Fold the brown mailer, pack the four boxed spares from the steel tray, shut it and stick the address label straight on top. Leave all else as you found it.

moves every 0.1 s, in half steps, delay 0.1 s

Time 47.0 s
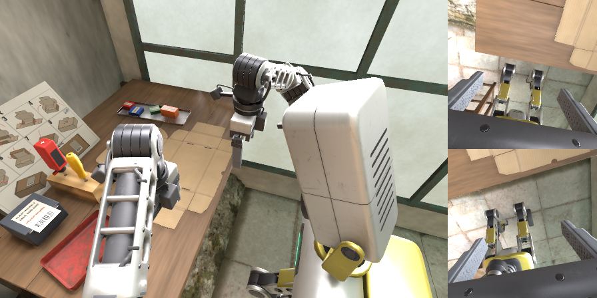C544 R513610368500600500534500594110e553589418 L467615320500600500534500594110e474586253

hold
B500500498
B500500493
B500500485
B500500477
B500500470
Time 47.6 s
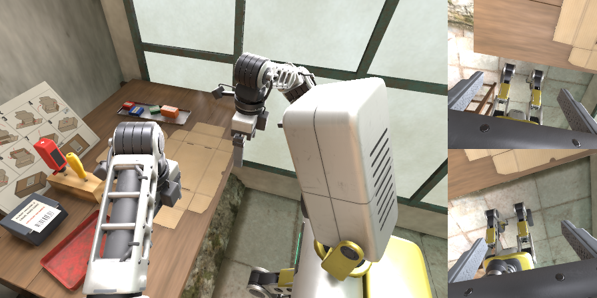C544 R514610369500600500536500593110e555589418 L468615322500600500536500593110e473586255

L500500502 B500500463
B500500456
R502500502 B500500449
B500500444
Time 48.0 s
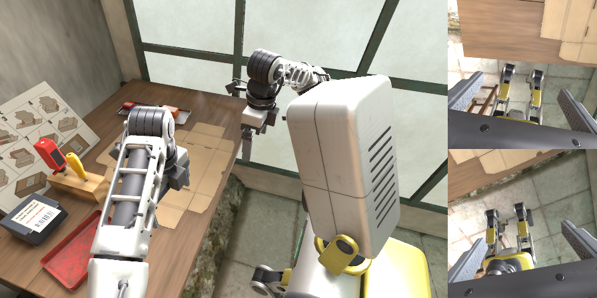C544 R522610374500600500546500589110e568589419 L470615333500600500546500589110e469586265

B500500438
B500500433
B500500429
B500500426
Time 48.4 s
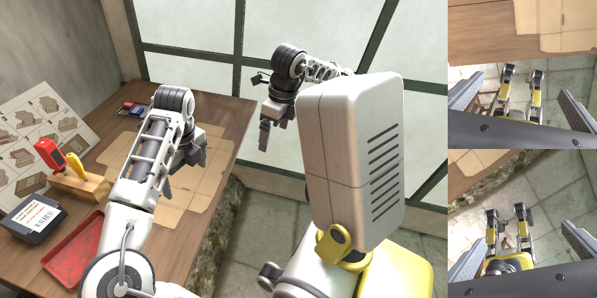C544 R536610381500600500562500579110e590589416 L478615350500600500561500579110e464586284

B500500422
L502500500 B500500419
B500500418
B500500417
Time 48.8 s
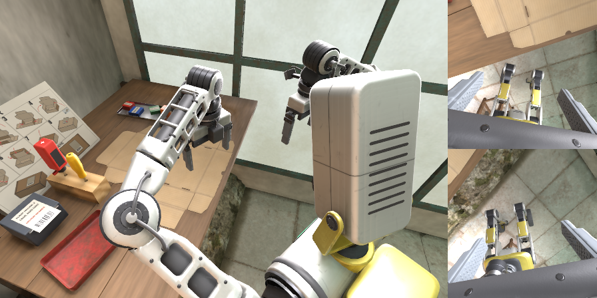C544 R556610386500600500578500562110e616589408 L491615369500600500578500563110e462586309

B500500416
B500500416
B500500417
B500500419
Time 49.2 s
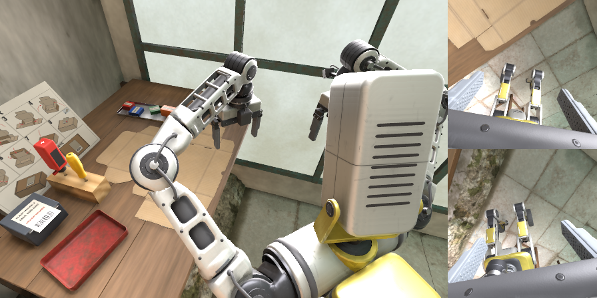C544 R577610386500600500591500541110e641589392 L511615386500600500591500541110e468586335

B500500422
B500500425
B500500428
B500500432
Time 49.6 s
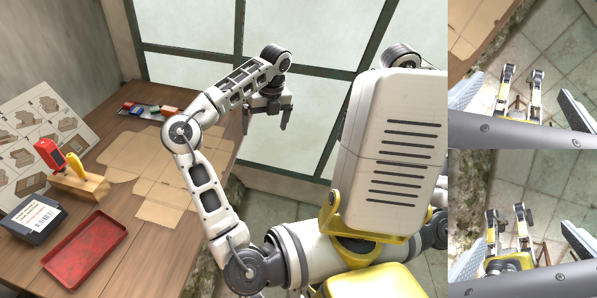C544 R597610381500600500598500518110e660589372 L533615396500600500598500518110e478586357

B500500437
B500500443
B500500449
B500500455
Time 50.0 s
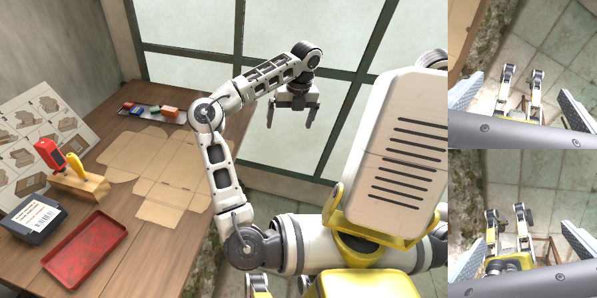C544 R612610374500600500600500499110e672589353 L551615401500600500600500499110e490586373

B500500461
L498500500 B500500468
B500500476
R498500500 B500500483
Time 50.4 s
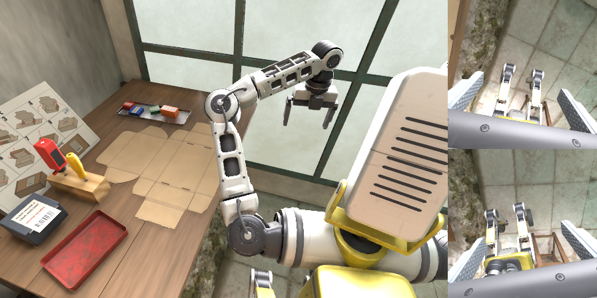C544 R620610368500600500599500487110e677589340 L564615402500600500599500487110e500586382

R498500502 L498500500 B500500491
B502500497
B510500500
L500500502 B522500500
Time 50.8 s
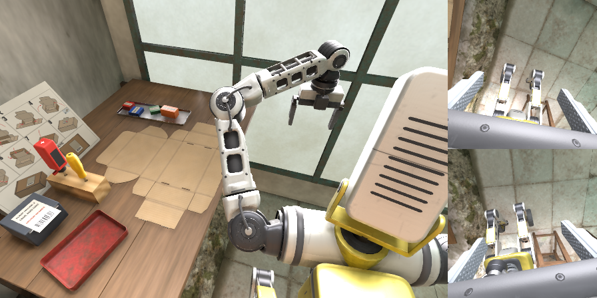C544 R622610367500600500599500483110e678589336 L567615402500600500599500483110e502586384

B535500500
B546500500
B554500500
B560500499
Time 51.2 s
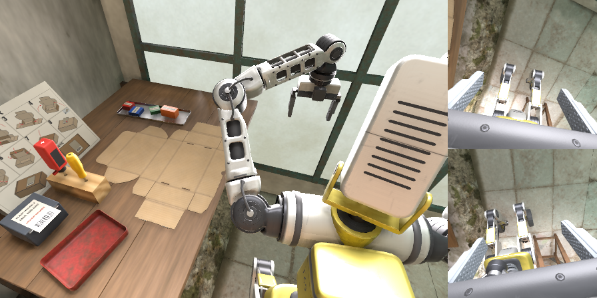C544 R624610380500600500599500483110e681589350 L569615416500600500599500484110e504586397

B563500499
B564500500
B563500500
B560500500
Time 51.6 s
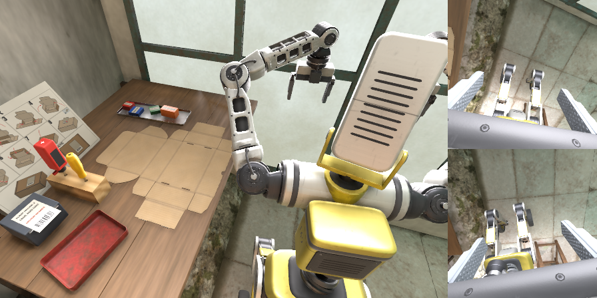C544 R629610407500600500599500483110e685589376 L573615443500600500599500483110e509586424

B554500499
B545500500
B535500500
B523500500
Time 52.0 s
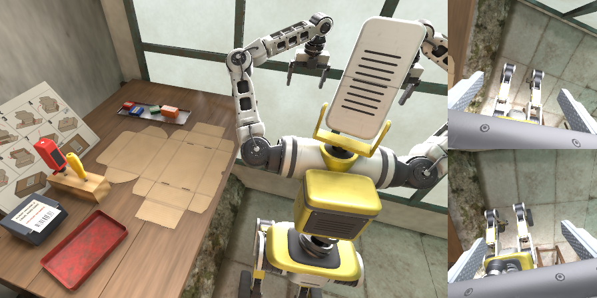C544 R633610430500600500599500483110e689589400 L578615467500600500599500483110e513586448

B511500500
B502500502
B499500508
B500500517
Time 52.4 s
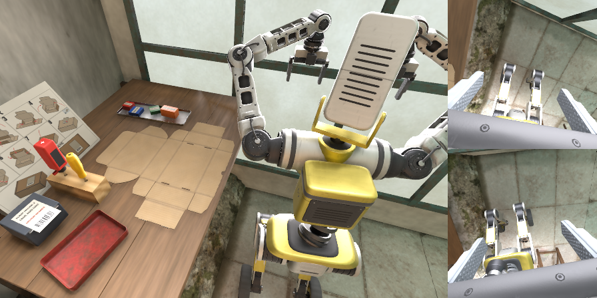C544 R634610437500600500599500483110e690589406 L578615473500600500599500484110e514586454

B501500525
B501500533
R498500500 L498500500 B500500540
B500500547
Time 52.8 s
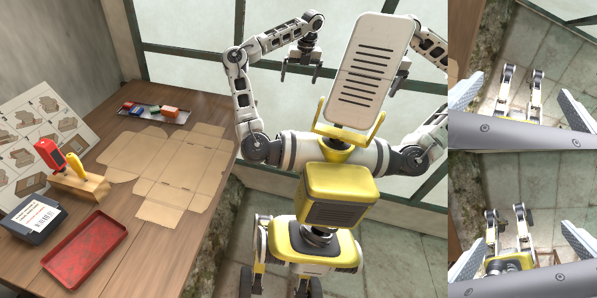C544 R629610440500600500600500490110e687589414 L571615472500600500600500490110e508586449

L498500500 B500500553
B500500559
B500500564
B500500569
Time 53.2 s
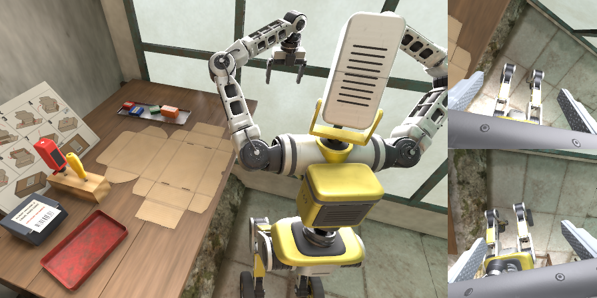C544 R618610447500600500600500506110e679589430 L555615470500600500600500506110e497587437

B500500574
B500500577
L498500498 B500500579
B500500581
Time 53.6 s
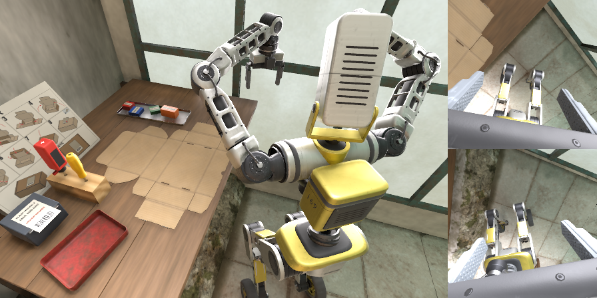C544 R600610454500600500596500528110e664589451 L534615462500600500596500528110e484587417

B500500583
B500500584
B500500583
B500500582
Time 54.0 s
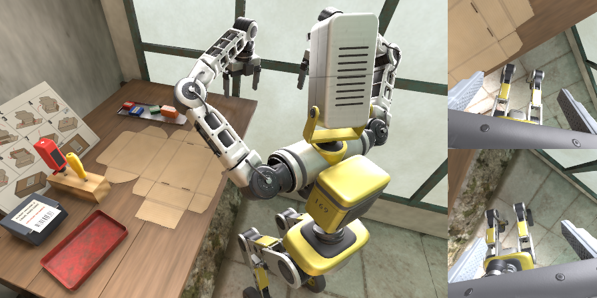C544 R579610457500600500586500551110e641589470 L513615448500600500586500551110e476587392

B500500580
B500500577
B500500573
B500500569
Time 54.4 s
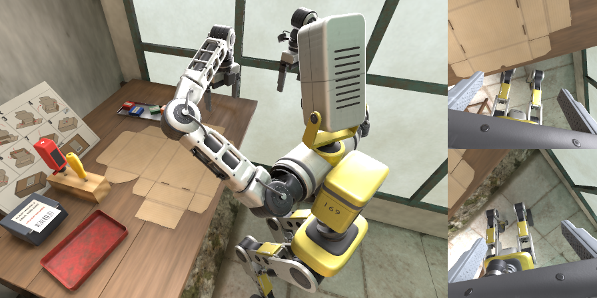C544 R558610454500600500571500570110e616589482 L496615430500600500571500570110e474587367

L500500502 B500500565
B500500559
B500500553
B500500547
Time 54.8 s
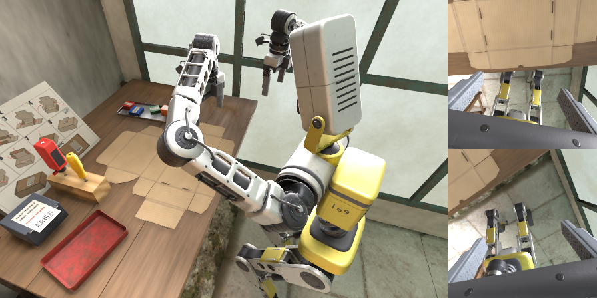C544 R542610449500600500556500583110e593589487 L486615413500600500556500583110e476587347

B500500540
B500500532
L502500502 B500500525
B500500517
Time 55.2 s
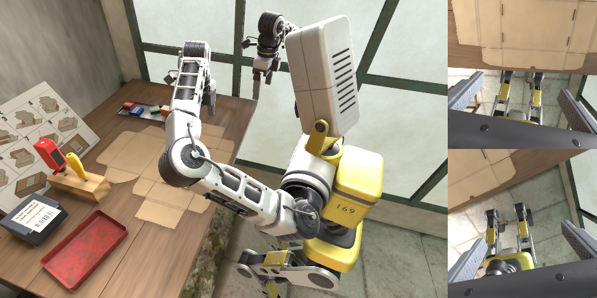C544 R533610444500600500546500589110e579589488 L482615402500600500545500589110e480587334

R502500502 B500500509
hold
hold
hold
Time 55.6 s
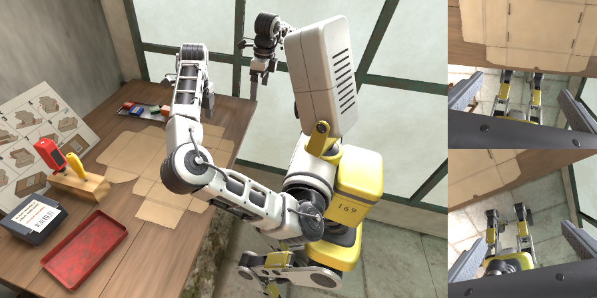C544 R531610442500600500543500590110e575589488 L481615398500600500542500591110e482587331

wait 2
L498500502
L492504505502502504500
L485508509505506508500
L477510516507510512500
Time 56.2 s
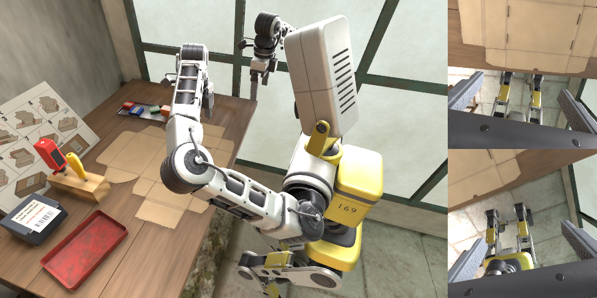C544 R531610443500600500543500590110e575589488 L480616399498600501544500590110e482587331

L469512522509512513500e498502498
L460514525511516519500e498502496
L452512529512520525500e498504494
L444512534512526529500e496506496
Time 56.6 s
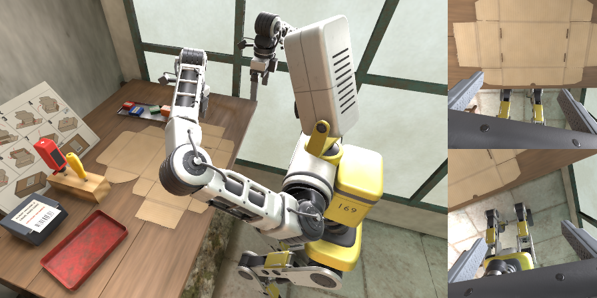C544 R531610443500600500543500590110e575589488 L472619404486599509553500585110e481587331

L436510536512530533500e496508494
L430506539511534539500e495508492
L426502541509540548500e494508494
L427494545505544554500e493510492
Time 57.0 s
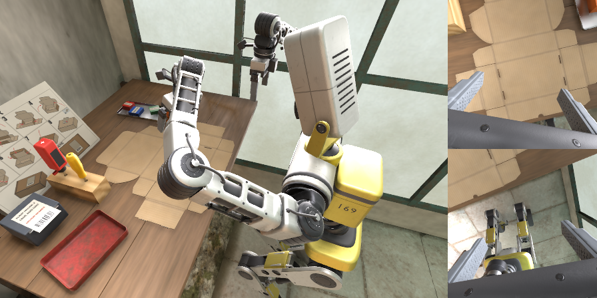C544 R531610443500600500543500590110e575589488 L458620412465591523570510570110e480589330

L427488547502548560500e493512492
L431482549496554564500e493512492
L437476550491558571500
L449468553485562577500
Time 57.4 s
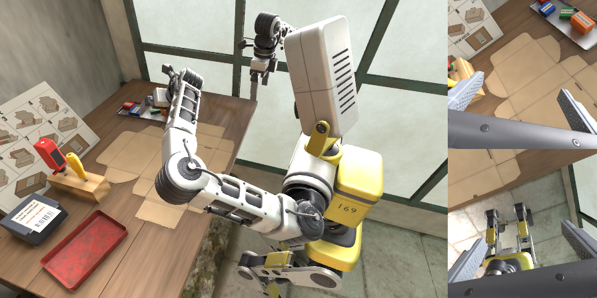C544 R531610443500600500543500590110e575589488 L443618423440569541580545540110e479591329

L465466554479564584500
L484464557474566590500
L502464558470568596500
L522464559466568600500
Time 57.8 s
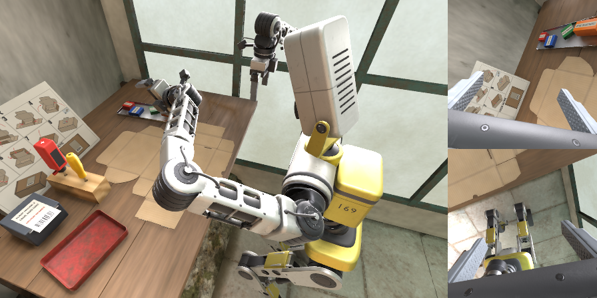C544 R531610443500600500543500590110e575589488 L437610435432536564544590496110e477594328

L542468555465566604500
L557474550465566608500e493512490
L569482542465566612500e493514488
L576492531467564614500e495510488
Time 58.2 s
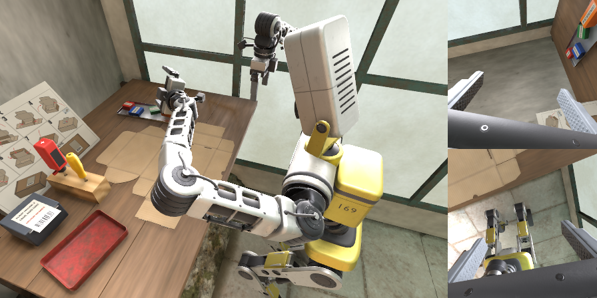C544 R531610443500600500543500590110e575589488 L447604446454509588458586470110e476595326

L579504519467562614500e499504490
L573518507467560612500
L562532494467558610500
L549546481467556606500
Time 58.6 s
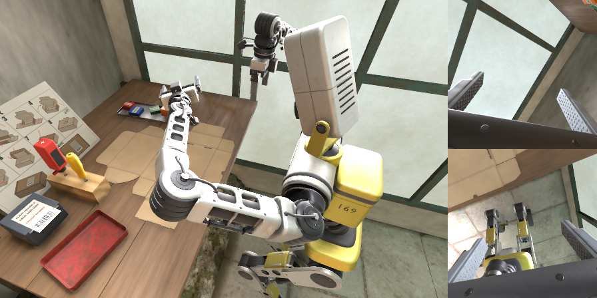C544 R531610443500600500543500590110e575589488 L463606449493510599401515491110e476596324

L532558468467554602500
L513568457462552597500
L495574446460548591500
L480576437457546583500
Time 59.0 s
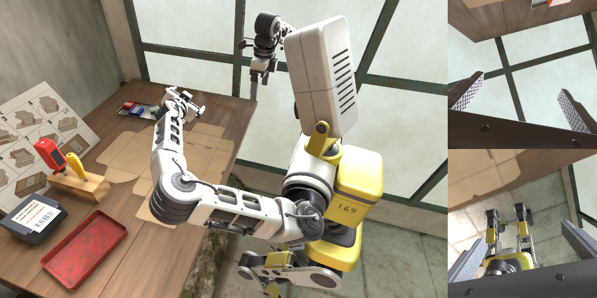C544 R531610443500600500543500590110e575589488 L468619442514539591423447535110e477595322

L467574428455544577500e502496494
L455568423454542569500e500500494
L447560417454538561500e502496496
L442550414451534555500e504494496
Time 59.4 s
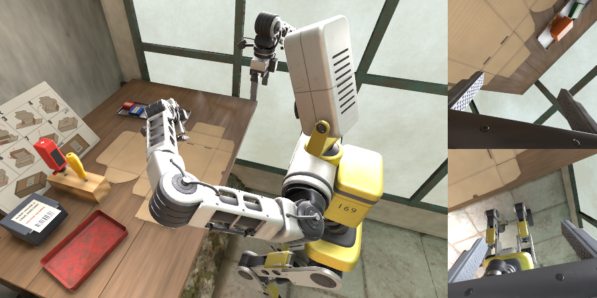C544 R531610442500600500543500590110e575589488 L460635426509573568476435572110e477594320

L440538414453530547500e504494498
L442526416454526539500e502496498
L445516419456522535500e502496498
L451510425460520529500e502496498
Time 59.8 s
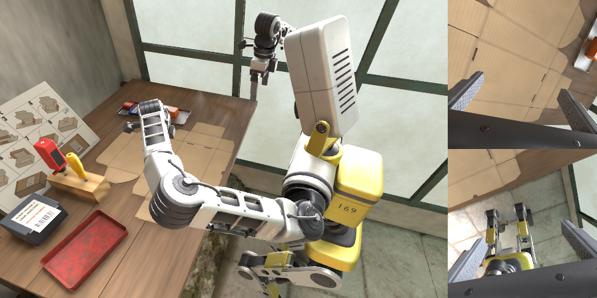C544 R531610443500600500543500590110e575589488 L447642407492592539513462592110e478593318

L457504431465516522500e502496498
L464500440469512518500e504496498
L471498450473508514500e502496500
L477498461479506511500e500498502
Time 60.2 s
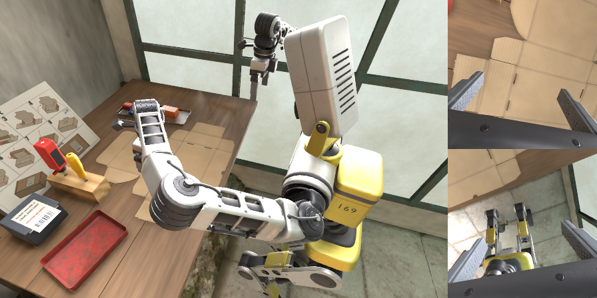C544 R531610443500600500543500590110e575589488 L438643393480596517528489595110e478593317

L482498473484504507500
L491498483490502505500
L498498494
L500500498
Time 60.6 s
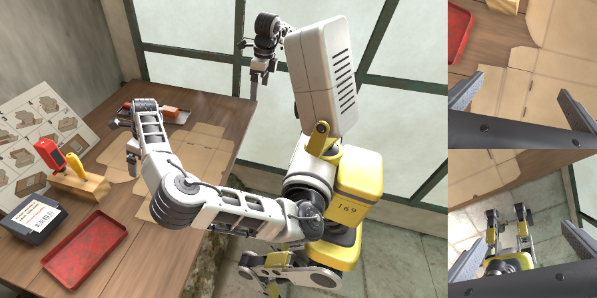C544 R531610443500600500543500590110e575589488 L435642388475597508531500595110e479592318

hold
hold
R463526510500498502495e498498498 L496512500500500496494
R423552523500496502489e492496495 L494526500499500492485
R402566530498496502500e472506496 L490536503499500488500
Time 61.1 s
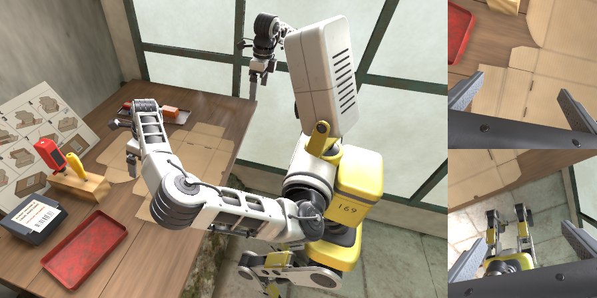C544 R528612443499600500542500591105e575589488 L435643387476597508530500595104e478593318

R396568533498496504495e456520499 L490538503499502488490
R394572533500494504500e446528497 L490540501499502488500
R394574533500494504494e441532494 L490544501499500488493
R392574533498494506500e439534492 L490544501501500488500
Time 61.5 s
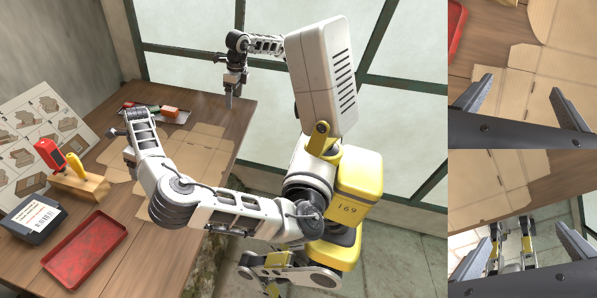C544 R506626450498600499539502592094e566592487 L433651388485599507531498595085e476597320

R392572533498494506494e439534486 L490542503501500490495
R394572533500496506500 L490538501499500492500
R392574533500496506494 L492536501499500492500
R392574533500494504500 L492532503
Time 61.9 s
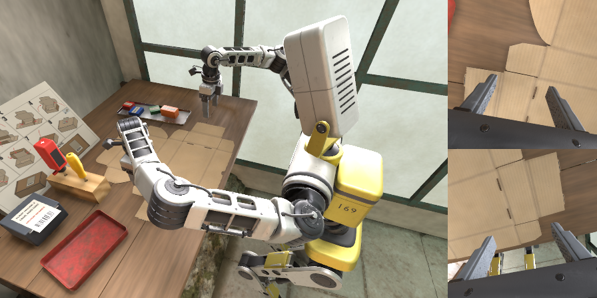C544 R484642457495600498535504594082e552599484 L431661388493599507531495595073e473603323

R394574533500494504496 L492530503502502498500
R402576530498496506500 L492526503
R415578526498496506500 L494522500502500500500
R441574518498498504500 L496520502
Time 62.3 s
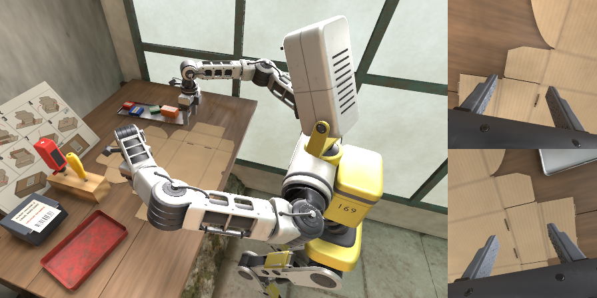C544 R462658464493600497531505595072e537609475 L429667388495600508531494595073e472607324

R467564510496500504500 L496518500502500498500
R486538505 L498510500
hold
hold
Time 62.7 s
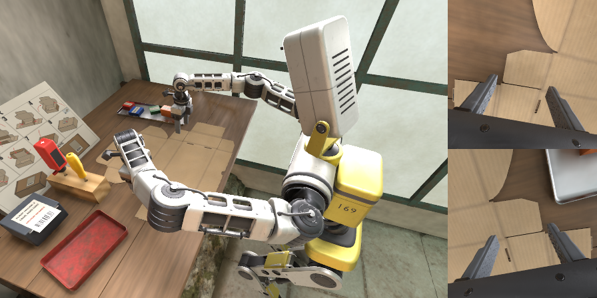C544 R453671467491599494530508595072e530618469 L428671389496600509531492595073e471609325

L500500500
R500506500 L500506500
R502532500 L502532500
R506558498 L506556500
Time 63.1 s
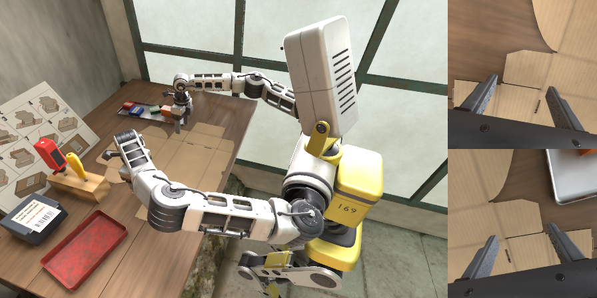C544 R453671467491599495530508595072e530618470 L428671389496599509531492595073e471609325

R508548497 L506548500
R508524495 L508524499
R510506495 L512506497
R514504493 L514502497
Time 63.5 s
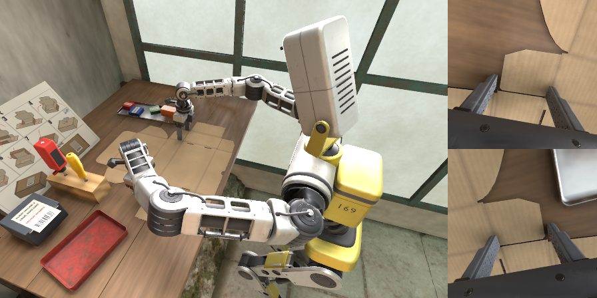C544 R454680466491599495530508595072e532622472 L429680389496600509531492595073e470613324

R527504490500502498500e522486523 L520502499500502500500
R541504489500506498500 L526502498500506500500
R555502488498510498500 L532502496500508500500
R561502488498510498500 L534502496500508498500
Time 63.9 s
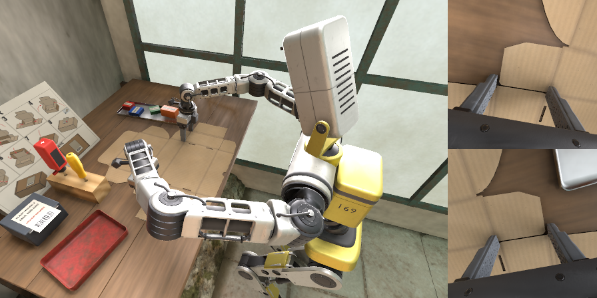C544 R459680464490599496532507595072e536619477 L433680388496599509534493594073e471612322

R553502489498510500500 L532502498500508498500e503490488
R540502491498508500500 L526502498
R524504494 L514502499502502500500
hold
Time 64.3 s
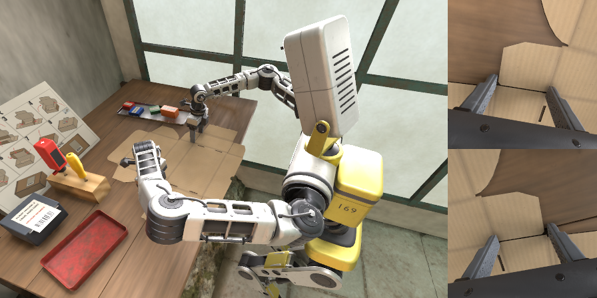C544 R470680462490599496537508592072e545617485 L439680387496600509539493592073e471610319

hold
hold
R488502503 L486502501
R476500508 L476500504
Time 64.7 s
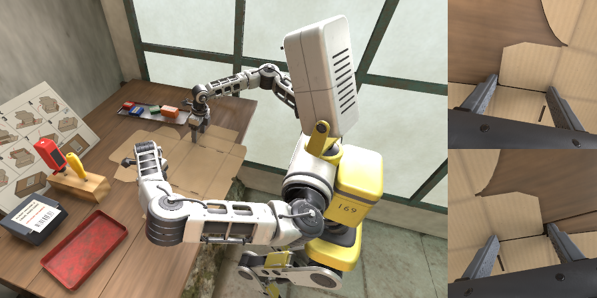C544 R471680462490599496538508592072e545617485 L440680387496599510539493592073e472610318

R474500502 L481500509
R486500493 L495500512
R491500491 L501500512
R493500492 L503500510
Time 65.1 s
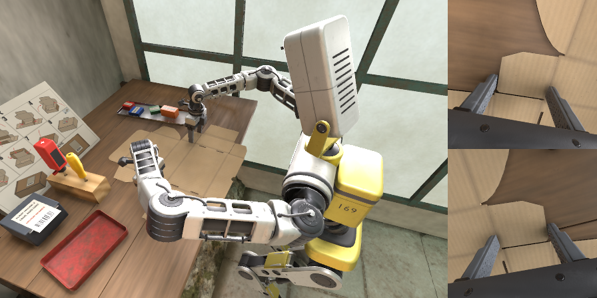C544 R468680462491599496538508592072e542617483 L437680389496599509539493592073e471611321

R496496494 L503496508
R497490492 L503490508502500500497
R495480492 L503480508502500500497
R495474488 L505472510
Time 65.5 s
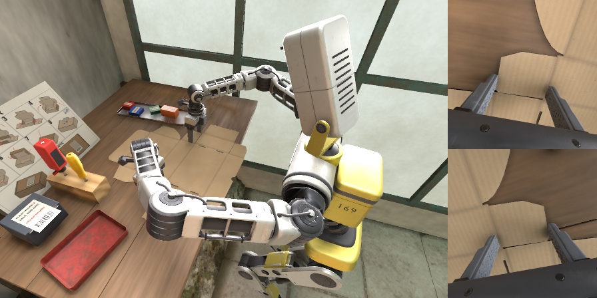C544 R468679462491600496539507592073e542617482 L437679389496600509539493592072e471610321

R493468484 L505468514
R493466480 L507466518
R490462475 L510464523
R490466475 L510466523
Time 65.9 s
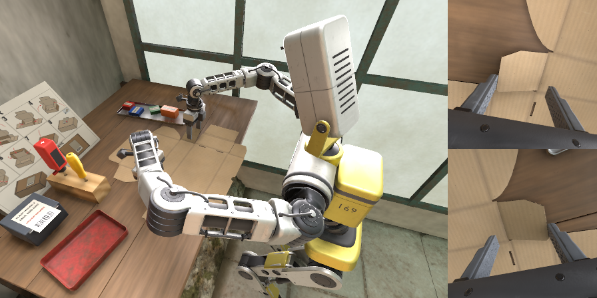C544 R467672460491600497539507592073e541614481 L438672391496600508539494592072e472608322

R498482494 L502482506
R505502516 L493502482
R512526531 L486526469
R512544529 L488544473e497516480
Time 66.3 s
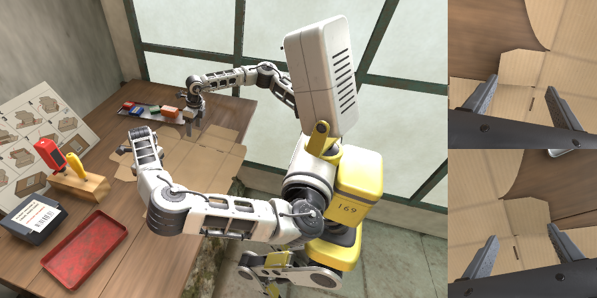C544 R467670461490599496538508592072e542613481 L437670390496599510539493592071e472606322

R505550516 L493550484e495518492
R500540500 L500540500e496514502
R495522486 L507522512e497506512
R491502481 L509502519
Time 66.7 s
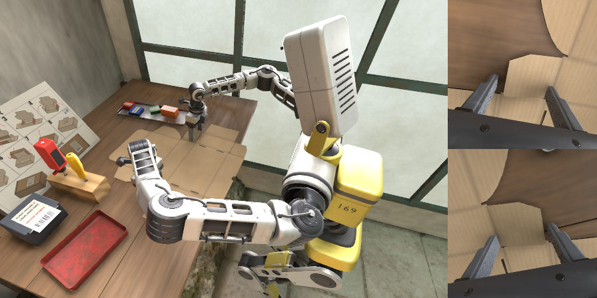C544 R468679463491599495538508592072e543617484 L436679388496599510539492592071e471610319

R491482481 L507482520
R493466482 L505468518
R490462477 L510462523
R490466473 L512464527502502498500
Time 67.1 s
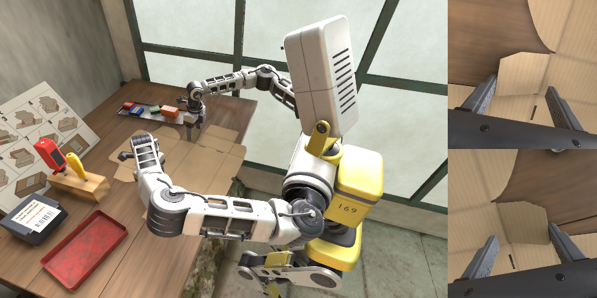C544 R467674460490599496539507592073e541616482 L438675391496600509539493592072e472608322

R488468467 L514468533
R486472465 L514472535
R484474463 L514474535
R484480463 L514480537502500500500
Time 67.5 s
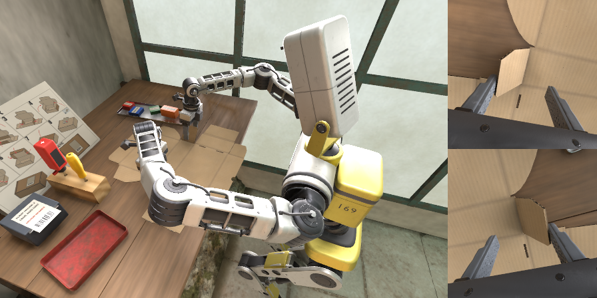C544 R464668454490599496538508592072e539613478 L440668397497600509539493592071e472606326

R486486463494500502500 L516488537508500497500
R486494463486498505483 L516494537514500495484
R486502465482498507500e498506500 L514500535518502493500
R486508467481498509488 L514506533519502491490
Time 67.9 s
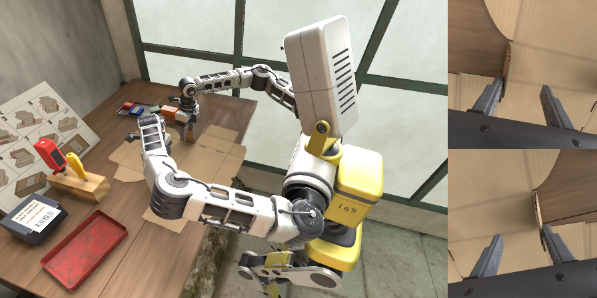C544 R461665446488599489537514592055e536612475 L444665405499599516539485591055e472605330

R488516473479498509500 L512518527521502491500
R490526477478498507497 L510528523522502493497
R493536482482500507500 L507538518516500493500
R495542488488500505500 L505540512512500495500e494522496
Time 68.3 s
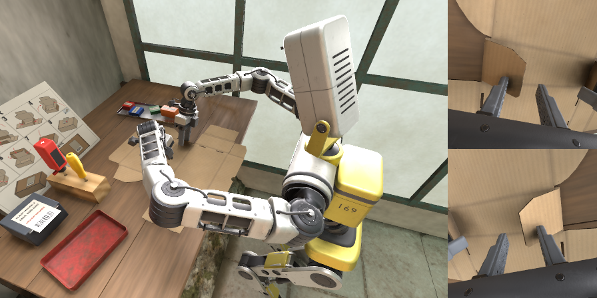C544 R458671439482595473535532588043e537618477 L446671411506595531539469587042e471612328

R498540494 L503538508
R500526498 L500528502
R504478506508500497500 L498500496496500502500
R513430513518502493497 L497470492492500503500
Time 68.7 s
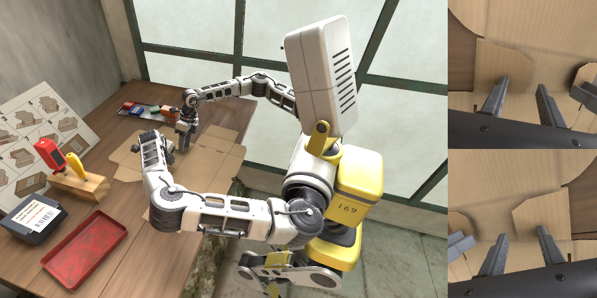C544 R458676439481594472534533588043e536621478 L447676412507594534539466586041e470614328

R530402504525502490500 L497448490488500505500
R554408495527502490488 L501440488486498505500
R584444493526502494500e537438514 L509438489486498505500
R608486497522502497487e556456536 L519440491484500505516
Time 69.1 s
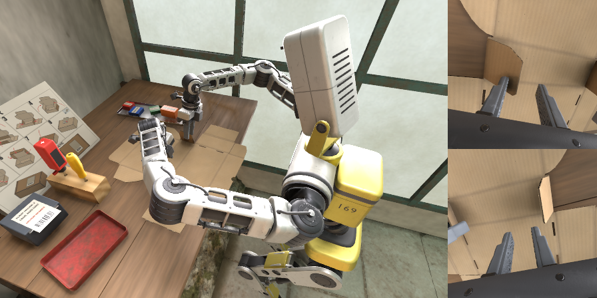C544 R467657439486599490537515592027e538609476 L447665410504597525539475589042e471608329

R620512496518502499500e563474544 L536452498478500499500
R618520490516502501494e559482538 L550468505473500492529
R604526465514502507500e537482518 L559490512473502484500
R586528434513500511500 L563504518475502480521
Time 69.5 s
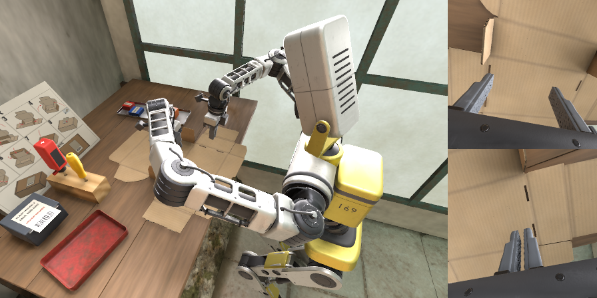C544 R491659437486599504539502592007e550602484 L455656410506599509539489592082e474601335

R571532413511500515500 L561520518476500477500
R558532402507500518493 L553530517479500479506
R552534398507500520500 L539540512485502485500
R546536399507500522500 L522546507491502491500
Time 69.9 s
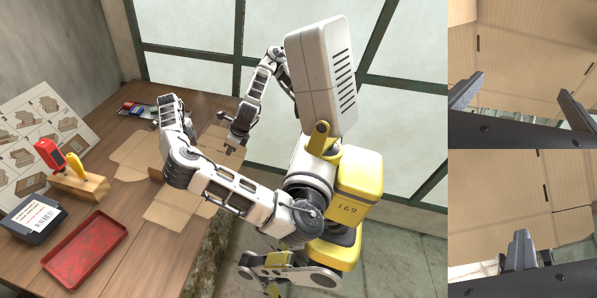C544 R506666418473596512539500592000e547597479 L468661414521597492538499592110e476603348

R534542404510500523500e424480385 L508546501e497516510
R523546414510500523500e427490370 L502542502
R516542431507500522500 L500536500
R509534447505500518500 L500528500
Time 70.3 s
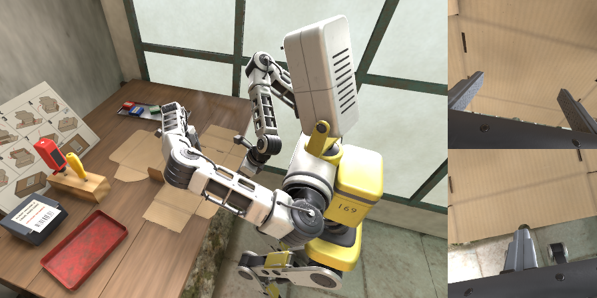C544 R512675398457588519538499592000e531593455 L470670414524596490539500592110e476607351

R504520472503500510500 L500516500
R501508490500500504500
hold
hold
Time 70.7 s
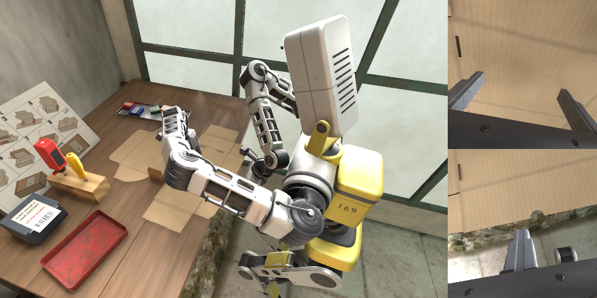C544 R513679393451585520538500592000e525595442 L470673414524597490539500592110e475609351

R492522507 L500512500
R485542513 L498522502500498500500
R475538516 L498526504
R471520514 L500522504
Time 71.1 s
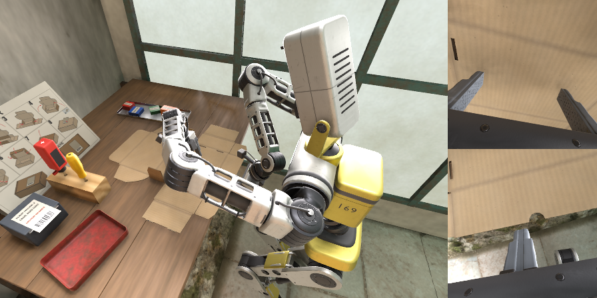C544 R511684395451585520538500592000e524597442 L469676414524597490538500592110e475610351

R481500509 L500518502
R494484502 L498516500
R496468500500498502500 L500514498
R490458505502500504500 L500516498
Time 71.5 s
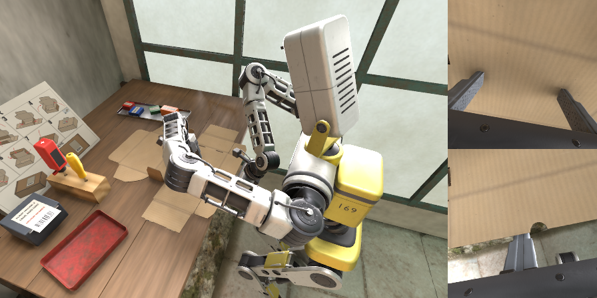C544 R508683396451585520538500592000e525598444 L470680415524597490538500592110e475613352

R479452509502500506500
R469450512502500506500
R459452517502500506500 L502516498497500492500
R453460519503500508500 L502516498495500488500
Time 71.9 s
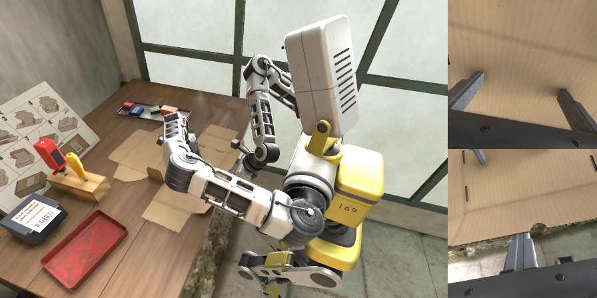C544 R503673398448583521538500593000e530591449 L469680415525596490538500592110e475613352

R449472521503502508500 L502516498493500486500
R449482521502502506500 L502516498495500484500
R445492522503500508500 L502516498495500486500
R447502521505500508500 L502516498495500490500
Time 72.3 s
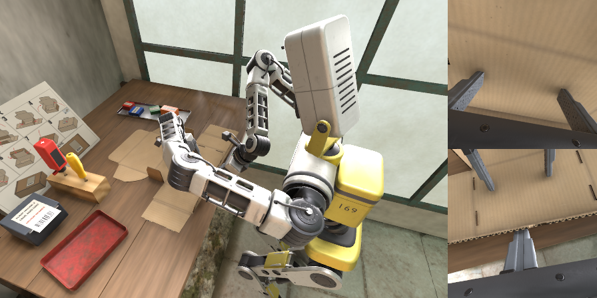C544 R494668402445580522538500592000e531590452 L469679415533593487538500592110e476616355

R451512519504500506500 L504516498498500494500
R455518519503500508500
R455518519505500512500
R455514519507500516500
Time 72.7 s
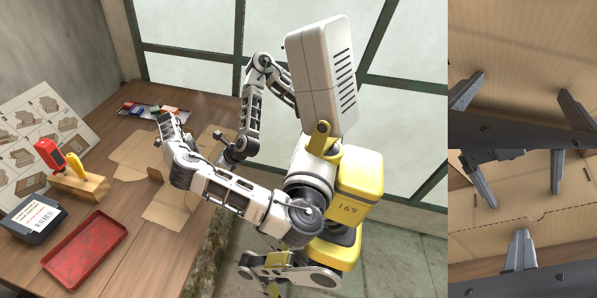C544 R485671406440577524538500593000e531592454 L469679415535592485538500592110e476617357

R463514514505500512500
R471516512
R477518512
R484516507500502500500e498504496
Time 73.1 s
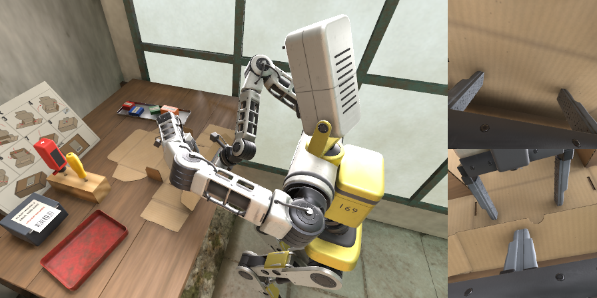C544 R481672407436572526537500593000e529594453 L469679415535593486538500592110e476617357

R506504500497502492500e504494500
R531490488493500486500
R551484481493500486500
R555480478495500490500
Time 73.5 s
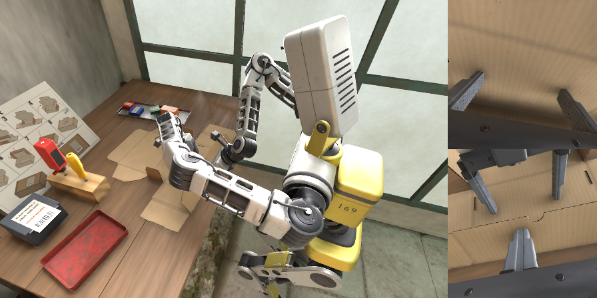C544 R485671406441577524538500593000e530593453 L469679415535592485538500592110e476617357

R553488479497500492500
R553494485497500492510 L502510496500500498495
R563484516495500488508 L495472480500500500500
R573468551493502482504 L488426463500498504493
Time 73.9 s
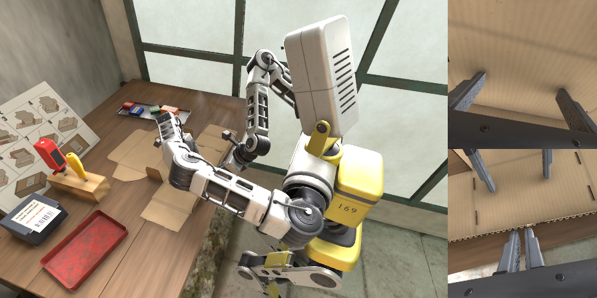C544 R497668402445581522538500593010e532590453 L469679414536592485538500592105e476617357

R579458571491510483500 L487396453501490510500e496426438
R573460573491522483513 L491402446499478514496
R546472565489540487500e562488554 L499436448493460516500
R520482555490554493508e538490526 L505470454489446521496
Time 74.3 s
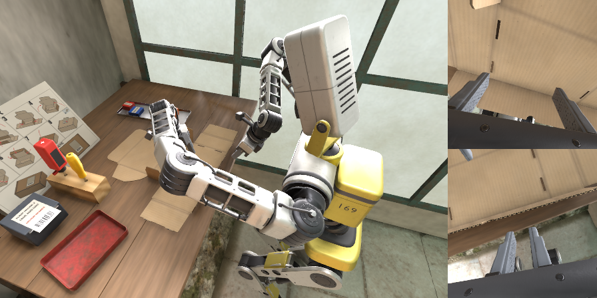C544 R512660416458588521548502588021e546586470 L467659404529595489527503596094e475604344

R505488548492562495500e521494511 L509488455487440521500
R505490544492562495508e512498507 L509492455487438521496
R503492540492562497500e510498507 L511492455487438523500
R503492540492562499508 L511492455487438523495
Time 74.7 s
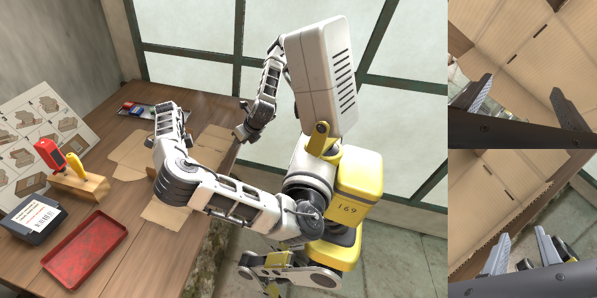C544 R514657427473591530582505558037e552585474 L469656394518598490481513597086e477595331

R503492540492562497500 L511492455487438521500
R502490538492562497508 L511492455489438521496e526462468
R504490538492562497500 L511492455489438523500e530460474
R504490538492560497508 L511490453487438523496e531462478
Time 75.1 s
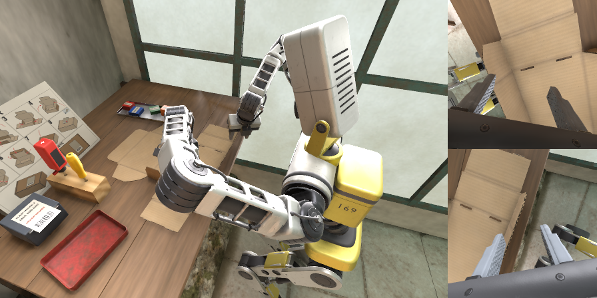C544 R515655435491594533599505514053e555585477 L471655384506599488437513577077e482586323

R502492536492560499500 L511490453487438521500e521476479
R502492536494560498507 L513492453487440521497e515486477
R502494532494558496500 L523500450487444521500e512490475
R502498528494550496500 L533506454489450519500e506498476
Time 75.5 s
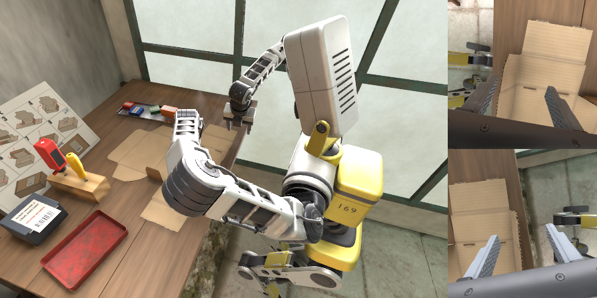C544 R515653443507596528595503468068e559586480 L474653374497598479409506540070e487581317

R501514520494536498500 L542516463495468510500
R499528512496522500500 L542524475498488504500
R500524506 L527518486
R500510502500502500503 L510506495
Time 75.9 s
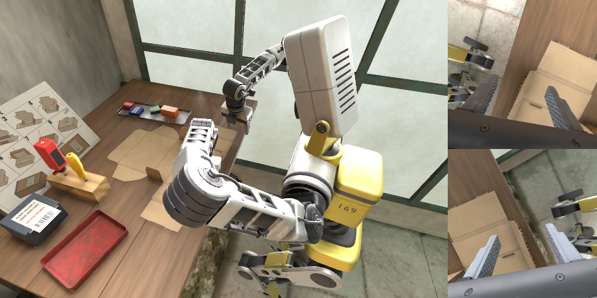C544 R516656447514597521584500446068e560589482 L482657367494597475402500522070e488580312

hold
hold
hold
hold
R492530501500500500497 L490532503500500500497
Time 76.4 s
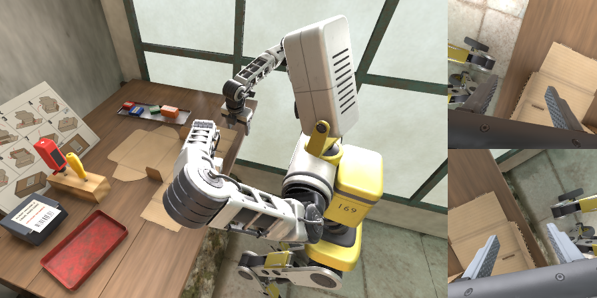C544 R516657447514597522584500446071e560589483 L483657366494597475402500522070e488580312

R486560501500502500491e474518498 L480560505500502500492
R486568503 L480566505e469536518
R490554503500500500460 L488554505500500500460e471540510
R488530505500500500460 L488530505500500500460e480528505
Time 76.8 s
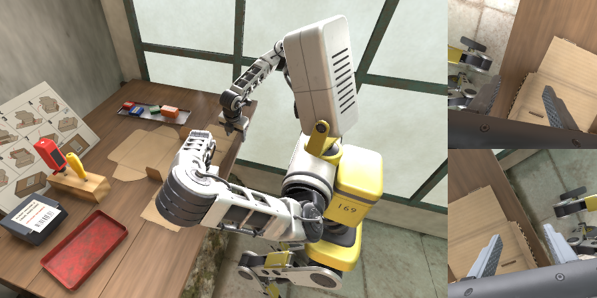C544 R513668447514597522584500446047e556592483 L479668367494597474403500522047e484585315

R482510507500500500468 L482510507500500500468
R486500507 L486500505
hold
hold
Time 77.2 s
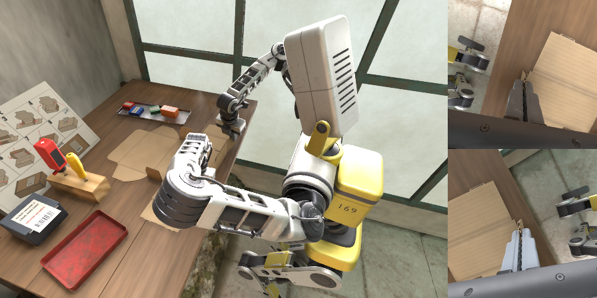C544 R511670448514597522584500446002e553594482 L477670368494596474403500522002e481589316

R498502500500498500500 L498502502502504500500
R490500505500480500500 L488500505502520500500
R481498509500458500500 L481498509500542500500
R472496508500432500500 L475496516502568500500
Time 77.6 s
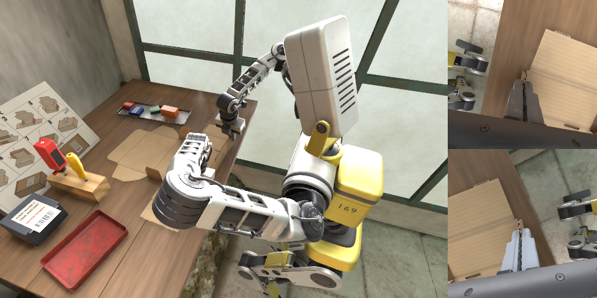C544 R509670449512597523589500455002e553595482 L475670369491596475406500533002e481589316

R470496502500410500500e504504506 L477498520502588500500e497506490
R469498492500396500500e508504507 L486498527500604500500e497506488
R473500480498388500500e511506511 L496498534500612500500e497510484
R480500467500384500500e513510513 L509500540500616498500e497512482
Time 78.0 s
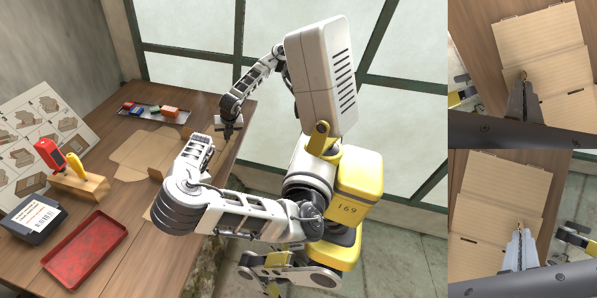C544 R503670449495597525598500521002e554596484 L471670373478596486447500585002e480591314

R487498455500384500500e513512513 L521500541500616498500e497512482
R495498446500384500500e511512513 L535498540500616500500e497514480
R502498442500386500500e511514513 L545500539500616500500e495514482
R510500439500386500500e509516513 L552500537500614498500e495516484
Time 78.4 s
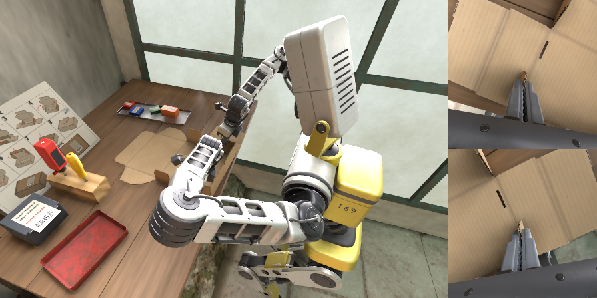C544 R501670439477597513547500588002e557599486 L476670382475597508530500595002e479594310

R516502439498386500500e507518512 L556502532500614498500e493518486
R520500443500388500500e505520512 L556500524500612500500e493522488
R523500448500394500500e501522510 L551500519500606500500e491524491
R523500460500404500500e501520508 L545502511498596500500e492522495
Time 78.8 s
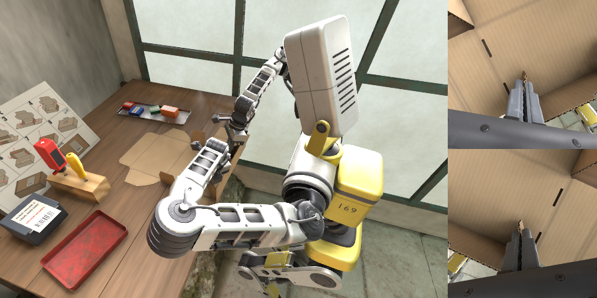C544 R504670426475596491466500594002e558602489 L488670388489596524591500541002e478597307

R524502470500416500500e498518506 L538502506498584500500e494518498
R519500481500440500500e498518504 L526502500498560500500
R509500491500470498500e494530506 L512500497498532500500
R491500509500524500500e496520504 L492500499498484500500
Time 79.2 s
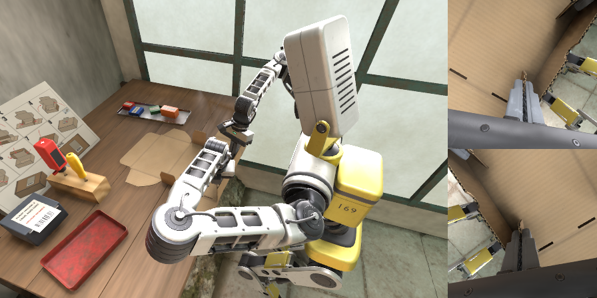C544 R508670421483597481425500567003e558606491 L495670389502597526600500493002e477601307

R476500530500576500500e500496498 L472502498500440500500
R475500546502608498500e500480494 L459500493500414500500
R483500553500616500500e504478494 L455500485498406500500
R494500557500618500500e501478492 L458500477498404500500
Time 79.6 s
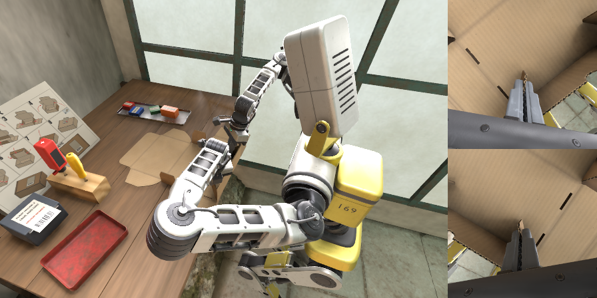C544 R504670427475597493474500596002e558607491 L489670388491597524593499537002e478599307

R506500556500618500500e499478490 L464500470500404500500
R515500549500612500500 L472500466500408500500
R521500541500600500530 L480500467498418500530
R516500525500566500500 L489500479498446500500
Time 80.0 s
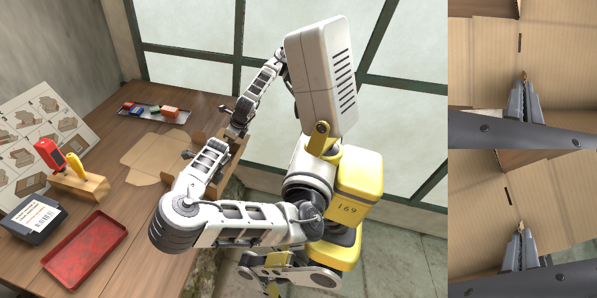C544 R506670438478597514555500583002e558603489 L482670382478597512547500588002e479595308

R507492512500528500521 L495492490500476500532
R502452502 L498458496500492500500
R494412500500496498500e520460493 L500422502500496500519e523468486
R466406508498486494500 L503410522498500494500e521462509
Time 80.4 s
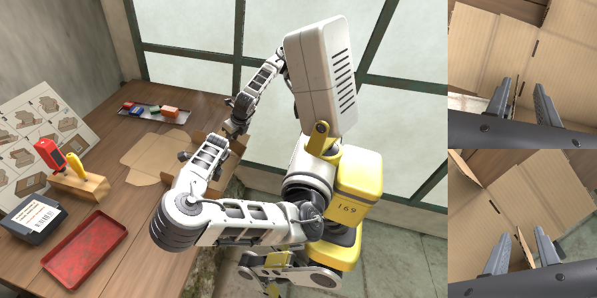C544 R507663441482597518571500570035e559600489 L481664380476597508530500595048e481592308

R433426518493476488504 L505422548493504484536e507470542
R402464528489470483500 L507462582490510473500e487490585
R386494533487466481500 L510504600488514469517e477512612
R384506536487466481500 L509546580490512475500e476528594
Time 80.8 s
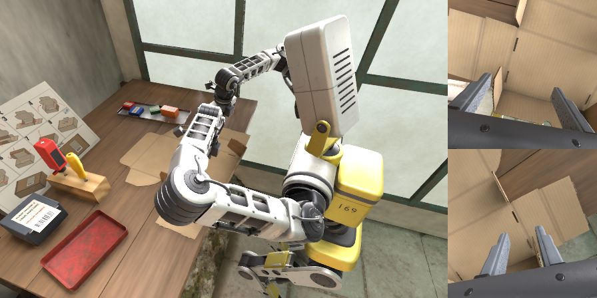C544 R491650445489599509557499582039e556597485 L482651393490599503534500594100e482586316

R394510533489470483500 L505570548495508484500
R423526523493478488500 L501574522
R457546513496488494500 L501566508
R480538507500494498500 L502542500
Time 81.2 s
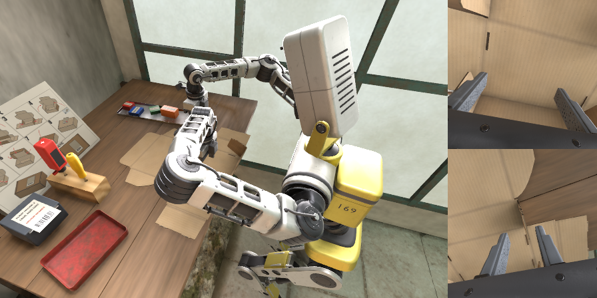C544 R472654451500600500540500592039e541603477 L483665402500600499539501592100e478593332

R494518502
L500502498
hold
hold
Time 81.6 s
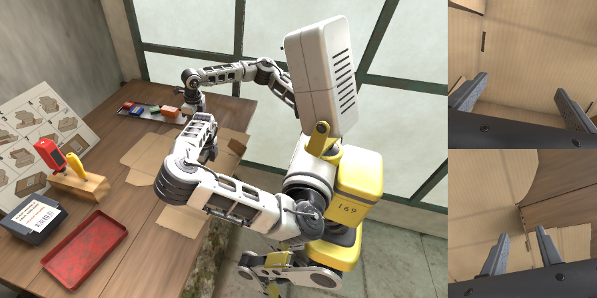C544 R471658452500600500539500592039e539606476 L484668402500600500539500592100e476596332

hold
R502526498500502500494 L502526500
R504550498 L502550500500502498500
R502558498500500500494 L502554500
R500546496 L502542500e495514508
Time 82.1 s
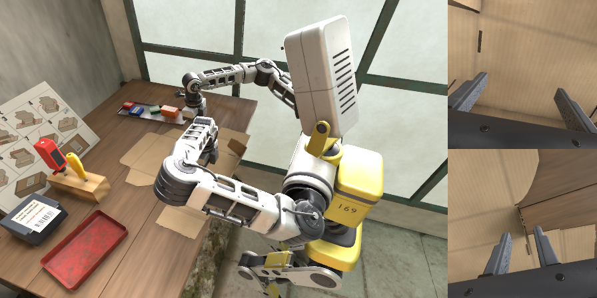C544 R471663451500600500539500592033e539609477 L484674402500600500539500592100e475598333

R502526496500500500497 L502530500e499506508
R500508500500500500494 L500520500
R500500502500500500494 L500510500
R500500500498500500494
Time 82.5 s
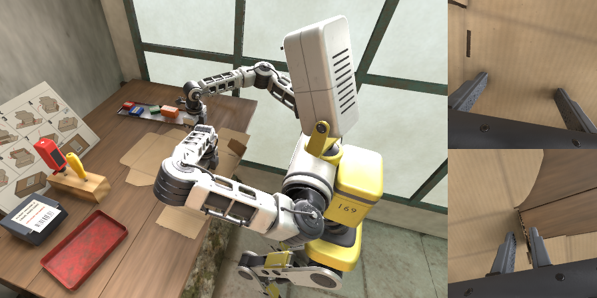C544 R471669451500600500539500592021e538611477 L484680402500600500540500592100e475600335

R500502500498500500494 L500508500500500500500
R498502500500500500495
R498500500500500500496
hold
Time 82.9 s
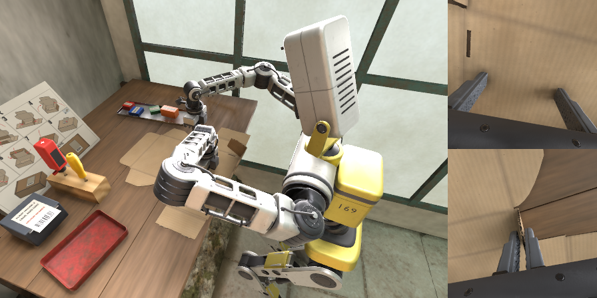C544 R471669451500600500539500592010e538612478 L484680402500600500540500592100e475600335

R500500502500500500497
hold
hold
R500500502
R506496500502500502500
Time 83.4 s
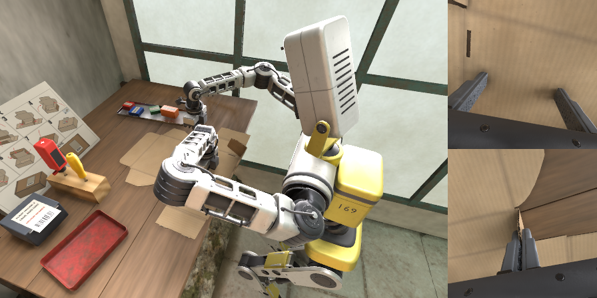C544 R471669451500600499539501592002e538612478 L484680402500600500540500592100e475600335

R512492497504500506504 L500510500
R521486491505500510500
R531482486505498512500 L498512498
R541482479505498514500
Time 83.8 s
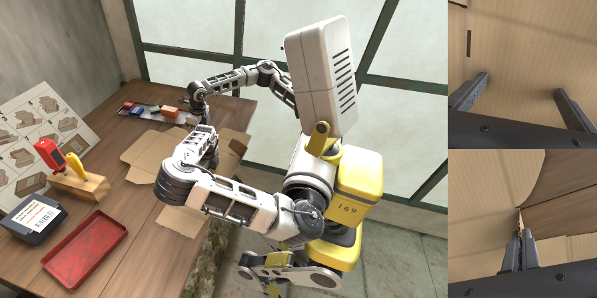C544 R474668450494600503540500592003e542610480 L484680402500600500540500591100e475600335

R546486475505498514500e539474522 L496512498
R550494471505496516500
R550502471505494516504
R546514475507496516500
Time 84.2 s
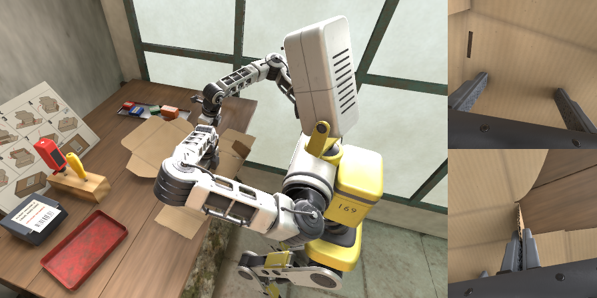C544 R483666447481598509541500591004e550605485 L484680402500600500540500592100e475601335

R546526473507496514500
R544536475505494510500
R537544480502494506500
R525544484500494502500
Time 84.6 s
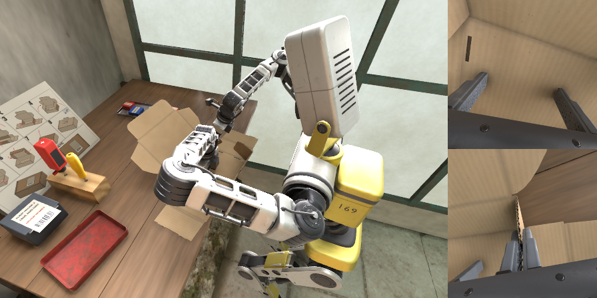C544 R491667443466593516542500591004e556604488 L484680402500600500540500592100e475601335

R515540489500496500500 L498504498500498500494
R508540493502496500500 L500466496
R504542496502496502500 L503422492500500500494
R504538500504498504500 L523396484502500506500
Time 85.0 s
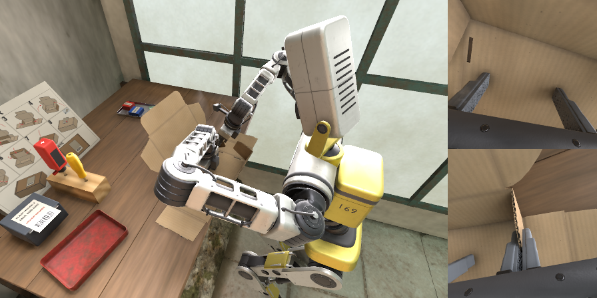C544 R494671441461590516540501591003e557606489 L484678401500600500540500592094e475599334

R502534500505500508500 L544400475505500512494e534434462
R498528502505500508500 L570424467507500518500e540432463
R498524502504500506500 L592454462507500520494e540438473
R498520502502500504500 L603490457507500516500e538450492
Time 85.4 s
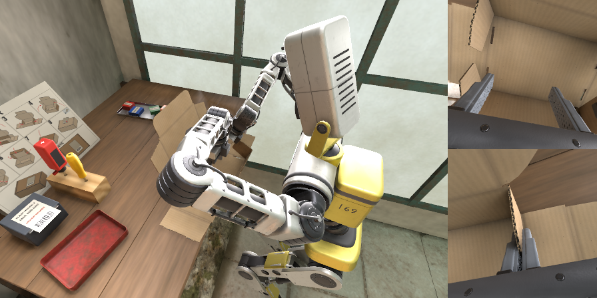C544 R495674440453586520540500592003e556607489 L494657396491600504540500592082e482587326

R498520502502500504500 L597524458505500512494e531460510
L560558474502500506500e514484531
L518574493500500502494
L482552507
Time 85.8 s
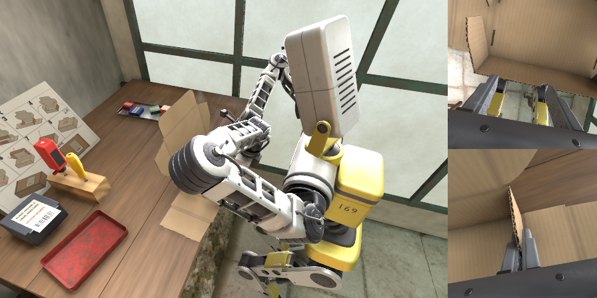C544 R495674440448583522540500592003e555608489 L513661388481598508540500592070e488578328

L463528516500500498494
L455522523
L460522525
R499518492 L465526520
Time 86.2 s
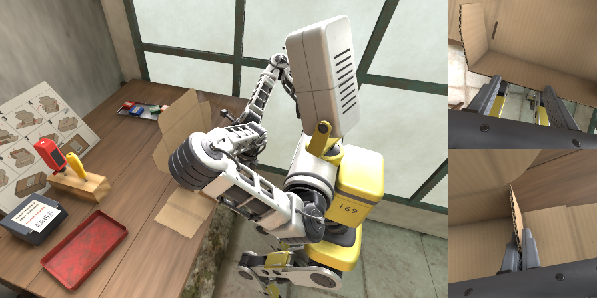C544 R495675442449582524542499591003e555608489 L509664389480598505538503592062e486580330

R499524492 L473530516508504495494
R497530492
R494534494 L487534509
R486532499 L483534511
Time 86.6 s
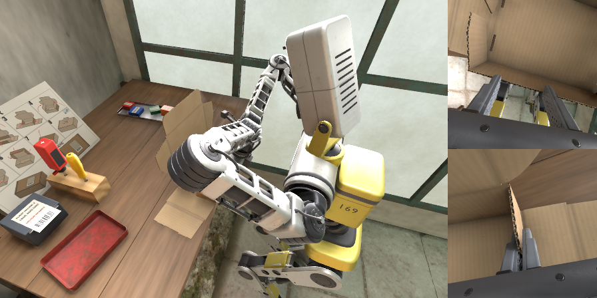C544 R496676441449582524542499591003e554609489 L505663391478597505539504592062e486581330

R476528504 L475536514
R457526513 L457536521
R441522520 L444536526e480528495
R498504502 L494504502500500500510
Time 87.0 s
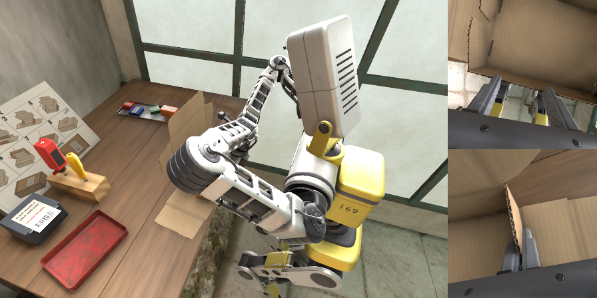C544 R492678442450584521539500592003e554610489 L501663393478597506538503592061e485582329

hold
L498502500502500498494
hold
L500504502502500498496
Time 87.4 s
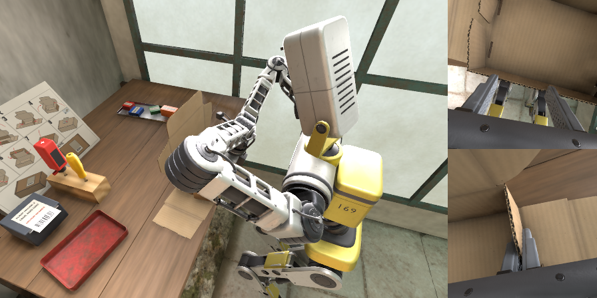C544 R492678442450584521540500592003e554610490 L501663393477597505538504592065e485582330

hold
R498508500 L498504502500500498506
R498512500
R500516500
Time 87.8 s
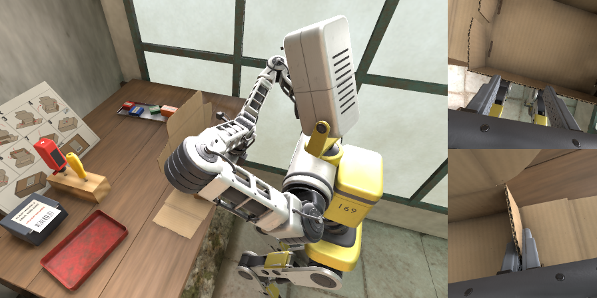C544 R492678442450584522540500592003e554610489 L501663393478597505538504592068e485582330

R500520500
L498500502
L498494502
L498490500
L498488500
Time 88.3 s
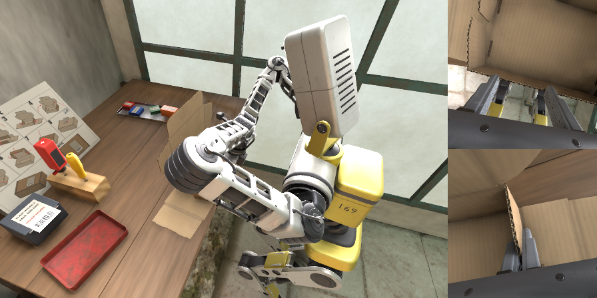C544 R492678442449583522540500592003e554610489 L501662393478597505538504592068e485582329

L498492500
L498496502
hold
hold
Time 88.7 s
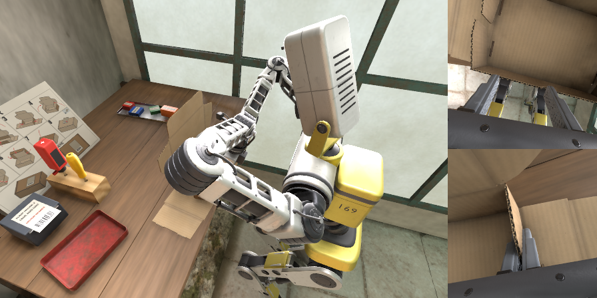C544 R492678442449583522539500592003e554610489 L501660393478597505538503592068e485582328

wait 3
L498502502
hold
hold
L513502487504506496494
L527502476505512492500
L525512480504510494494
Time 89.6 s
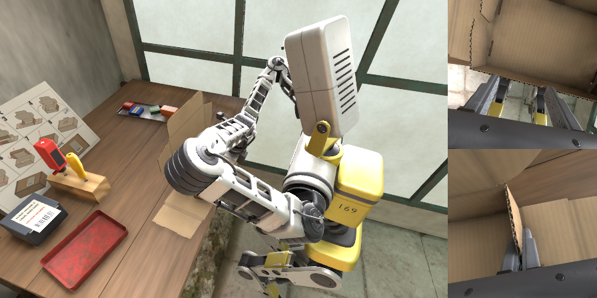C544 R492678442449583522539500592003e554610489 L502661392479598507540502592062e485582327

L517524491
L506536498500500500494e497504514
L494538502e493508516
L484526507e493510510
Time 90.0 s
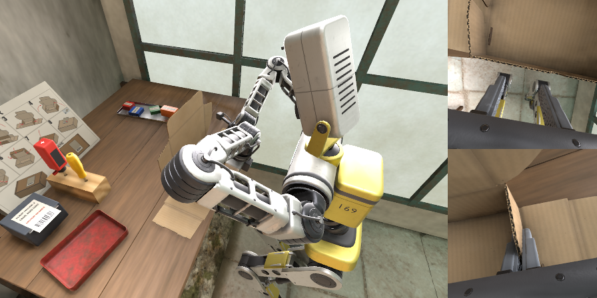C544 R492678442449583522540500592003e554610489 L506665389482598509543499590050e484583326

L479510511
L481502509
R498520500 L484502507
R492520505 L484502507
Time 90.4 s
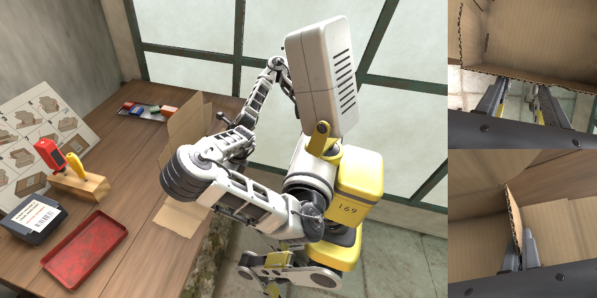C544 R492678442449583522540500592003e554610489 L503668391482598509543499590050e483585327

R483520509 L479500509
R465520516498498498500 L467500516500498500500
R451520521 L455502523
R444520526500496498500 L448502527
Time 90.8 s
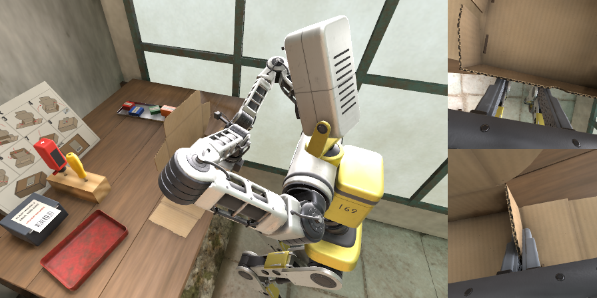C544 R488679443450584522540500592003e553611489 L498668393482598509543499590050e482587327

R440520530 L442502528500498500500e492510507
R442520530 L444502528
R448520525 L452502525500498500500
R459520519498496498500 L463502518
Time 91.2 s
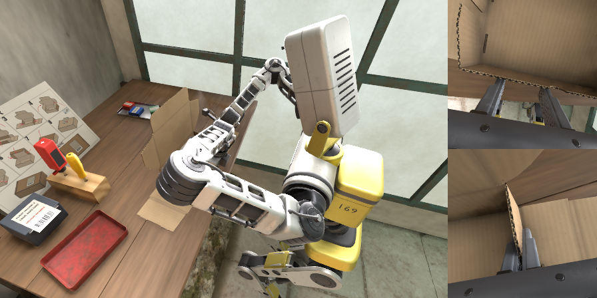C544 R476679449450584521539500592003e551612488 L487668399482598509542499591050e480589328

R473520514 L479502509500498500494
R487520509 L502502496
L517502479500500498494
R496520504500500500500 L494502444495500490500
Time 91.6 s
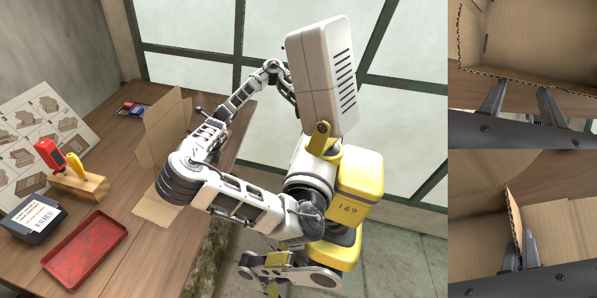C544 R471679451450584520537500593003e549613487 L483668400482598509541499591044e479591329

L460504412491500481494e494522408
L441508398490500477500e499532398
L436508402491500481494
L424510413493500484500
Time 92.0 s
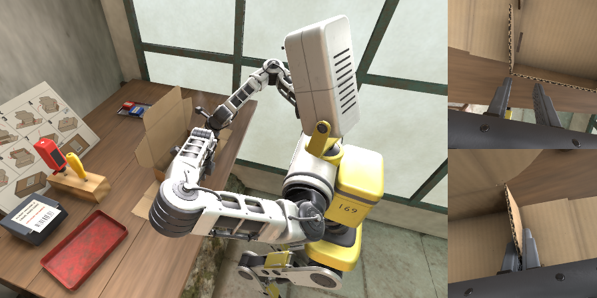C544 R471679451449584520537500593003e549613487 L477669384493600504541499591032e478595312

L411514426495500490494
L400518434e502528464
L396522443498500500494e501522478
L400520446498500500500e497520488
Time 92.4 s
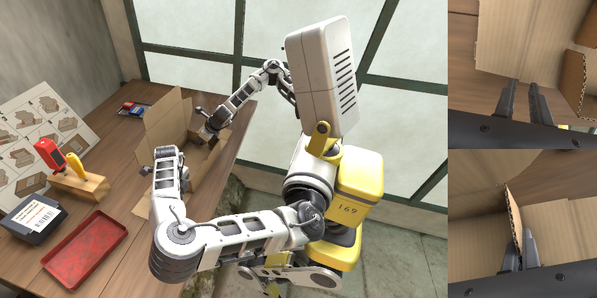C544 R471679451449584520537500593003e549613487 L459671367501600501541498591020e479603299

L409520452498500500495
L423516461
L442512472498500502497
L467506486
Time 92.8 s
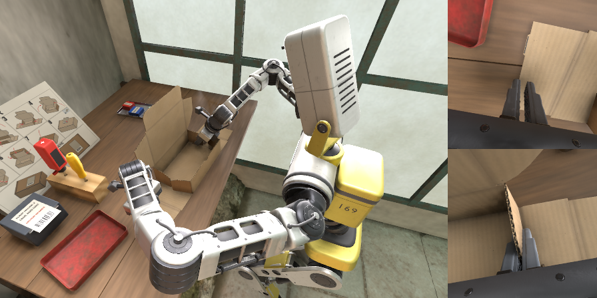C544 R471679451449584520537500593003e549613487 L440675356502600501541499591008e478607297

hold
L498502502500500500500
L498502502
hold
L498504502
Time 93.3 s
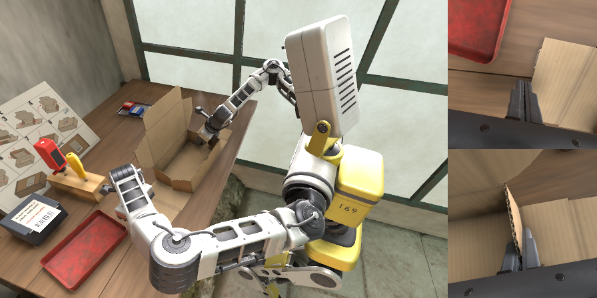C544 R471679451449584520537500593003e549613487 L436676354501600500541499591000e478608297

L496520504
L494536506500502502500e492524503
L499528512e492522505
L505510516
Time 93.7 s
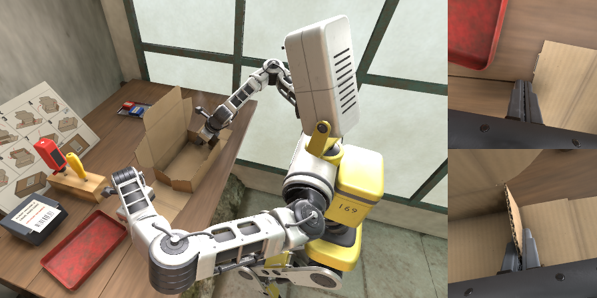C544 R471679451449584520537500593003e549613487 L436681355500600500542500591000e477610298

L505494514
L503486512504500498500
L503474512510500495500
L505464514514502493500
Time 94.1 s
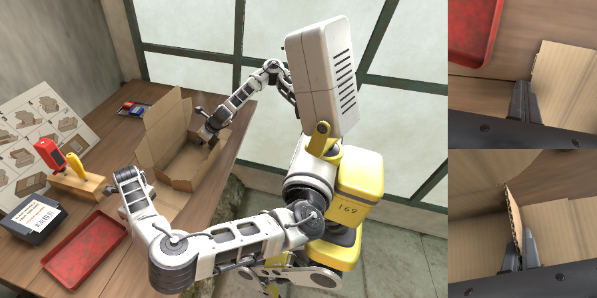C544 R471679451449584520537500593003e549613487 L436679356500600501541499591000e477611298

L507454520516502493500
L508448524516500493500
L510450531514500493500
L514456537510500495500
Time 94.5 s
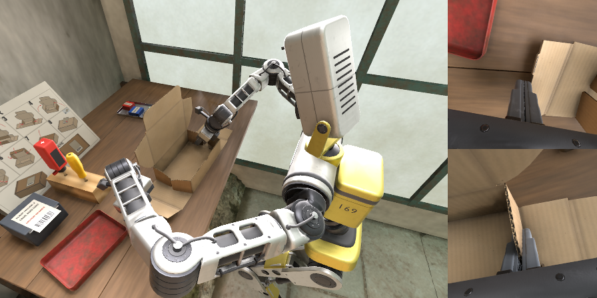C544 R471679451449584520537500593003e549613487 L438669359505599511541488590000e478610296

L517468545506500498500
L517476543
L503462510
L486446475e511480489
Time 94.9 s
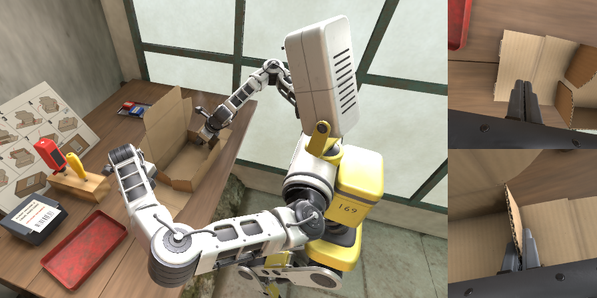C544 R471679451449584520537500593003e549613487 L441662367506599514541485590000e477607299

L482456467500500500500e511482487
L489478479498500500540
L493494490498500500540
L496498498498500500540
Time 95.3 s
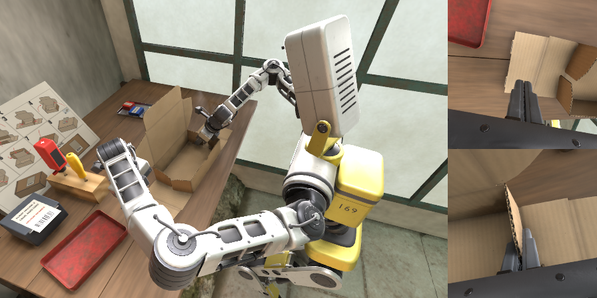C544 R471679451449584520537500593003e549613487 L439653361506599513541485590015e479604297

L498500502498500500540
L498502502500500500540
L498502500500500500521
hold
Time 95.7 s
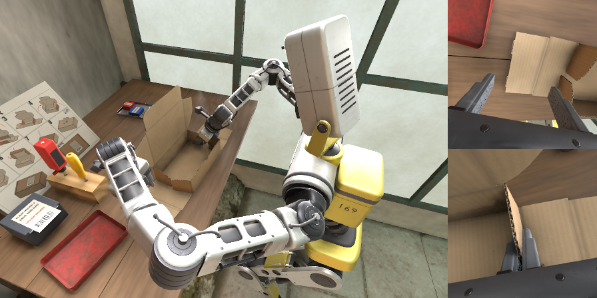C544 R471679451449584520537500593003e549613487 L439653361506599513541486590090e479604297

hold
L498510504
L501546512
L505584518
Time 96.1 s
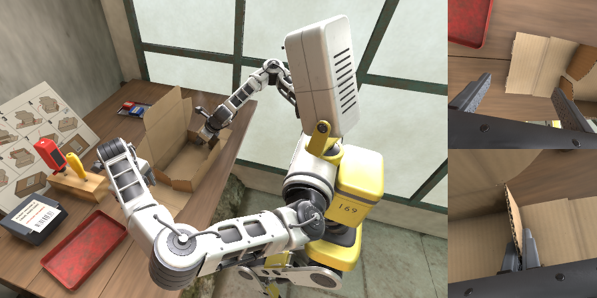C544 R471679451449584520537500593003e549613487 L439655361505599513541486590090e479604297

L507604518500500500497
L505598518e489528509
L505570518500500500493
L505538520500500500485
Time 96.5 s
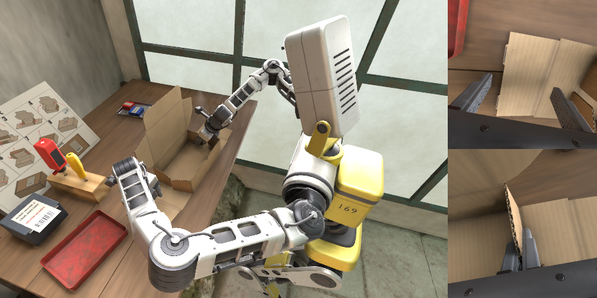C544 R471679451449584520537500593003e549613487 L440675365506599512541486590080e477610298

L507508520
L510486523502500498485
L512466529508502495500
L514454535514502495481
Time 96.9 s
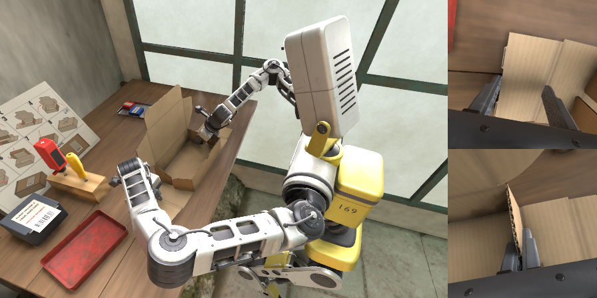C544 R471679453450584522539499592003e549613487 L442674367506599512541487590061e476610300

L517454541516502495500
L521468549512504495480
L510492529502500498500
L505516520496500500490
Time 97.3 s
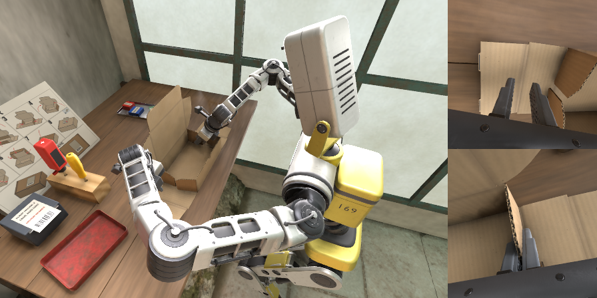C544 R471679452450584520537500593003e549613487 L445667375508598518541480589024e476609302

L501524508
L498518498498500500486
L495512490
L493506490
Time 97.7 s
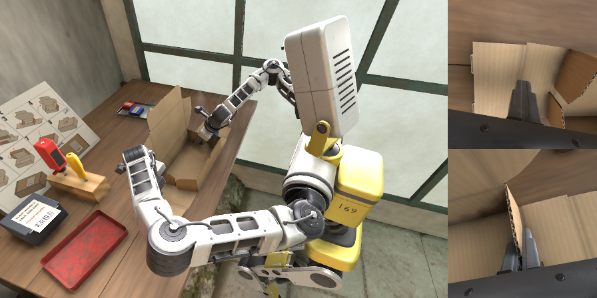C544 R471679452450584520537500593003e549613487 L445671376507598516541483589000e475609304

hold
L496502498
hold
hold
L502494462504494500540e516496461
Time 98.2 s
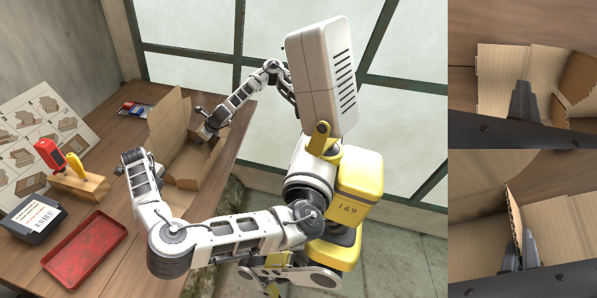C544 R471679452450584520537500593003e549613487 L444671374507598516541483589000e475610303

L505492430506488498540
L506516445506490498540
L509546483502494498540
L508546507
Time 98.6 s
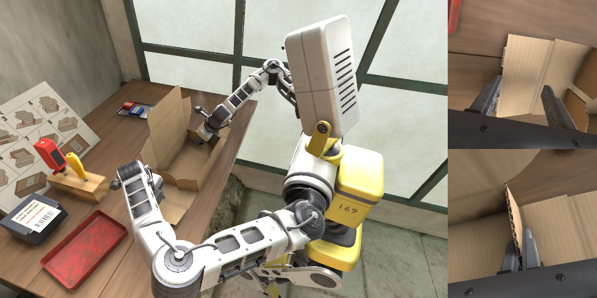C544 R470679452450584520537500593003e549613487 L446673364507598520535479591073e479611293

L507528516
L503512518
L503504518
L503494514
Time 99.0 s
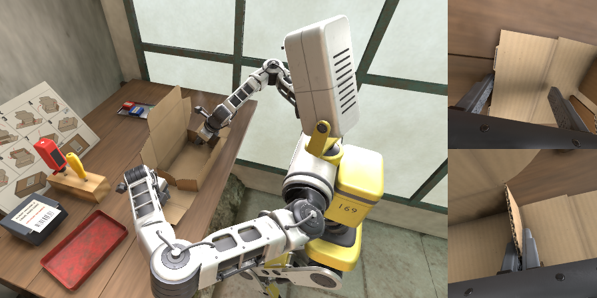C544 R470679452450584520537500593003e549613487 L447678367507598519535479592080e478613294

L503486512502500500495
L505478516
L505474520502502500489
L507472520
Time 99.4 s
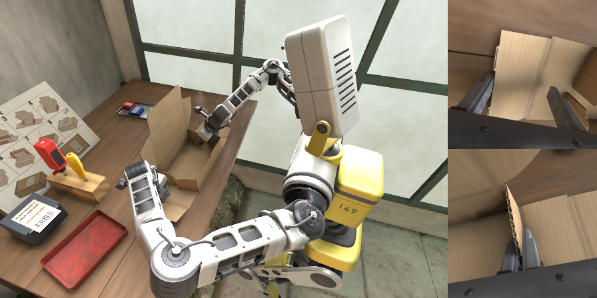C544 R471679452450584520537500593003e549613487 L448674368506598519534480592067e478612295

L505474518502502498487
L505474518502500498500e501482510
L505476520502500500488
L505480522
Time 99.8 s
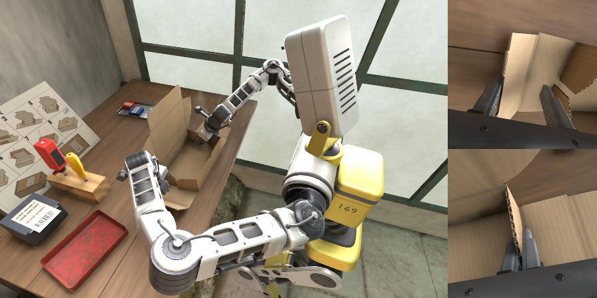C544 R471679452450584520538500593003e549613487 L449669372507598519535480592043e478609297

L508488524500500498481
L505506522496500500500
L505524518494500502490
L501528508496500502500
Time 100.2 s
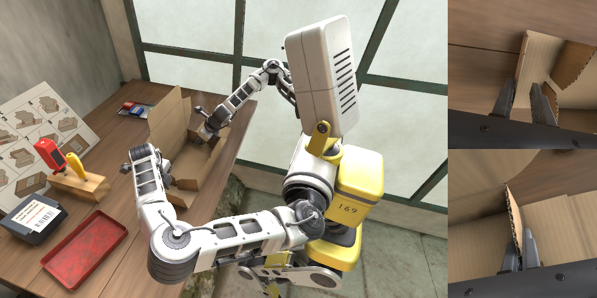C544 R471679452450584520538500593003e549613487 L451668376506598518535481592014e477607300

L498522498498500500486
L495512492
L500510500
hold
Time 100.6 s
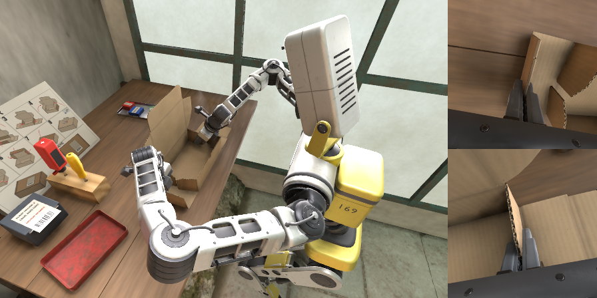C544 R471679452450584521538500592003e549613487 L450670374505599515534484593002e476607301

hold
hold
L503498508498502500500
L507486512494500500500
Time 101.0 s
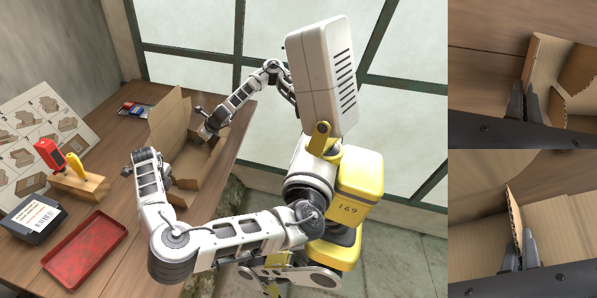C544 R471679452450584521538500592003e549613487 L450670374505599515534484593002e476608301

L509462521488500503500
L512444531484502505500
L517436547480502507500e503446572
L524440563478502507500
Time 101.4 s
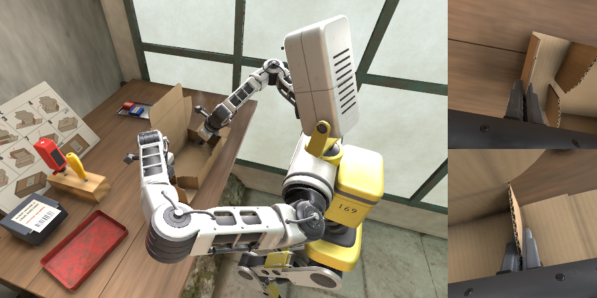C544 R470679452450584519538501592004e550613487 L451662377500600501534500594002e476602307

L527452576478502507500
L525468571476502508500
L520484561478502507500
L517492551484502507500
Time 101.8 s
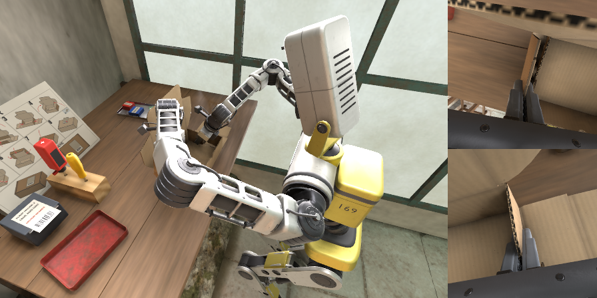C544 R471679452451585521538499592003e549612487 L457653391493598481534520592002e478593329

L510498531492502505500
L503500514
hold
L498500502502502500500
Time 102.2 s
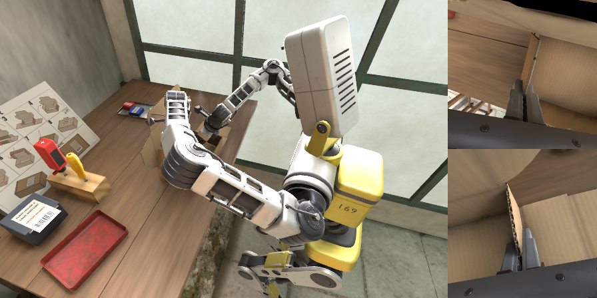C544 R471679452451585521538500593003e549612487 L459652396491596475533526591002e480592340

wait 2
R498520496500498502490 L500506496506500500520
L499508488512500497500
L490498463522500493500
L476480437533500488500
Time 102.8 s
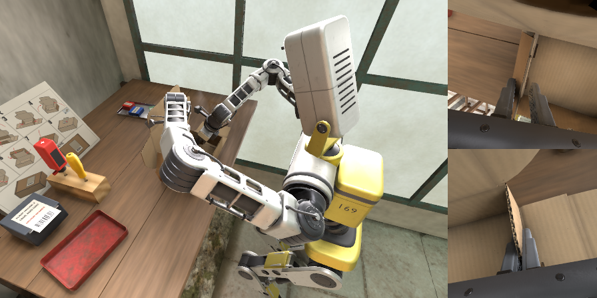C544 R471679452451585520537500593003e549612487 L459653395492597479533523592022e479592336

L469466416541500485500e503514354
L464466406543500485492e514526351
L461490400543500483500e521550356
L464522406543500483500
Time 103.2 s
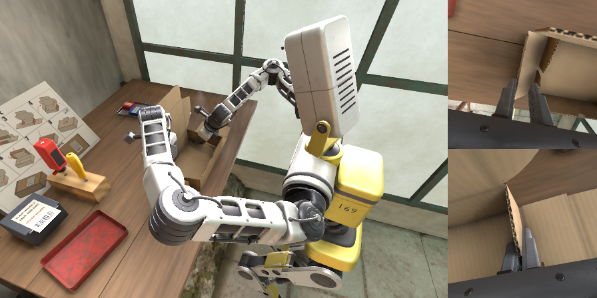C544 R471679452451585520537500593002e549612487 L453646378502600507534493594014e479596308

L481562449543500483500
L498588500541500485500
L513594543535500488500
L520578565527500490510e488536505
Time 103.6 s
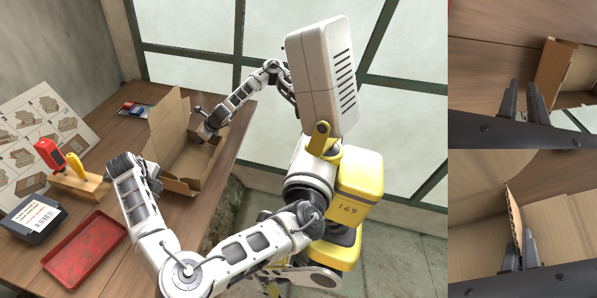C544 R471679452451585520537500593002e549612487 L449658367514591538531459586014e482611287

L522532567518500493500e485508521
L520488561508500497517
R498516498 L520474561
R498510498 L522480563500500498507
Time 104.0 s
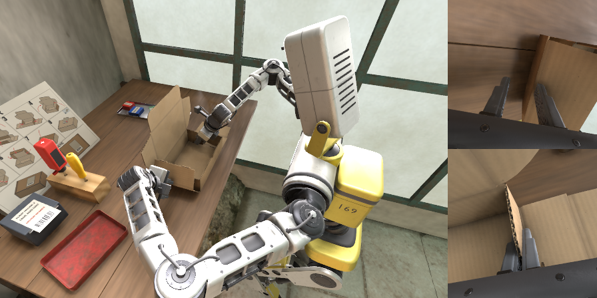C544 R471679452451585520537500593002e549613487 L454665380518584551529446579039e480615290

R498504498e500496500 L520490557
R498498498e500492498 L515498549500500500506
L513502543496500502500
L513504539492500503500
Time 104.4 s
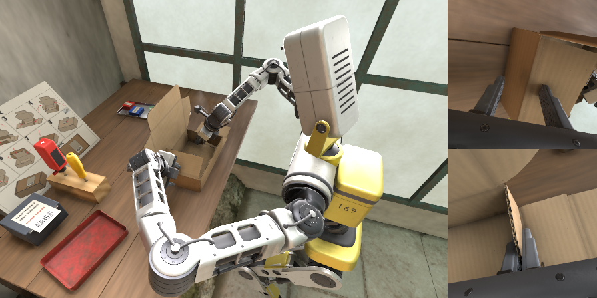C544 R471678452451585520537500593002e549611487 L458662392518584551528446579052e476612298

L510508529482500507500
L507514518473500510494
L505516510469500512500
R498500496 L502518506467500512494e498464560
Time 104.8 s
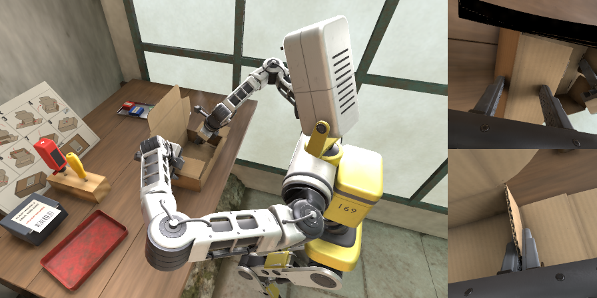C544 R471678452451585520538500593002e549611487 L460664398514591540530458585047e474607308

L502524504467500510500e500468562
L500528502471502510493
L500536498473502510500
L500544498474502508490
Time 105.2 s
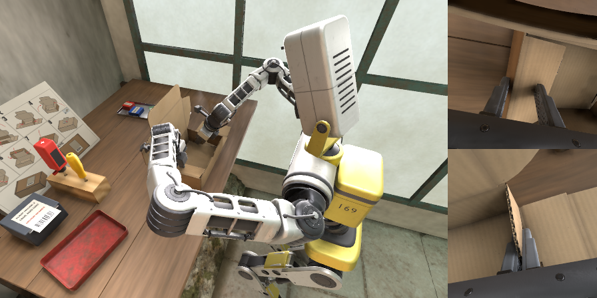C544 R471678452452585521539499592003e549611487 L460667398506598517533482593036e474600320

L499552492480500505489
L499552492486502503471
L500536494494502502500
L500532494498502502500
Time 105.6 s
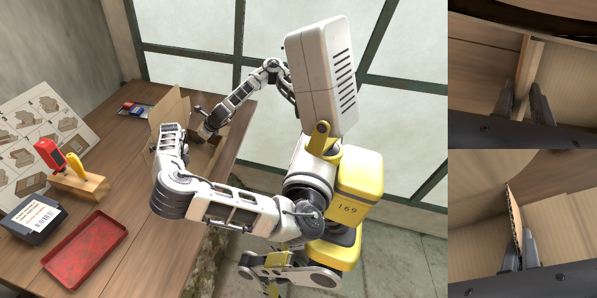C544 R471678452452585521539499592003e549611487 L459673396500600502533499594022e474600327

L495532492501502512500
L489530491506502524500
L485530487506502532500e509482485
L483528485504502530500
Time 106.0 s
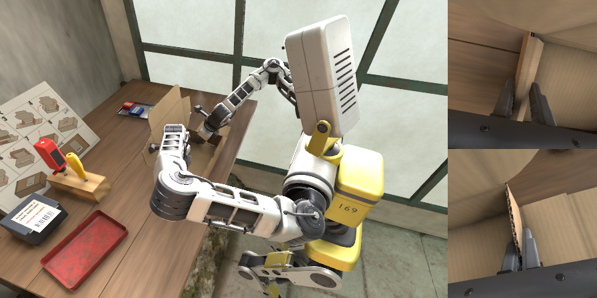C544 R471678452452585521539499592003e549611487 L459673396492600506533497594022e475599325

L489530487494502506500
L495532486485502481500
L503534488482502467500
L507532486482502467500
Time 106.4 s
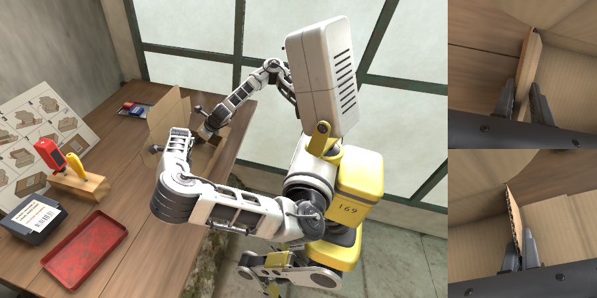C544 R471678452452585520538500592002e549611487 L458673395487599508533497594022e476597323

hold
L505530488490502493500
L505530488492502497500
hold
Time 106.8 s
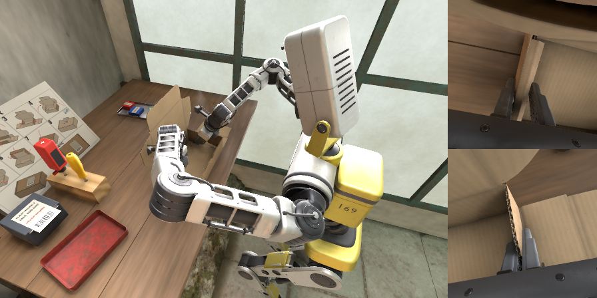C544 R471678452451585520538500593002e549611487 L458673395499600504533497594021e474600325

hold
L505530492502502494500
L506528494509502491500
L508528495515502489500
L508528497519502489500
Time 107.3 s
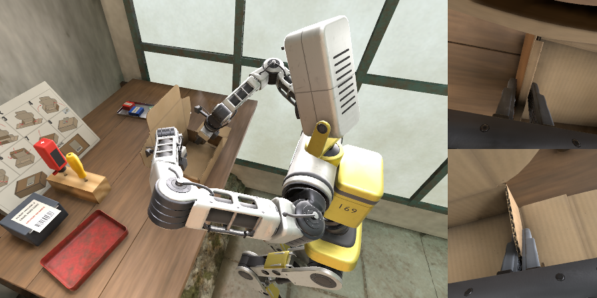C544 R471678452452585520538500593002e549611487 L458673395501600510533490594017e474601322

L508528497517502489500
L508526499515502489500
L508526499513502491500
L508526499507502492500e497512490
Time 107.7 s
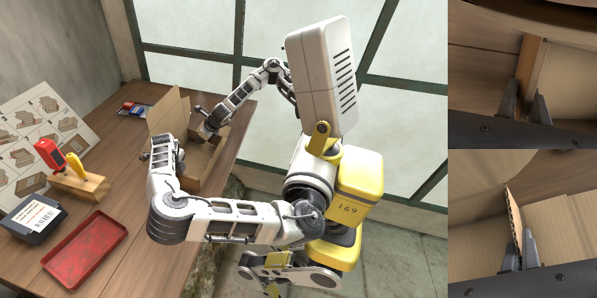C544 R471678452452585521538499593002e549611486 L458673394505598519533480592016e474604316

L508528499496502496500
L508528499484500503500
L506526502479500517500
L502526502482500529500
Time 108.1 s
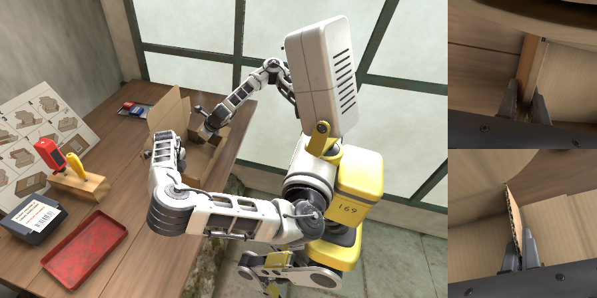C544 R471678452451585520538500593002e549611487 L458673394501599512533489594015e474602319

L496524502492500533500
L494522502504500526500
L500522500502502504500
L506522498495502480500
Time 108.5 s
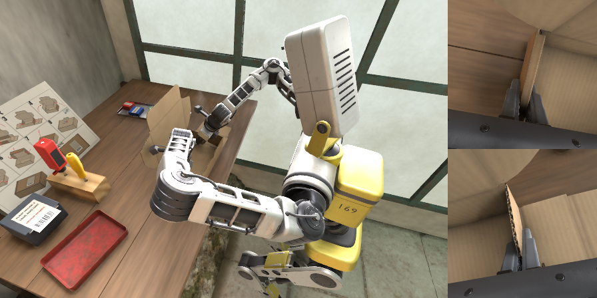C544 R471678452452585520538499592002e549611487 L457674394481598506533500594009e476596323

L510524495490500467500
L510524495487502461500e487528523
L508522497492502474500
L504520500497502490500
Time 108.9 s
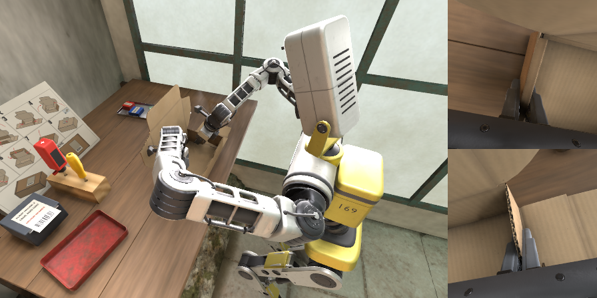C544 R471678452452585521538499592002e549611487 L458674394498600500534500594009e475599326

L502520500500500496500
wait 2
L500520500502500502510
L494518502505502508505
L484512505509502521500
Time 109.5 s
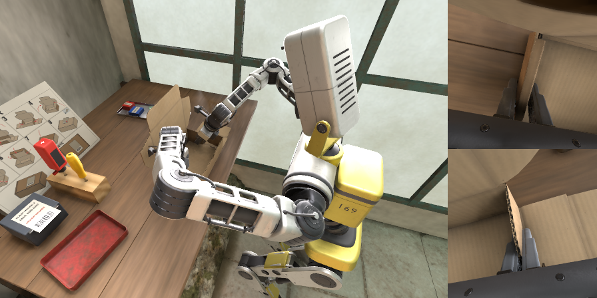C544 R471678452451585520537500593002e549611487 L458676394497600501534501594017e475599327

L478496507514500535497
L474494508515500541500
L475496510515500541497e503494486
L477498512514500537500e499502490
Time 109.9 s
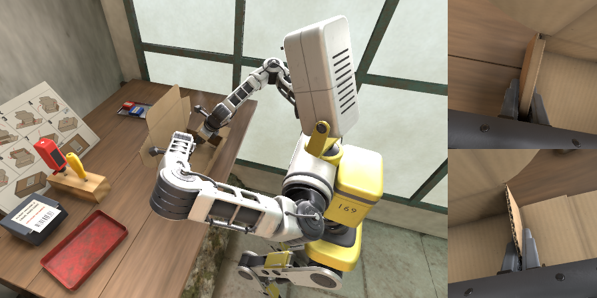C544 R470678452451584520538500593002e549611487 L453676395472596509534501594009e476596324

L481502509512500529500e498504498
L488512507507500518500e496508502
R498500494500498504500 L494522504e490520503
L498530502e488528505
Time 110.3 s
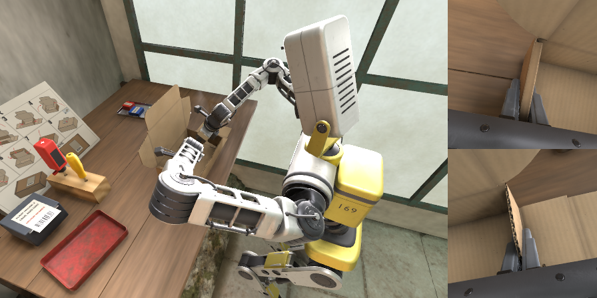C544 R471678452451585521538499592002e549611487 L450676396455588517535500594009e476596322

L500536502500498498500e488528505
L502538502e488528507
L502542502e491522511
L500542502e493518512
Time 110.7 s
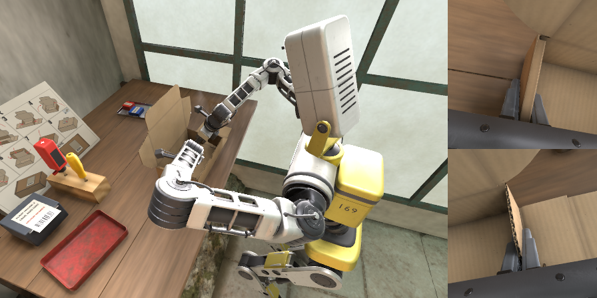C544 R471678452451585521538499592002e549611487 L450678396456588516534500594010e474600322

L500542502e493518512
hold
hold
hold
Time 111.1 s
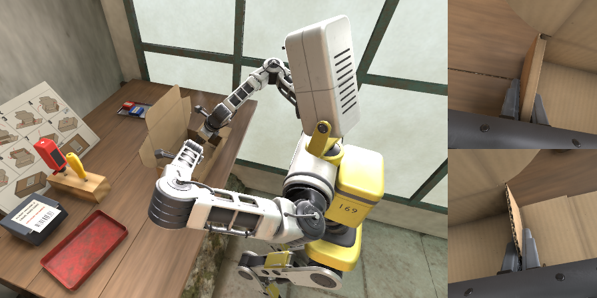C544 R471678452451585521539500592002e549611487 L450679396457589516534500594009e474600322

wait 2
L498526502500498502495
L498512502500498502506
L498502502
L500492502500498500500
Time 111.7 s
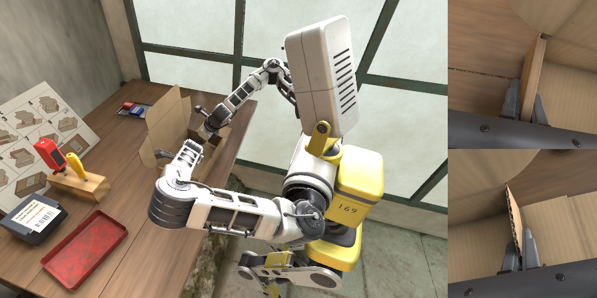C544 R471678452451585521539500592002e549611487 L451679396457589516534500594014e474600322

R498498496 L508490495493498486500
L520490493488498469500
L527494490485500457500
L529500490483500453500
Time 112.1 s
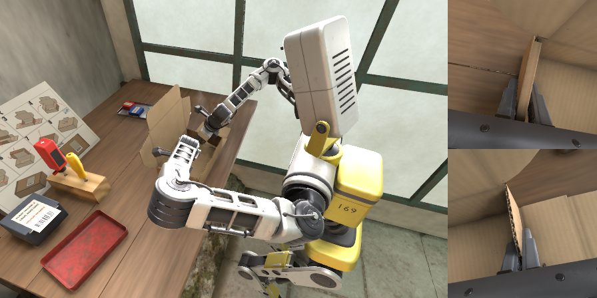C544 R470678451450584520537501593002e550611487 L453677396468594511534500594016e474600322

L526502492485500459500
L520502495490500467484
L512502497495500480500
hold
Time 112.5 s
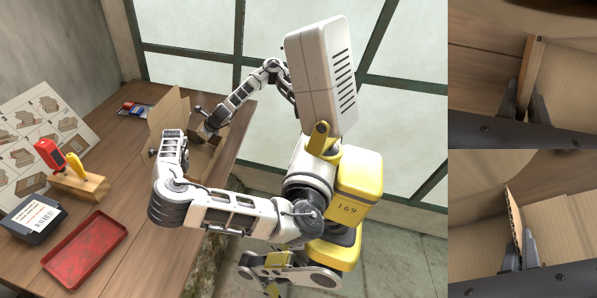C544 R471678452451585520538500593002e549611487 L458677394497600501533500594009e473604324

hold
hold
hold
R496500494500500504516
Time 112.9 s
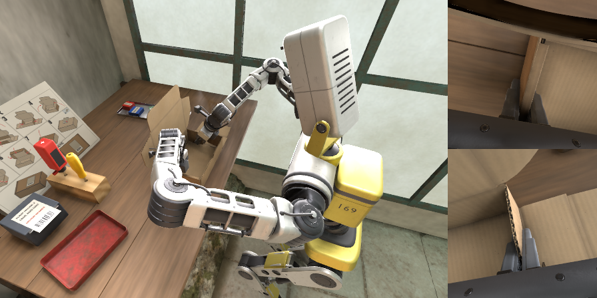C544 R471678452451585520538500593002e549611487 L458677394499600501533500594009e473604325

R495498490
R495496488
R499490492500498500500
R516462495495496486500
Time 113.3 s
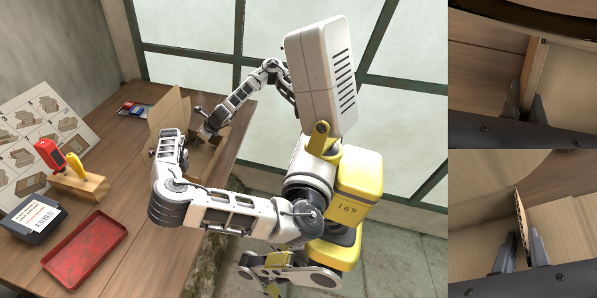C544 R470678450450584520538500593019e548611486 L458677394500600500534500594009e473604325

R536432498490494473497
R550414503488494463500
R559416514485492455485
R561450544481494447500
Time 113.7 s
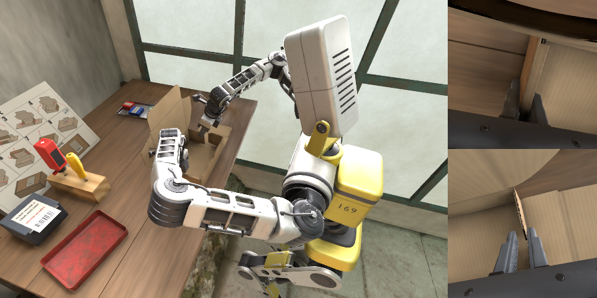C544 R478663450469594512534499594001e552605487 L458677394500600501534500594009e473604325

R559492568480498445500
R540538558488500463500
R520566529495500482500
R501558492
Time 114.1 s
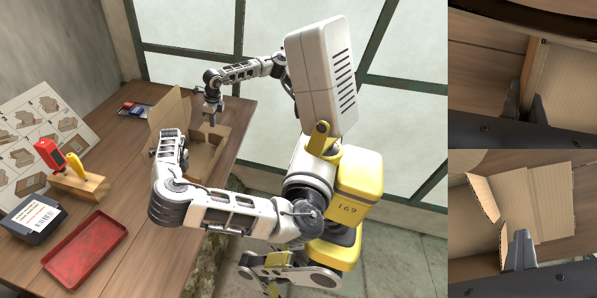C544 R488664461498600500531500595000e555606489 L458677394499600501534500594009e473604325

R488530463500500498500
R481510447e464496476
R483502449e466490474
R490500469
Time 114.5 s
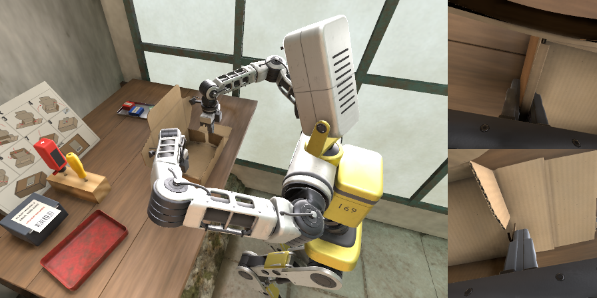C544 R486670453500600500531500595000e550609487 L458677394500600501534500594009e473604325

R498500498
R505502544
R511504583
R515504607
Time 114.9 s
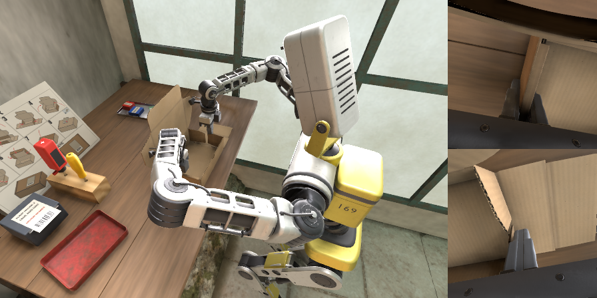C544 R486670457500600500531500595000e550608486 L458677394499600501534500594009e473604325

R517506615
R519512613e542512525
R521516603e535510520
R517518581
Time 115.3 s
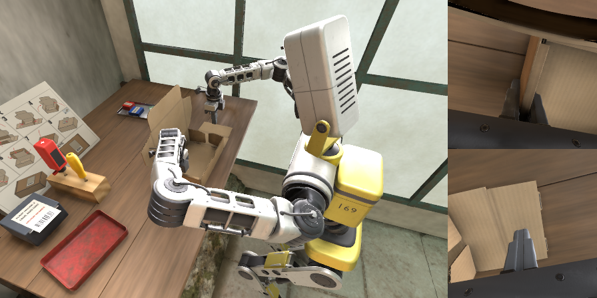C544 R490672481500600500531500595000e560612493 L458677394499600501534500594009e473604325

R516520559
R510514531
hold
hold
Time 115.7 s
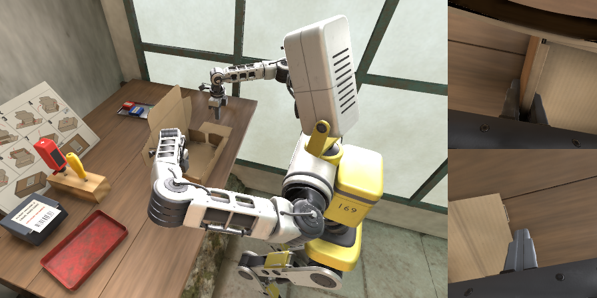C544 R493675492500600500532500595000e565614496 L458677394499600501534500594009e473604325

hold
hold
hold
R507520492500502500500
R513538483500504500500
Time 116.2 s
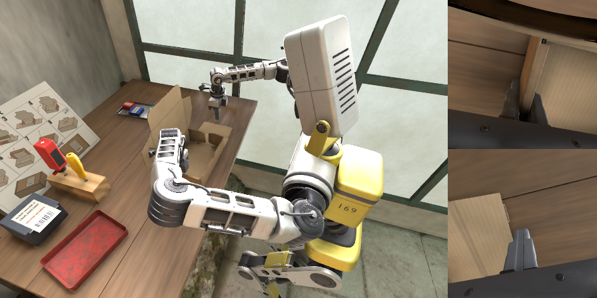C544 R493675491500600500531500595000e565614496 L458677394499600501534500594009e473604325

R509532479500504500500
R499510480
R495494488498500500500
R495484492496500500500
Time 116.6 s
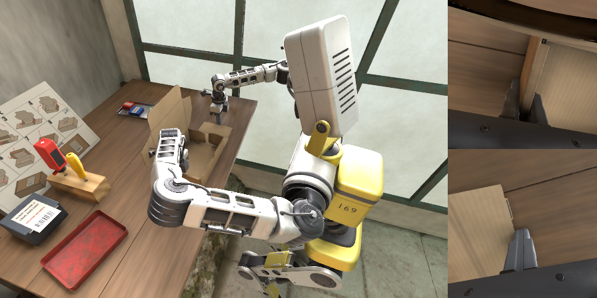C544 R495681488500600500534500594000e565616496 L458677394499600500534500594009e473604325

R497472492490500503500 L502502502500500498500
R495462490486500505500
R493454486486500507500
R491448481486498505500
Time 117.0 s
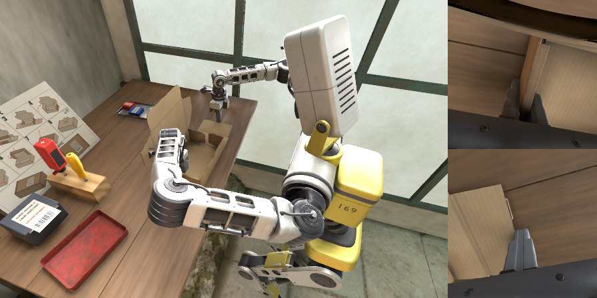C544 R494675487499600495534505594000e566615496 L458677393499600500534500594009e473604325

R490448471486498505500
R486454463488500505500
R483466453e487482491
R483476453e479478487
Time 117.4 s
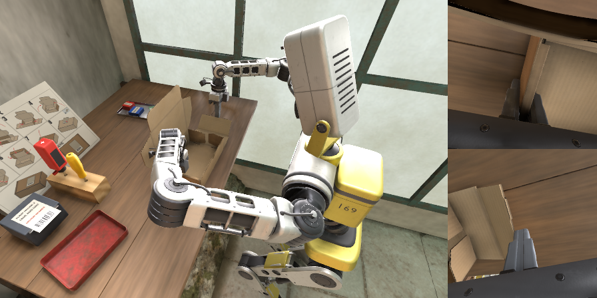C544 R493665482495599487534514593000e567613496 L458677393499600500534500594009e473604325

R495462488
R508446526
R512454533500500500500
R507476522502500498540
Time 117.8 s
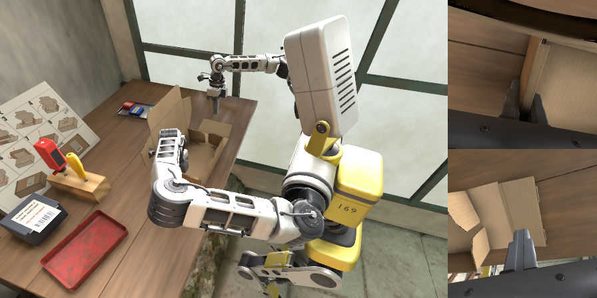C544 R491656480495599486533515593000e566609495 L458677393499600500533500594009e473604325

R503490510502500500540
R500496504502500500540
R500500500500500500540
R498502500500500500540
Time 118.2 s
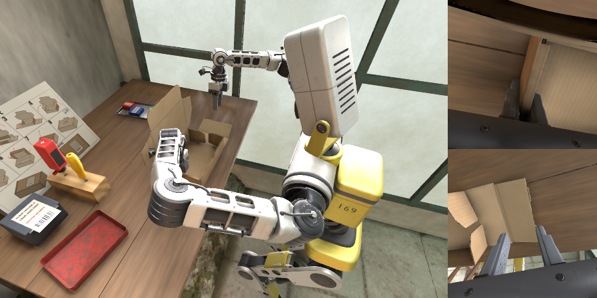C544 R493653483495599487534514593040e567608495 L458677394499600500533500594009e473604325

R500502500500500500522
hold
hold
R498506498
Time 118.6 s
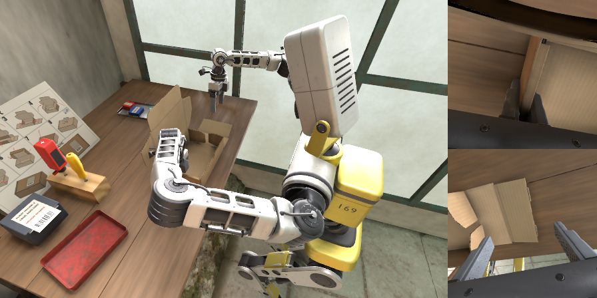C544 R493653482495599487533514593090e567608495 L458677394499600500533500594009e473604325

R495542490
R493584482
R493602482
R495596484500500500490
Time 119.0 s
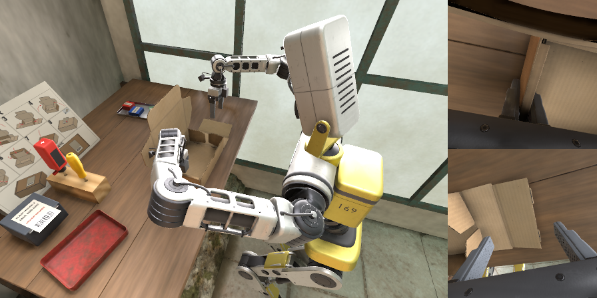C544 R492662480496599487533514593090e566611495 L458677394499600500533500594009e473604325

R495570484e492518501
R493536482500500500482
R493504480
R493486478498500500486
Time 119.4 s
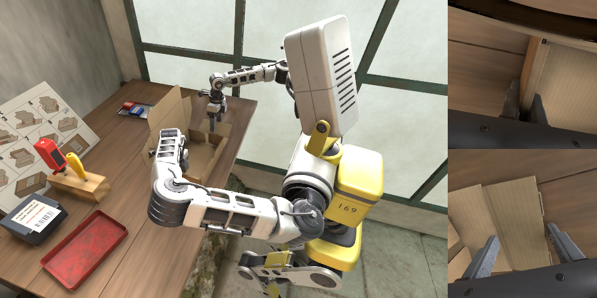C544 R490677477496599487534514593072e564616495 L458677394499600500533500594009e473604325

R493466478494500502500
R490458469488498505482
R488458467488498505500
R488464467492500503482
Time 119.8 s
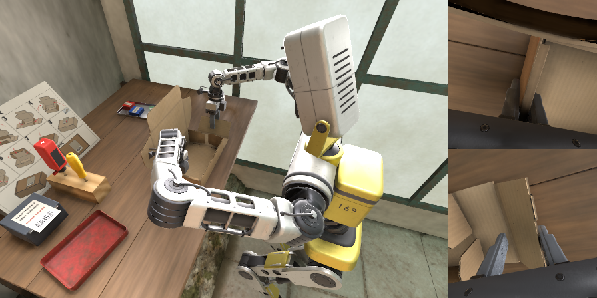C544 R489671473494599484533517593042e563614495 L458677393499600500533500594009e473604325

R490490471500500500500
R492518476506500498490
R497526490
R500518502500500500485
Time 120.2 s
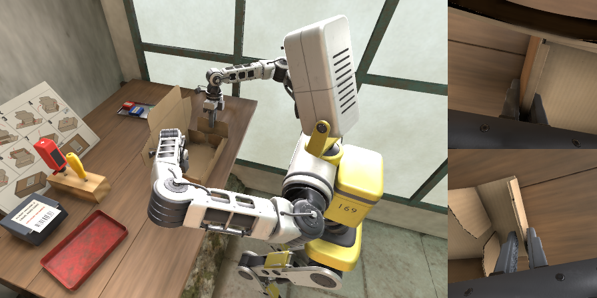C544 R487669467494598484533517593015e560613493 L458677393499600500533500594009e473604325

R503512510
R500508504
hold
hold
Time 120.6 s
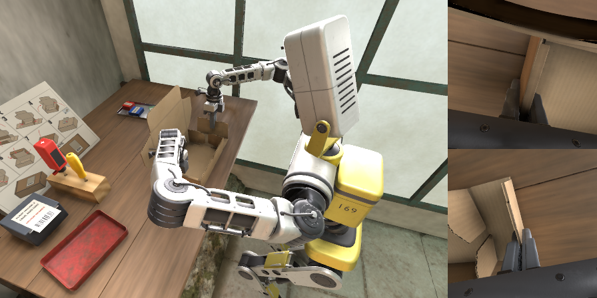C544 R488670468494599484533517593002e561614494 L458677393499600500533501594009e473604325

hold
R500496498504500498500
R498484496508500497500
R493462486514500495500
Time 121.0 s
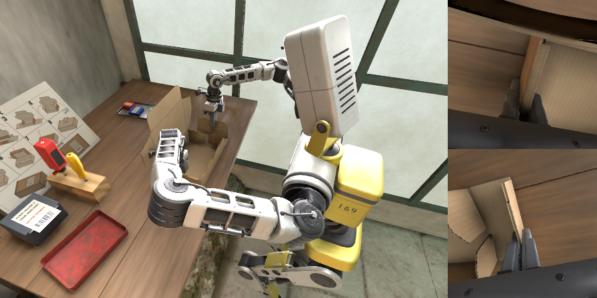C544 R488670469495599485533516593002e561613494 L458677393499600500533501594009e473604325

R490444475518500493500e468454470
R485438459524500492500
R480442445528500492500
R478454437527500490500
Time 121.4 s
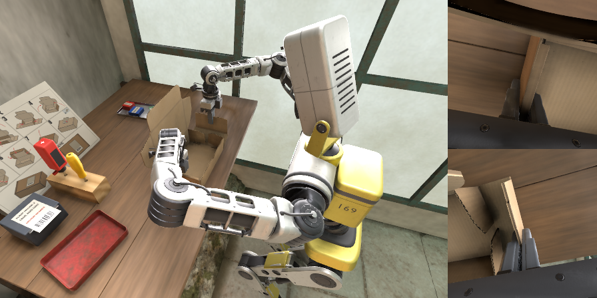C544 R486660464500600500534500594002e554605488 L458677393499600500533501594009e473604325

R476468433525500490500
R478482439522500493500
R483492449518500495500
R490496471510500497500
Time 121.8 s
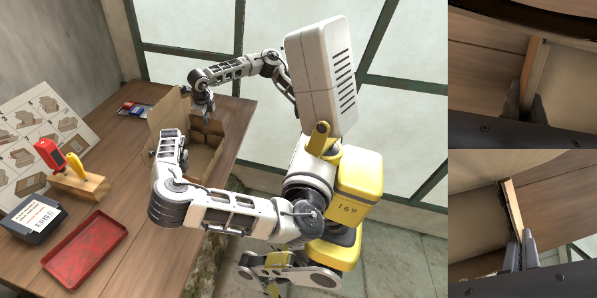C544 R481652451508598521533478592002e541597473 L458677393499600500533500594009e473604325

R495498488
hold
hold
R498506502494500502520
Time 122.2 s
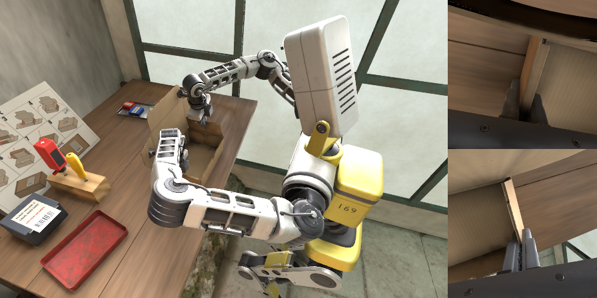C544 R480652447509596525532473591002e538597469 L458677393499600500533500594009e473604325

R501508510488500505500
R510498535477500510500
R520480563467500512500
R529466584459500515500
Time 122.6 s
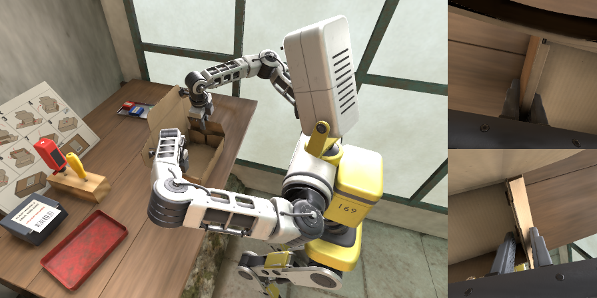C544 R481652450506598516533482593022e542598475 L458677393499600500533500594009e473604325

R532464594457500515492e591522574
R535488602457500515500e586534565
R532520596457500515500
R519560553457500515500
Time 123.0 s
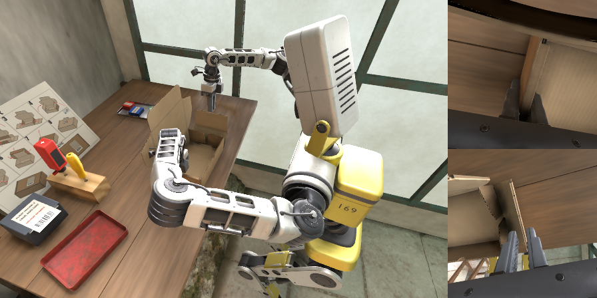C544 R488646470495599485533516593014e561604491 L458677394500600501534500594009e473604325

R500588500459500515500
R485594457465500512500
R478576435471500510510
R478528433482500505500e484514497
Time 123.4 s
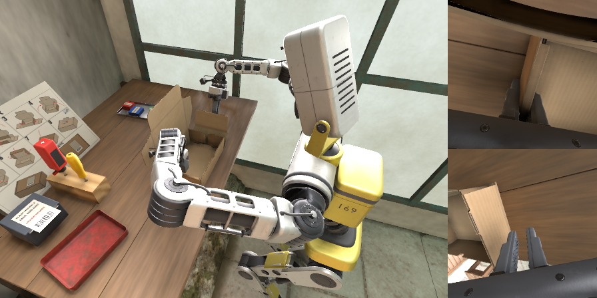C544 R489663473484589456529546584014e569618498 L459677394499600500534500594009e473604325

R478486439492500503523
R478474439
R478480439500500500507
R480488443
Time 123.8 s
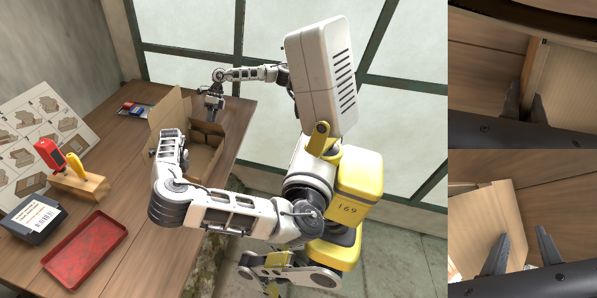C544 R484664460482584449528554579039e566619497 L458677394499600500534500594009e473604325

R483498451500500500506
R485502457502500498500
R485506461508500497500
R490510471518500495500
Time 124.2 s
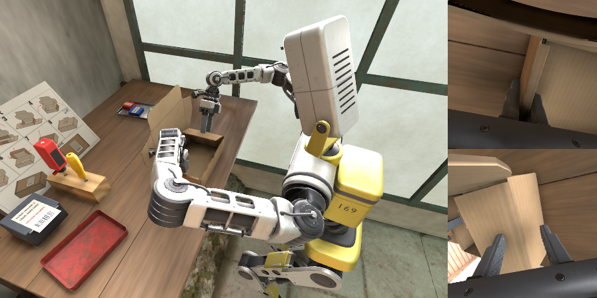C544 R480662449482585449528553580052e560618494 L458677393499600500534500594009e473604325

R495512482527500490494
R497516492533500488500e462464470
R498518494533500488495e464464468
R498522496531500488500
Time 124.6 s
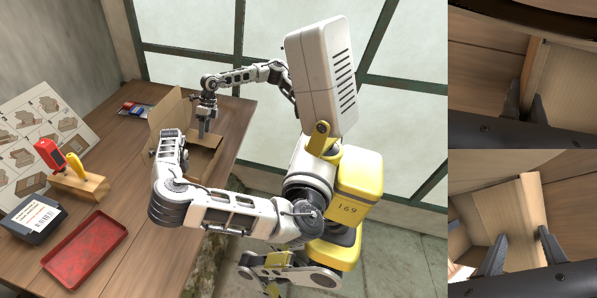C544 R479664445488593466531536588046e553612489 L458677393499600500534501594009e473604325

R498528498529500490493
R500536500527498490500
R500544500525498490489
R502550506520500493500
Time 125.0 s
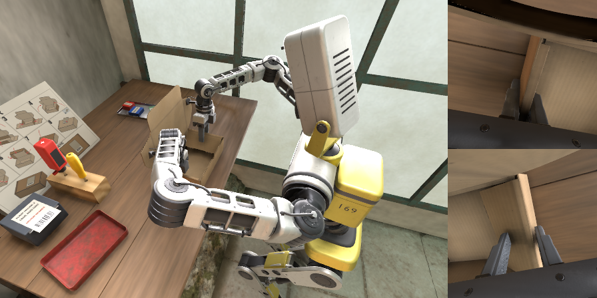C544 R479668445496599489533512594037e546607483 L458677393499600500534501594009e473604325

R504552506512500495490
R504538506504498496490
R502530504502500498490
R501530508505500510490
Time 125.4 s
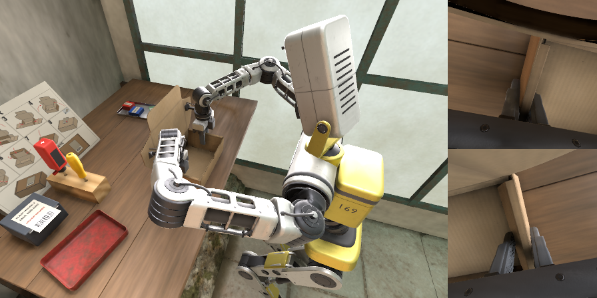C544 R479673447499600500533500594023e543607480 L458677393499600500534500594009e473604325

R499528512509500521490
R497528518514500527500
R495528520514500525500e523492515
R499528518508500503500
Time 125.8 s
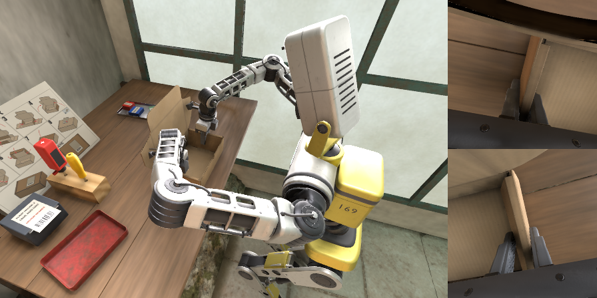C544 R479673447485599503533502594022e547606484 L458677393499600500533500594009e473604325

R505530516501502478500
R509532511496500462500
R513532509493500460500
R513530509498500476500
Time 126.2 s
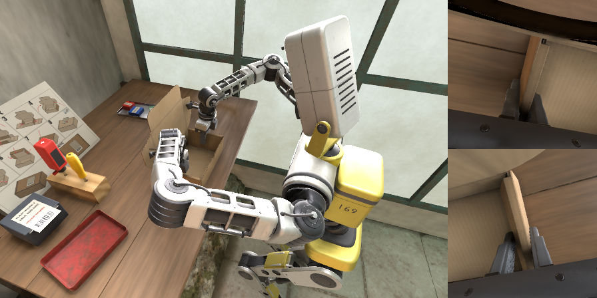C544 R479673448491600500533503594022e546606483 L459677393500600500533500594009e473604325

R511530509503500490500
R511528509506500494500
hold
hold
R510528505496500498500
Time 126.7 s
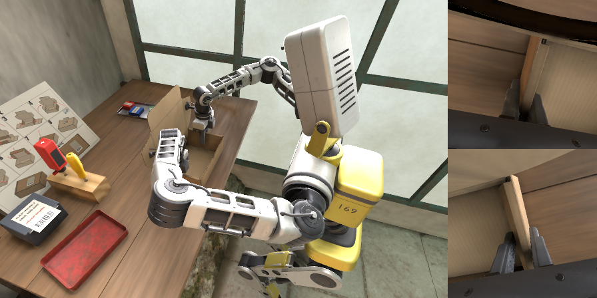C544 R479673448498600498533503594022e544607481 L459677393500600500533500594009e473604325

R508528503488500501500
R508526501482500501490
R508526501480500501490
R508526501478500503491
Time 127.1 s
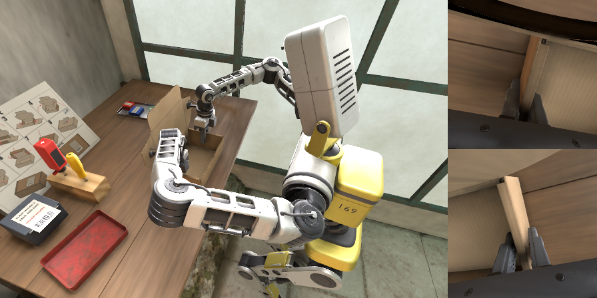C544 R479673449494599488533513593018e547609484 L459677393500600500533500594009e473604325

R506524500482500501492
R506524500488500499492
R506524500494500498491
R506526500506500494500
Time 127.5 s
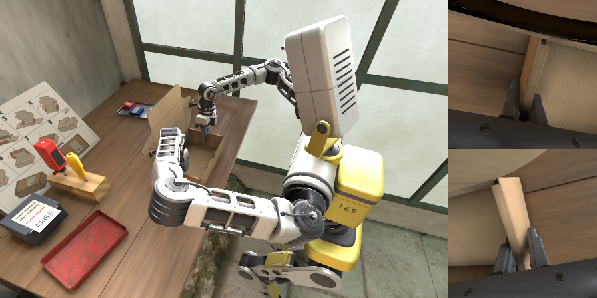C544 R479673449492598481532521592017e550612487 L459676393499600500533501594009e473604325

R506526500518500493500
R502524498528502500500e480474477
R500524500535502510500e487470479
R496522506529502520500
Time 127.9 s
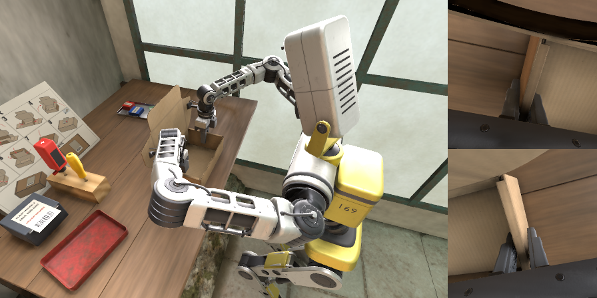C544 R479674449491600497534506594016e547608484 L459677393500600500533500594009e473604325

R497522508518500523500
R498522506502500504494
R504520502493500478495
R508518499488502467495
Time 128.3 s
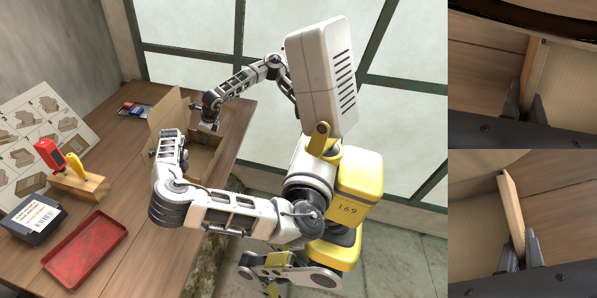C544 R479675449484599506533500594010e548605484 L458677393500600500533500594009e473604325

R508518499488502465495
hold
R500516500498502494500
hold
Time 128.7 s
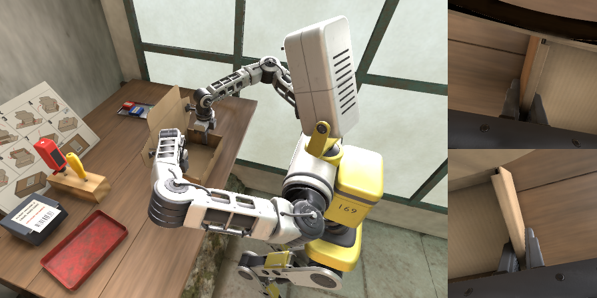C544 R481675449500600501533499595009e544607481 L458677393500600500533500594009e473604325

hold
R498520502498502498508 L508504499500502498508
R498524502 L514508497
R500522502500502500508 L512514497
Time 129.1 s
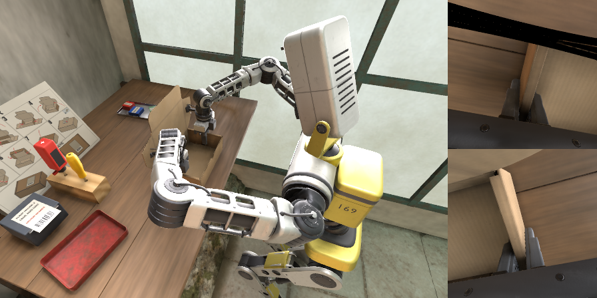C544 R480676449500600500533500595010e544608481 L459677393500600500533500594009e473604325

R500524500500502500500 L508520497500502500508
R500522500 L506522500
R500520500498500498516 L504520500500502498516
hold
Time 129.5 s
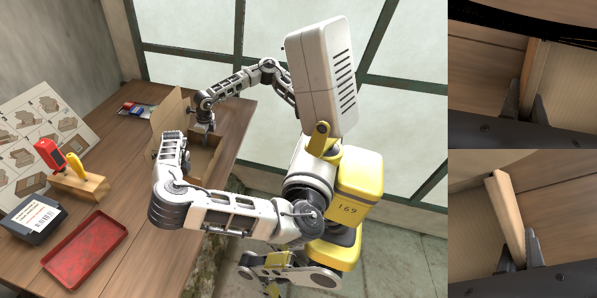C544 R480679449500600500533500594024e543609481 L460679393500600501533500594024e473605324

R500496502500502500500 L498496500
R502458502 L500456498e508474497
R502418502 L502416498e515456491
R504394504500500502500 L504388494e519452487
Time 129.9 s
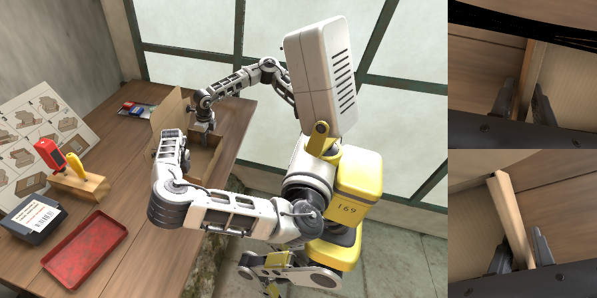C544 R481674449500600500533500594026e544608481 L460674393500600500534499594026e473604324

R507392514502498506500 L501382484e521456481
R515414549505498516500 L496388462498500500500e524460464
R519442583508496526500 L490396443498500500504e525468450
R505466606510496531500 L485406429500494498500e524476442
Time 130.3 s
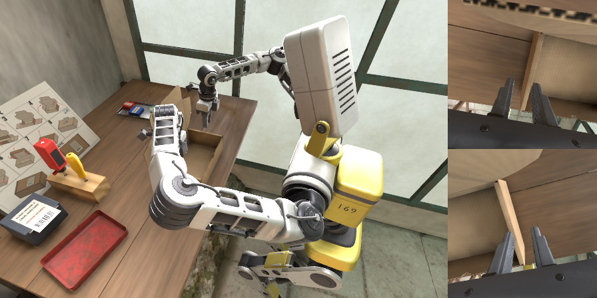C544 R483654456492600503532500595026e551599483 L460649387500600500534500594028e478594318

R483480615510496535500 L477416425502486494500
R461486615510494535500 L470438446505468488500
R449486614510494535500e535520522 L468458474507448480503
R443484610512496535500 L466474496508438475500
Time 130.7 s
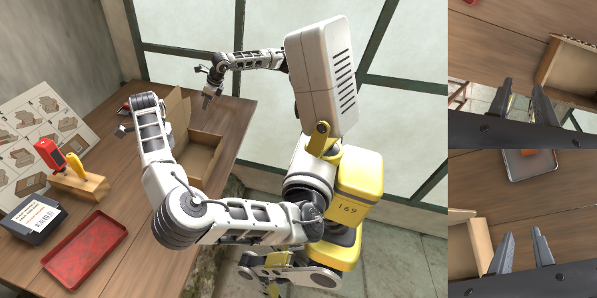C544 R478649481466594509528501596026e566602492 L455633374506600504517495598033e482590308

R443486610512496535500 L466484504508438475500
R439500604510496533500 L466486508509438477500
R438518596508496532500 L467484510509438477503e495502514
R442548566505498522500 L467484510509440477500e497500512
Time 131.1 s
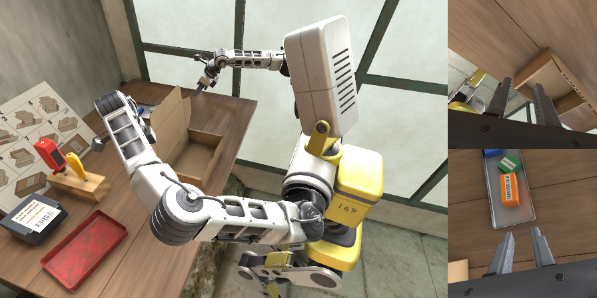C544 R466647504444581514525500597026e569607495 L448628375520597517469490594036e480592310

R450570535505498510500 L466484508509440477500
R461572513 L464484508509438477500
R470560506500500502500 L464484508509438477503
R484534503 L467484510509442479500
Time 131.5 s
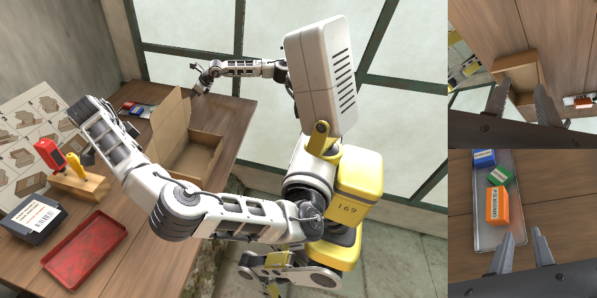C544 R457661512438577516524499597026e563615495 L440625377525591533428494569039e479593312

L466484508509446481500
L472486506507456484500
L480490503505466488500
L488496503504482494500
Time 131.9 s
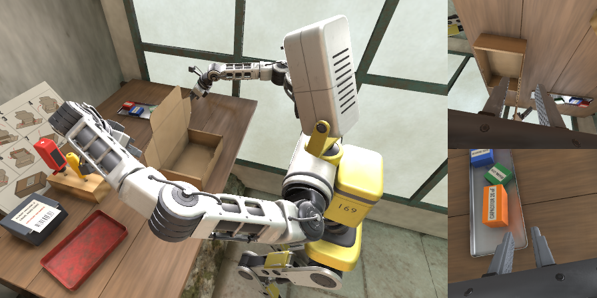C544 R455663512438577515524500597026e561617495 L434621378522586547408503539039e478594313

hold
hold
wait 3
L502500500
hold
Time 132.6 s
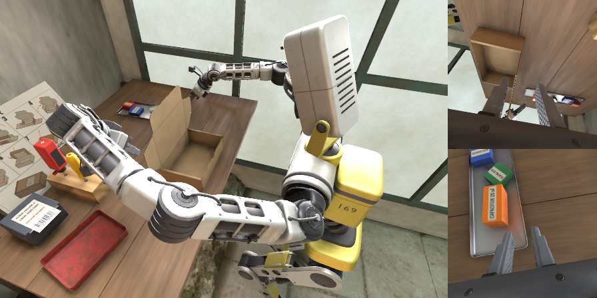C544 R455663512438577515524500597026e561617495 L433621378521585549406504534039e478594312

hold
hold
R492536501500502500500
R486568503
R488570503 L500500500
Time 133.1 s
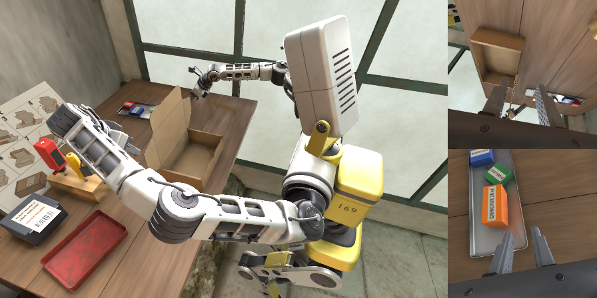C544 R455666512438577516524500597026e560618494 L433621378521585549406503534039e478594312

R494550502500500500474
R500528500
hold
hold
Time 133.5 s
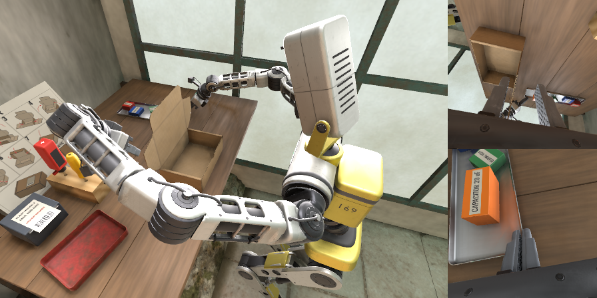C544 R453677512438577516525500597003e558623494 L433621378521585549406503534039e479594312

R504504498
R520504495500502500500e514486507
R541504489e537480516
R565504484500504498500e558482522
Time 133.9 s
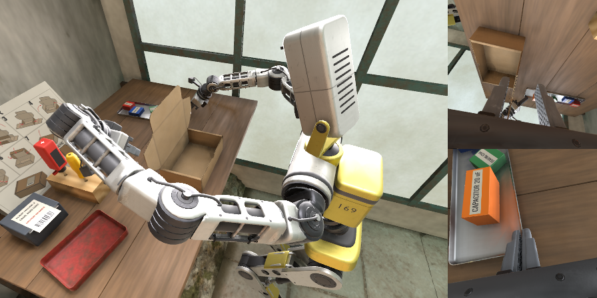C544 R454677512437576517525500597003e559622494 L433621378521585549406504534039e478594312

R581504479500506498500e574490525
R589504476500506498500e580496523
R591504476498504498500e583500519
R591506476498504498500
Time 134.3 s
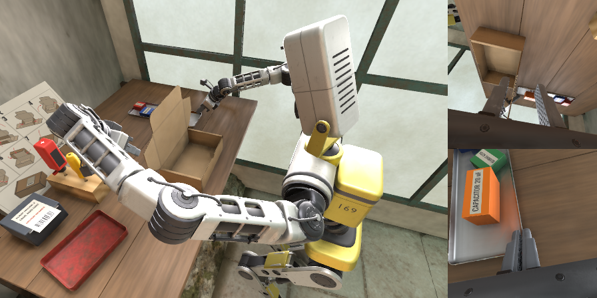C544 R470677508438576520529499596003e574619499 L433621378521585549406504534039e478594312

R591506476500506496500
R591506474500506496500
R591506474498506498500
R591506476498506498500
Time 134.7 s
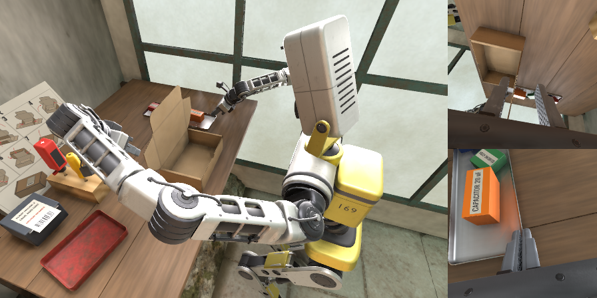C544 R489677502439576522533499594003e592621501 L433621378521585549406504534039e478594312

R591506476
R591506476500504496500
R589506476500506496500
R583506479498506498500
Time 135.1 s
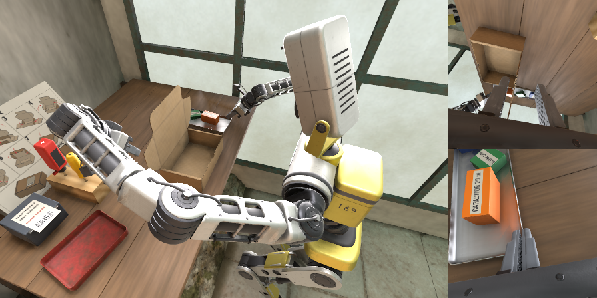C544 R510677496440576524537499593003e615628497 L433621378521585549406504534039e478594312

R575506479498504498500
R561506484500504498500e558530468
R545506487500504496500e543526477
R526506492e521510489
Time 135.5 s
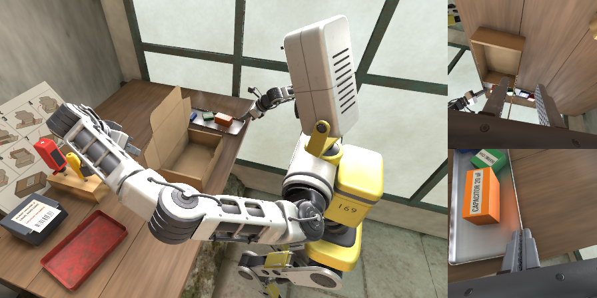C544 R523677493440576526540500592003e626632492 L433621378521585549406504534039e478594312

R512506497498500498520 Le504492502
R504506500
hold
hold
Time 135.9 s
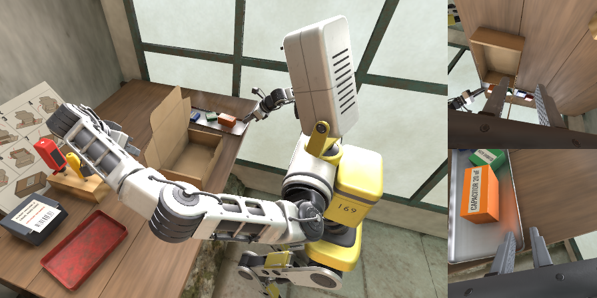C544 R526678492441576526540500592023e630634490 L433621378521585549406503534039e479593312

R498492500
R490456501500500498500
R476422502498500494512
R438426506495500488500
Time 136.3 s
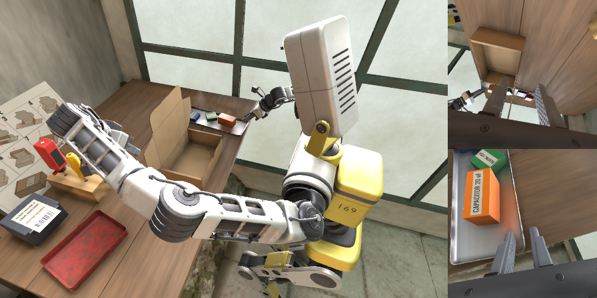C544 R525674492441577526540500592023e628633491 L433621378521585549406503534039e479593312

R400448510493500484512
R380462510493500480500e352422538
R378468510493500480511e349424516
R378480510493500480500e354438497
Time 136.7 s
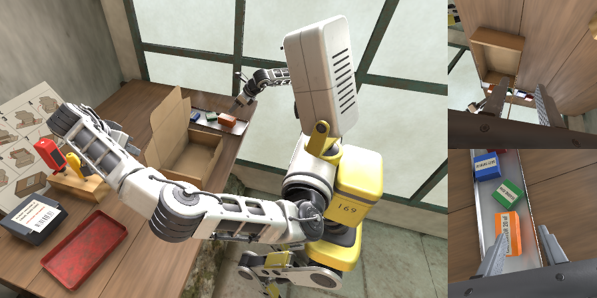C544 R507661494450584522540500592047e604621500 L433621378521585549406503534039e479593312

R376498510491500481511
R381508512493500480500
R388512511493500482506
R406512510495500486500
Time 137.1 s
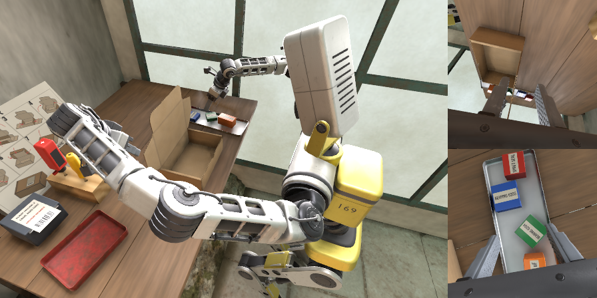C544 R480659496464592516540500592069e572611497 L433621378521585549406503534039e479593312

R430510509495500490500
R462506506
hold
R500502504502500500500
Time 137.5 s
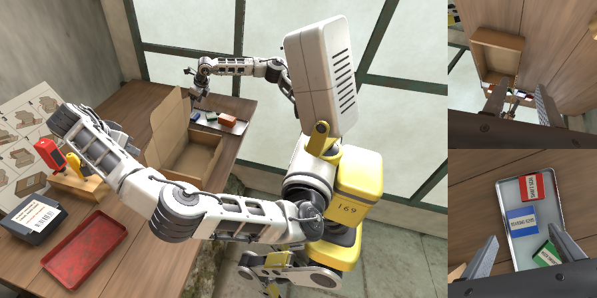C544 R465661497472595512540500592075e553611489 L433621378521585549406503534039e479593312

hold
hold
hold
hold
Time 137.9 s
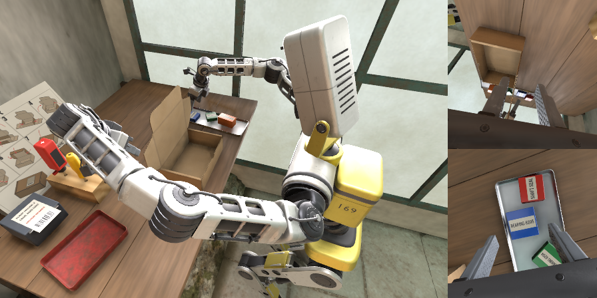C544 R465661498472595513540500592075e552611489 L433621378521585549406504534039e479593312

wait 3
R490536507500500500496
R479570511
R481574509
R490554505
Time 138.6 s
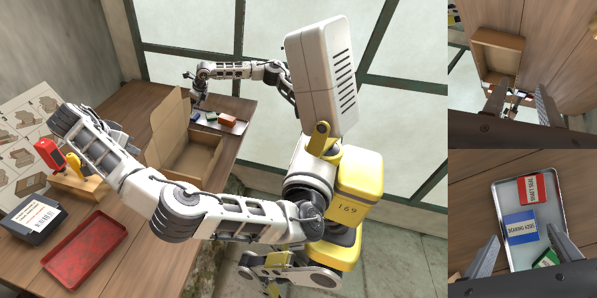C544 R463669499472595513540500592071e550615488 L433621378521585549406503534039e479593312

R498528502
R500510502
R502500506
R505500512
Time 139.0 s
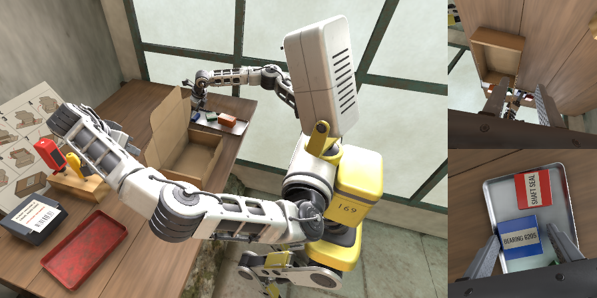C544 R462676500472595513540500592071e549619488 L433621378521585549406504534039e479593312

R505500514
R505500514
R502502506
R500506500500500500494
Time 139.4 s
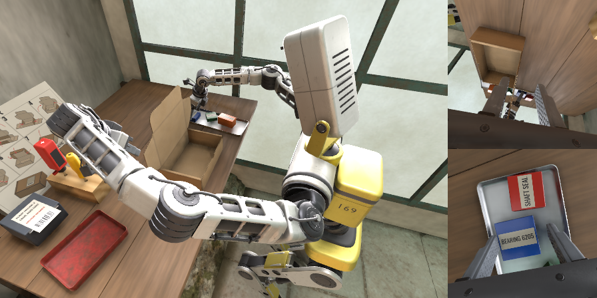C544 R463676502472595513540500592071e550619489 L433621378521585549406504534039e479593312

R498510494
R498512494
R498510494
R500504498
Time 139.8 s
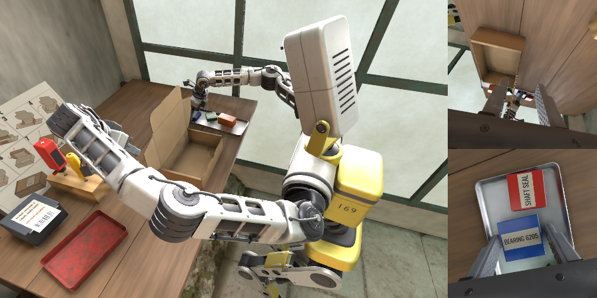C544 R462678501472595513540500592065e549620489 L433621378521585549406504534039e479593312

hold
R500498500500500500486
hold
hold
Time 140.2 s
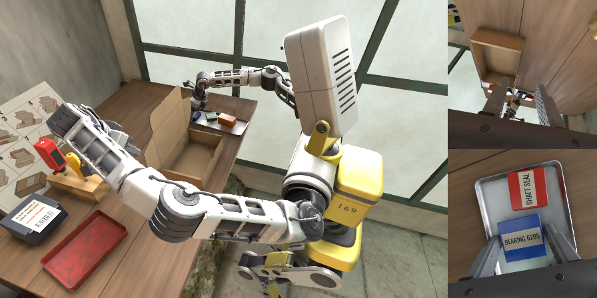C544 R462679501472595513540500592055e549620489 L433621378521585549406504534039e479593312

hold
R500496500500500500493
R500474500500500500504
R500448500e502470496
R500428500
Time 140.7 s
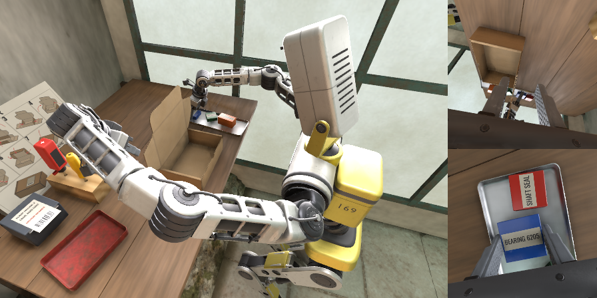C544 R462675501472595512540500592056e549619488 L433621378521585549406504534039e479593312

R500426500 L500500500
R500452500
R500482500
hold
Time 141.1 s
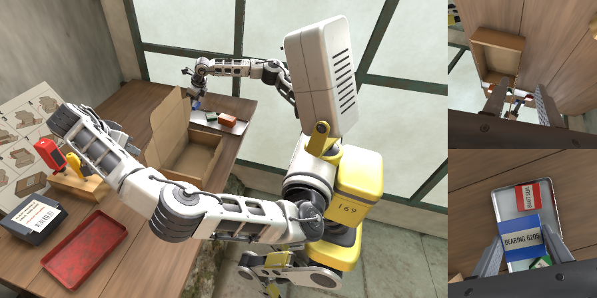C544 R462663501472595513540500592056e549613487 L433621378521585549406504534039e479593312

hold
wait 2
R504466474
R517434447500498500500
R552438439500496500500
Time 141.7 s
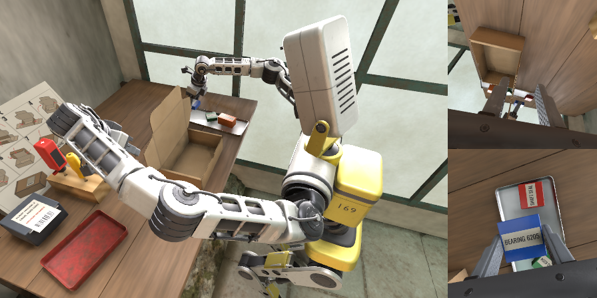C544 R463658497472595512540500592056e550611487 L433621379521585549406504534039e479593312

R589470444
R609490449498498500500
R611498447498496500500
R579500425500496498500e555490514
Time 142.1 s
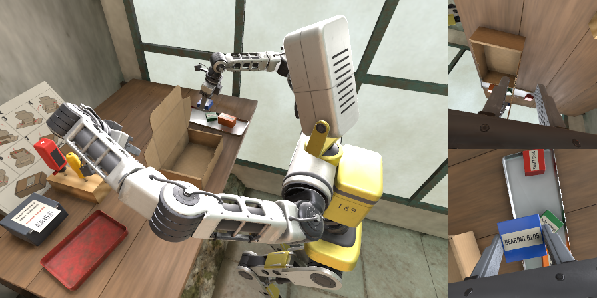C544 R482652485471595512538500593056e565606494 L433621379521585549406504534039e479593312

R538502401500496498500e504480494
R491502386500496498500e452476477
R456502385498496498500e419476461
R441502386498496498500e406476448
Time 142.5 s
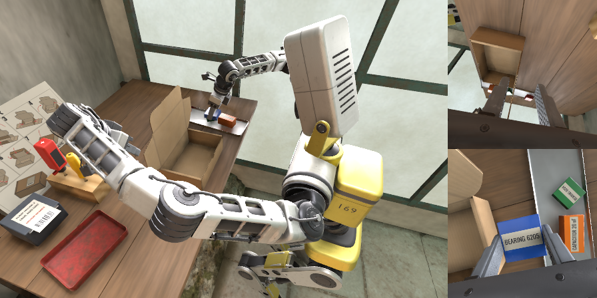C544 R486652464471595512535499594056e568603493 L433621378521585549406503534039e479593312

R439500386e408480438
R441498386500496502500e411486432
R441500388e417490425
R439500388500496502500e420492417
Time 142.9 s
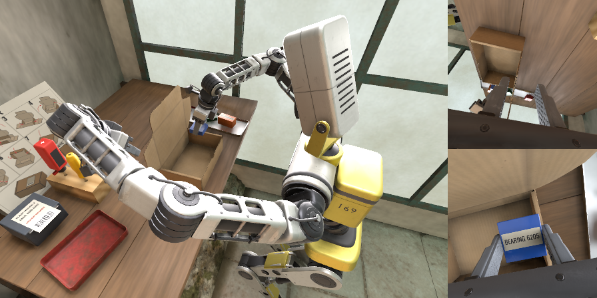C544 R473652440471595511533499595056e548599480 L433621378521585549406504534039e479593312

R441504390e426500411
R450532405498498500500e437516422
R459566424498498500500
R475588458500498502500
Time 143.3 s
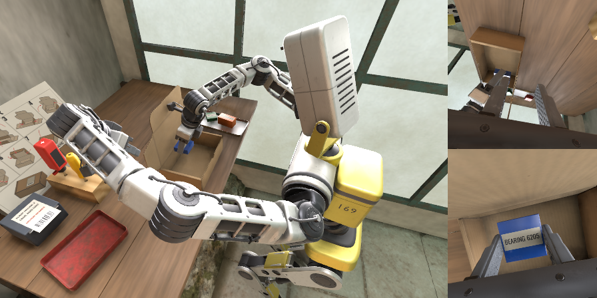C544 R461657417472595510531500595056e532599462 L433621378521585549406504534039e479593312

R491596487
R498584502
R502564504
R502536502
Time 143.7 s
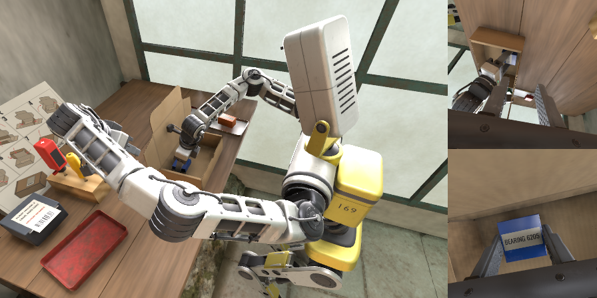C544 R459676414471595510531500595056e526608458 L433621379521585549406504534039e479593312

R500512500500500500511
R500500500
hold
hold
R500496502
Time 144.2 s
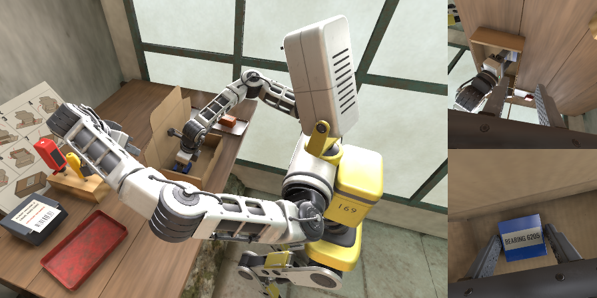C544 R459679414471595510530500595067e525611458 L433621378521585549406504534039e479593312

R500460502
R500416502
R503388510
R512388523
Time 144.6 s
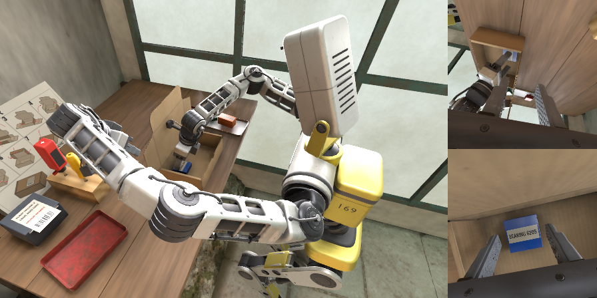C544 R459667414471595510530500595067e526606458 L433621378521585549406504534039e479593312

R528420556500502500500
R544460591500506502500e561472572
R553488613502506502500
R558498617502506502500
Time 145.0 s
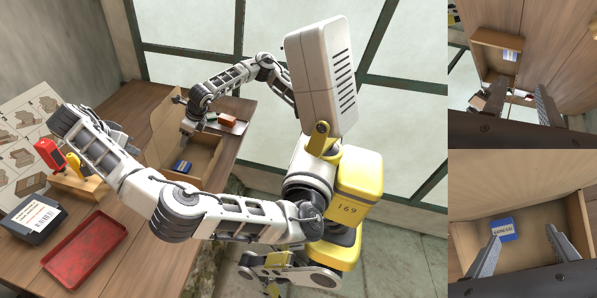C544 R466652429470595511533500594067e536598468 L433621378521585549406504534039e479593312

R558504615500506502500
R556504617500506502497
R556504617502506502497
R552504615502506502500e588516552
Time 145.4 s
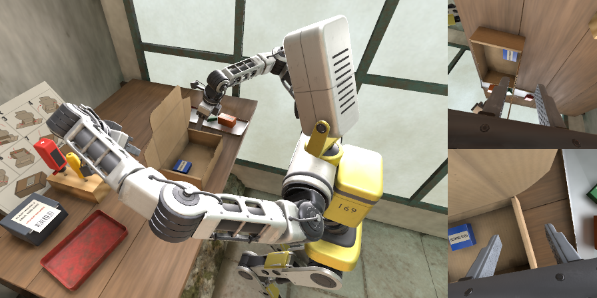C544 R479652454468594512537500593064e554600486 L433621378521585549406504534039e479593312

R528504616502506502500
R498504618502508502500
R461504613502508502500
R428504601502506502500
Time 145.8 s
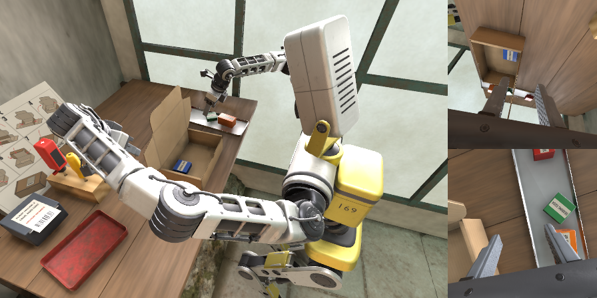C544 R482653479467593515541500591064e569605494 L433621378521585549406503534039e479593312

R412502592502506502500
R410504590502506502500
R417506582502506504500
R426508571502504504500
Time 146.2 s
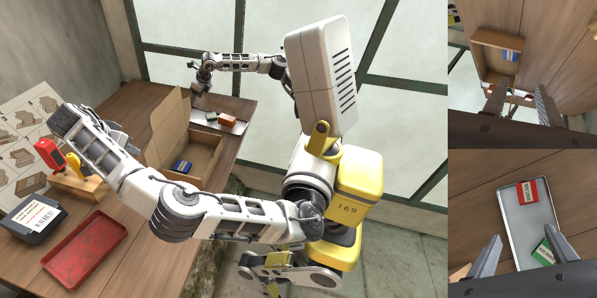C544 R465654500467593517545500589064e557608490 L433621378521585549406503534039e479593312

R443520554502504504500
R464538530
R483540511
R492520503
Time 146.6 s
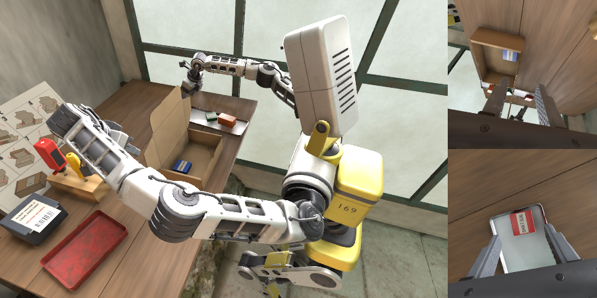C544 R455660510466592518547500588064e544614483 L433621378521585549406503534039e479593312

hold
hold
hold
hold
hold
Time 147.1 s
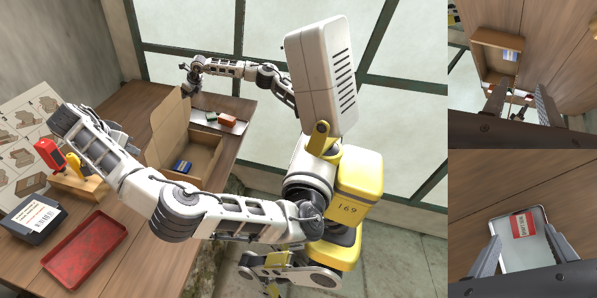C544 R454661510466592519547500588064e543615483 L433621378521585549406504534039e479593312

R498500498
hold
hold
hold
R484540507500500500497
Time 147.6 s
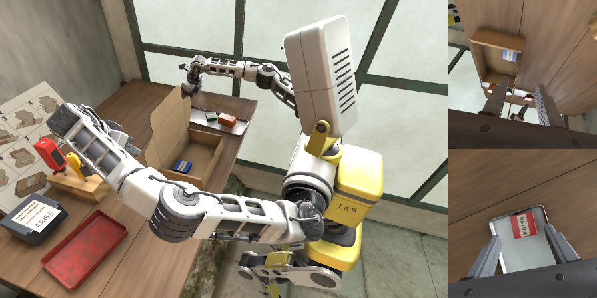C544 R454661510466592519547500588064e543615483 L433621378521585549406504534039e479593312

R471576512
R476584508
R490564503
R498534500
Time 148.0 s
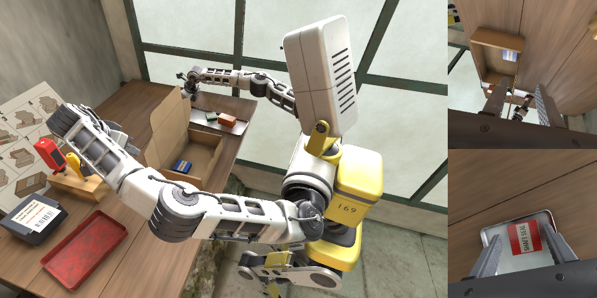C544 R450675512466592518547500588061e538622479 L433621378521585549406504534039e479593312

R498512500
R500502500
hold
hold
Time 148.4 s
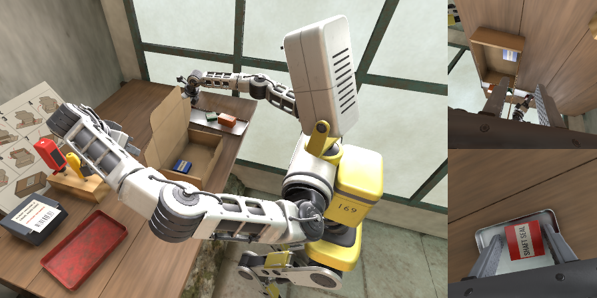C544 R450678512466592518547500588061e537624479 L433621378521585549406504534039e479593312

R500500500500500500479
hold
hold
hold
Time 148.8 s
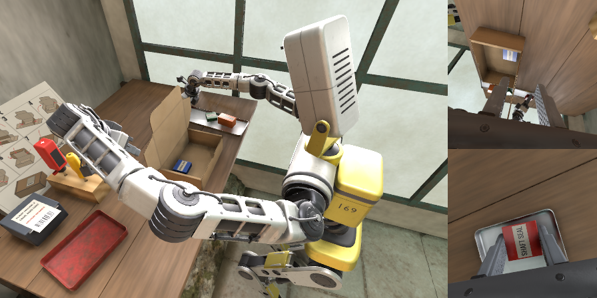C544 R450678512465592518547500588044e537624479 L433621378521585549406504534039e479593312

R500496500
R500474500500500500494
R500448500
R500428500
R500426498
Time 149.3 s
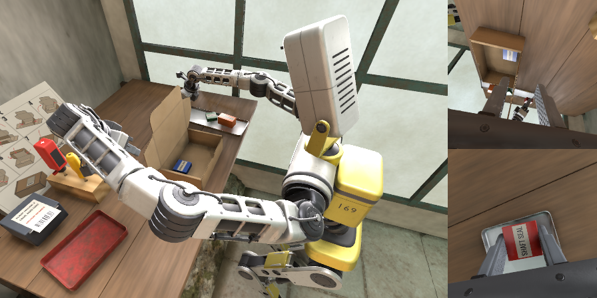C544 R450671512466592519547500588044e537622479 L433621378521585549406504534039e479593312

R500452500
R500484500
hold
hold
R508466475
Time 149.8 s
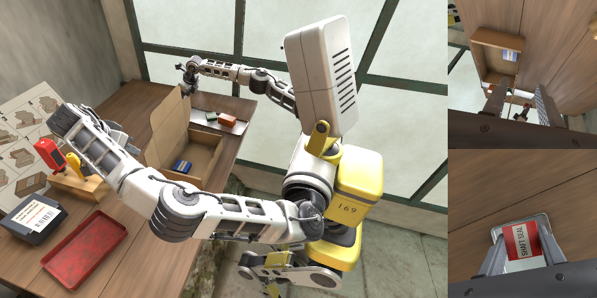C544 R450663512466592518547500588044e536617477 L433621378521585549406504534039e479593312

R519438451500498500500e538450526
R543444445500496500500
R561472450500496498500
R573488453498496498500
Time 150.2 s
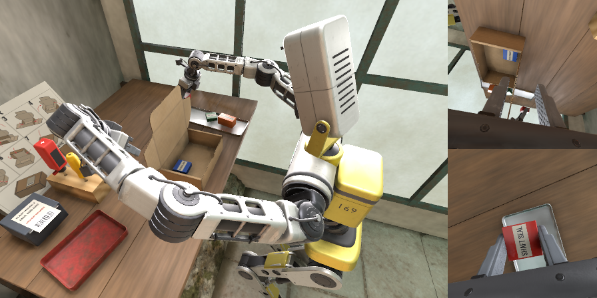C544 R454653503465592519546499589044e544610483 L433621378521585549406504534039e479593312

R589492448498496498500
R605498443498494500500
R610500439498494500500
R604502435498494498500e582496525
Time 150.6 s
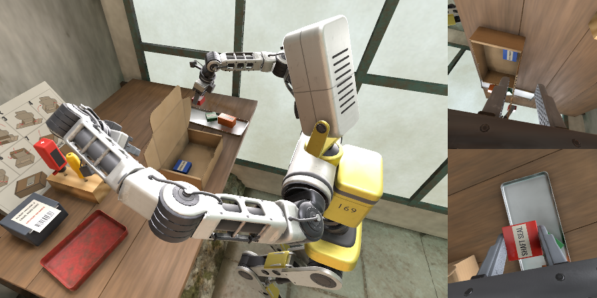C544 R473651492464592517543500590044e564606493 L433621378521585549406504534039e479593312

R575500419500494498500
R540500403500494498500
R487500397500494498500
R447502395498494498500
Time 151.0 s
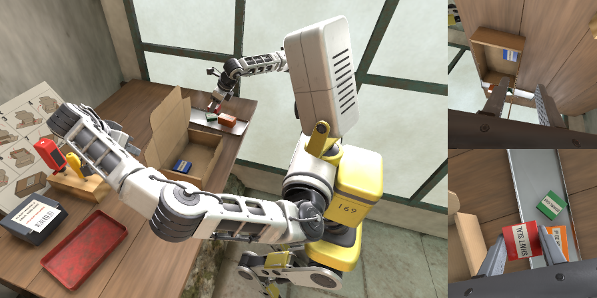C544 R489651475464592516539500592044e575605496 L433621378521585549406504534039e479593312

R429502394498494498500e403474450
R427500396500494500500e404476440
R427500398500494502500e408484434
R432510402e416496433
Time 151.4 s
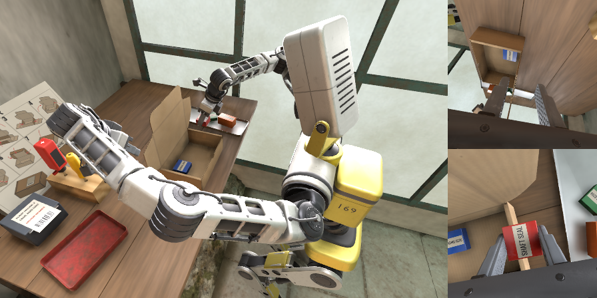C544 R476652453464592514535499594044e555599486 L433621378521585549406503534039e479593312

R443542418500496502500e428514445
R458574441500496502500e443530460
R478594471e463542482
R493596492e480542499
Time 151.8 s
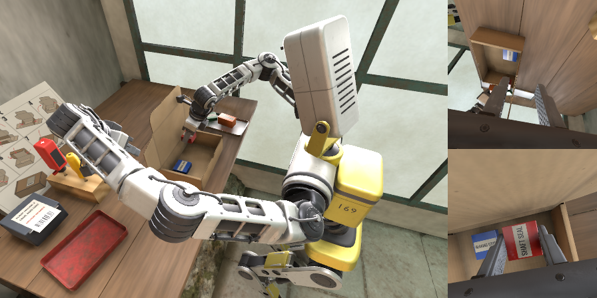C544 R463660435464592513532499595044e539602473 L433621378521585549406503534039e479593312

R500580500e488534503
R502556500
R502528500
R500508502500500500511
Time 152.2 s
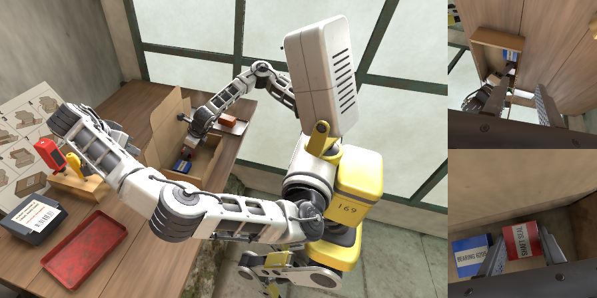C544 R462677434463592513532500595044e535609473 L433621378521585549406504534039e479593312

R500502502
hold
hold
R500488500
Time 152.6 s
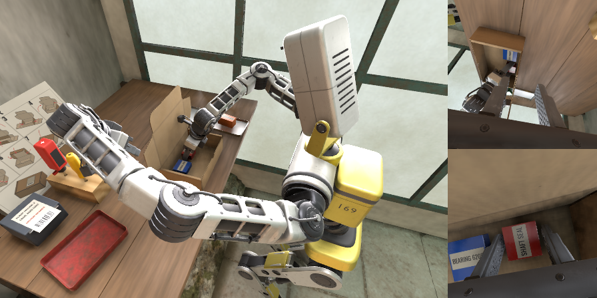C544 R462678434463592513532500595055e535610473 L433621378521585549406504534039e479593312

R500450500
R502410502
R507386512498506498500
R518392529496514496503
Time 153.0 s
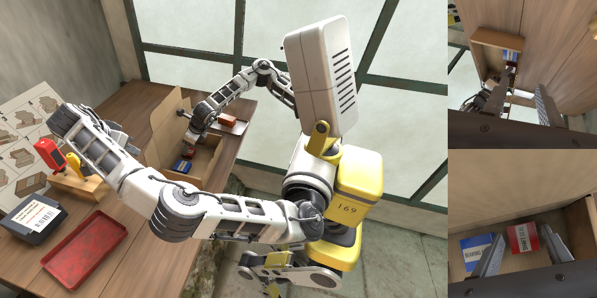C544 R462668434463592513532500595055e537605473 L433621378521585549406504534039e479593312

R542430561493528492500
R564470590489542491506
R573494604487548489500e570496556
R575504607487550487508e571502552
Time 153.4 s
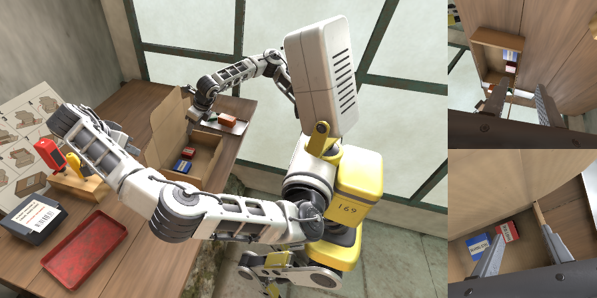C544 R471652446470594514550503586055e547599480 L433621378521585549406504534039e479593312

R571508608487552487500e569510548
R563508610487552487503e561516540
R538506618487552487500e538516526
R510508620489552487500e509514509
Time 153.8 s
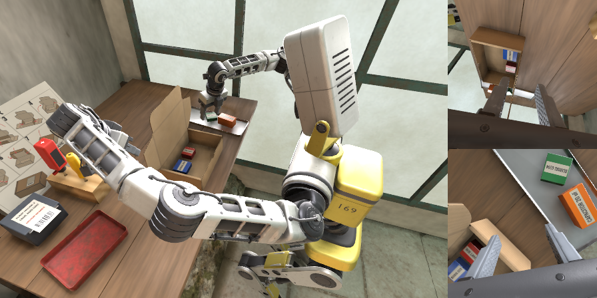C544 R486653469484598513579505561066e561601490 L433621378521585549406504534039e479593312

R489512615489550487500
R478516600489542491500
R482532567494528494500
R490542535498514496503
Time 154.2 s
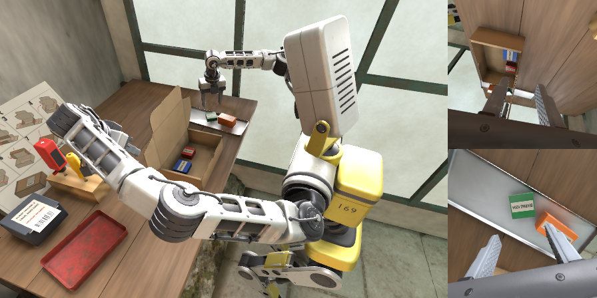C544 R486655494497600507596501529066e560605491 L433621378521585549406503534039e479593312

R493530512
hold
hold
hold
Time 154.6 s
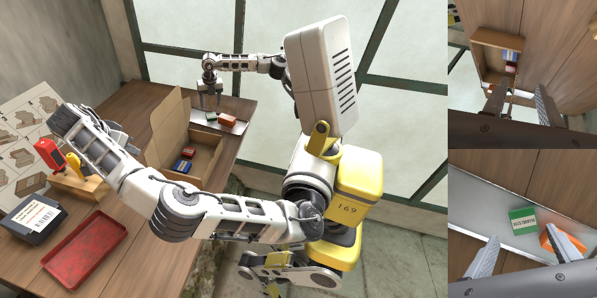C544 R484661498499600506597500522069e557608490 L433621378521585549406504534039e479593312

hold
R500542502500500500497
R500584504
R500590504
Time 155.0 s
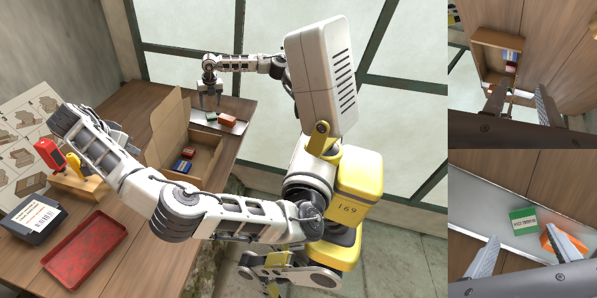C544 R484664498499600507597500523068e557609491 L433621378521585549406503534039e479593312

R500566502
R500534500
hold
hold
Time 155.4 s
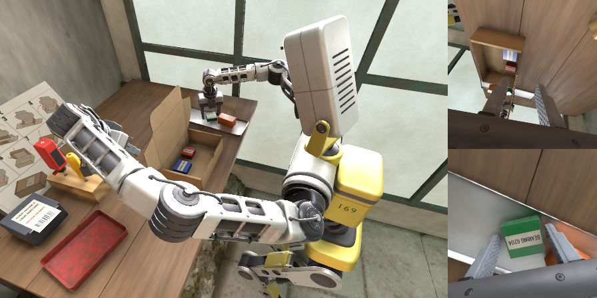C544 R484679499499600506597500523066e556615492 L433621378521585549406504534039e479593312

R500500500500500500479
R500500500
hold
hold
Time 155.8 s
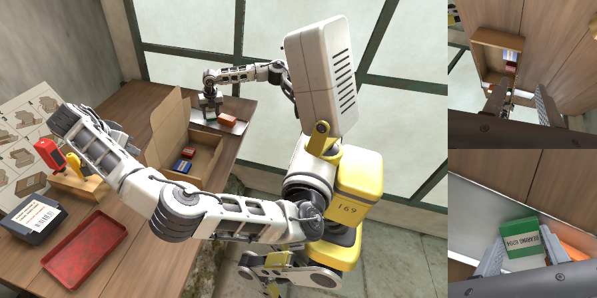C544 R484679499499600507597500523051e556615492 L433621378521585549406504534039e479593312

R500496500
R500474500500500500493
R500448500500500500504
R500428500
R498426498e503464490
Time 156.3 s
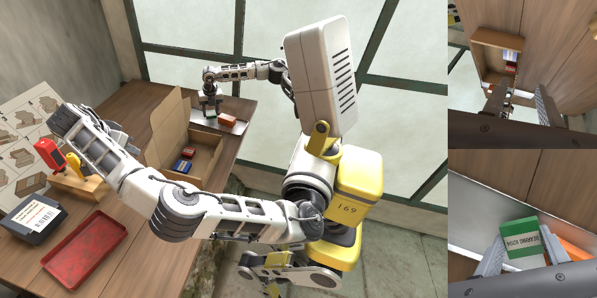C544 R484674499499600506597500523051e557613492 L433621378521585549406504534039e479593312

R500452498
R500482500
R500500502500500500500
R500500500
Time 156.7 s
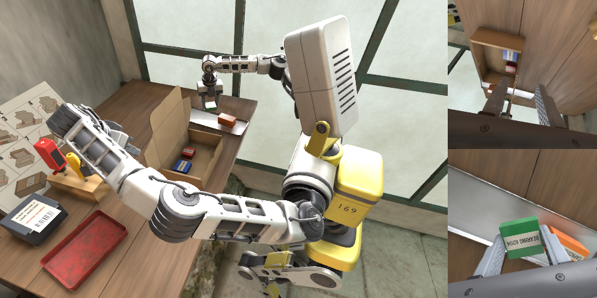C544 R484663499499600507597499523051e557608490 L433621378521585549406504534039e479593312

hold
hold
hold
R498466474500490500500
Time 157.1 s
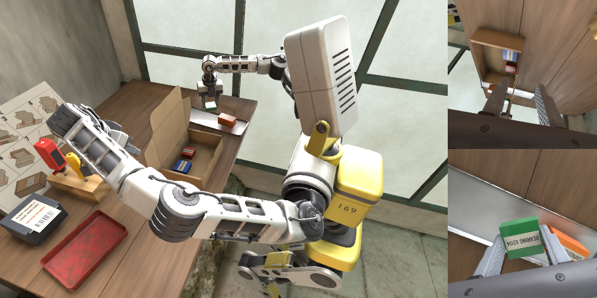C544 R484663499499600507597500523051e557608490 L433621378521585549406504534039e479593312

R500438444500482500500
R515442415500472500500
R527466398500466500500
R527486388500462500500
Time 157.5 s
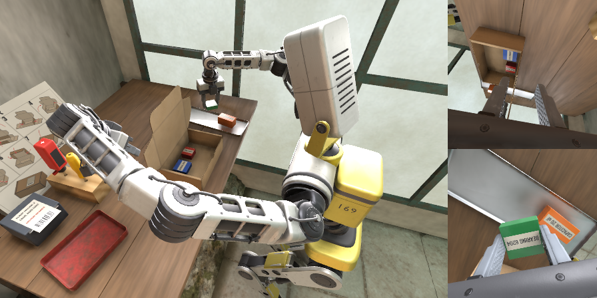C544 R486654485497600507592500538051e558604490 L433621378521585549406504534039e479593312

R514496381500460500500
R494500378498460498500e466484474
R476500379498462498500e447482461
R468500380500462500500e439486454
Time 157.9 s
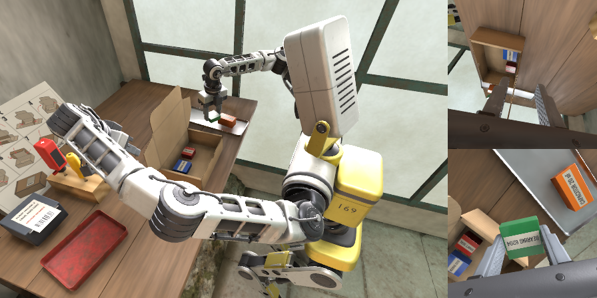C544 R487652460496600506578500563051e557601487 L433621378521585549406504534039e479593312

R468502380500462500500e437492448
R468502382498462500500e436496442
R466500382498462500500e438496434
R466500382500462500500
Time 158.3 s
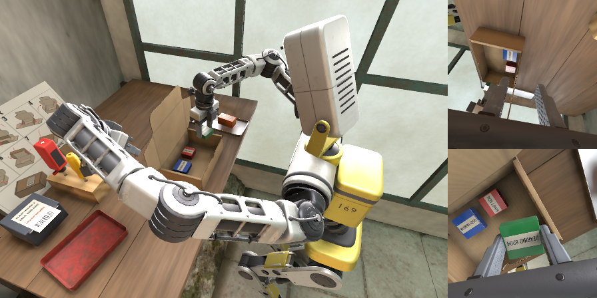C544 R480653434495600504557500582051e543598476 L433621378521585549406504534039e479593312

R469508386500464500500
R474540407498470502500
R482574433498478502500
R490594467500488500500
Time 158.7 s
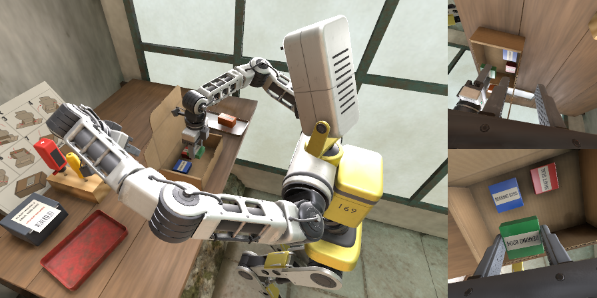C544 R474658412494600503535500594051e530600461 L433621378521585549406503534039e479593312

R497594490
R500576500
R500556502e496522504
R500530500e498508500
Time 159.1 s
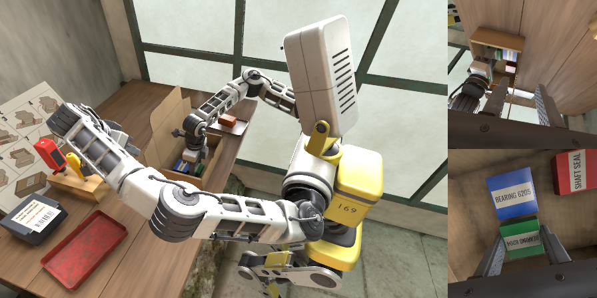C544 R473677409494600503531499595051e526610459 L433621378521585549406504534039e479593312

R502510500500500500511
hold
R500492502
R500456502
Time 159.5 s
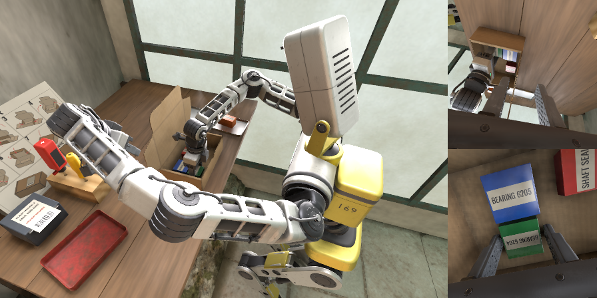C544 R473679409494600503531499595062e525611459 L433621378521585549406503534039e479593312

R500416502
R503392508
R509392521500502500500
R522422559500504500500
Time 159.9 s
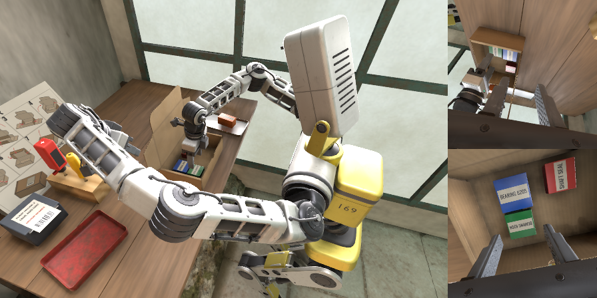C544 R474661410494600503532500595062e528604459 L433621378521585549406504534039e479593312

R536460594500506500500e557478570
R543488611500508500500e567490582
R545498613500508500500
R545504613500508498500
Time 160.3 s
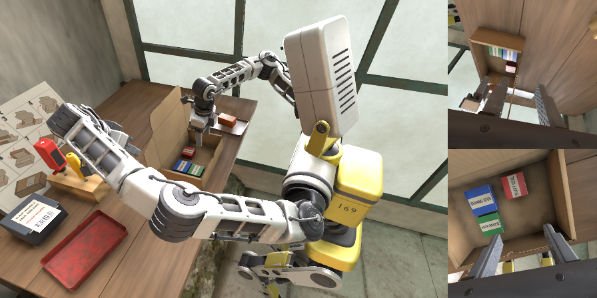C544 R481653430493600503536500593062e539599472 L433621378521585549406504534039e479593312

R546506615500510498497
R546506615500510498500
R546504615500508500500e582514553
R546504615502508500500
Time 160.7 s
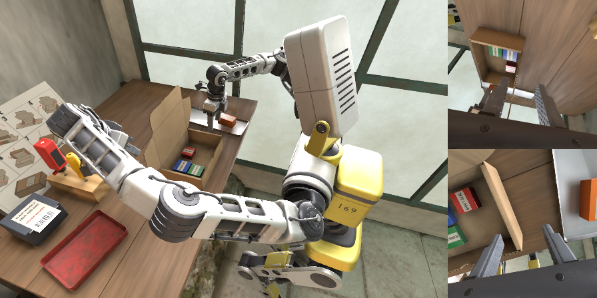C544 R491654455494600502542501591059e555602488 L433621378521585549406504534039e479593312

R545502613502508500500
R543504607500508498500
R538508598500508498500
R529520572
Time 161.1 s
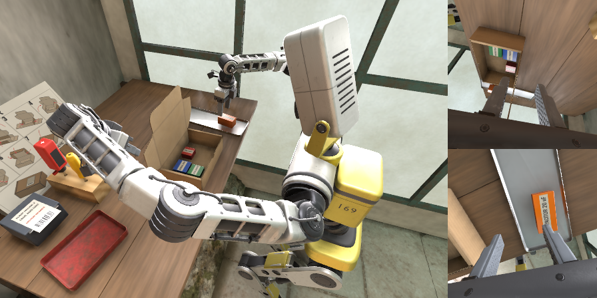C544 R501654479494600503548500588059e572607496 L433621378521585549406504534039e479593312

R517530543502502500500
R507522520
R502508506
hold
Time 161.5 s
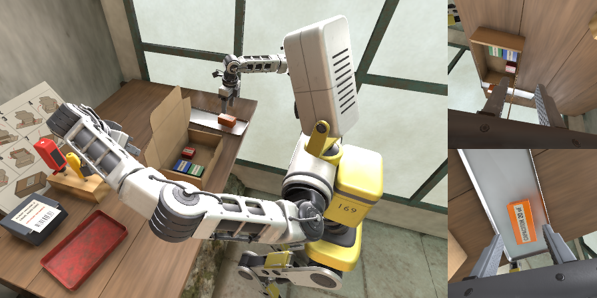C544 R504659487494600503549500587059e578611498 L433621378521585549406504534039e479593312

hold
R496542500e500508502
R492580501e496522504
R494586500e494524504
R498564500
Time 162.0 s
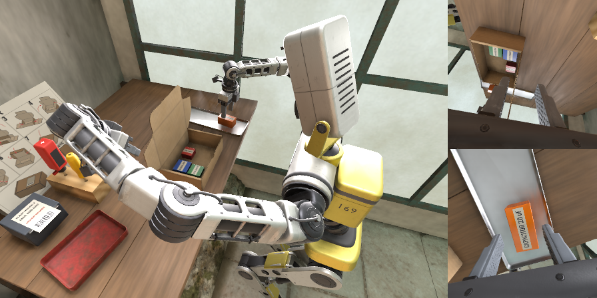C544 R504668488494600504549500587059e578613499 L433621378521585549406503534039e479593312

R500534500
hold
R500500500
R500500500500500500476
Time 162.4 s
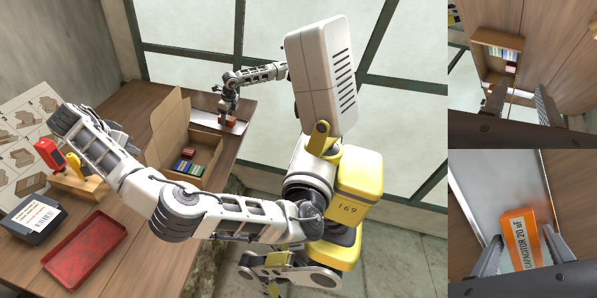C544 R503676488494600504549500587059e577616499 L433621378521585549406504534039e479593312

hold
hold
hold
R500496500
R500474500500500500493
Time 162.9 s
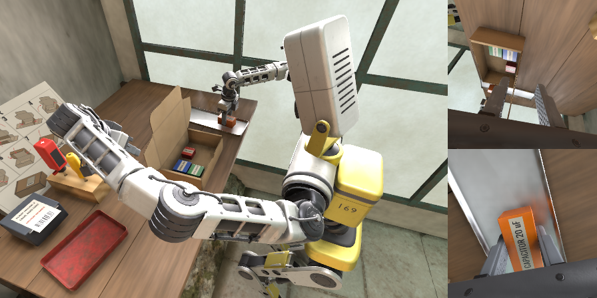C544 R503676488494600504549500587040e577616499 L433621378521585549406504534039e479593312

R500448500500500500504
R500430500
R500426500
R500452500
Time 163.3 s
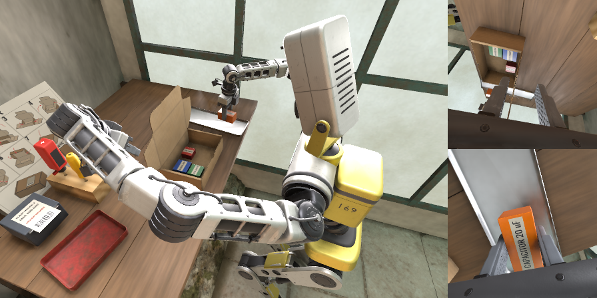C544 R504667488494600504549500587040e578613499 L433621378521585549406504534039e479593312

R500484498
hold
R500500500
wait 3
R500500502
hold
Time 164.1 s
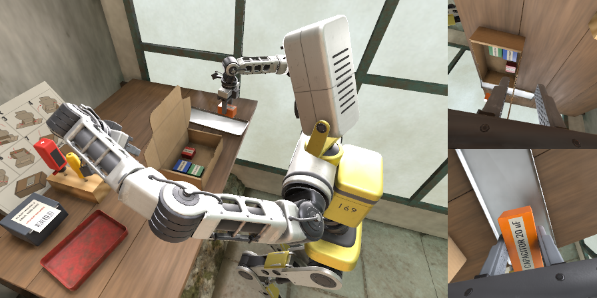C544 R504661488494600504549500587040e577611498 L433621378521585549406504534039e479593312

hold
hold
R490468475500498500500
R481440447500496500500e471464484
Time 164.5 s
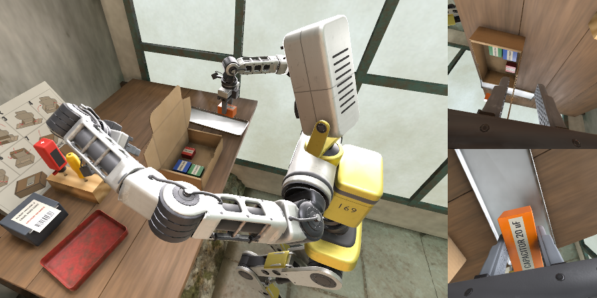C544 R504661487495600503549500587040e578611498 L433621378521585549406504534039e479593312

R469442420500492500500e454460477
R462466402500490500500e442468472
R457486393500488500500e434474466
R455494389500488500500
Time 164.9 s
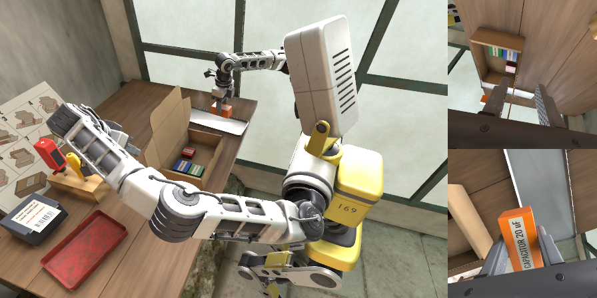C544 R496650469494600504543499590040e568604494 L433621378521585549406504534039e479593312

R455498389498488500500
R457502389498490500500
R457504391500490502500
R457510395500488502500e432488440
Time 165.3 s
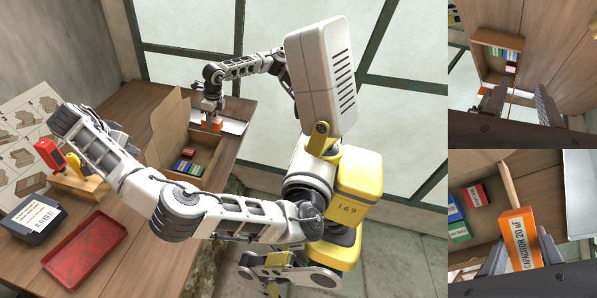C544 R486650445494600503536499593040e552600484 L433621378521585549406504534039e479593312

R466542414498490500500
R478576439498494500500
R488594471
R495592492
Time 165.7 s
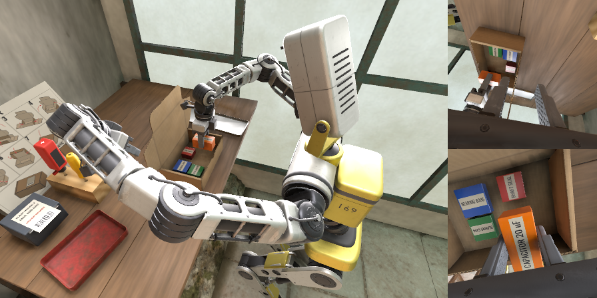C544 R480662428494600502530500595040e539602474 L433621378521585549406504534039e479593312

R500574502
R502554502
R502528500
R500510500500500500510
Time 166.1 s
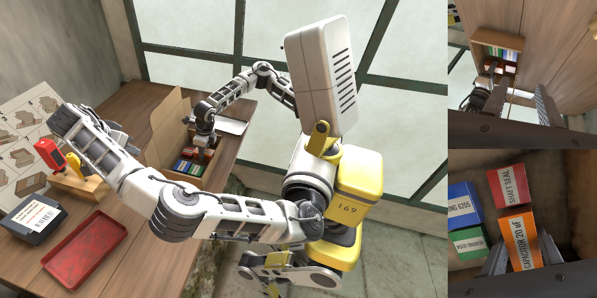C544 R480676428494600502530500595040e536610475 L433621378521585549406504534039e479593312

hold
hold
hold
R500492500
R500458500e506474496
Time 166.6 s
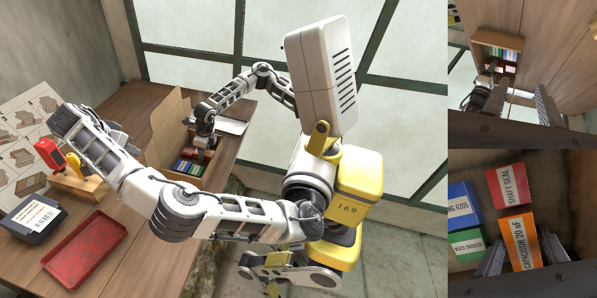C544 R480677428494600502530500595050e536610475 L433621378521585549406504534039e479593312

R502418502
R506392506502500502500
R515390517502500504496
R539416544505502512500
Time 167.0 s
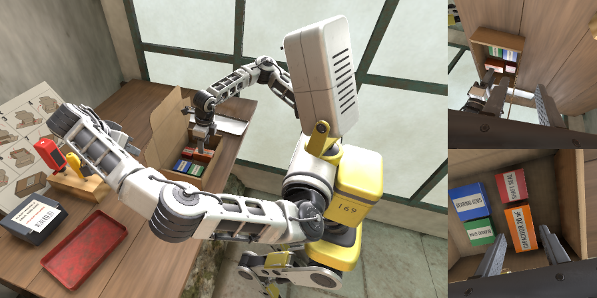C544 R480662429493600502530500595050e539603474 L433621378521585549406504534039e479593312

R563450570507504520494
R578476583510504523500e611490573
R582490587510504523495e623504570
R582494587510506523500e628520564
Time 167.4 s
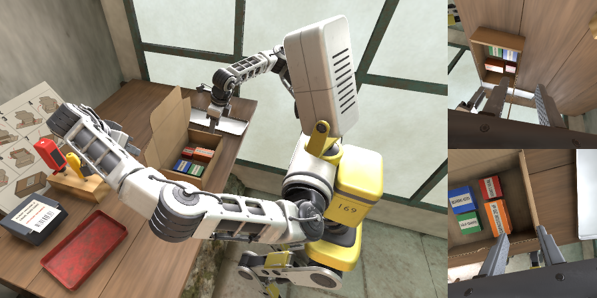C544 R492649442480598507532499595042e557597486 L433621379521585549406504534039e479593312

R582494589510506523496e636536555
R584494589510504523500e641552543
R584494589510504523496e646568529
R582494589510506523500
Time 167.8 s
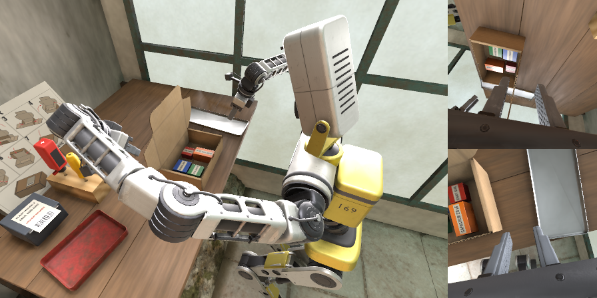C544 R510647461463592515536499593033e586605498 L433621378521585549406504534039e479593312

R582496589510506523496
R578502589510504523500
R568518588510504523500
R530550568507504516500
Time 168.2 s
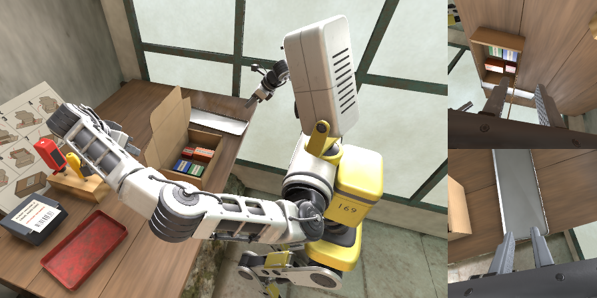C544 R528646479447582522539500592025e618626496 L433621378521585549406504534039e479593312

R495578544504504506500e538538475
R476578526502502502500
R477562514
R486536505
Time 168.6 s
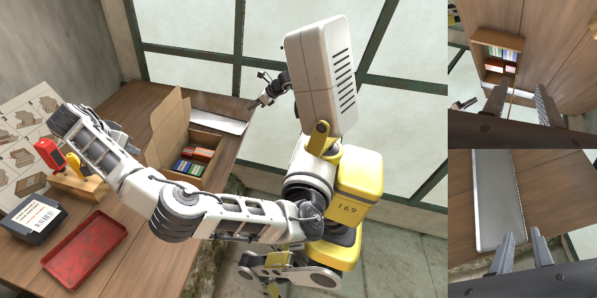C544 R529659490441577526541500591025e630636490 L433621378521585549406504534039e479593312

hold
hold
hold
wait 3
R498500500
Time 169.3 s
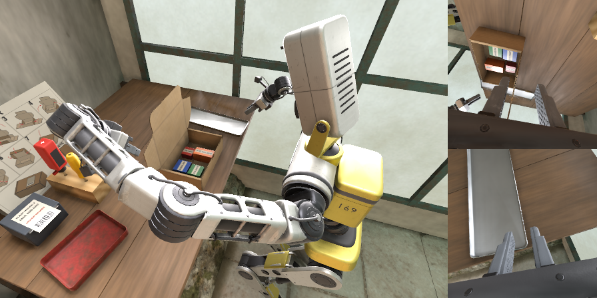C544 R528664491441577526541500591025e630635490 L433621378521585549406504534039e479593312

hold
R500500500
hold
R500504500
R492534503
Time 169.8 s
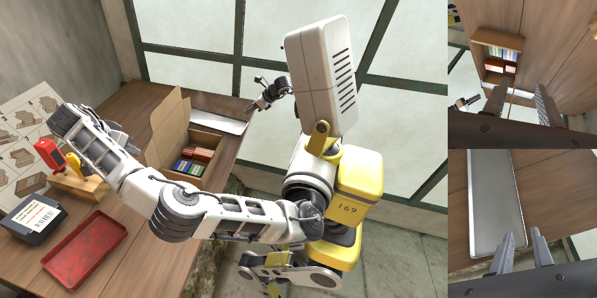C544 R528664491441577526541500591025e629635490 L433621378521585549406504534039e479593312

R484564507500498500500
R488566507
R494552502500500500475
R498528498500500500500
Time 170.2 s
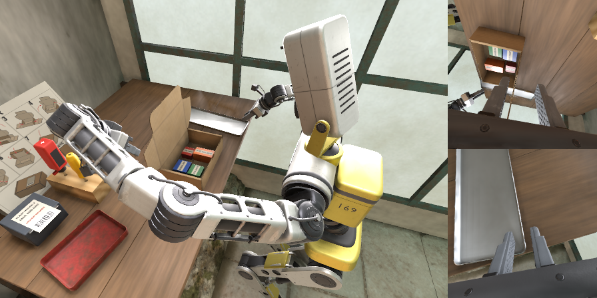C544 R525675492441577526540500592024e629634491 L433621378521585549406504534039e479593312

hold
R502504500
R498504500
R482504505
R461504511500498500500
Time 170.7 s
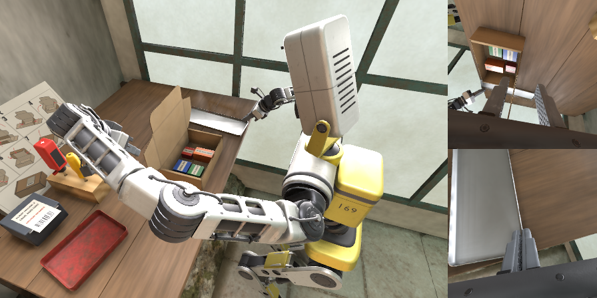C544 R524677492441576526540500592003e627633492 L433621378521585549406503534039e479593312

R439504518500496500500
R423504523500494498500
R415504526500494498500
R411504524500494500500
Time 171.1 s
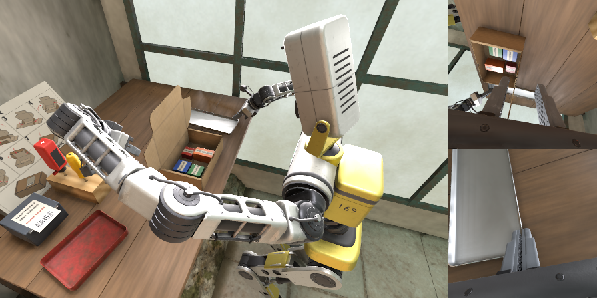C544 R511677496440577524537499593003e616628497 L433621378521585549406503534039e479593312

R411504524498496500500e411462516
R411504524500496500500
R413504526500494500500
R413504526500494500500
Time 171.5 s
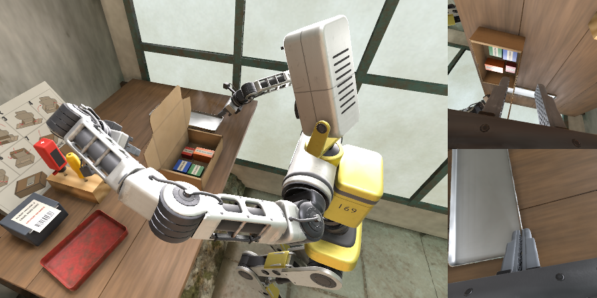C544 R492677501440577522533500594003e597620501 L433621378521585549406503534039e479593312

R411504526500496500500
R411504524500496500500
R411504524500494500500e415492483
R413504526500494500500
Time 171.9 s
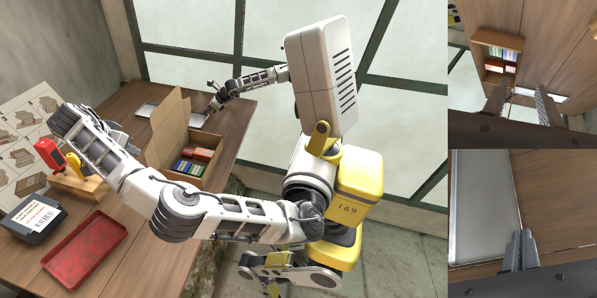C544 R473677506439577519529500596003e579617500 L433621378521585549406503534039e479593312

R419502523500496500500
R427502521500496500500
R441502516
R457502511500498502500
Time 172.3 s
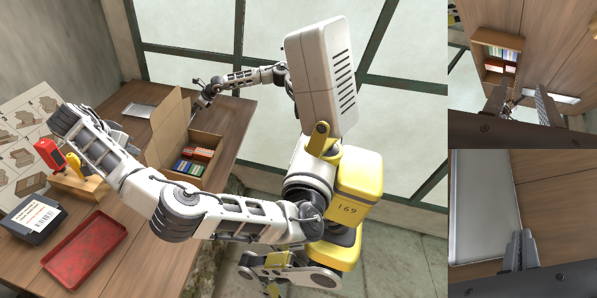C544 R457677511438577516526500597003e562619495 L433621378521585549406503534039e479593312

R476502506
R492502503500500502520
hold
R498502500500500500500
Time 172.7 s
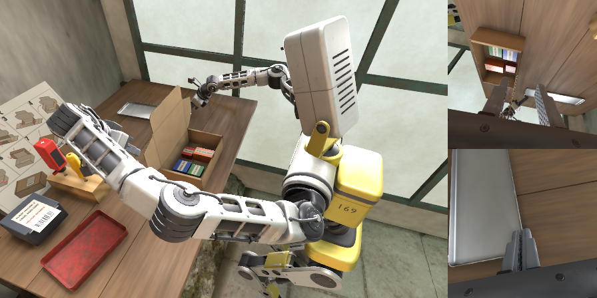C544 R453677512438577516525500597017e557620493 L433621378521585549406503534039e479593312

hold
R500492500
R502458500498502498500
R504422496494508496500
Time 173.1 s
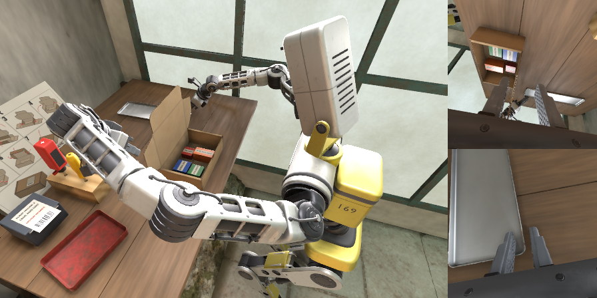C544 R453677512438577516525500597023e557620493 L433621378521585549406504534039e479593312

R511426487481522489503
R519452477467538482504
R520468473460546477500
R522470471460548477500
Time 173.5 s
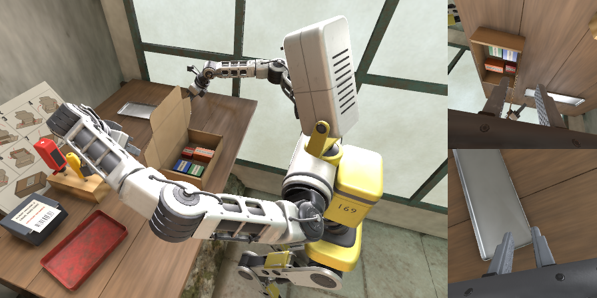C544 R456663509449585513545513588027e556614491 L433621378521585549406504534039e479593312

R524470470460548477500
R522468471460548477505
R522470469460546477500
R522470469460546477500
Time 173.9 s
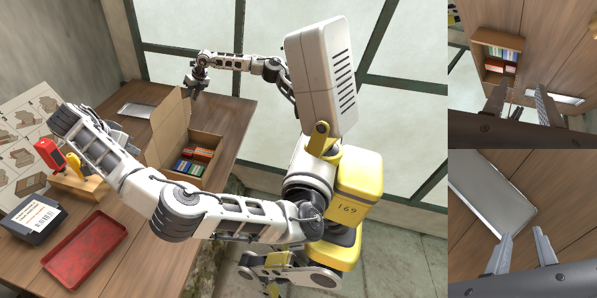C544 R461656502467595501576525560032e550609486 L433621378521585549406504534039e479593312

R522468469460546477500
R520466467460546477504
R520466467460548477500
R520468467460548477500
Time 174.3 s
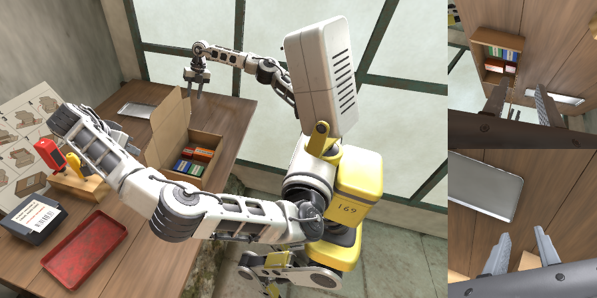C544 R465649495481596481595523522036e543608481 L433621378521585549406504534039e479593312

R518466467460546477500
R516466465460546477505
R513468457461544478500
R507472449465540480500
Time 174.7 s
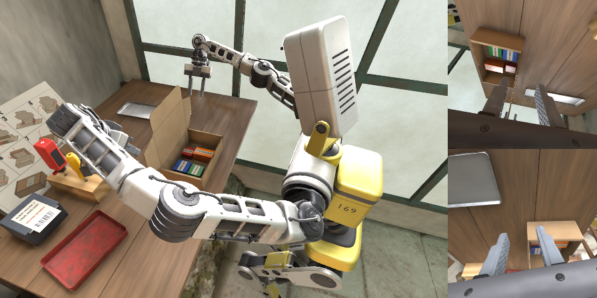C544 R469641488487590458598506482041e537609474 L433621378521585549406504534039e479593312

R494486436479524487500e532490526
R481500429e525488518
R487506453498502500500e513492511
R495504484e506500506
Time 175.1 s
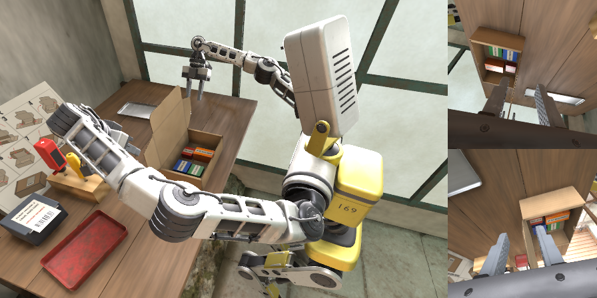C544 R467639474486585449595496468041e541607479 L433621378521585549406503534039e479593312

hold
hold
R493504486502498500497 L508538503500496500500
R488508475502496502500 L517576509500496500497
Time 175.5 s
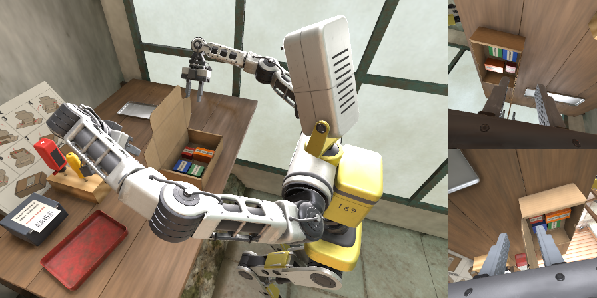C544 R467639474486585449594496467040e542607479 L433622379521585549406503534039e479593312

R486510467500496502497 L521590519500496500500
R490510469500498502500 L524582533500496502497
R492510472500500502497 L523556545
R494508476 L519530547502498502497
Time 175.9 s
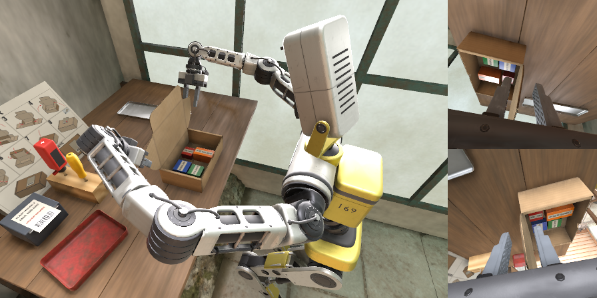C544 R464642467486585449595498470032e541607479 L438640384519585549405503531033e478598305

R497504486500500500497 L512512531502500502500
L505502512500500502497
R500500500500500500497 L500498500500500500500
R500500500 L500500500500500500497
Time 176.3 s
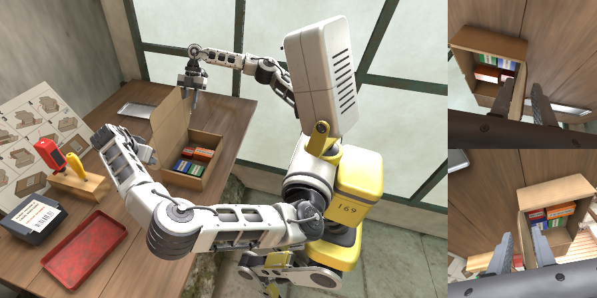C544 R464642464486585449595498469026e542607479 L440642389517585550405502531027e477599307

R500500500500500500497
L500500500500500500497
R500500500500500500497
L500500498500500500497
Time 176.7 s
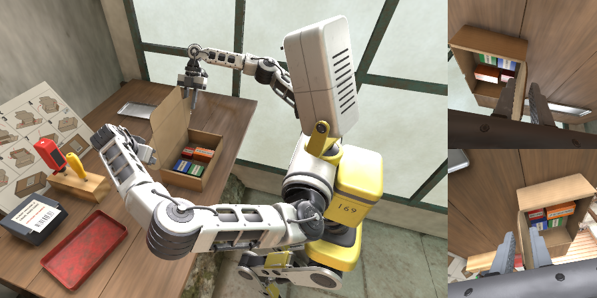C544 R464642464486585449595498469020e542607479 L440642389518585550405502531021e477599307

R500500500500500500497
L500500500500500500497
R500500500500500500497
L500500500500500500497
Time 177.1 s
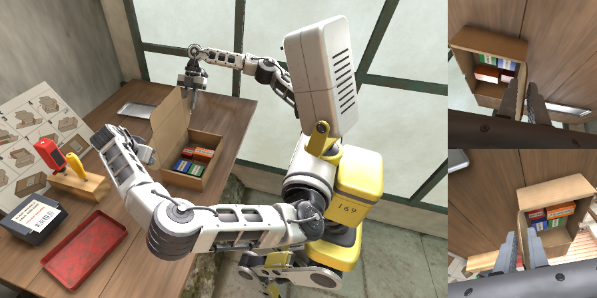C544 R464642464486585449595498469014e542607479 L440642389518585550405502531015e477599307

R500500500500500500497 L500500500
L500500500500500500497
R500500500500500500497
L500500500500500500497
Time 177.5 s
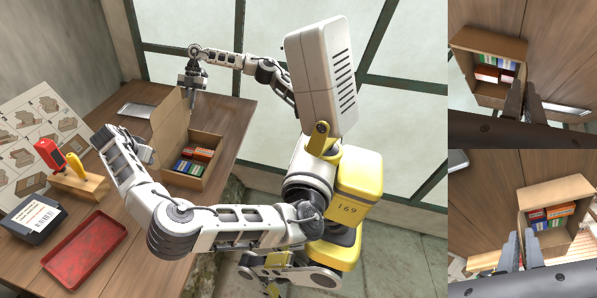C544 R464642464486585449595498469005e542607479 L440642389518585550405502531008e477599307

R500500500500500500497
hold
R500500500
R500500500500502500500 L502500500500498500500e504492500
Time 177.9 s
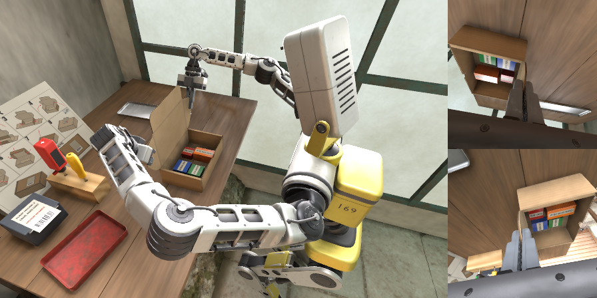C544 R464642464485585449595498469002e542607479 L440642389517585550405502530002e477599307

R506500500500516502500 L506500500500486502500
R512500497502532504507 L510500501502472502500
R518500495500550502500 L512500505500456502500
R518500493500564500500e579470539 L511500509500444500500
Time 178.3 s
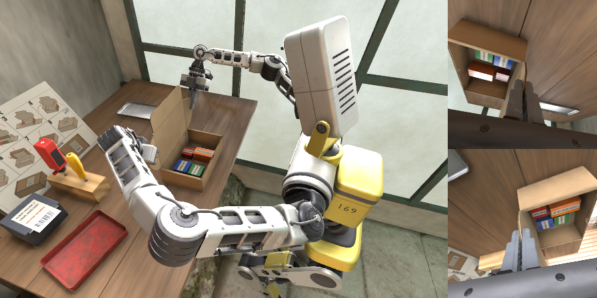C544 R465642464476585453589500454003e548606484 L441642389509585552401500516002e480597304

R517500491500572500500 L509500513500440500500e519478483
R515500487500576500500 L507500518500438500500e512486493
R509500485500578500500 L504500524500436500500e505486510
R507500486500578500500 L502500528500436500500e504476526
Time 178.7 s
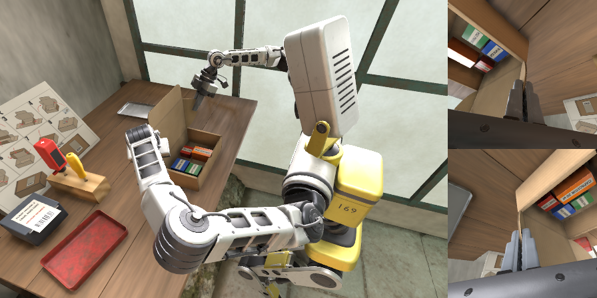C544 R469642462455585473552500415003e563599490 L443642392485585551404500471002e484592300

R503500482500576500500 L502500530502438500500e504468538
R503502480500576502500 L504500530502438502500e505466548
R501502478500574506500e481450453 L506502530504438506500e506466556
R499504478503570508500e469472462 L508504528505440508500e506472560
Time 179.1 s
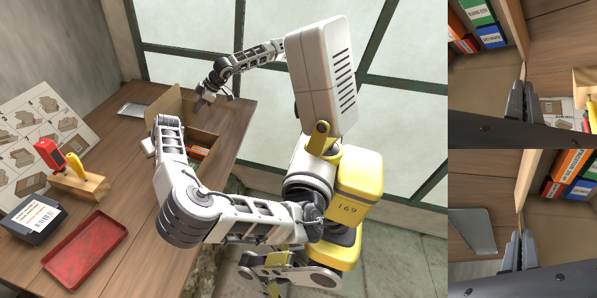C544 R470642458445584502498501400003e567585483 L444642398462584539428500431002e485586307

R498506476503562512500e462486466 L510506523509444509500e504478556
R500510476503554518500e464490468 L513508517513450513500e507478552
R507514480506542524500 L519512511515460519500e513478543
R511518483508528528500 L520518503516472525500e502494528
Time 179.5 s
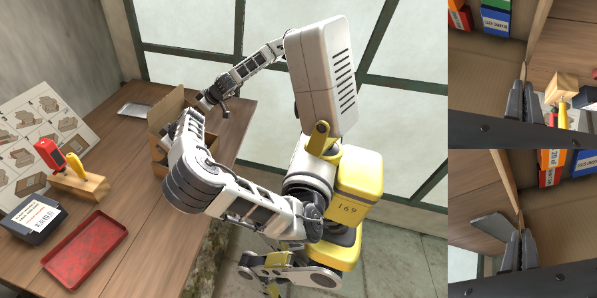C544 R470644453443577529455500411003e560581476 L447644403442577526460501408002e486581319

R515522487512514531500e484508497 L520522497516486531500e489512513
R517526491516506535500e481524511 L518526493518496535500
R518530493516500535500 L517530491516502537500
R518532495518498533500 L515530491514504535500
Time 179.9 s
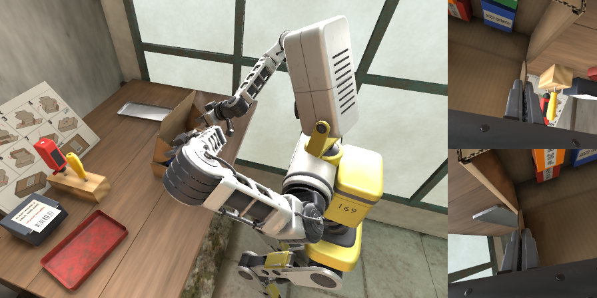C544 R474648450428556541448495415003e556581474 L451648402422556529468505406003e486581323

R514532495518496531500 L513530491514504533500
R512530497518496529500 L512530493512504531500
R510528497516498525500e453532485 L508526495510504527500e481532545
R506522498511498519500e461526484 L506522496507502522500e486526539
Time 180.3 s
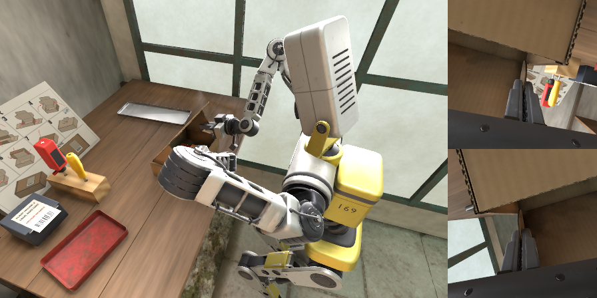C544 R477654449416530544452494412003e548588473 L454654400412530537463505407002e481588330

R502514500507498510500 L502512498505502512500
R500506500
hold
hold
R498502500500500498514
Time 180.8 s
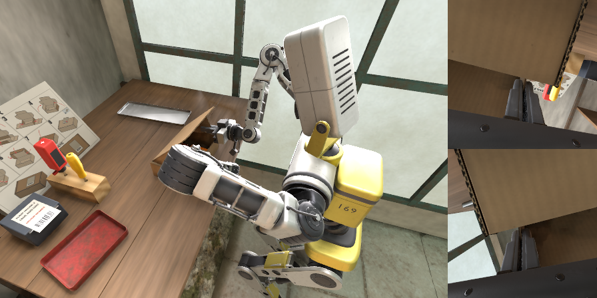C544 R478656449413522544453495412003e543592471 L455656399410522538462505408002e479591335

hold
hold
hold
R506500500495500486500
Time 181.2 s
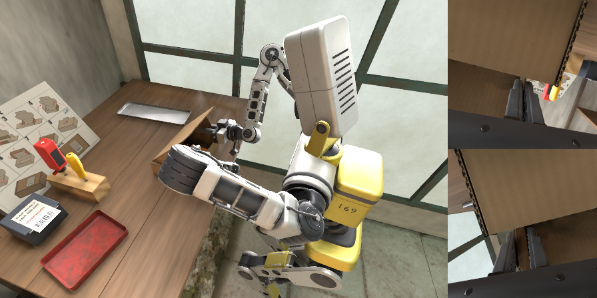C544 R477656449413522544454495412017e543592471 L455656399410522538462505408002e479591335

R518496497490496467500e552474531
R532492494483492451500e581468545
R542490491478490441500e589476546
R547490487478486437500e585486541
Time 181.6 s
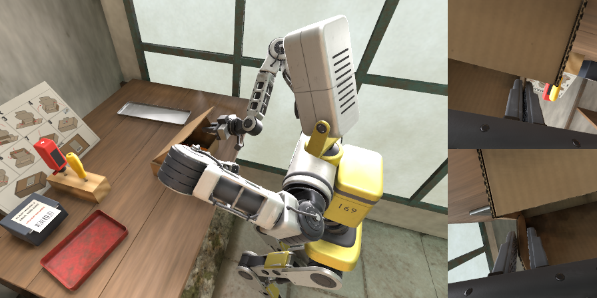C544 R481655448419544540455499411017e553587477 L454656399410522538462505408002e479591335

R553490485478480439500e576490531
R548484493483470449506e576502533
R531476514488454467500e583526545
R518472533491444479505e580552555
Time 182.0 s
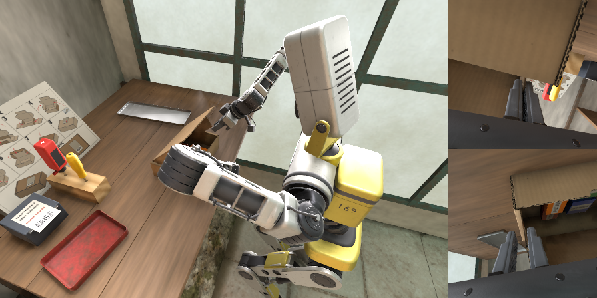C544 R492652445441578520469501405023e570585485 L454656399410522538462505408002e479591335

R517470541493440482500e563568552
R514466537497438482507
R504460526501434482500
R489452515507434484508
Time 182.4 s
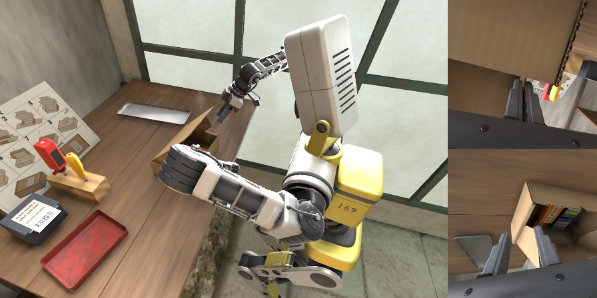C544 R495645453451587491512497401035e584597495 L455656399410522538462505408002e479591335

R476446502511434485500
R469442492515434485508
R465442490517436485500
R463440488517436487509
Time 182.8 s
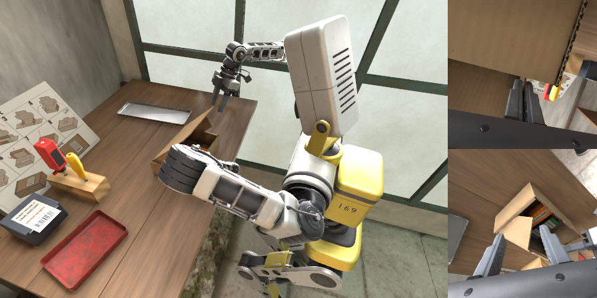C544 R491633454470593478557499418051e574595492 L455656399410522538462505408002e479591335

R459442481517436487500
R454450463515444489504e411468426
R447472429510466493500
R446490405506486498500
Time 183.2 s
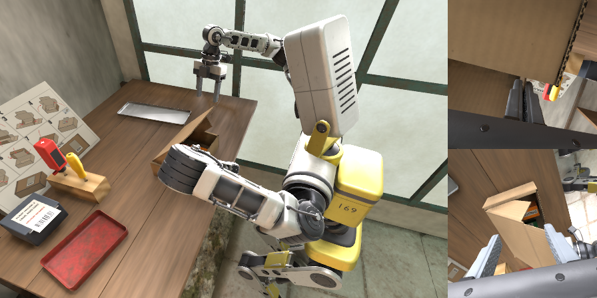C544 R483621449489597480588499452064e555588479 L455656399410522538462505408002e479591335

R450502401
R459510416500500502500
R471526448
R484538473500500502503
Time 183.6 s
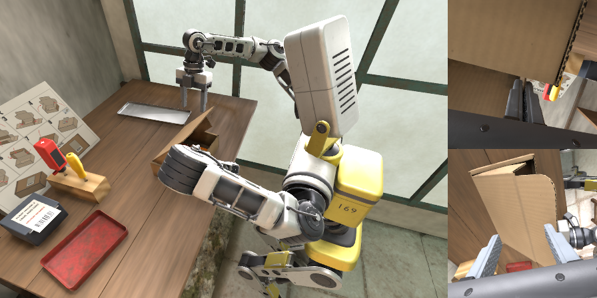C544 R472621429492598481591499458064e541587464 L454656399410522538462505408002e479591335

R503538486
R517534491498500500500
R522538493498502496500e511504519
R518546493497500492500e503510514
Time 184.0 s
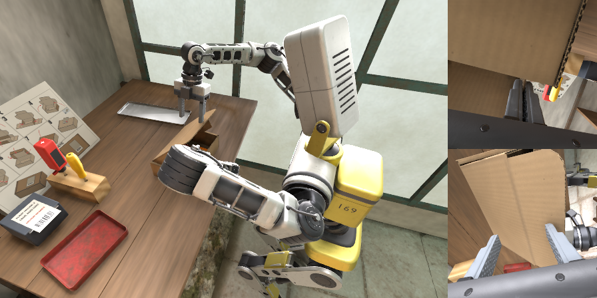C544 R472628425491598481591500458067e540589466 L455656399410522538462505408003e479591335

R508552497497500490500e493522510
R496554502498500494497e488524507
R486546507500500502500e494516506 L500496500
R481534509505500514486
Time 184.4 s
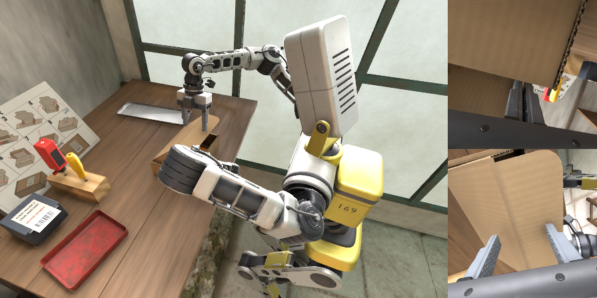C544 R474637424497598479590493458067e540592468 L454656399411523538462505408002e479592335

R481524511514500529500
R483522511519500539488
R485516509519500543500
R485514509519500541490
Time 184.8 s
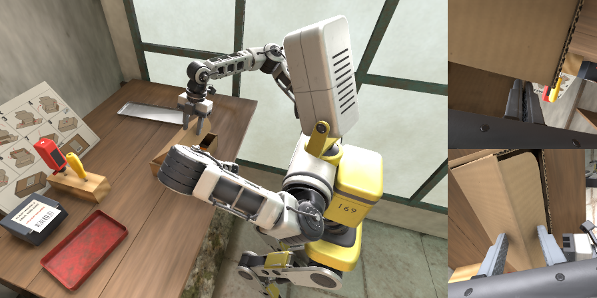C544 R470642426480597486590513458043e543591471 L454656399410523538462505408003e479591335

R483510511518500537500
R487510509516500531491
R488506507512500525500
R492506505509500521497
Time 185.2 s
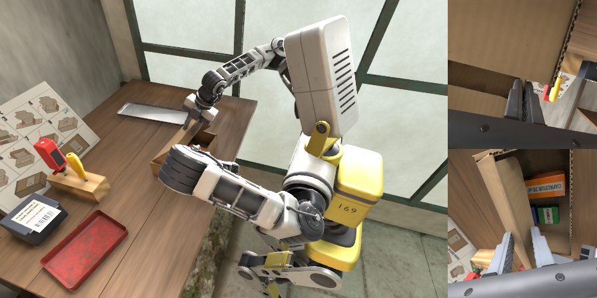C544 R467643427454589498582542462026e549587473 L454656399410523538462504408003e479591335

R492504505507502518500
R494504504505502512500
hold
R496502504502500502500
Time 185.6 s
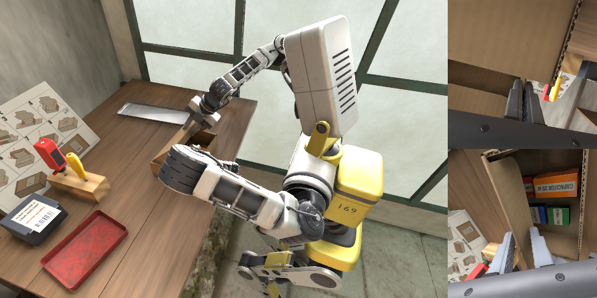C544 R467643427443582504576554464024e551585473 L454656399410523538462504408003e479591335

hold
hold
hold
R500500500 L500500500500500500500
hold
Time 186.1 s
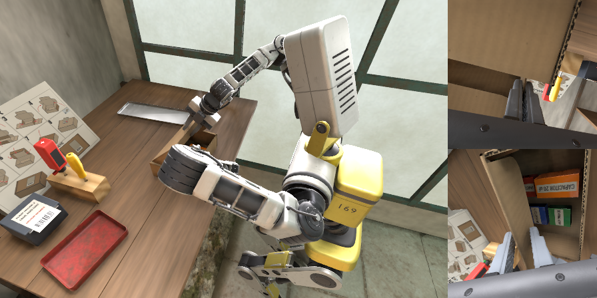C544 R466643427443582504576555465024e551585473 L454656399410523538462504407003e479591335

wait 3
R498502502
R498504504
hold
hold
L500500500502500500512
hold
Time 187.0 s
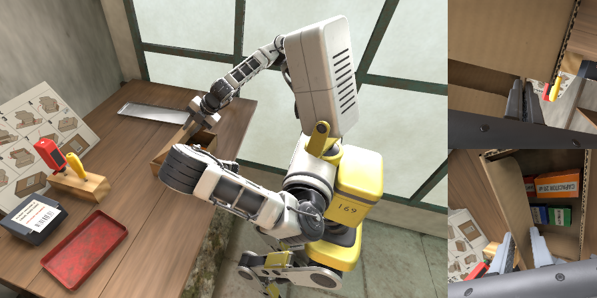C544 R466643427442582504576555465024e551585473 L454656399410523537463504407003e479591335

hold
hold
L502500498493502490500
L510500495484502473500
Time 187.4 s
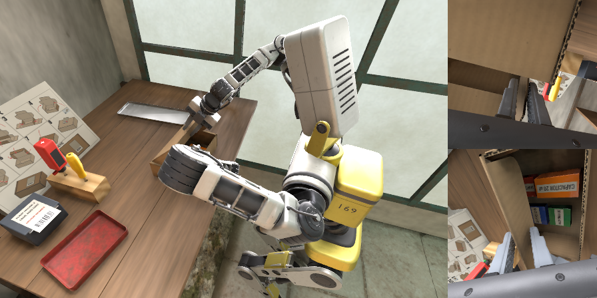C544 R466643427442582504576555465024e551585473 L454656399410523537463505407015e479591335

L519498491477502457500e518468437
L525496488473502448500e517474429
L537496482477502455500
L554496468486502471500
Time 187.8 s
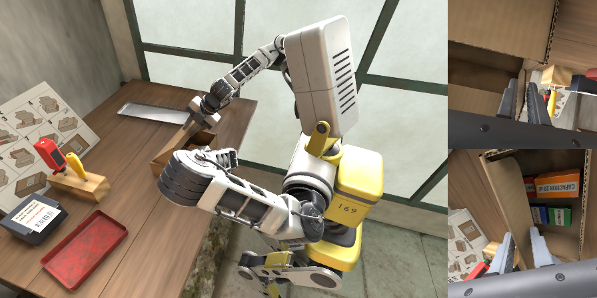C544 R466643427442582504576555465024e551585473 L458655397421552532462500407015e482585323

R500506502500500502500 L545498455493502486505
R504510502500500504500 L509494449e514498441
R508518499502500506500 L487494461
R512526497507502510500 L489498483
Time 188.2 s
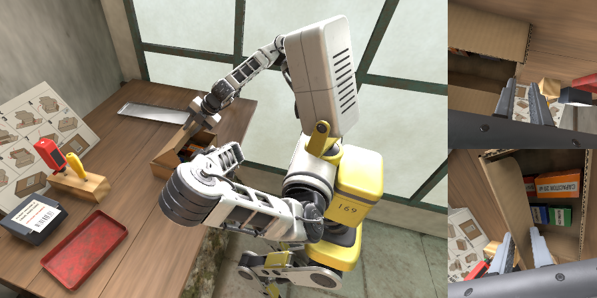C544 R467644427441580504575557465024e551585473 L465654389429564530461500408020e486583312

R516534497507502514500
R516538497507500516500 L498500500
R514538497507500514500
R512538497507502514500
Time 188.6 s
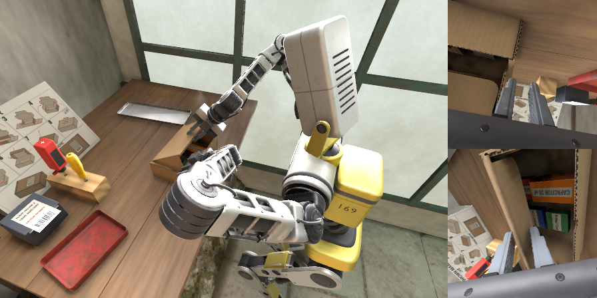C544 R470649426433574508568566468024e552584473 L464654386429564530461500408020e486584309

R512536497500500498520
R518532493488494473500e502502504
R521522491481494453517e504502506
R523516490476498443500
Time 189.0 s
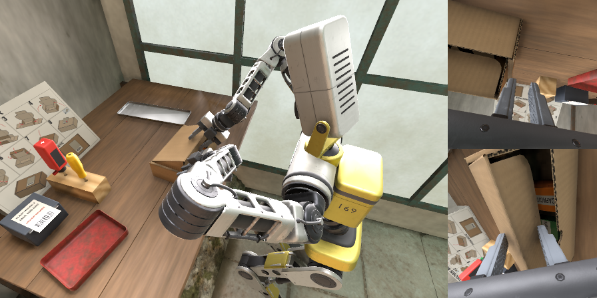C544 R473656425435576506571564469045e550586473 L464654386429564530461500408020e486584309

R519514491474498442500
R514512493476498443500
R510512493479500449500
R508514493483500459500
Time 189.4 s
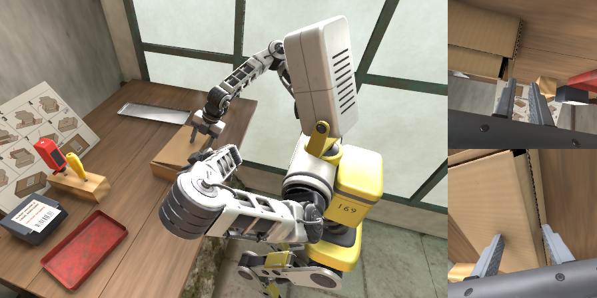C544 R477658423470595490589524462057e547591475 L464654386429564530461499408020e486584309

R506518496486500469500
R504522498488500475500
R502518500493500482500
hold
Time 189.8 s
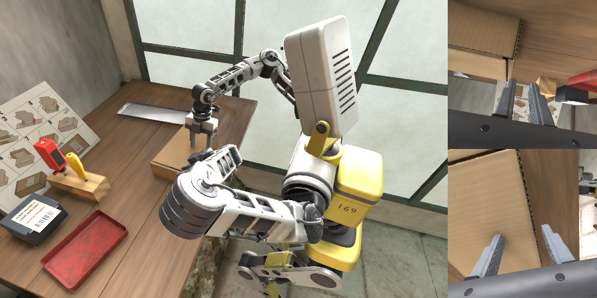C544 R478661423494598479592497461057e541598474 L464654386429564530461499408020e486584309

hold
R500472502500502498500 L499462490494504500500
R500442506500508498493 L490430477488508505503e524498438
R497438520496526500500 L451444461477520514500e511530419
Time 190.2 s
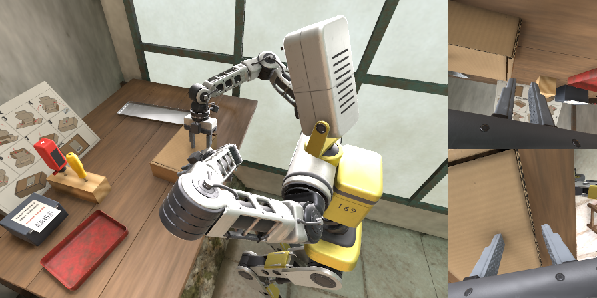C544 R478660423498597478592493461056e540599473 L464651386430565529460498408020e488583307

R494456534492544501492 L407482450465530520500e490572414
R491476543492552501500 L384504445459532523500e485592423
R493486541492554501492 L382508441458534525505e494588432
R493488541490554503500 L382508443458534525500e501576446
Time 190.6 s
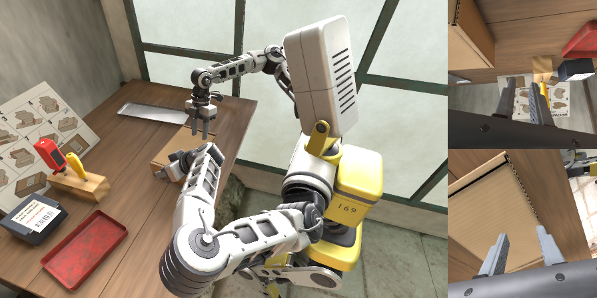C544 R477650429491596475577491437042e546594476 L447644376427562529446473421020e488595290

R491488545490554503492 L382508443460534525500e507556459
R493490545492552501500 L382508445460534525500e506546472
R493490545492552501492 L384508445458534525500e503534482
R493488545490554503500 L382508447458534525500e497524492
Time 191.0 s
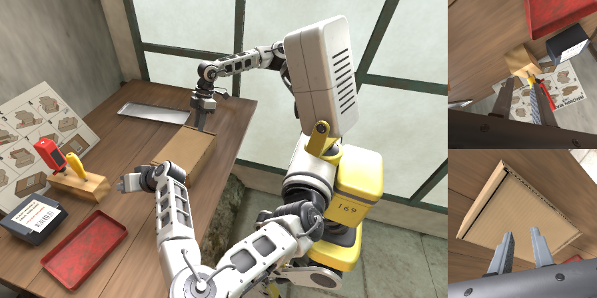C544 R475647438479594474547486413026e553593481 L422646364424558529437442449025e488608280

R493488545490554503492 L382506447458536525504e492518503
R493490545492554503500 L384506447460536525500e487514511
R493492543492552501500 L386510449460534525500e479512521
R495490540492546501500 L393518455463532522500e472512532
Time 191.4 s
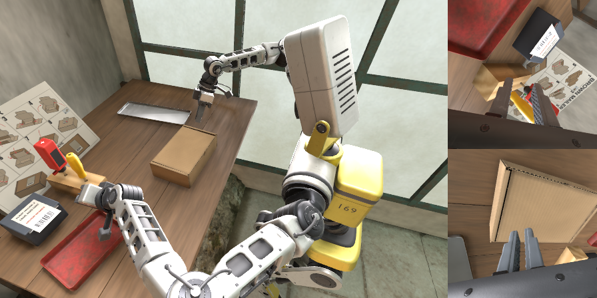C544 R474645448468592479509480402009e559590483 L396648352422553532441421487029e487613280

R494490536492542501491 L405526464467528518500e472508538
R496494530494534500500 L436538478479518513500
R496494524496528502500e510486495 L468548494490508507500
R497496514498516500500 L488538503
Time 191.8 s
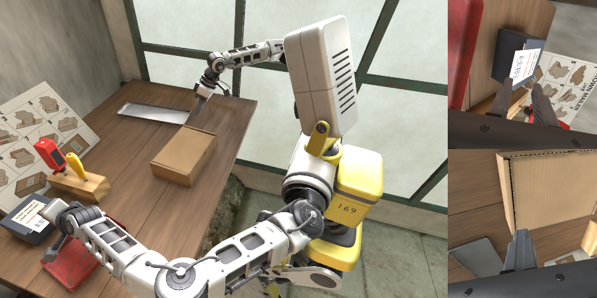C544 R472643456462591484478475406000e563588484 L377654343421551535452414517029e481615287

R500498504500506500500
hold
hold
hold
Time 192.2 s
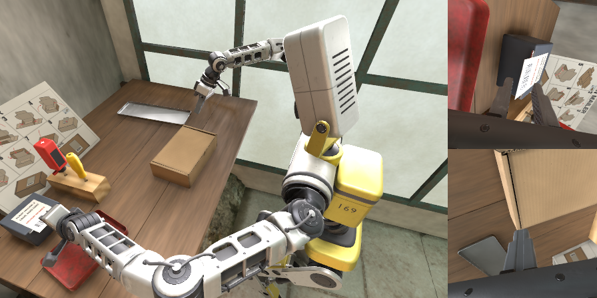C544 R472642458460591487471474408000e564587483 L376659343421551535453414518029e480617289

hold
hold
L498500502
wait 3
L473516512
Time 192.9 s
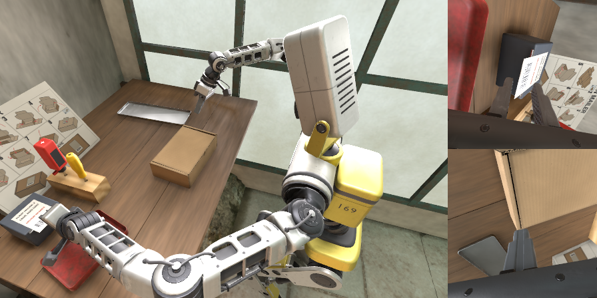C544 R472642458460591487471474408000e564587483 L375659344421551535453414518029e480617289

L449530523500500500497
L459516521
L482488507500500502494
L494476500
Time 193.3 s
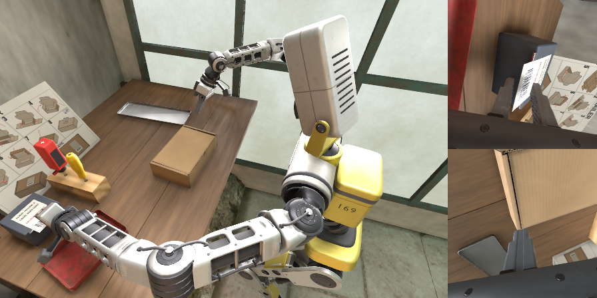C544 R472643458460591487471474408000e564587483 L368662347421551535452414518026e475620297

L496484500500500500480
hold
L496488500
L496464502
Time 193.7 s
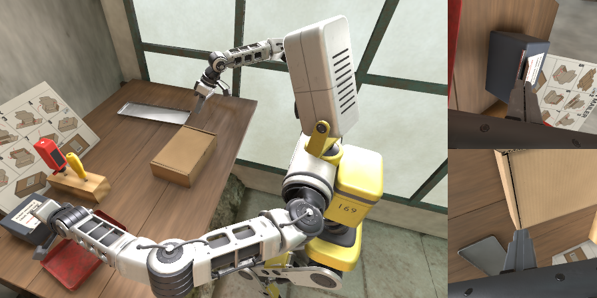C544 R472642458460591487471474408000e564587483 L368659347421550535453414518000e475619297

L496430504
L504402504
L518396503
L552430497e533458456
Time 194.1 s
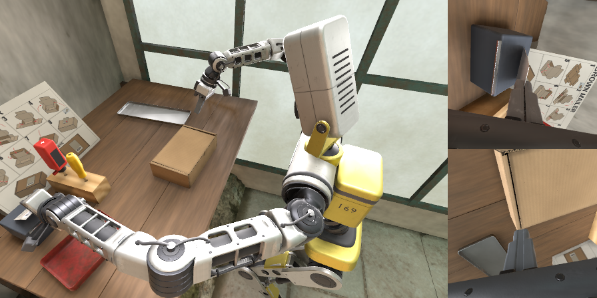C544 R472643458460591487471474408000e564587483 L367645348421550535453414518000e476615298

L588472492e551468425
L612496493
L623500504
L622502526
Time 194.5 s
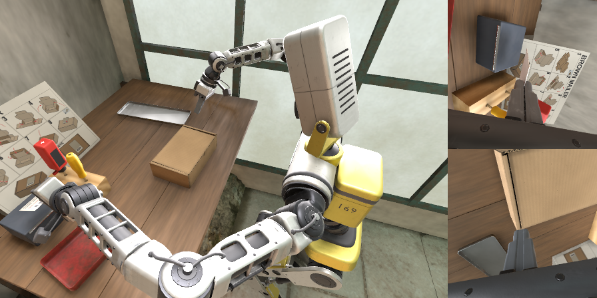C544 R472642457460591487471474408000e564587483 L384636347421550535453413518000e485609284

L614502553
L601504578
L590506594e486476525
L585506603500502500500e475464544
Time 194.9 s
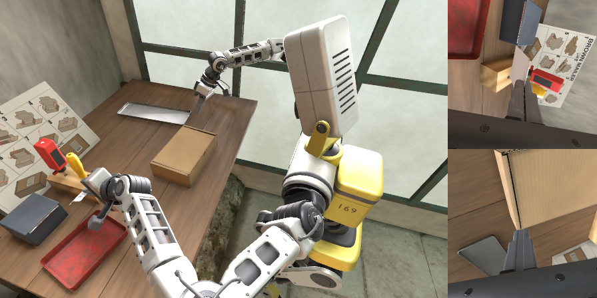C544 R472642458460591487471474408000e564587483 L408636357421550535453413518000e491610277

L585506603e469462554
L585506601500502498500e468460566
L583506601e467460580
L583506601500502500500e470460590
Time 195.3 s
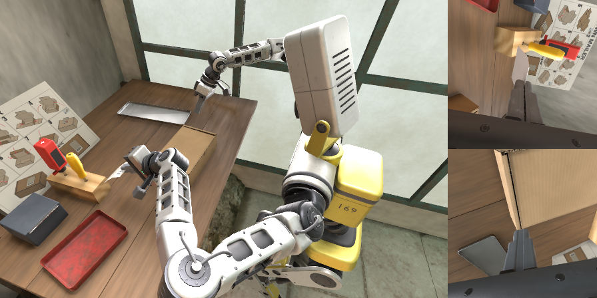C544 R472642457460591487471474408000e564587483 L427637378421550536454413519000e485602288

L583506601500502500500e475460602
L583504601e481462609
L583504601500502498500e487470615
L580504597e497474616
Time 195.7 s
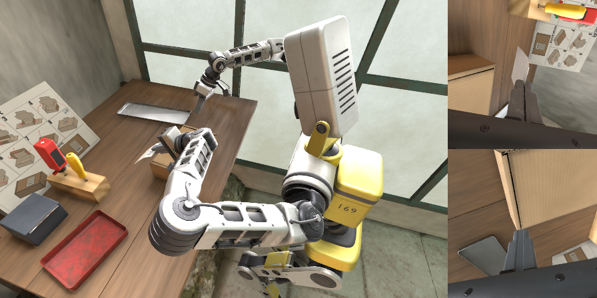C544 R472643458460591487471474408000e564587483 L445638400422550537454413519000e479594310

L576504593500502500500e507480616
L567504582e510488600
L552504565500502500500e513492579
L533502540
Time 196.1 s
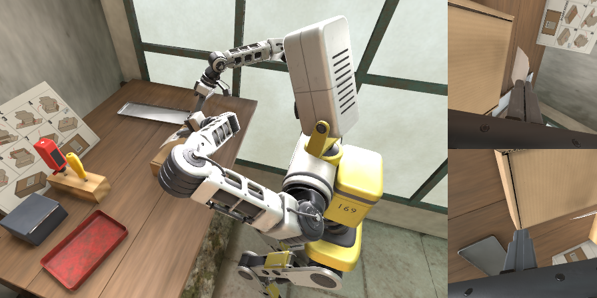C544 R472642458460591487471474408000e564587483 L461639420422551537453414520000e480589335

L513500515
L502500502
hold
hold
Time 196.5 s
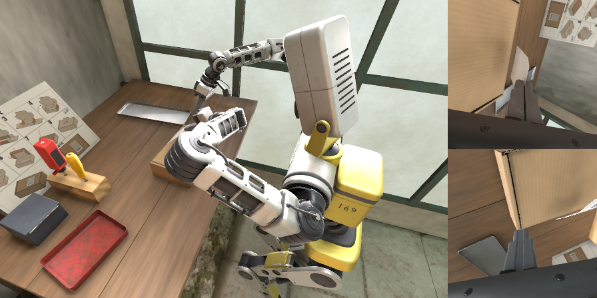C544 R472642457460591487471474408000e564587483 L466639425422550538454414520000e482589341

R487504483 L500512500
R465512454 L500532498
R447520429 L504548496
R439524418 L512552493
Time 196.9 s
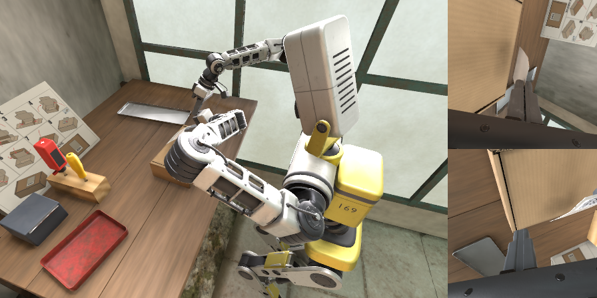C544 R469644453460591486471474408000e560586481 L466642425422550538454414520000e481590342

R443526420 L518550493
R449530427 L520550493
R462532440 L516544493
R475536458 L510536495
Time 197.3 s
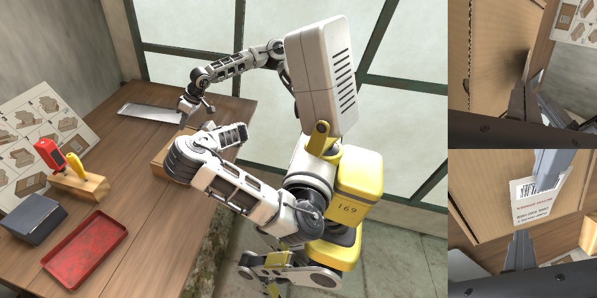C544 R456649436460591487471474408000e545588470 L469653423422550538454414520000e479595346

R488536477 L504524500
R495534492e489506491
R500530498
R500524500
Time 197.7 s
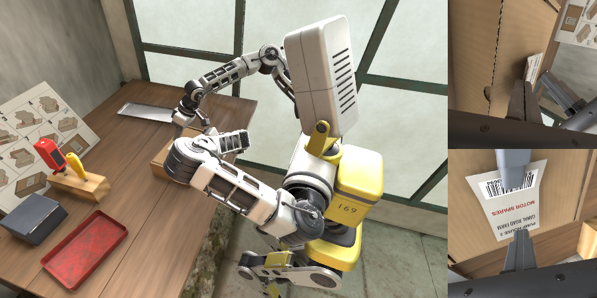C544 R453657430460591487471474408000e539590465 L470658423422550538454414520000e479598348

R500522500
R500518500
R500516500 L500500500
R500516500
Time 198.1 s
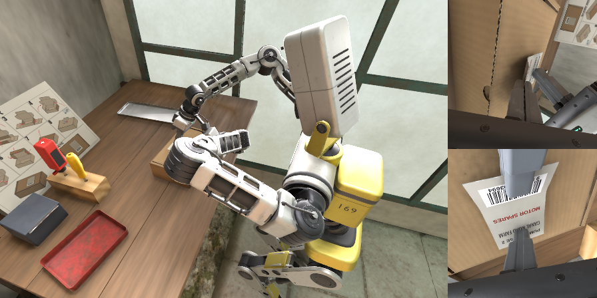C544 R453661430459590487471474408000e539591465 L470658423422550538454414520000e479598348

hold
L500502500500500500510
L500500500500500500509
L500498500500500500506
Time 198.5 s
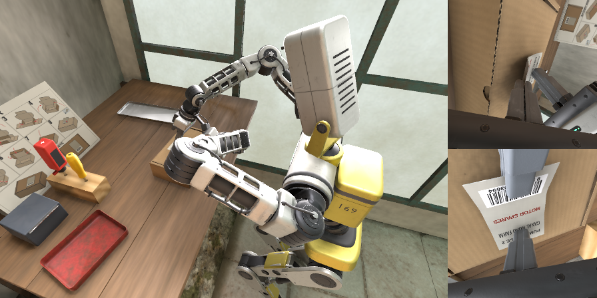C544 R453661430459590487472474408000e539591466 L470658423422550538454413520008e479598348

L498494500
L498494500
L498496500
hold
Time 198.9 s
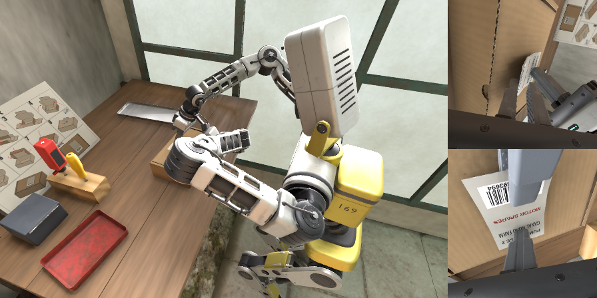C544 R453661430459590487472473408000e539591466 L470657423422550538454413520014e479598348

L502498498
L510496495
L521492491e508486503
L531486484500500500510
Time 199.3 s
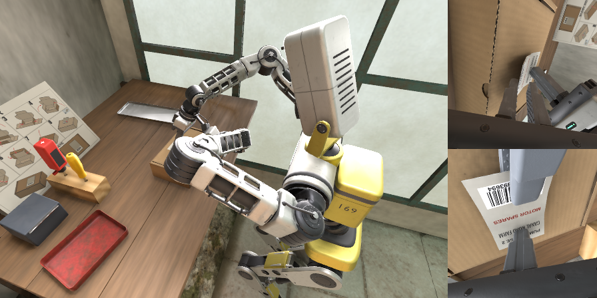C544 R453661430459590487471473408000e539591466 L471656422422550538454413520014e479597347

R504504500 L526468464
R506486498 L510448437500500498515
R521478491 L489438417
R541480483 L470440404500500500513
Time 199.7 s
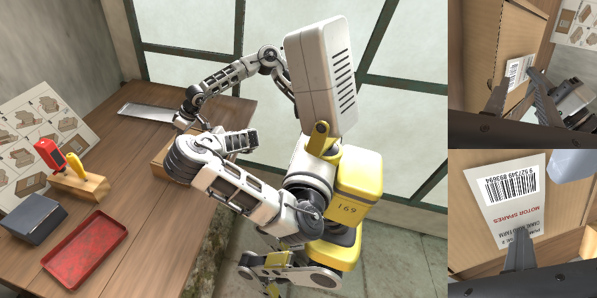C544 R453660430460591487471474408000e539591466 L476650414422550538454414520039e480591341

R543498483 L459446400e513488353
R529516488 L458450405500500500508
R516524493 L463458420
R506524498 L470466436
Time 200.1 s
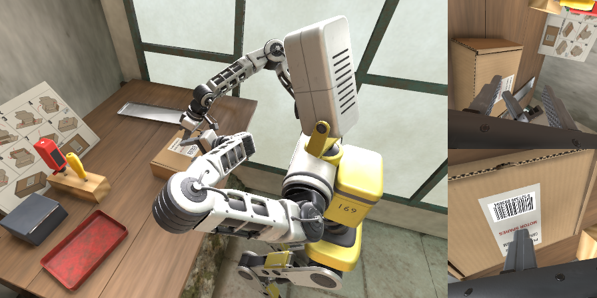C544 R461659427460591487471474408000e543586466 L469637393422550539454413520060e482589310

R500518500 L481478461
R500514502 L493492484
R500514502 L498500498
hold
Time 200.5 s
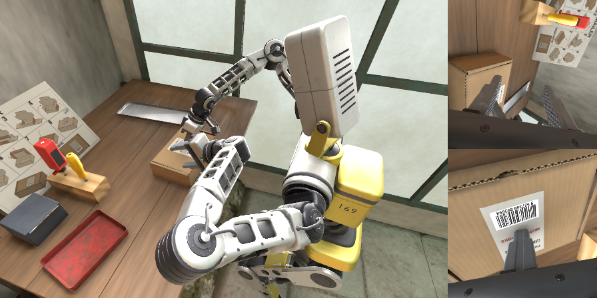C544 R462661426459590487472473408000e543586466 L465632384423550539454414520060e486593295

R502502500
R506484500
R522476493
R539480483
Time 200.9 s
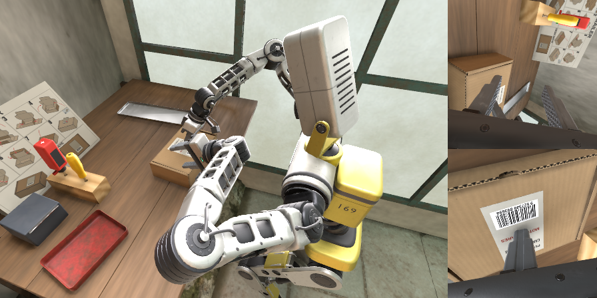C544 R462660426460591487471474408000e544586467 L464633384422550538454414520060e486593295

R541498481 L500500500
R529516488
R516524495
R506524498
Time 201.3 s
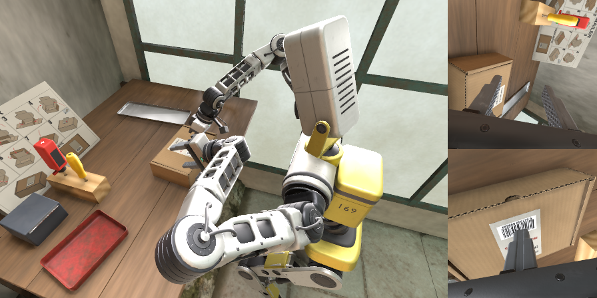C544 R470660423460591487471474408000e548582466 L465632384422550538454414519060e486593295

R502516498
R500512498
hold
hold
hold
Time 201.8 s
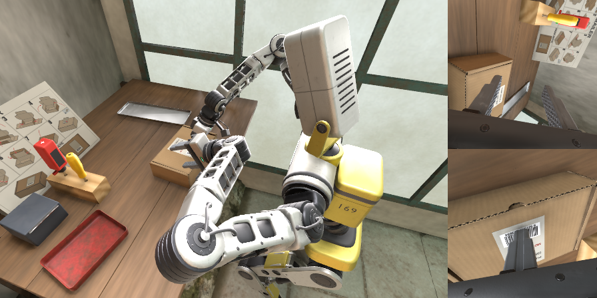C544 R471662423459590487471474408000e547582466 L465632384422550538454414520060e485593295

hold
hold
L498500500
L496500498
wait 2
R502506500
R506476500
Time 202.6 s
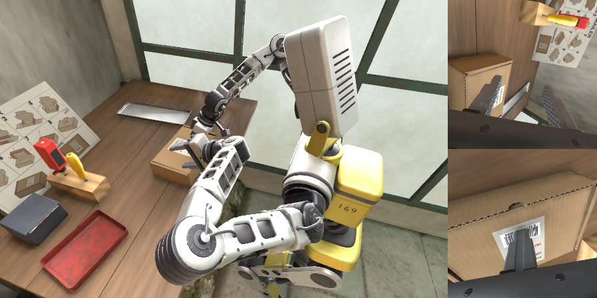C544 R471662423459590487471474408000e547582466 L464632384422550538454413520060e486593295

R514440505500500498517e531480508
R532422526e558474524
R551430549500500500533
R564442564
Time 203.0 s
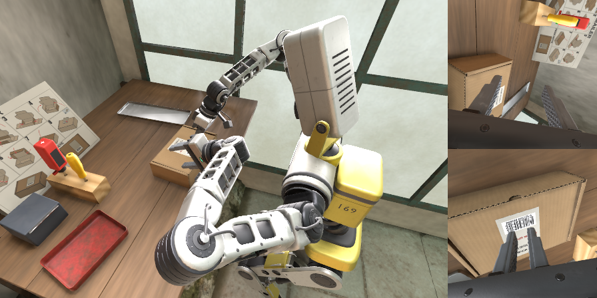C544 R474651425460591487471474408017e554578469 L464632384422550538454414519060e486593295

R569450568500500500515
R566458566e582526561
R558464560500500498509e572534555
R547472551e557534542
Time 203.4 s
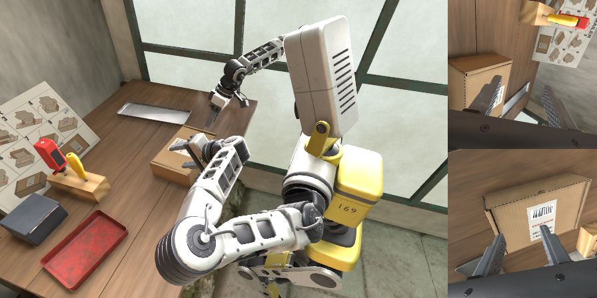C544 R488640439459590487471474408051e573580481 L464632384422550538454413519060e486593295

R537476538e542530531 L500502500
R519486521e521520519
R507498508e507508508
hold
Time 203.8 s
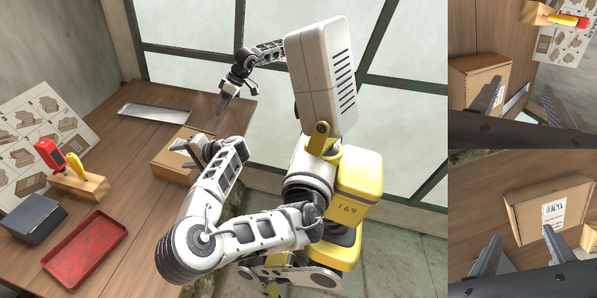C544 R496635447460591487471473408060e582586488 L464632384422550538454414519060e486593295

hold
R500500500
hold
hold
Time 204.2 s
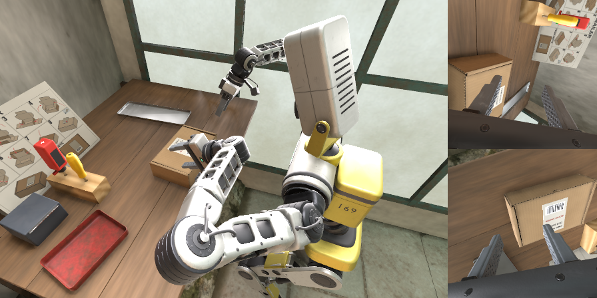C544 R496635447460591487471474408060e582586488 L464633384422550538454414519060e485593295

hold
hold
hold
hold
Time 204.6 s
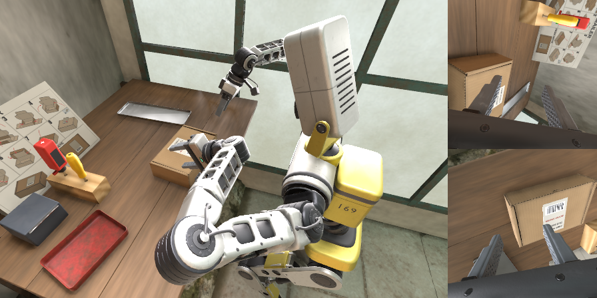C544 R496635447460591487471474408060e582586488 L464633384422550538454414520060e485593295

done
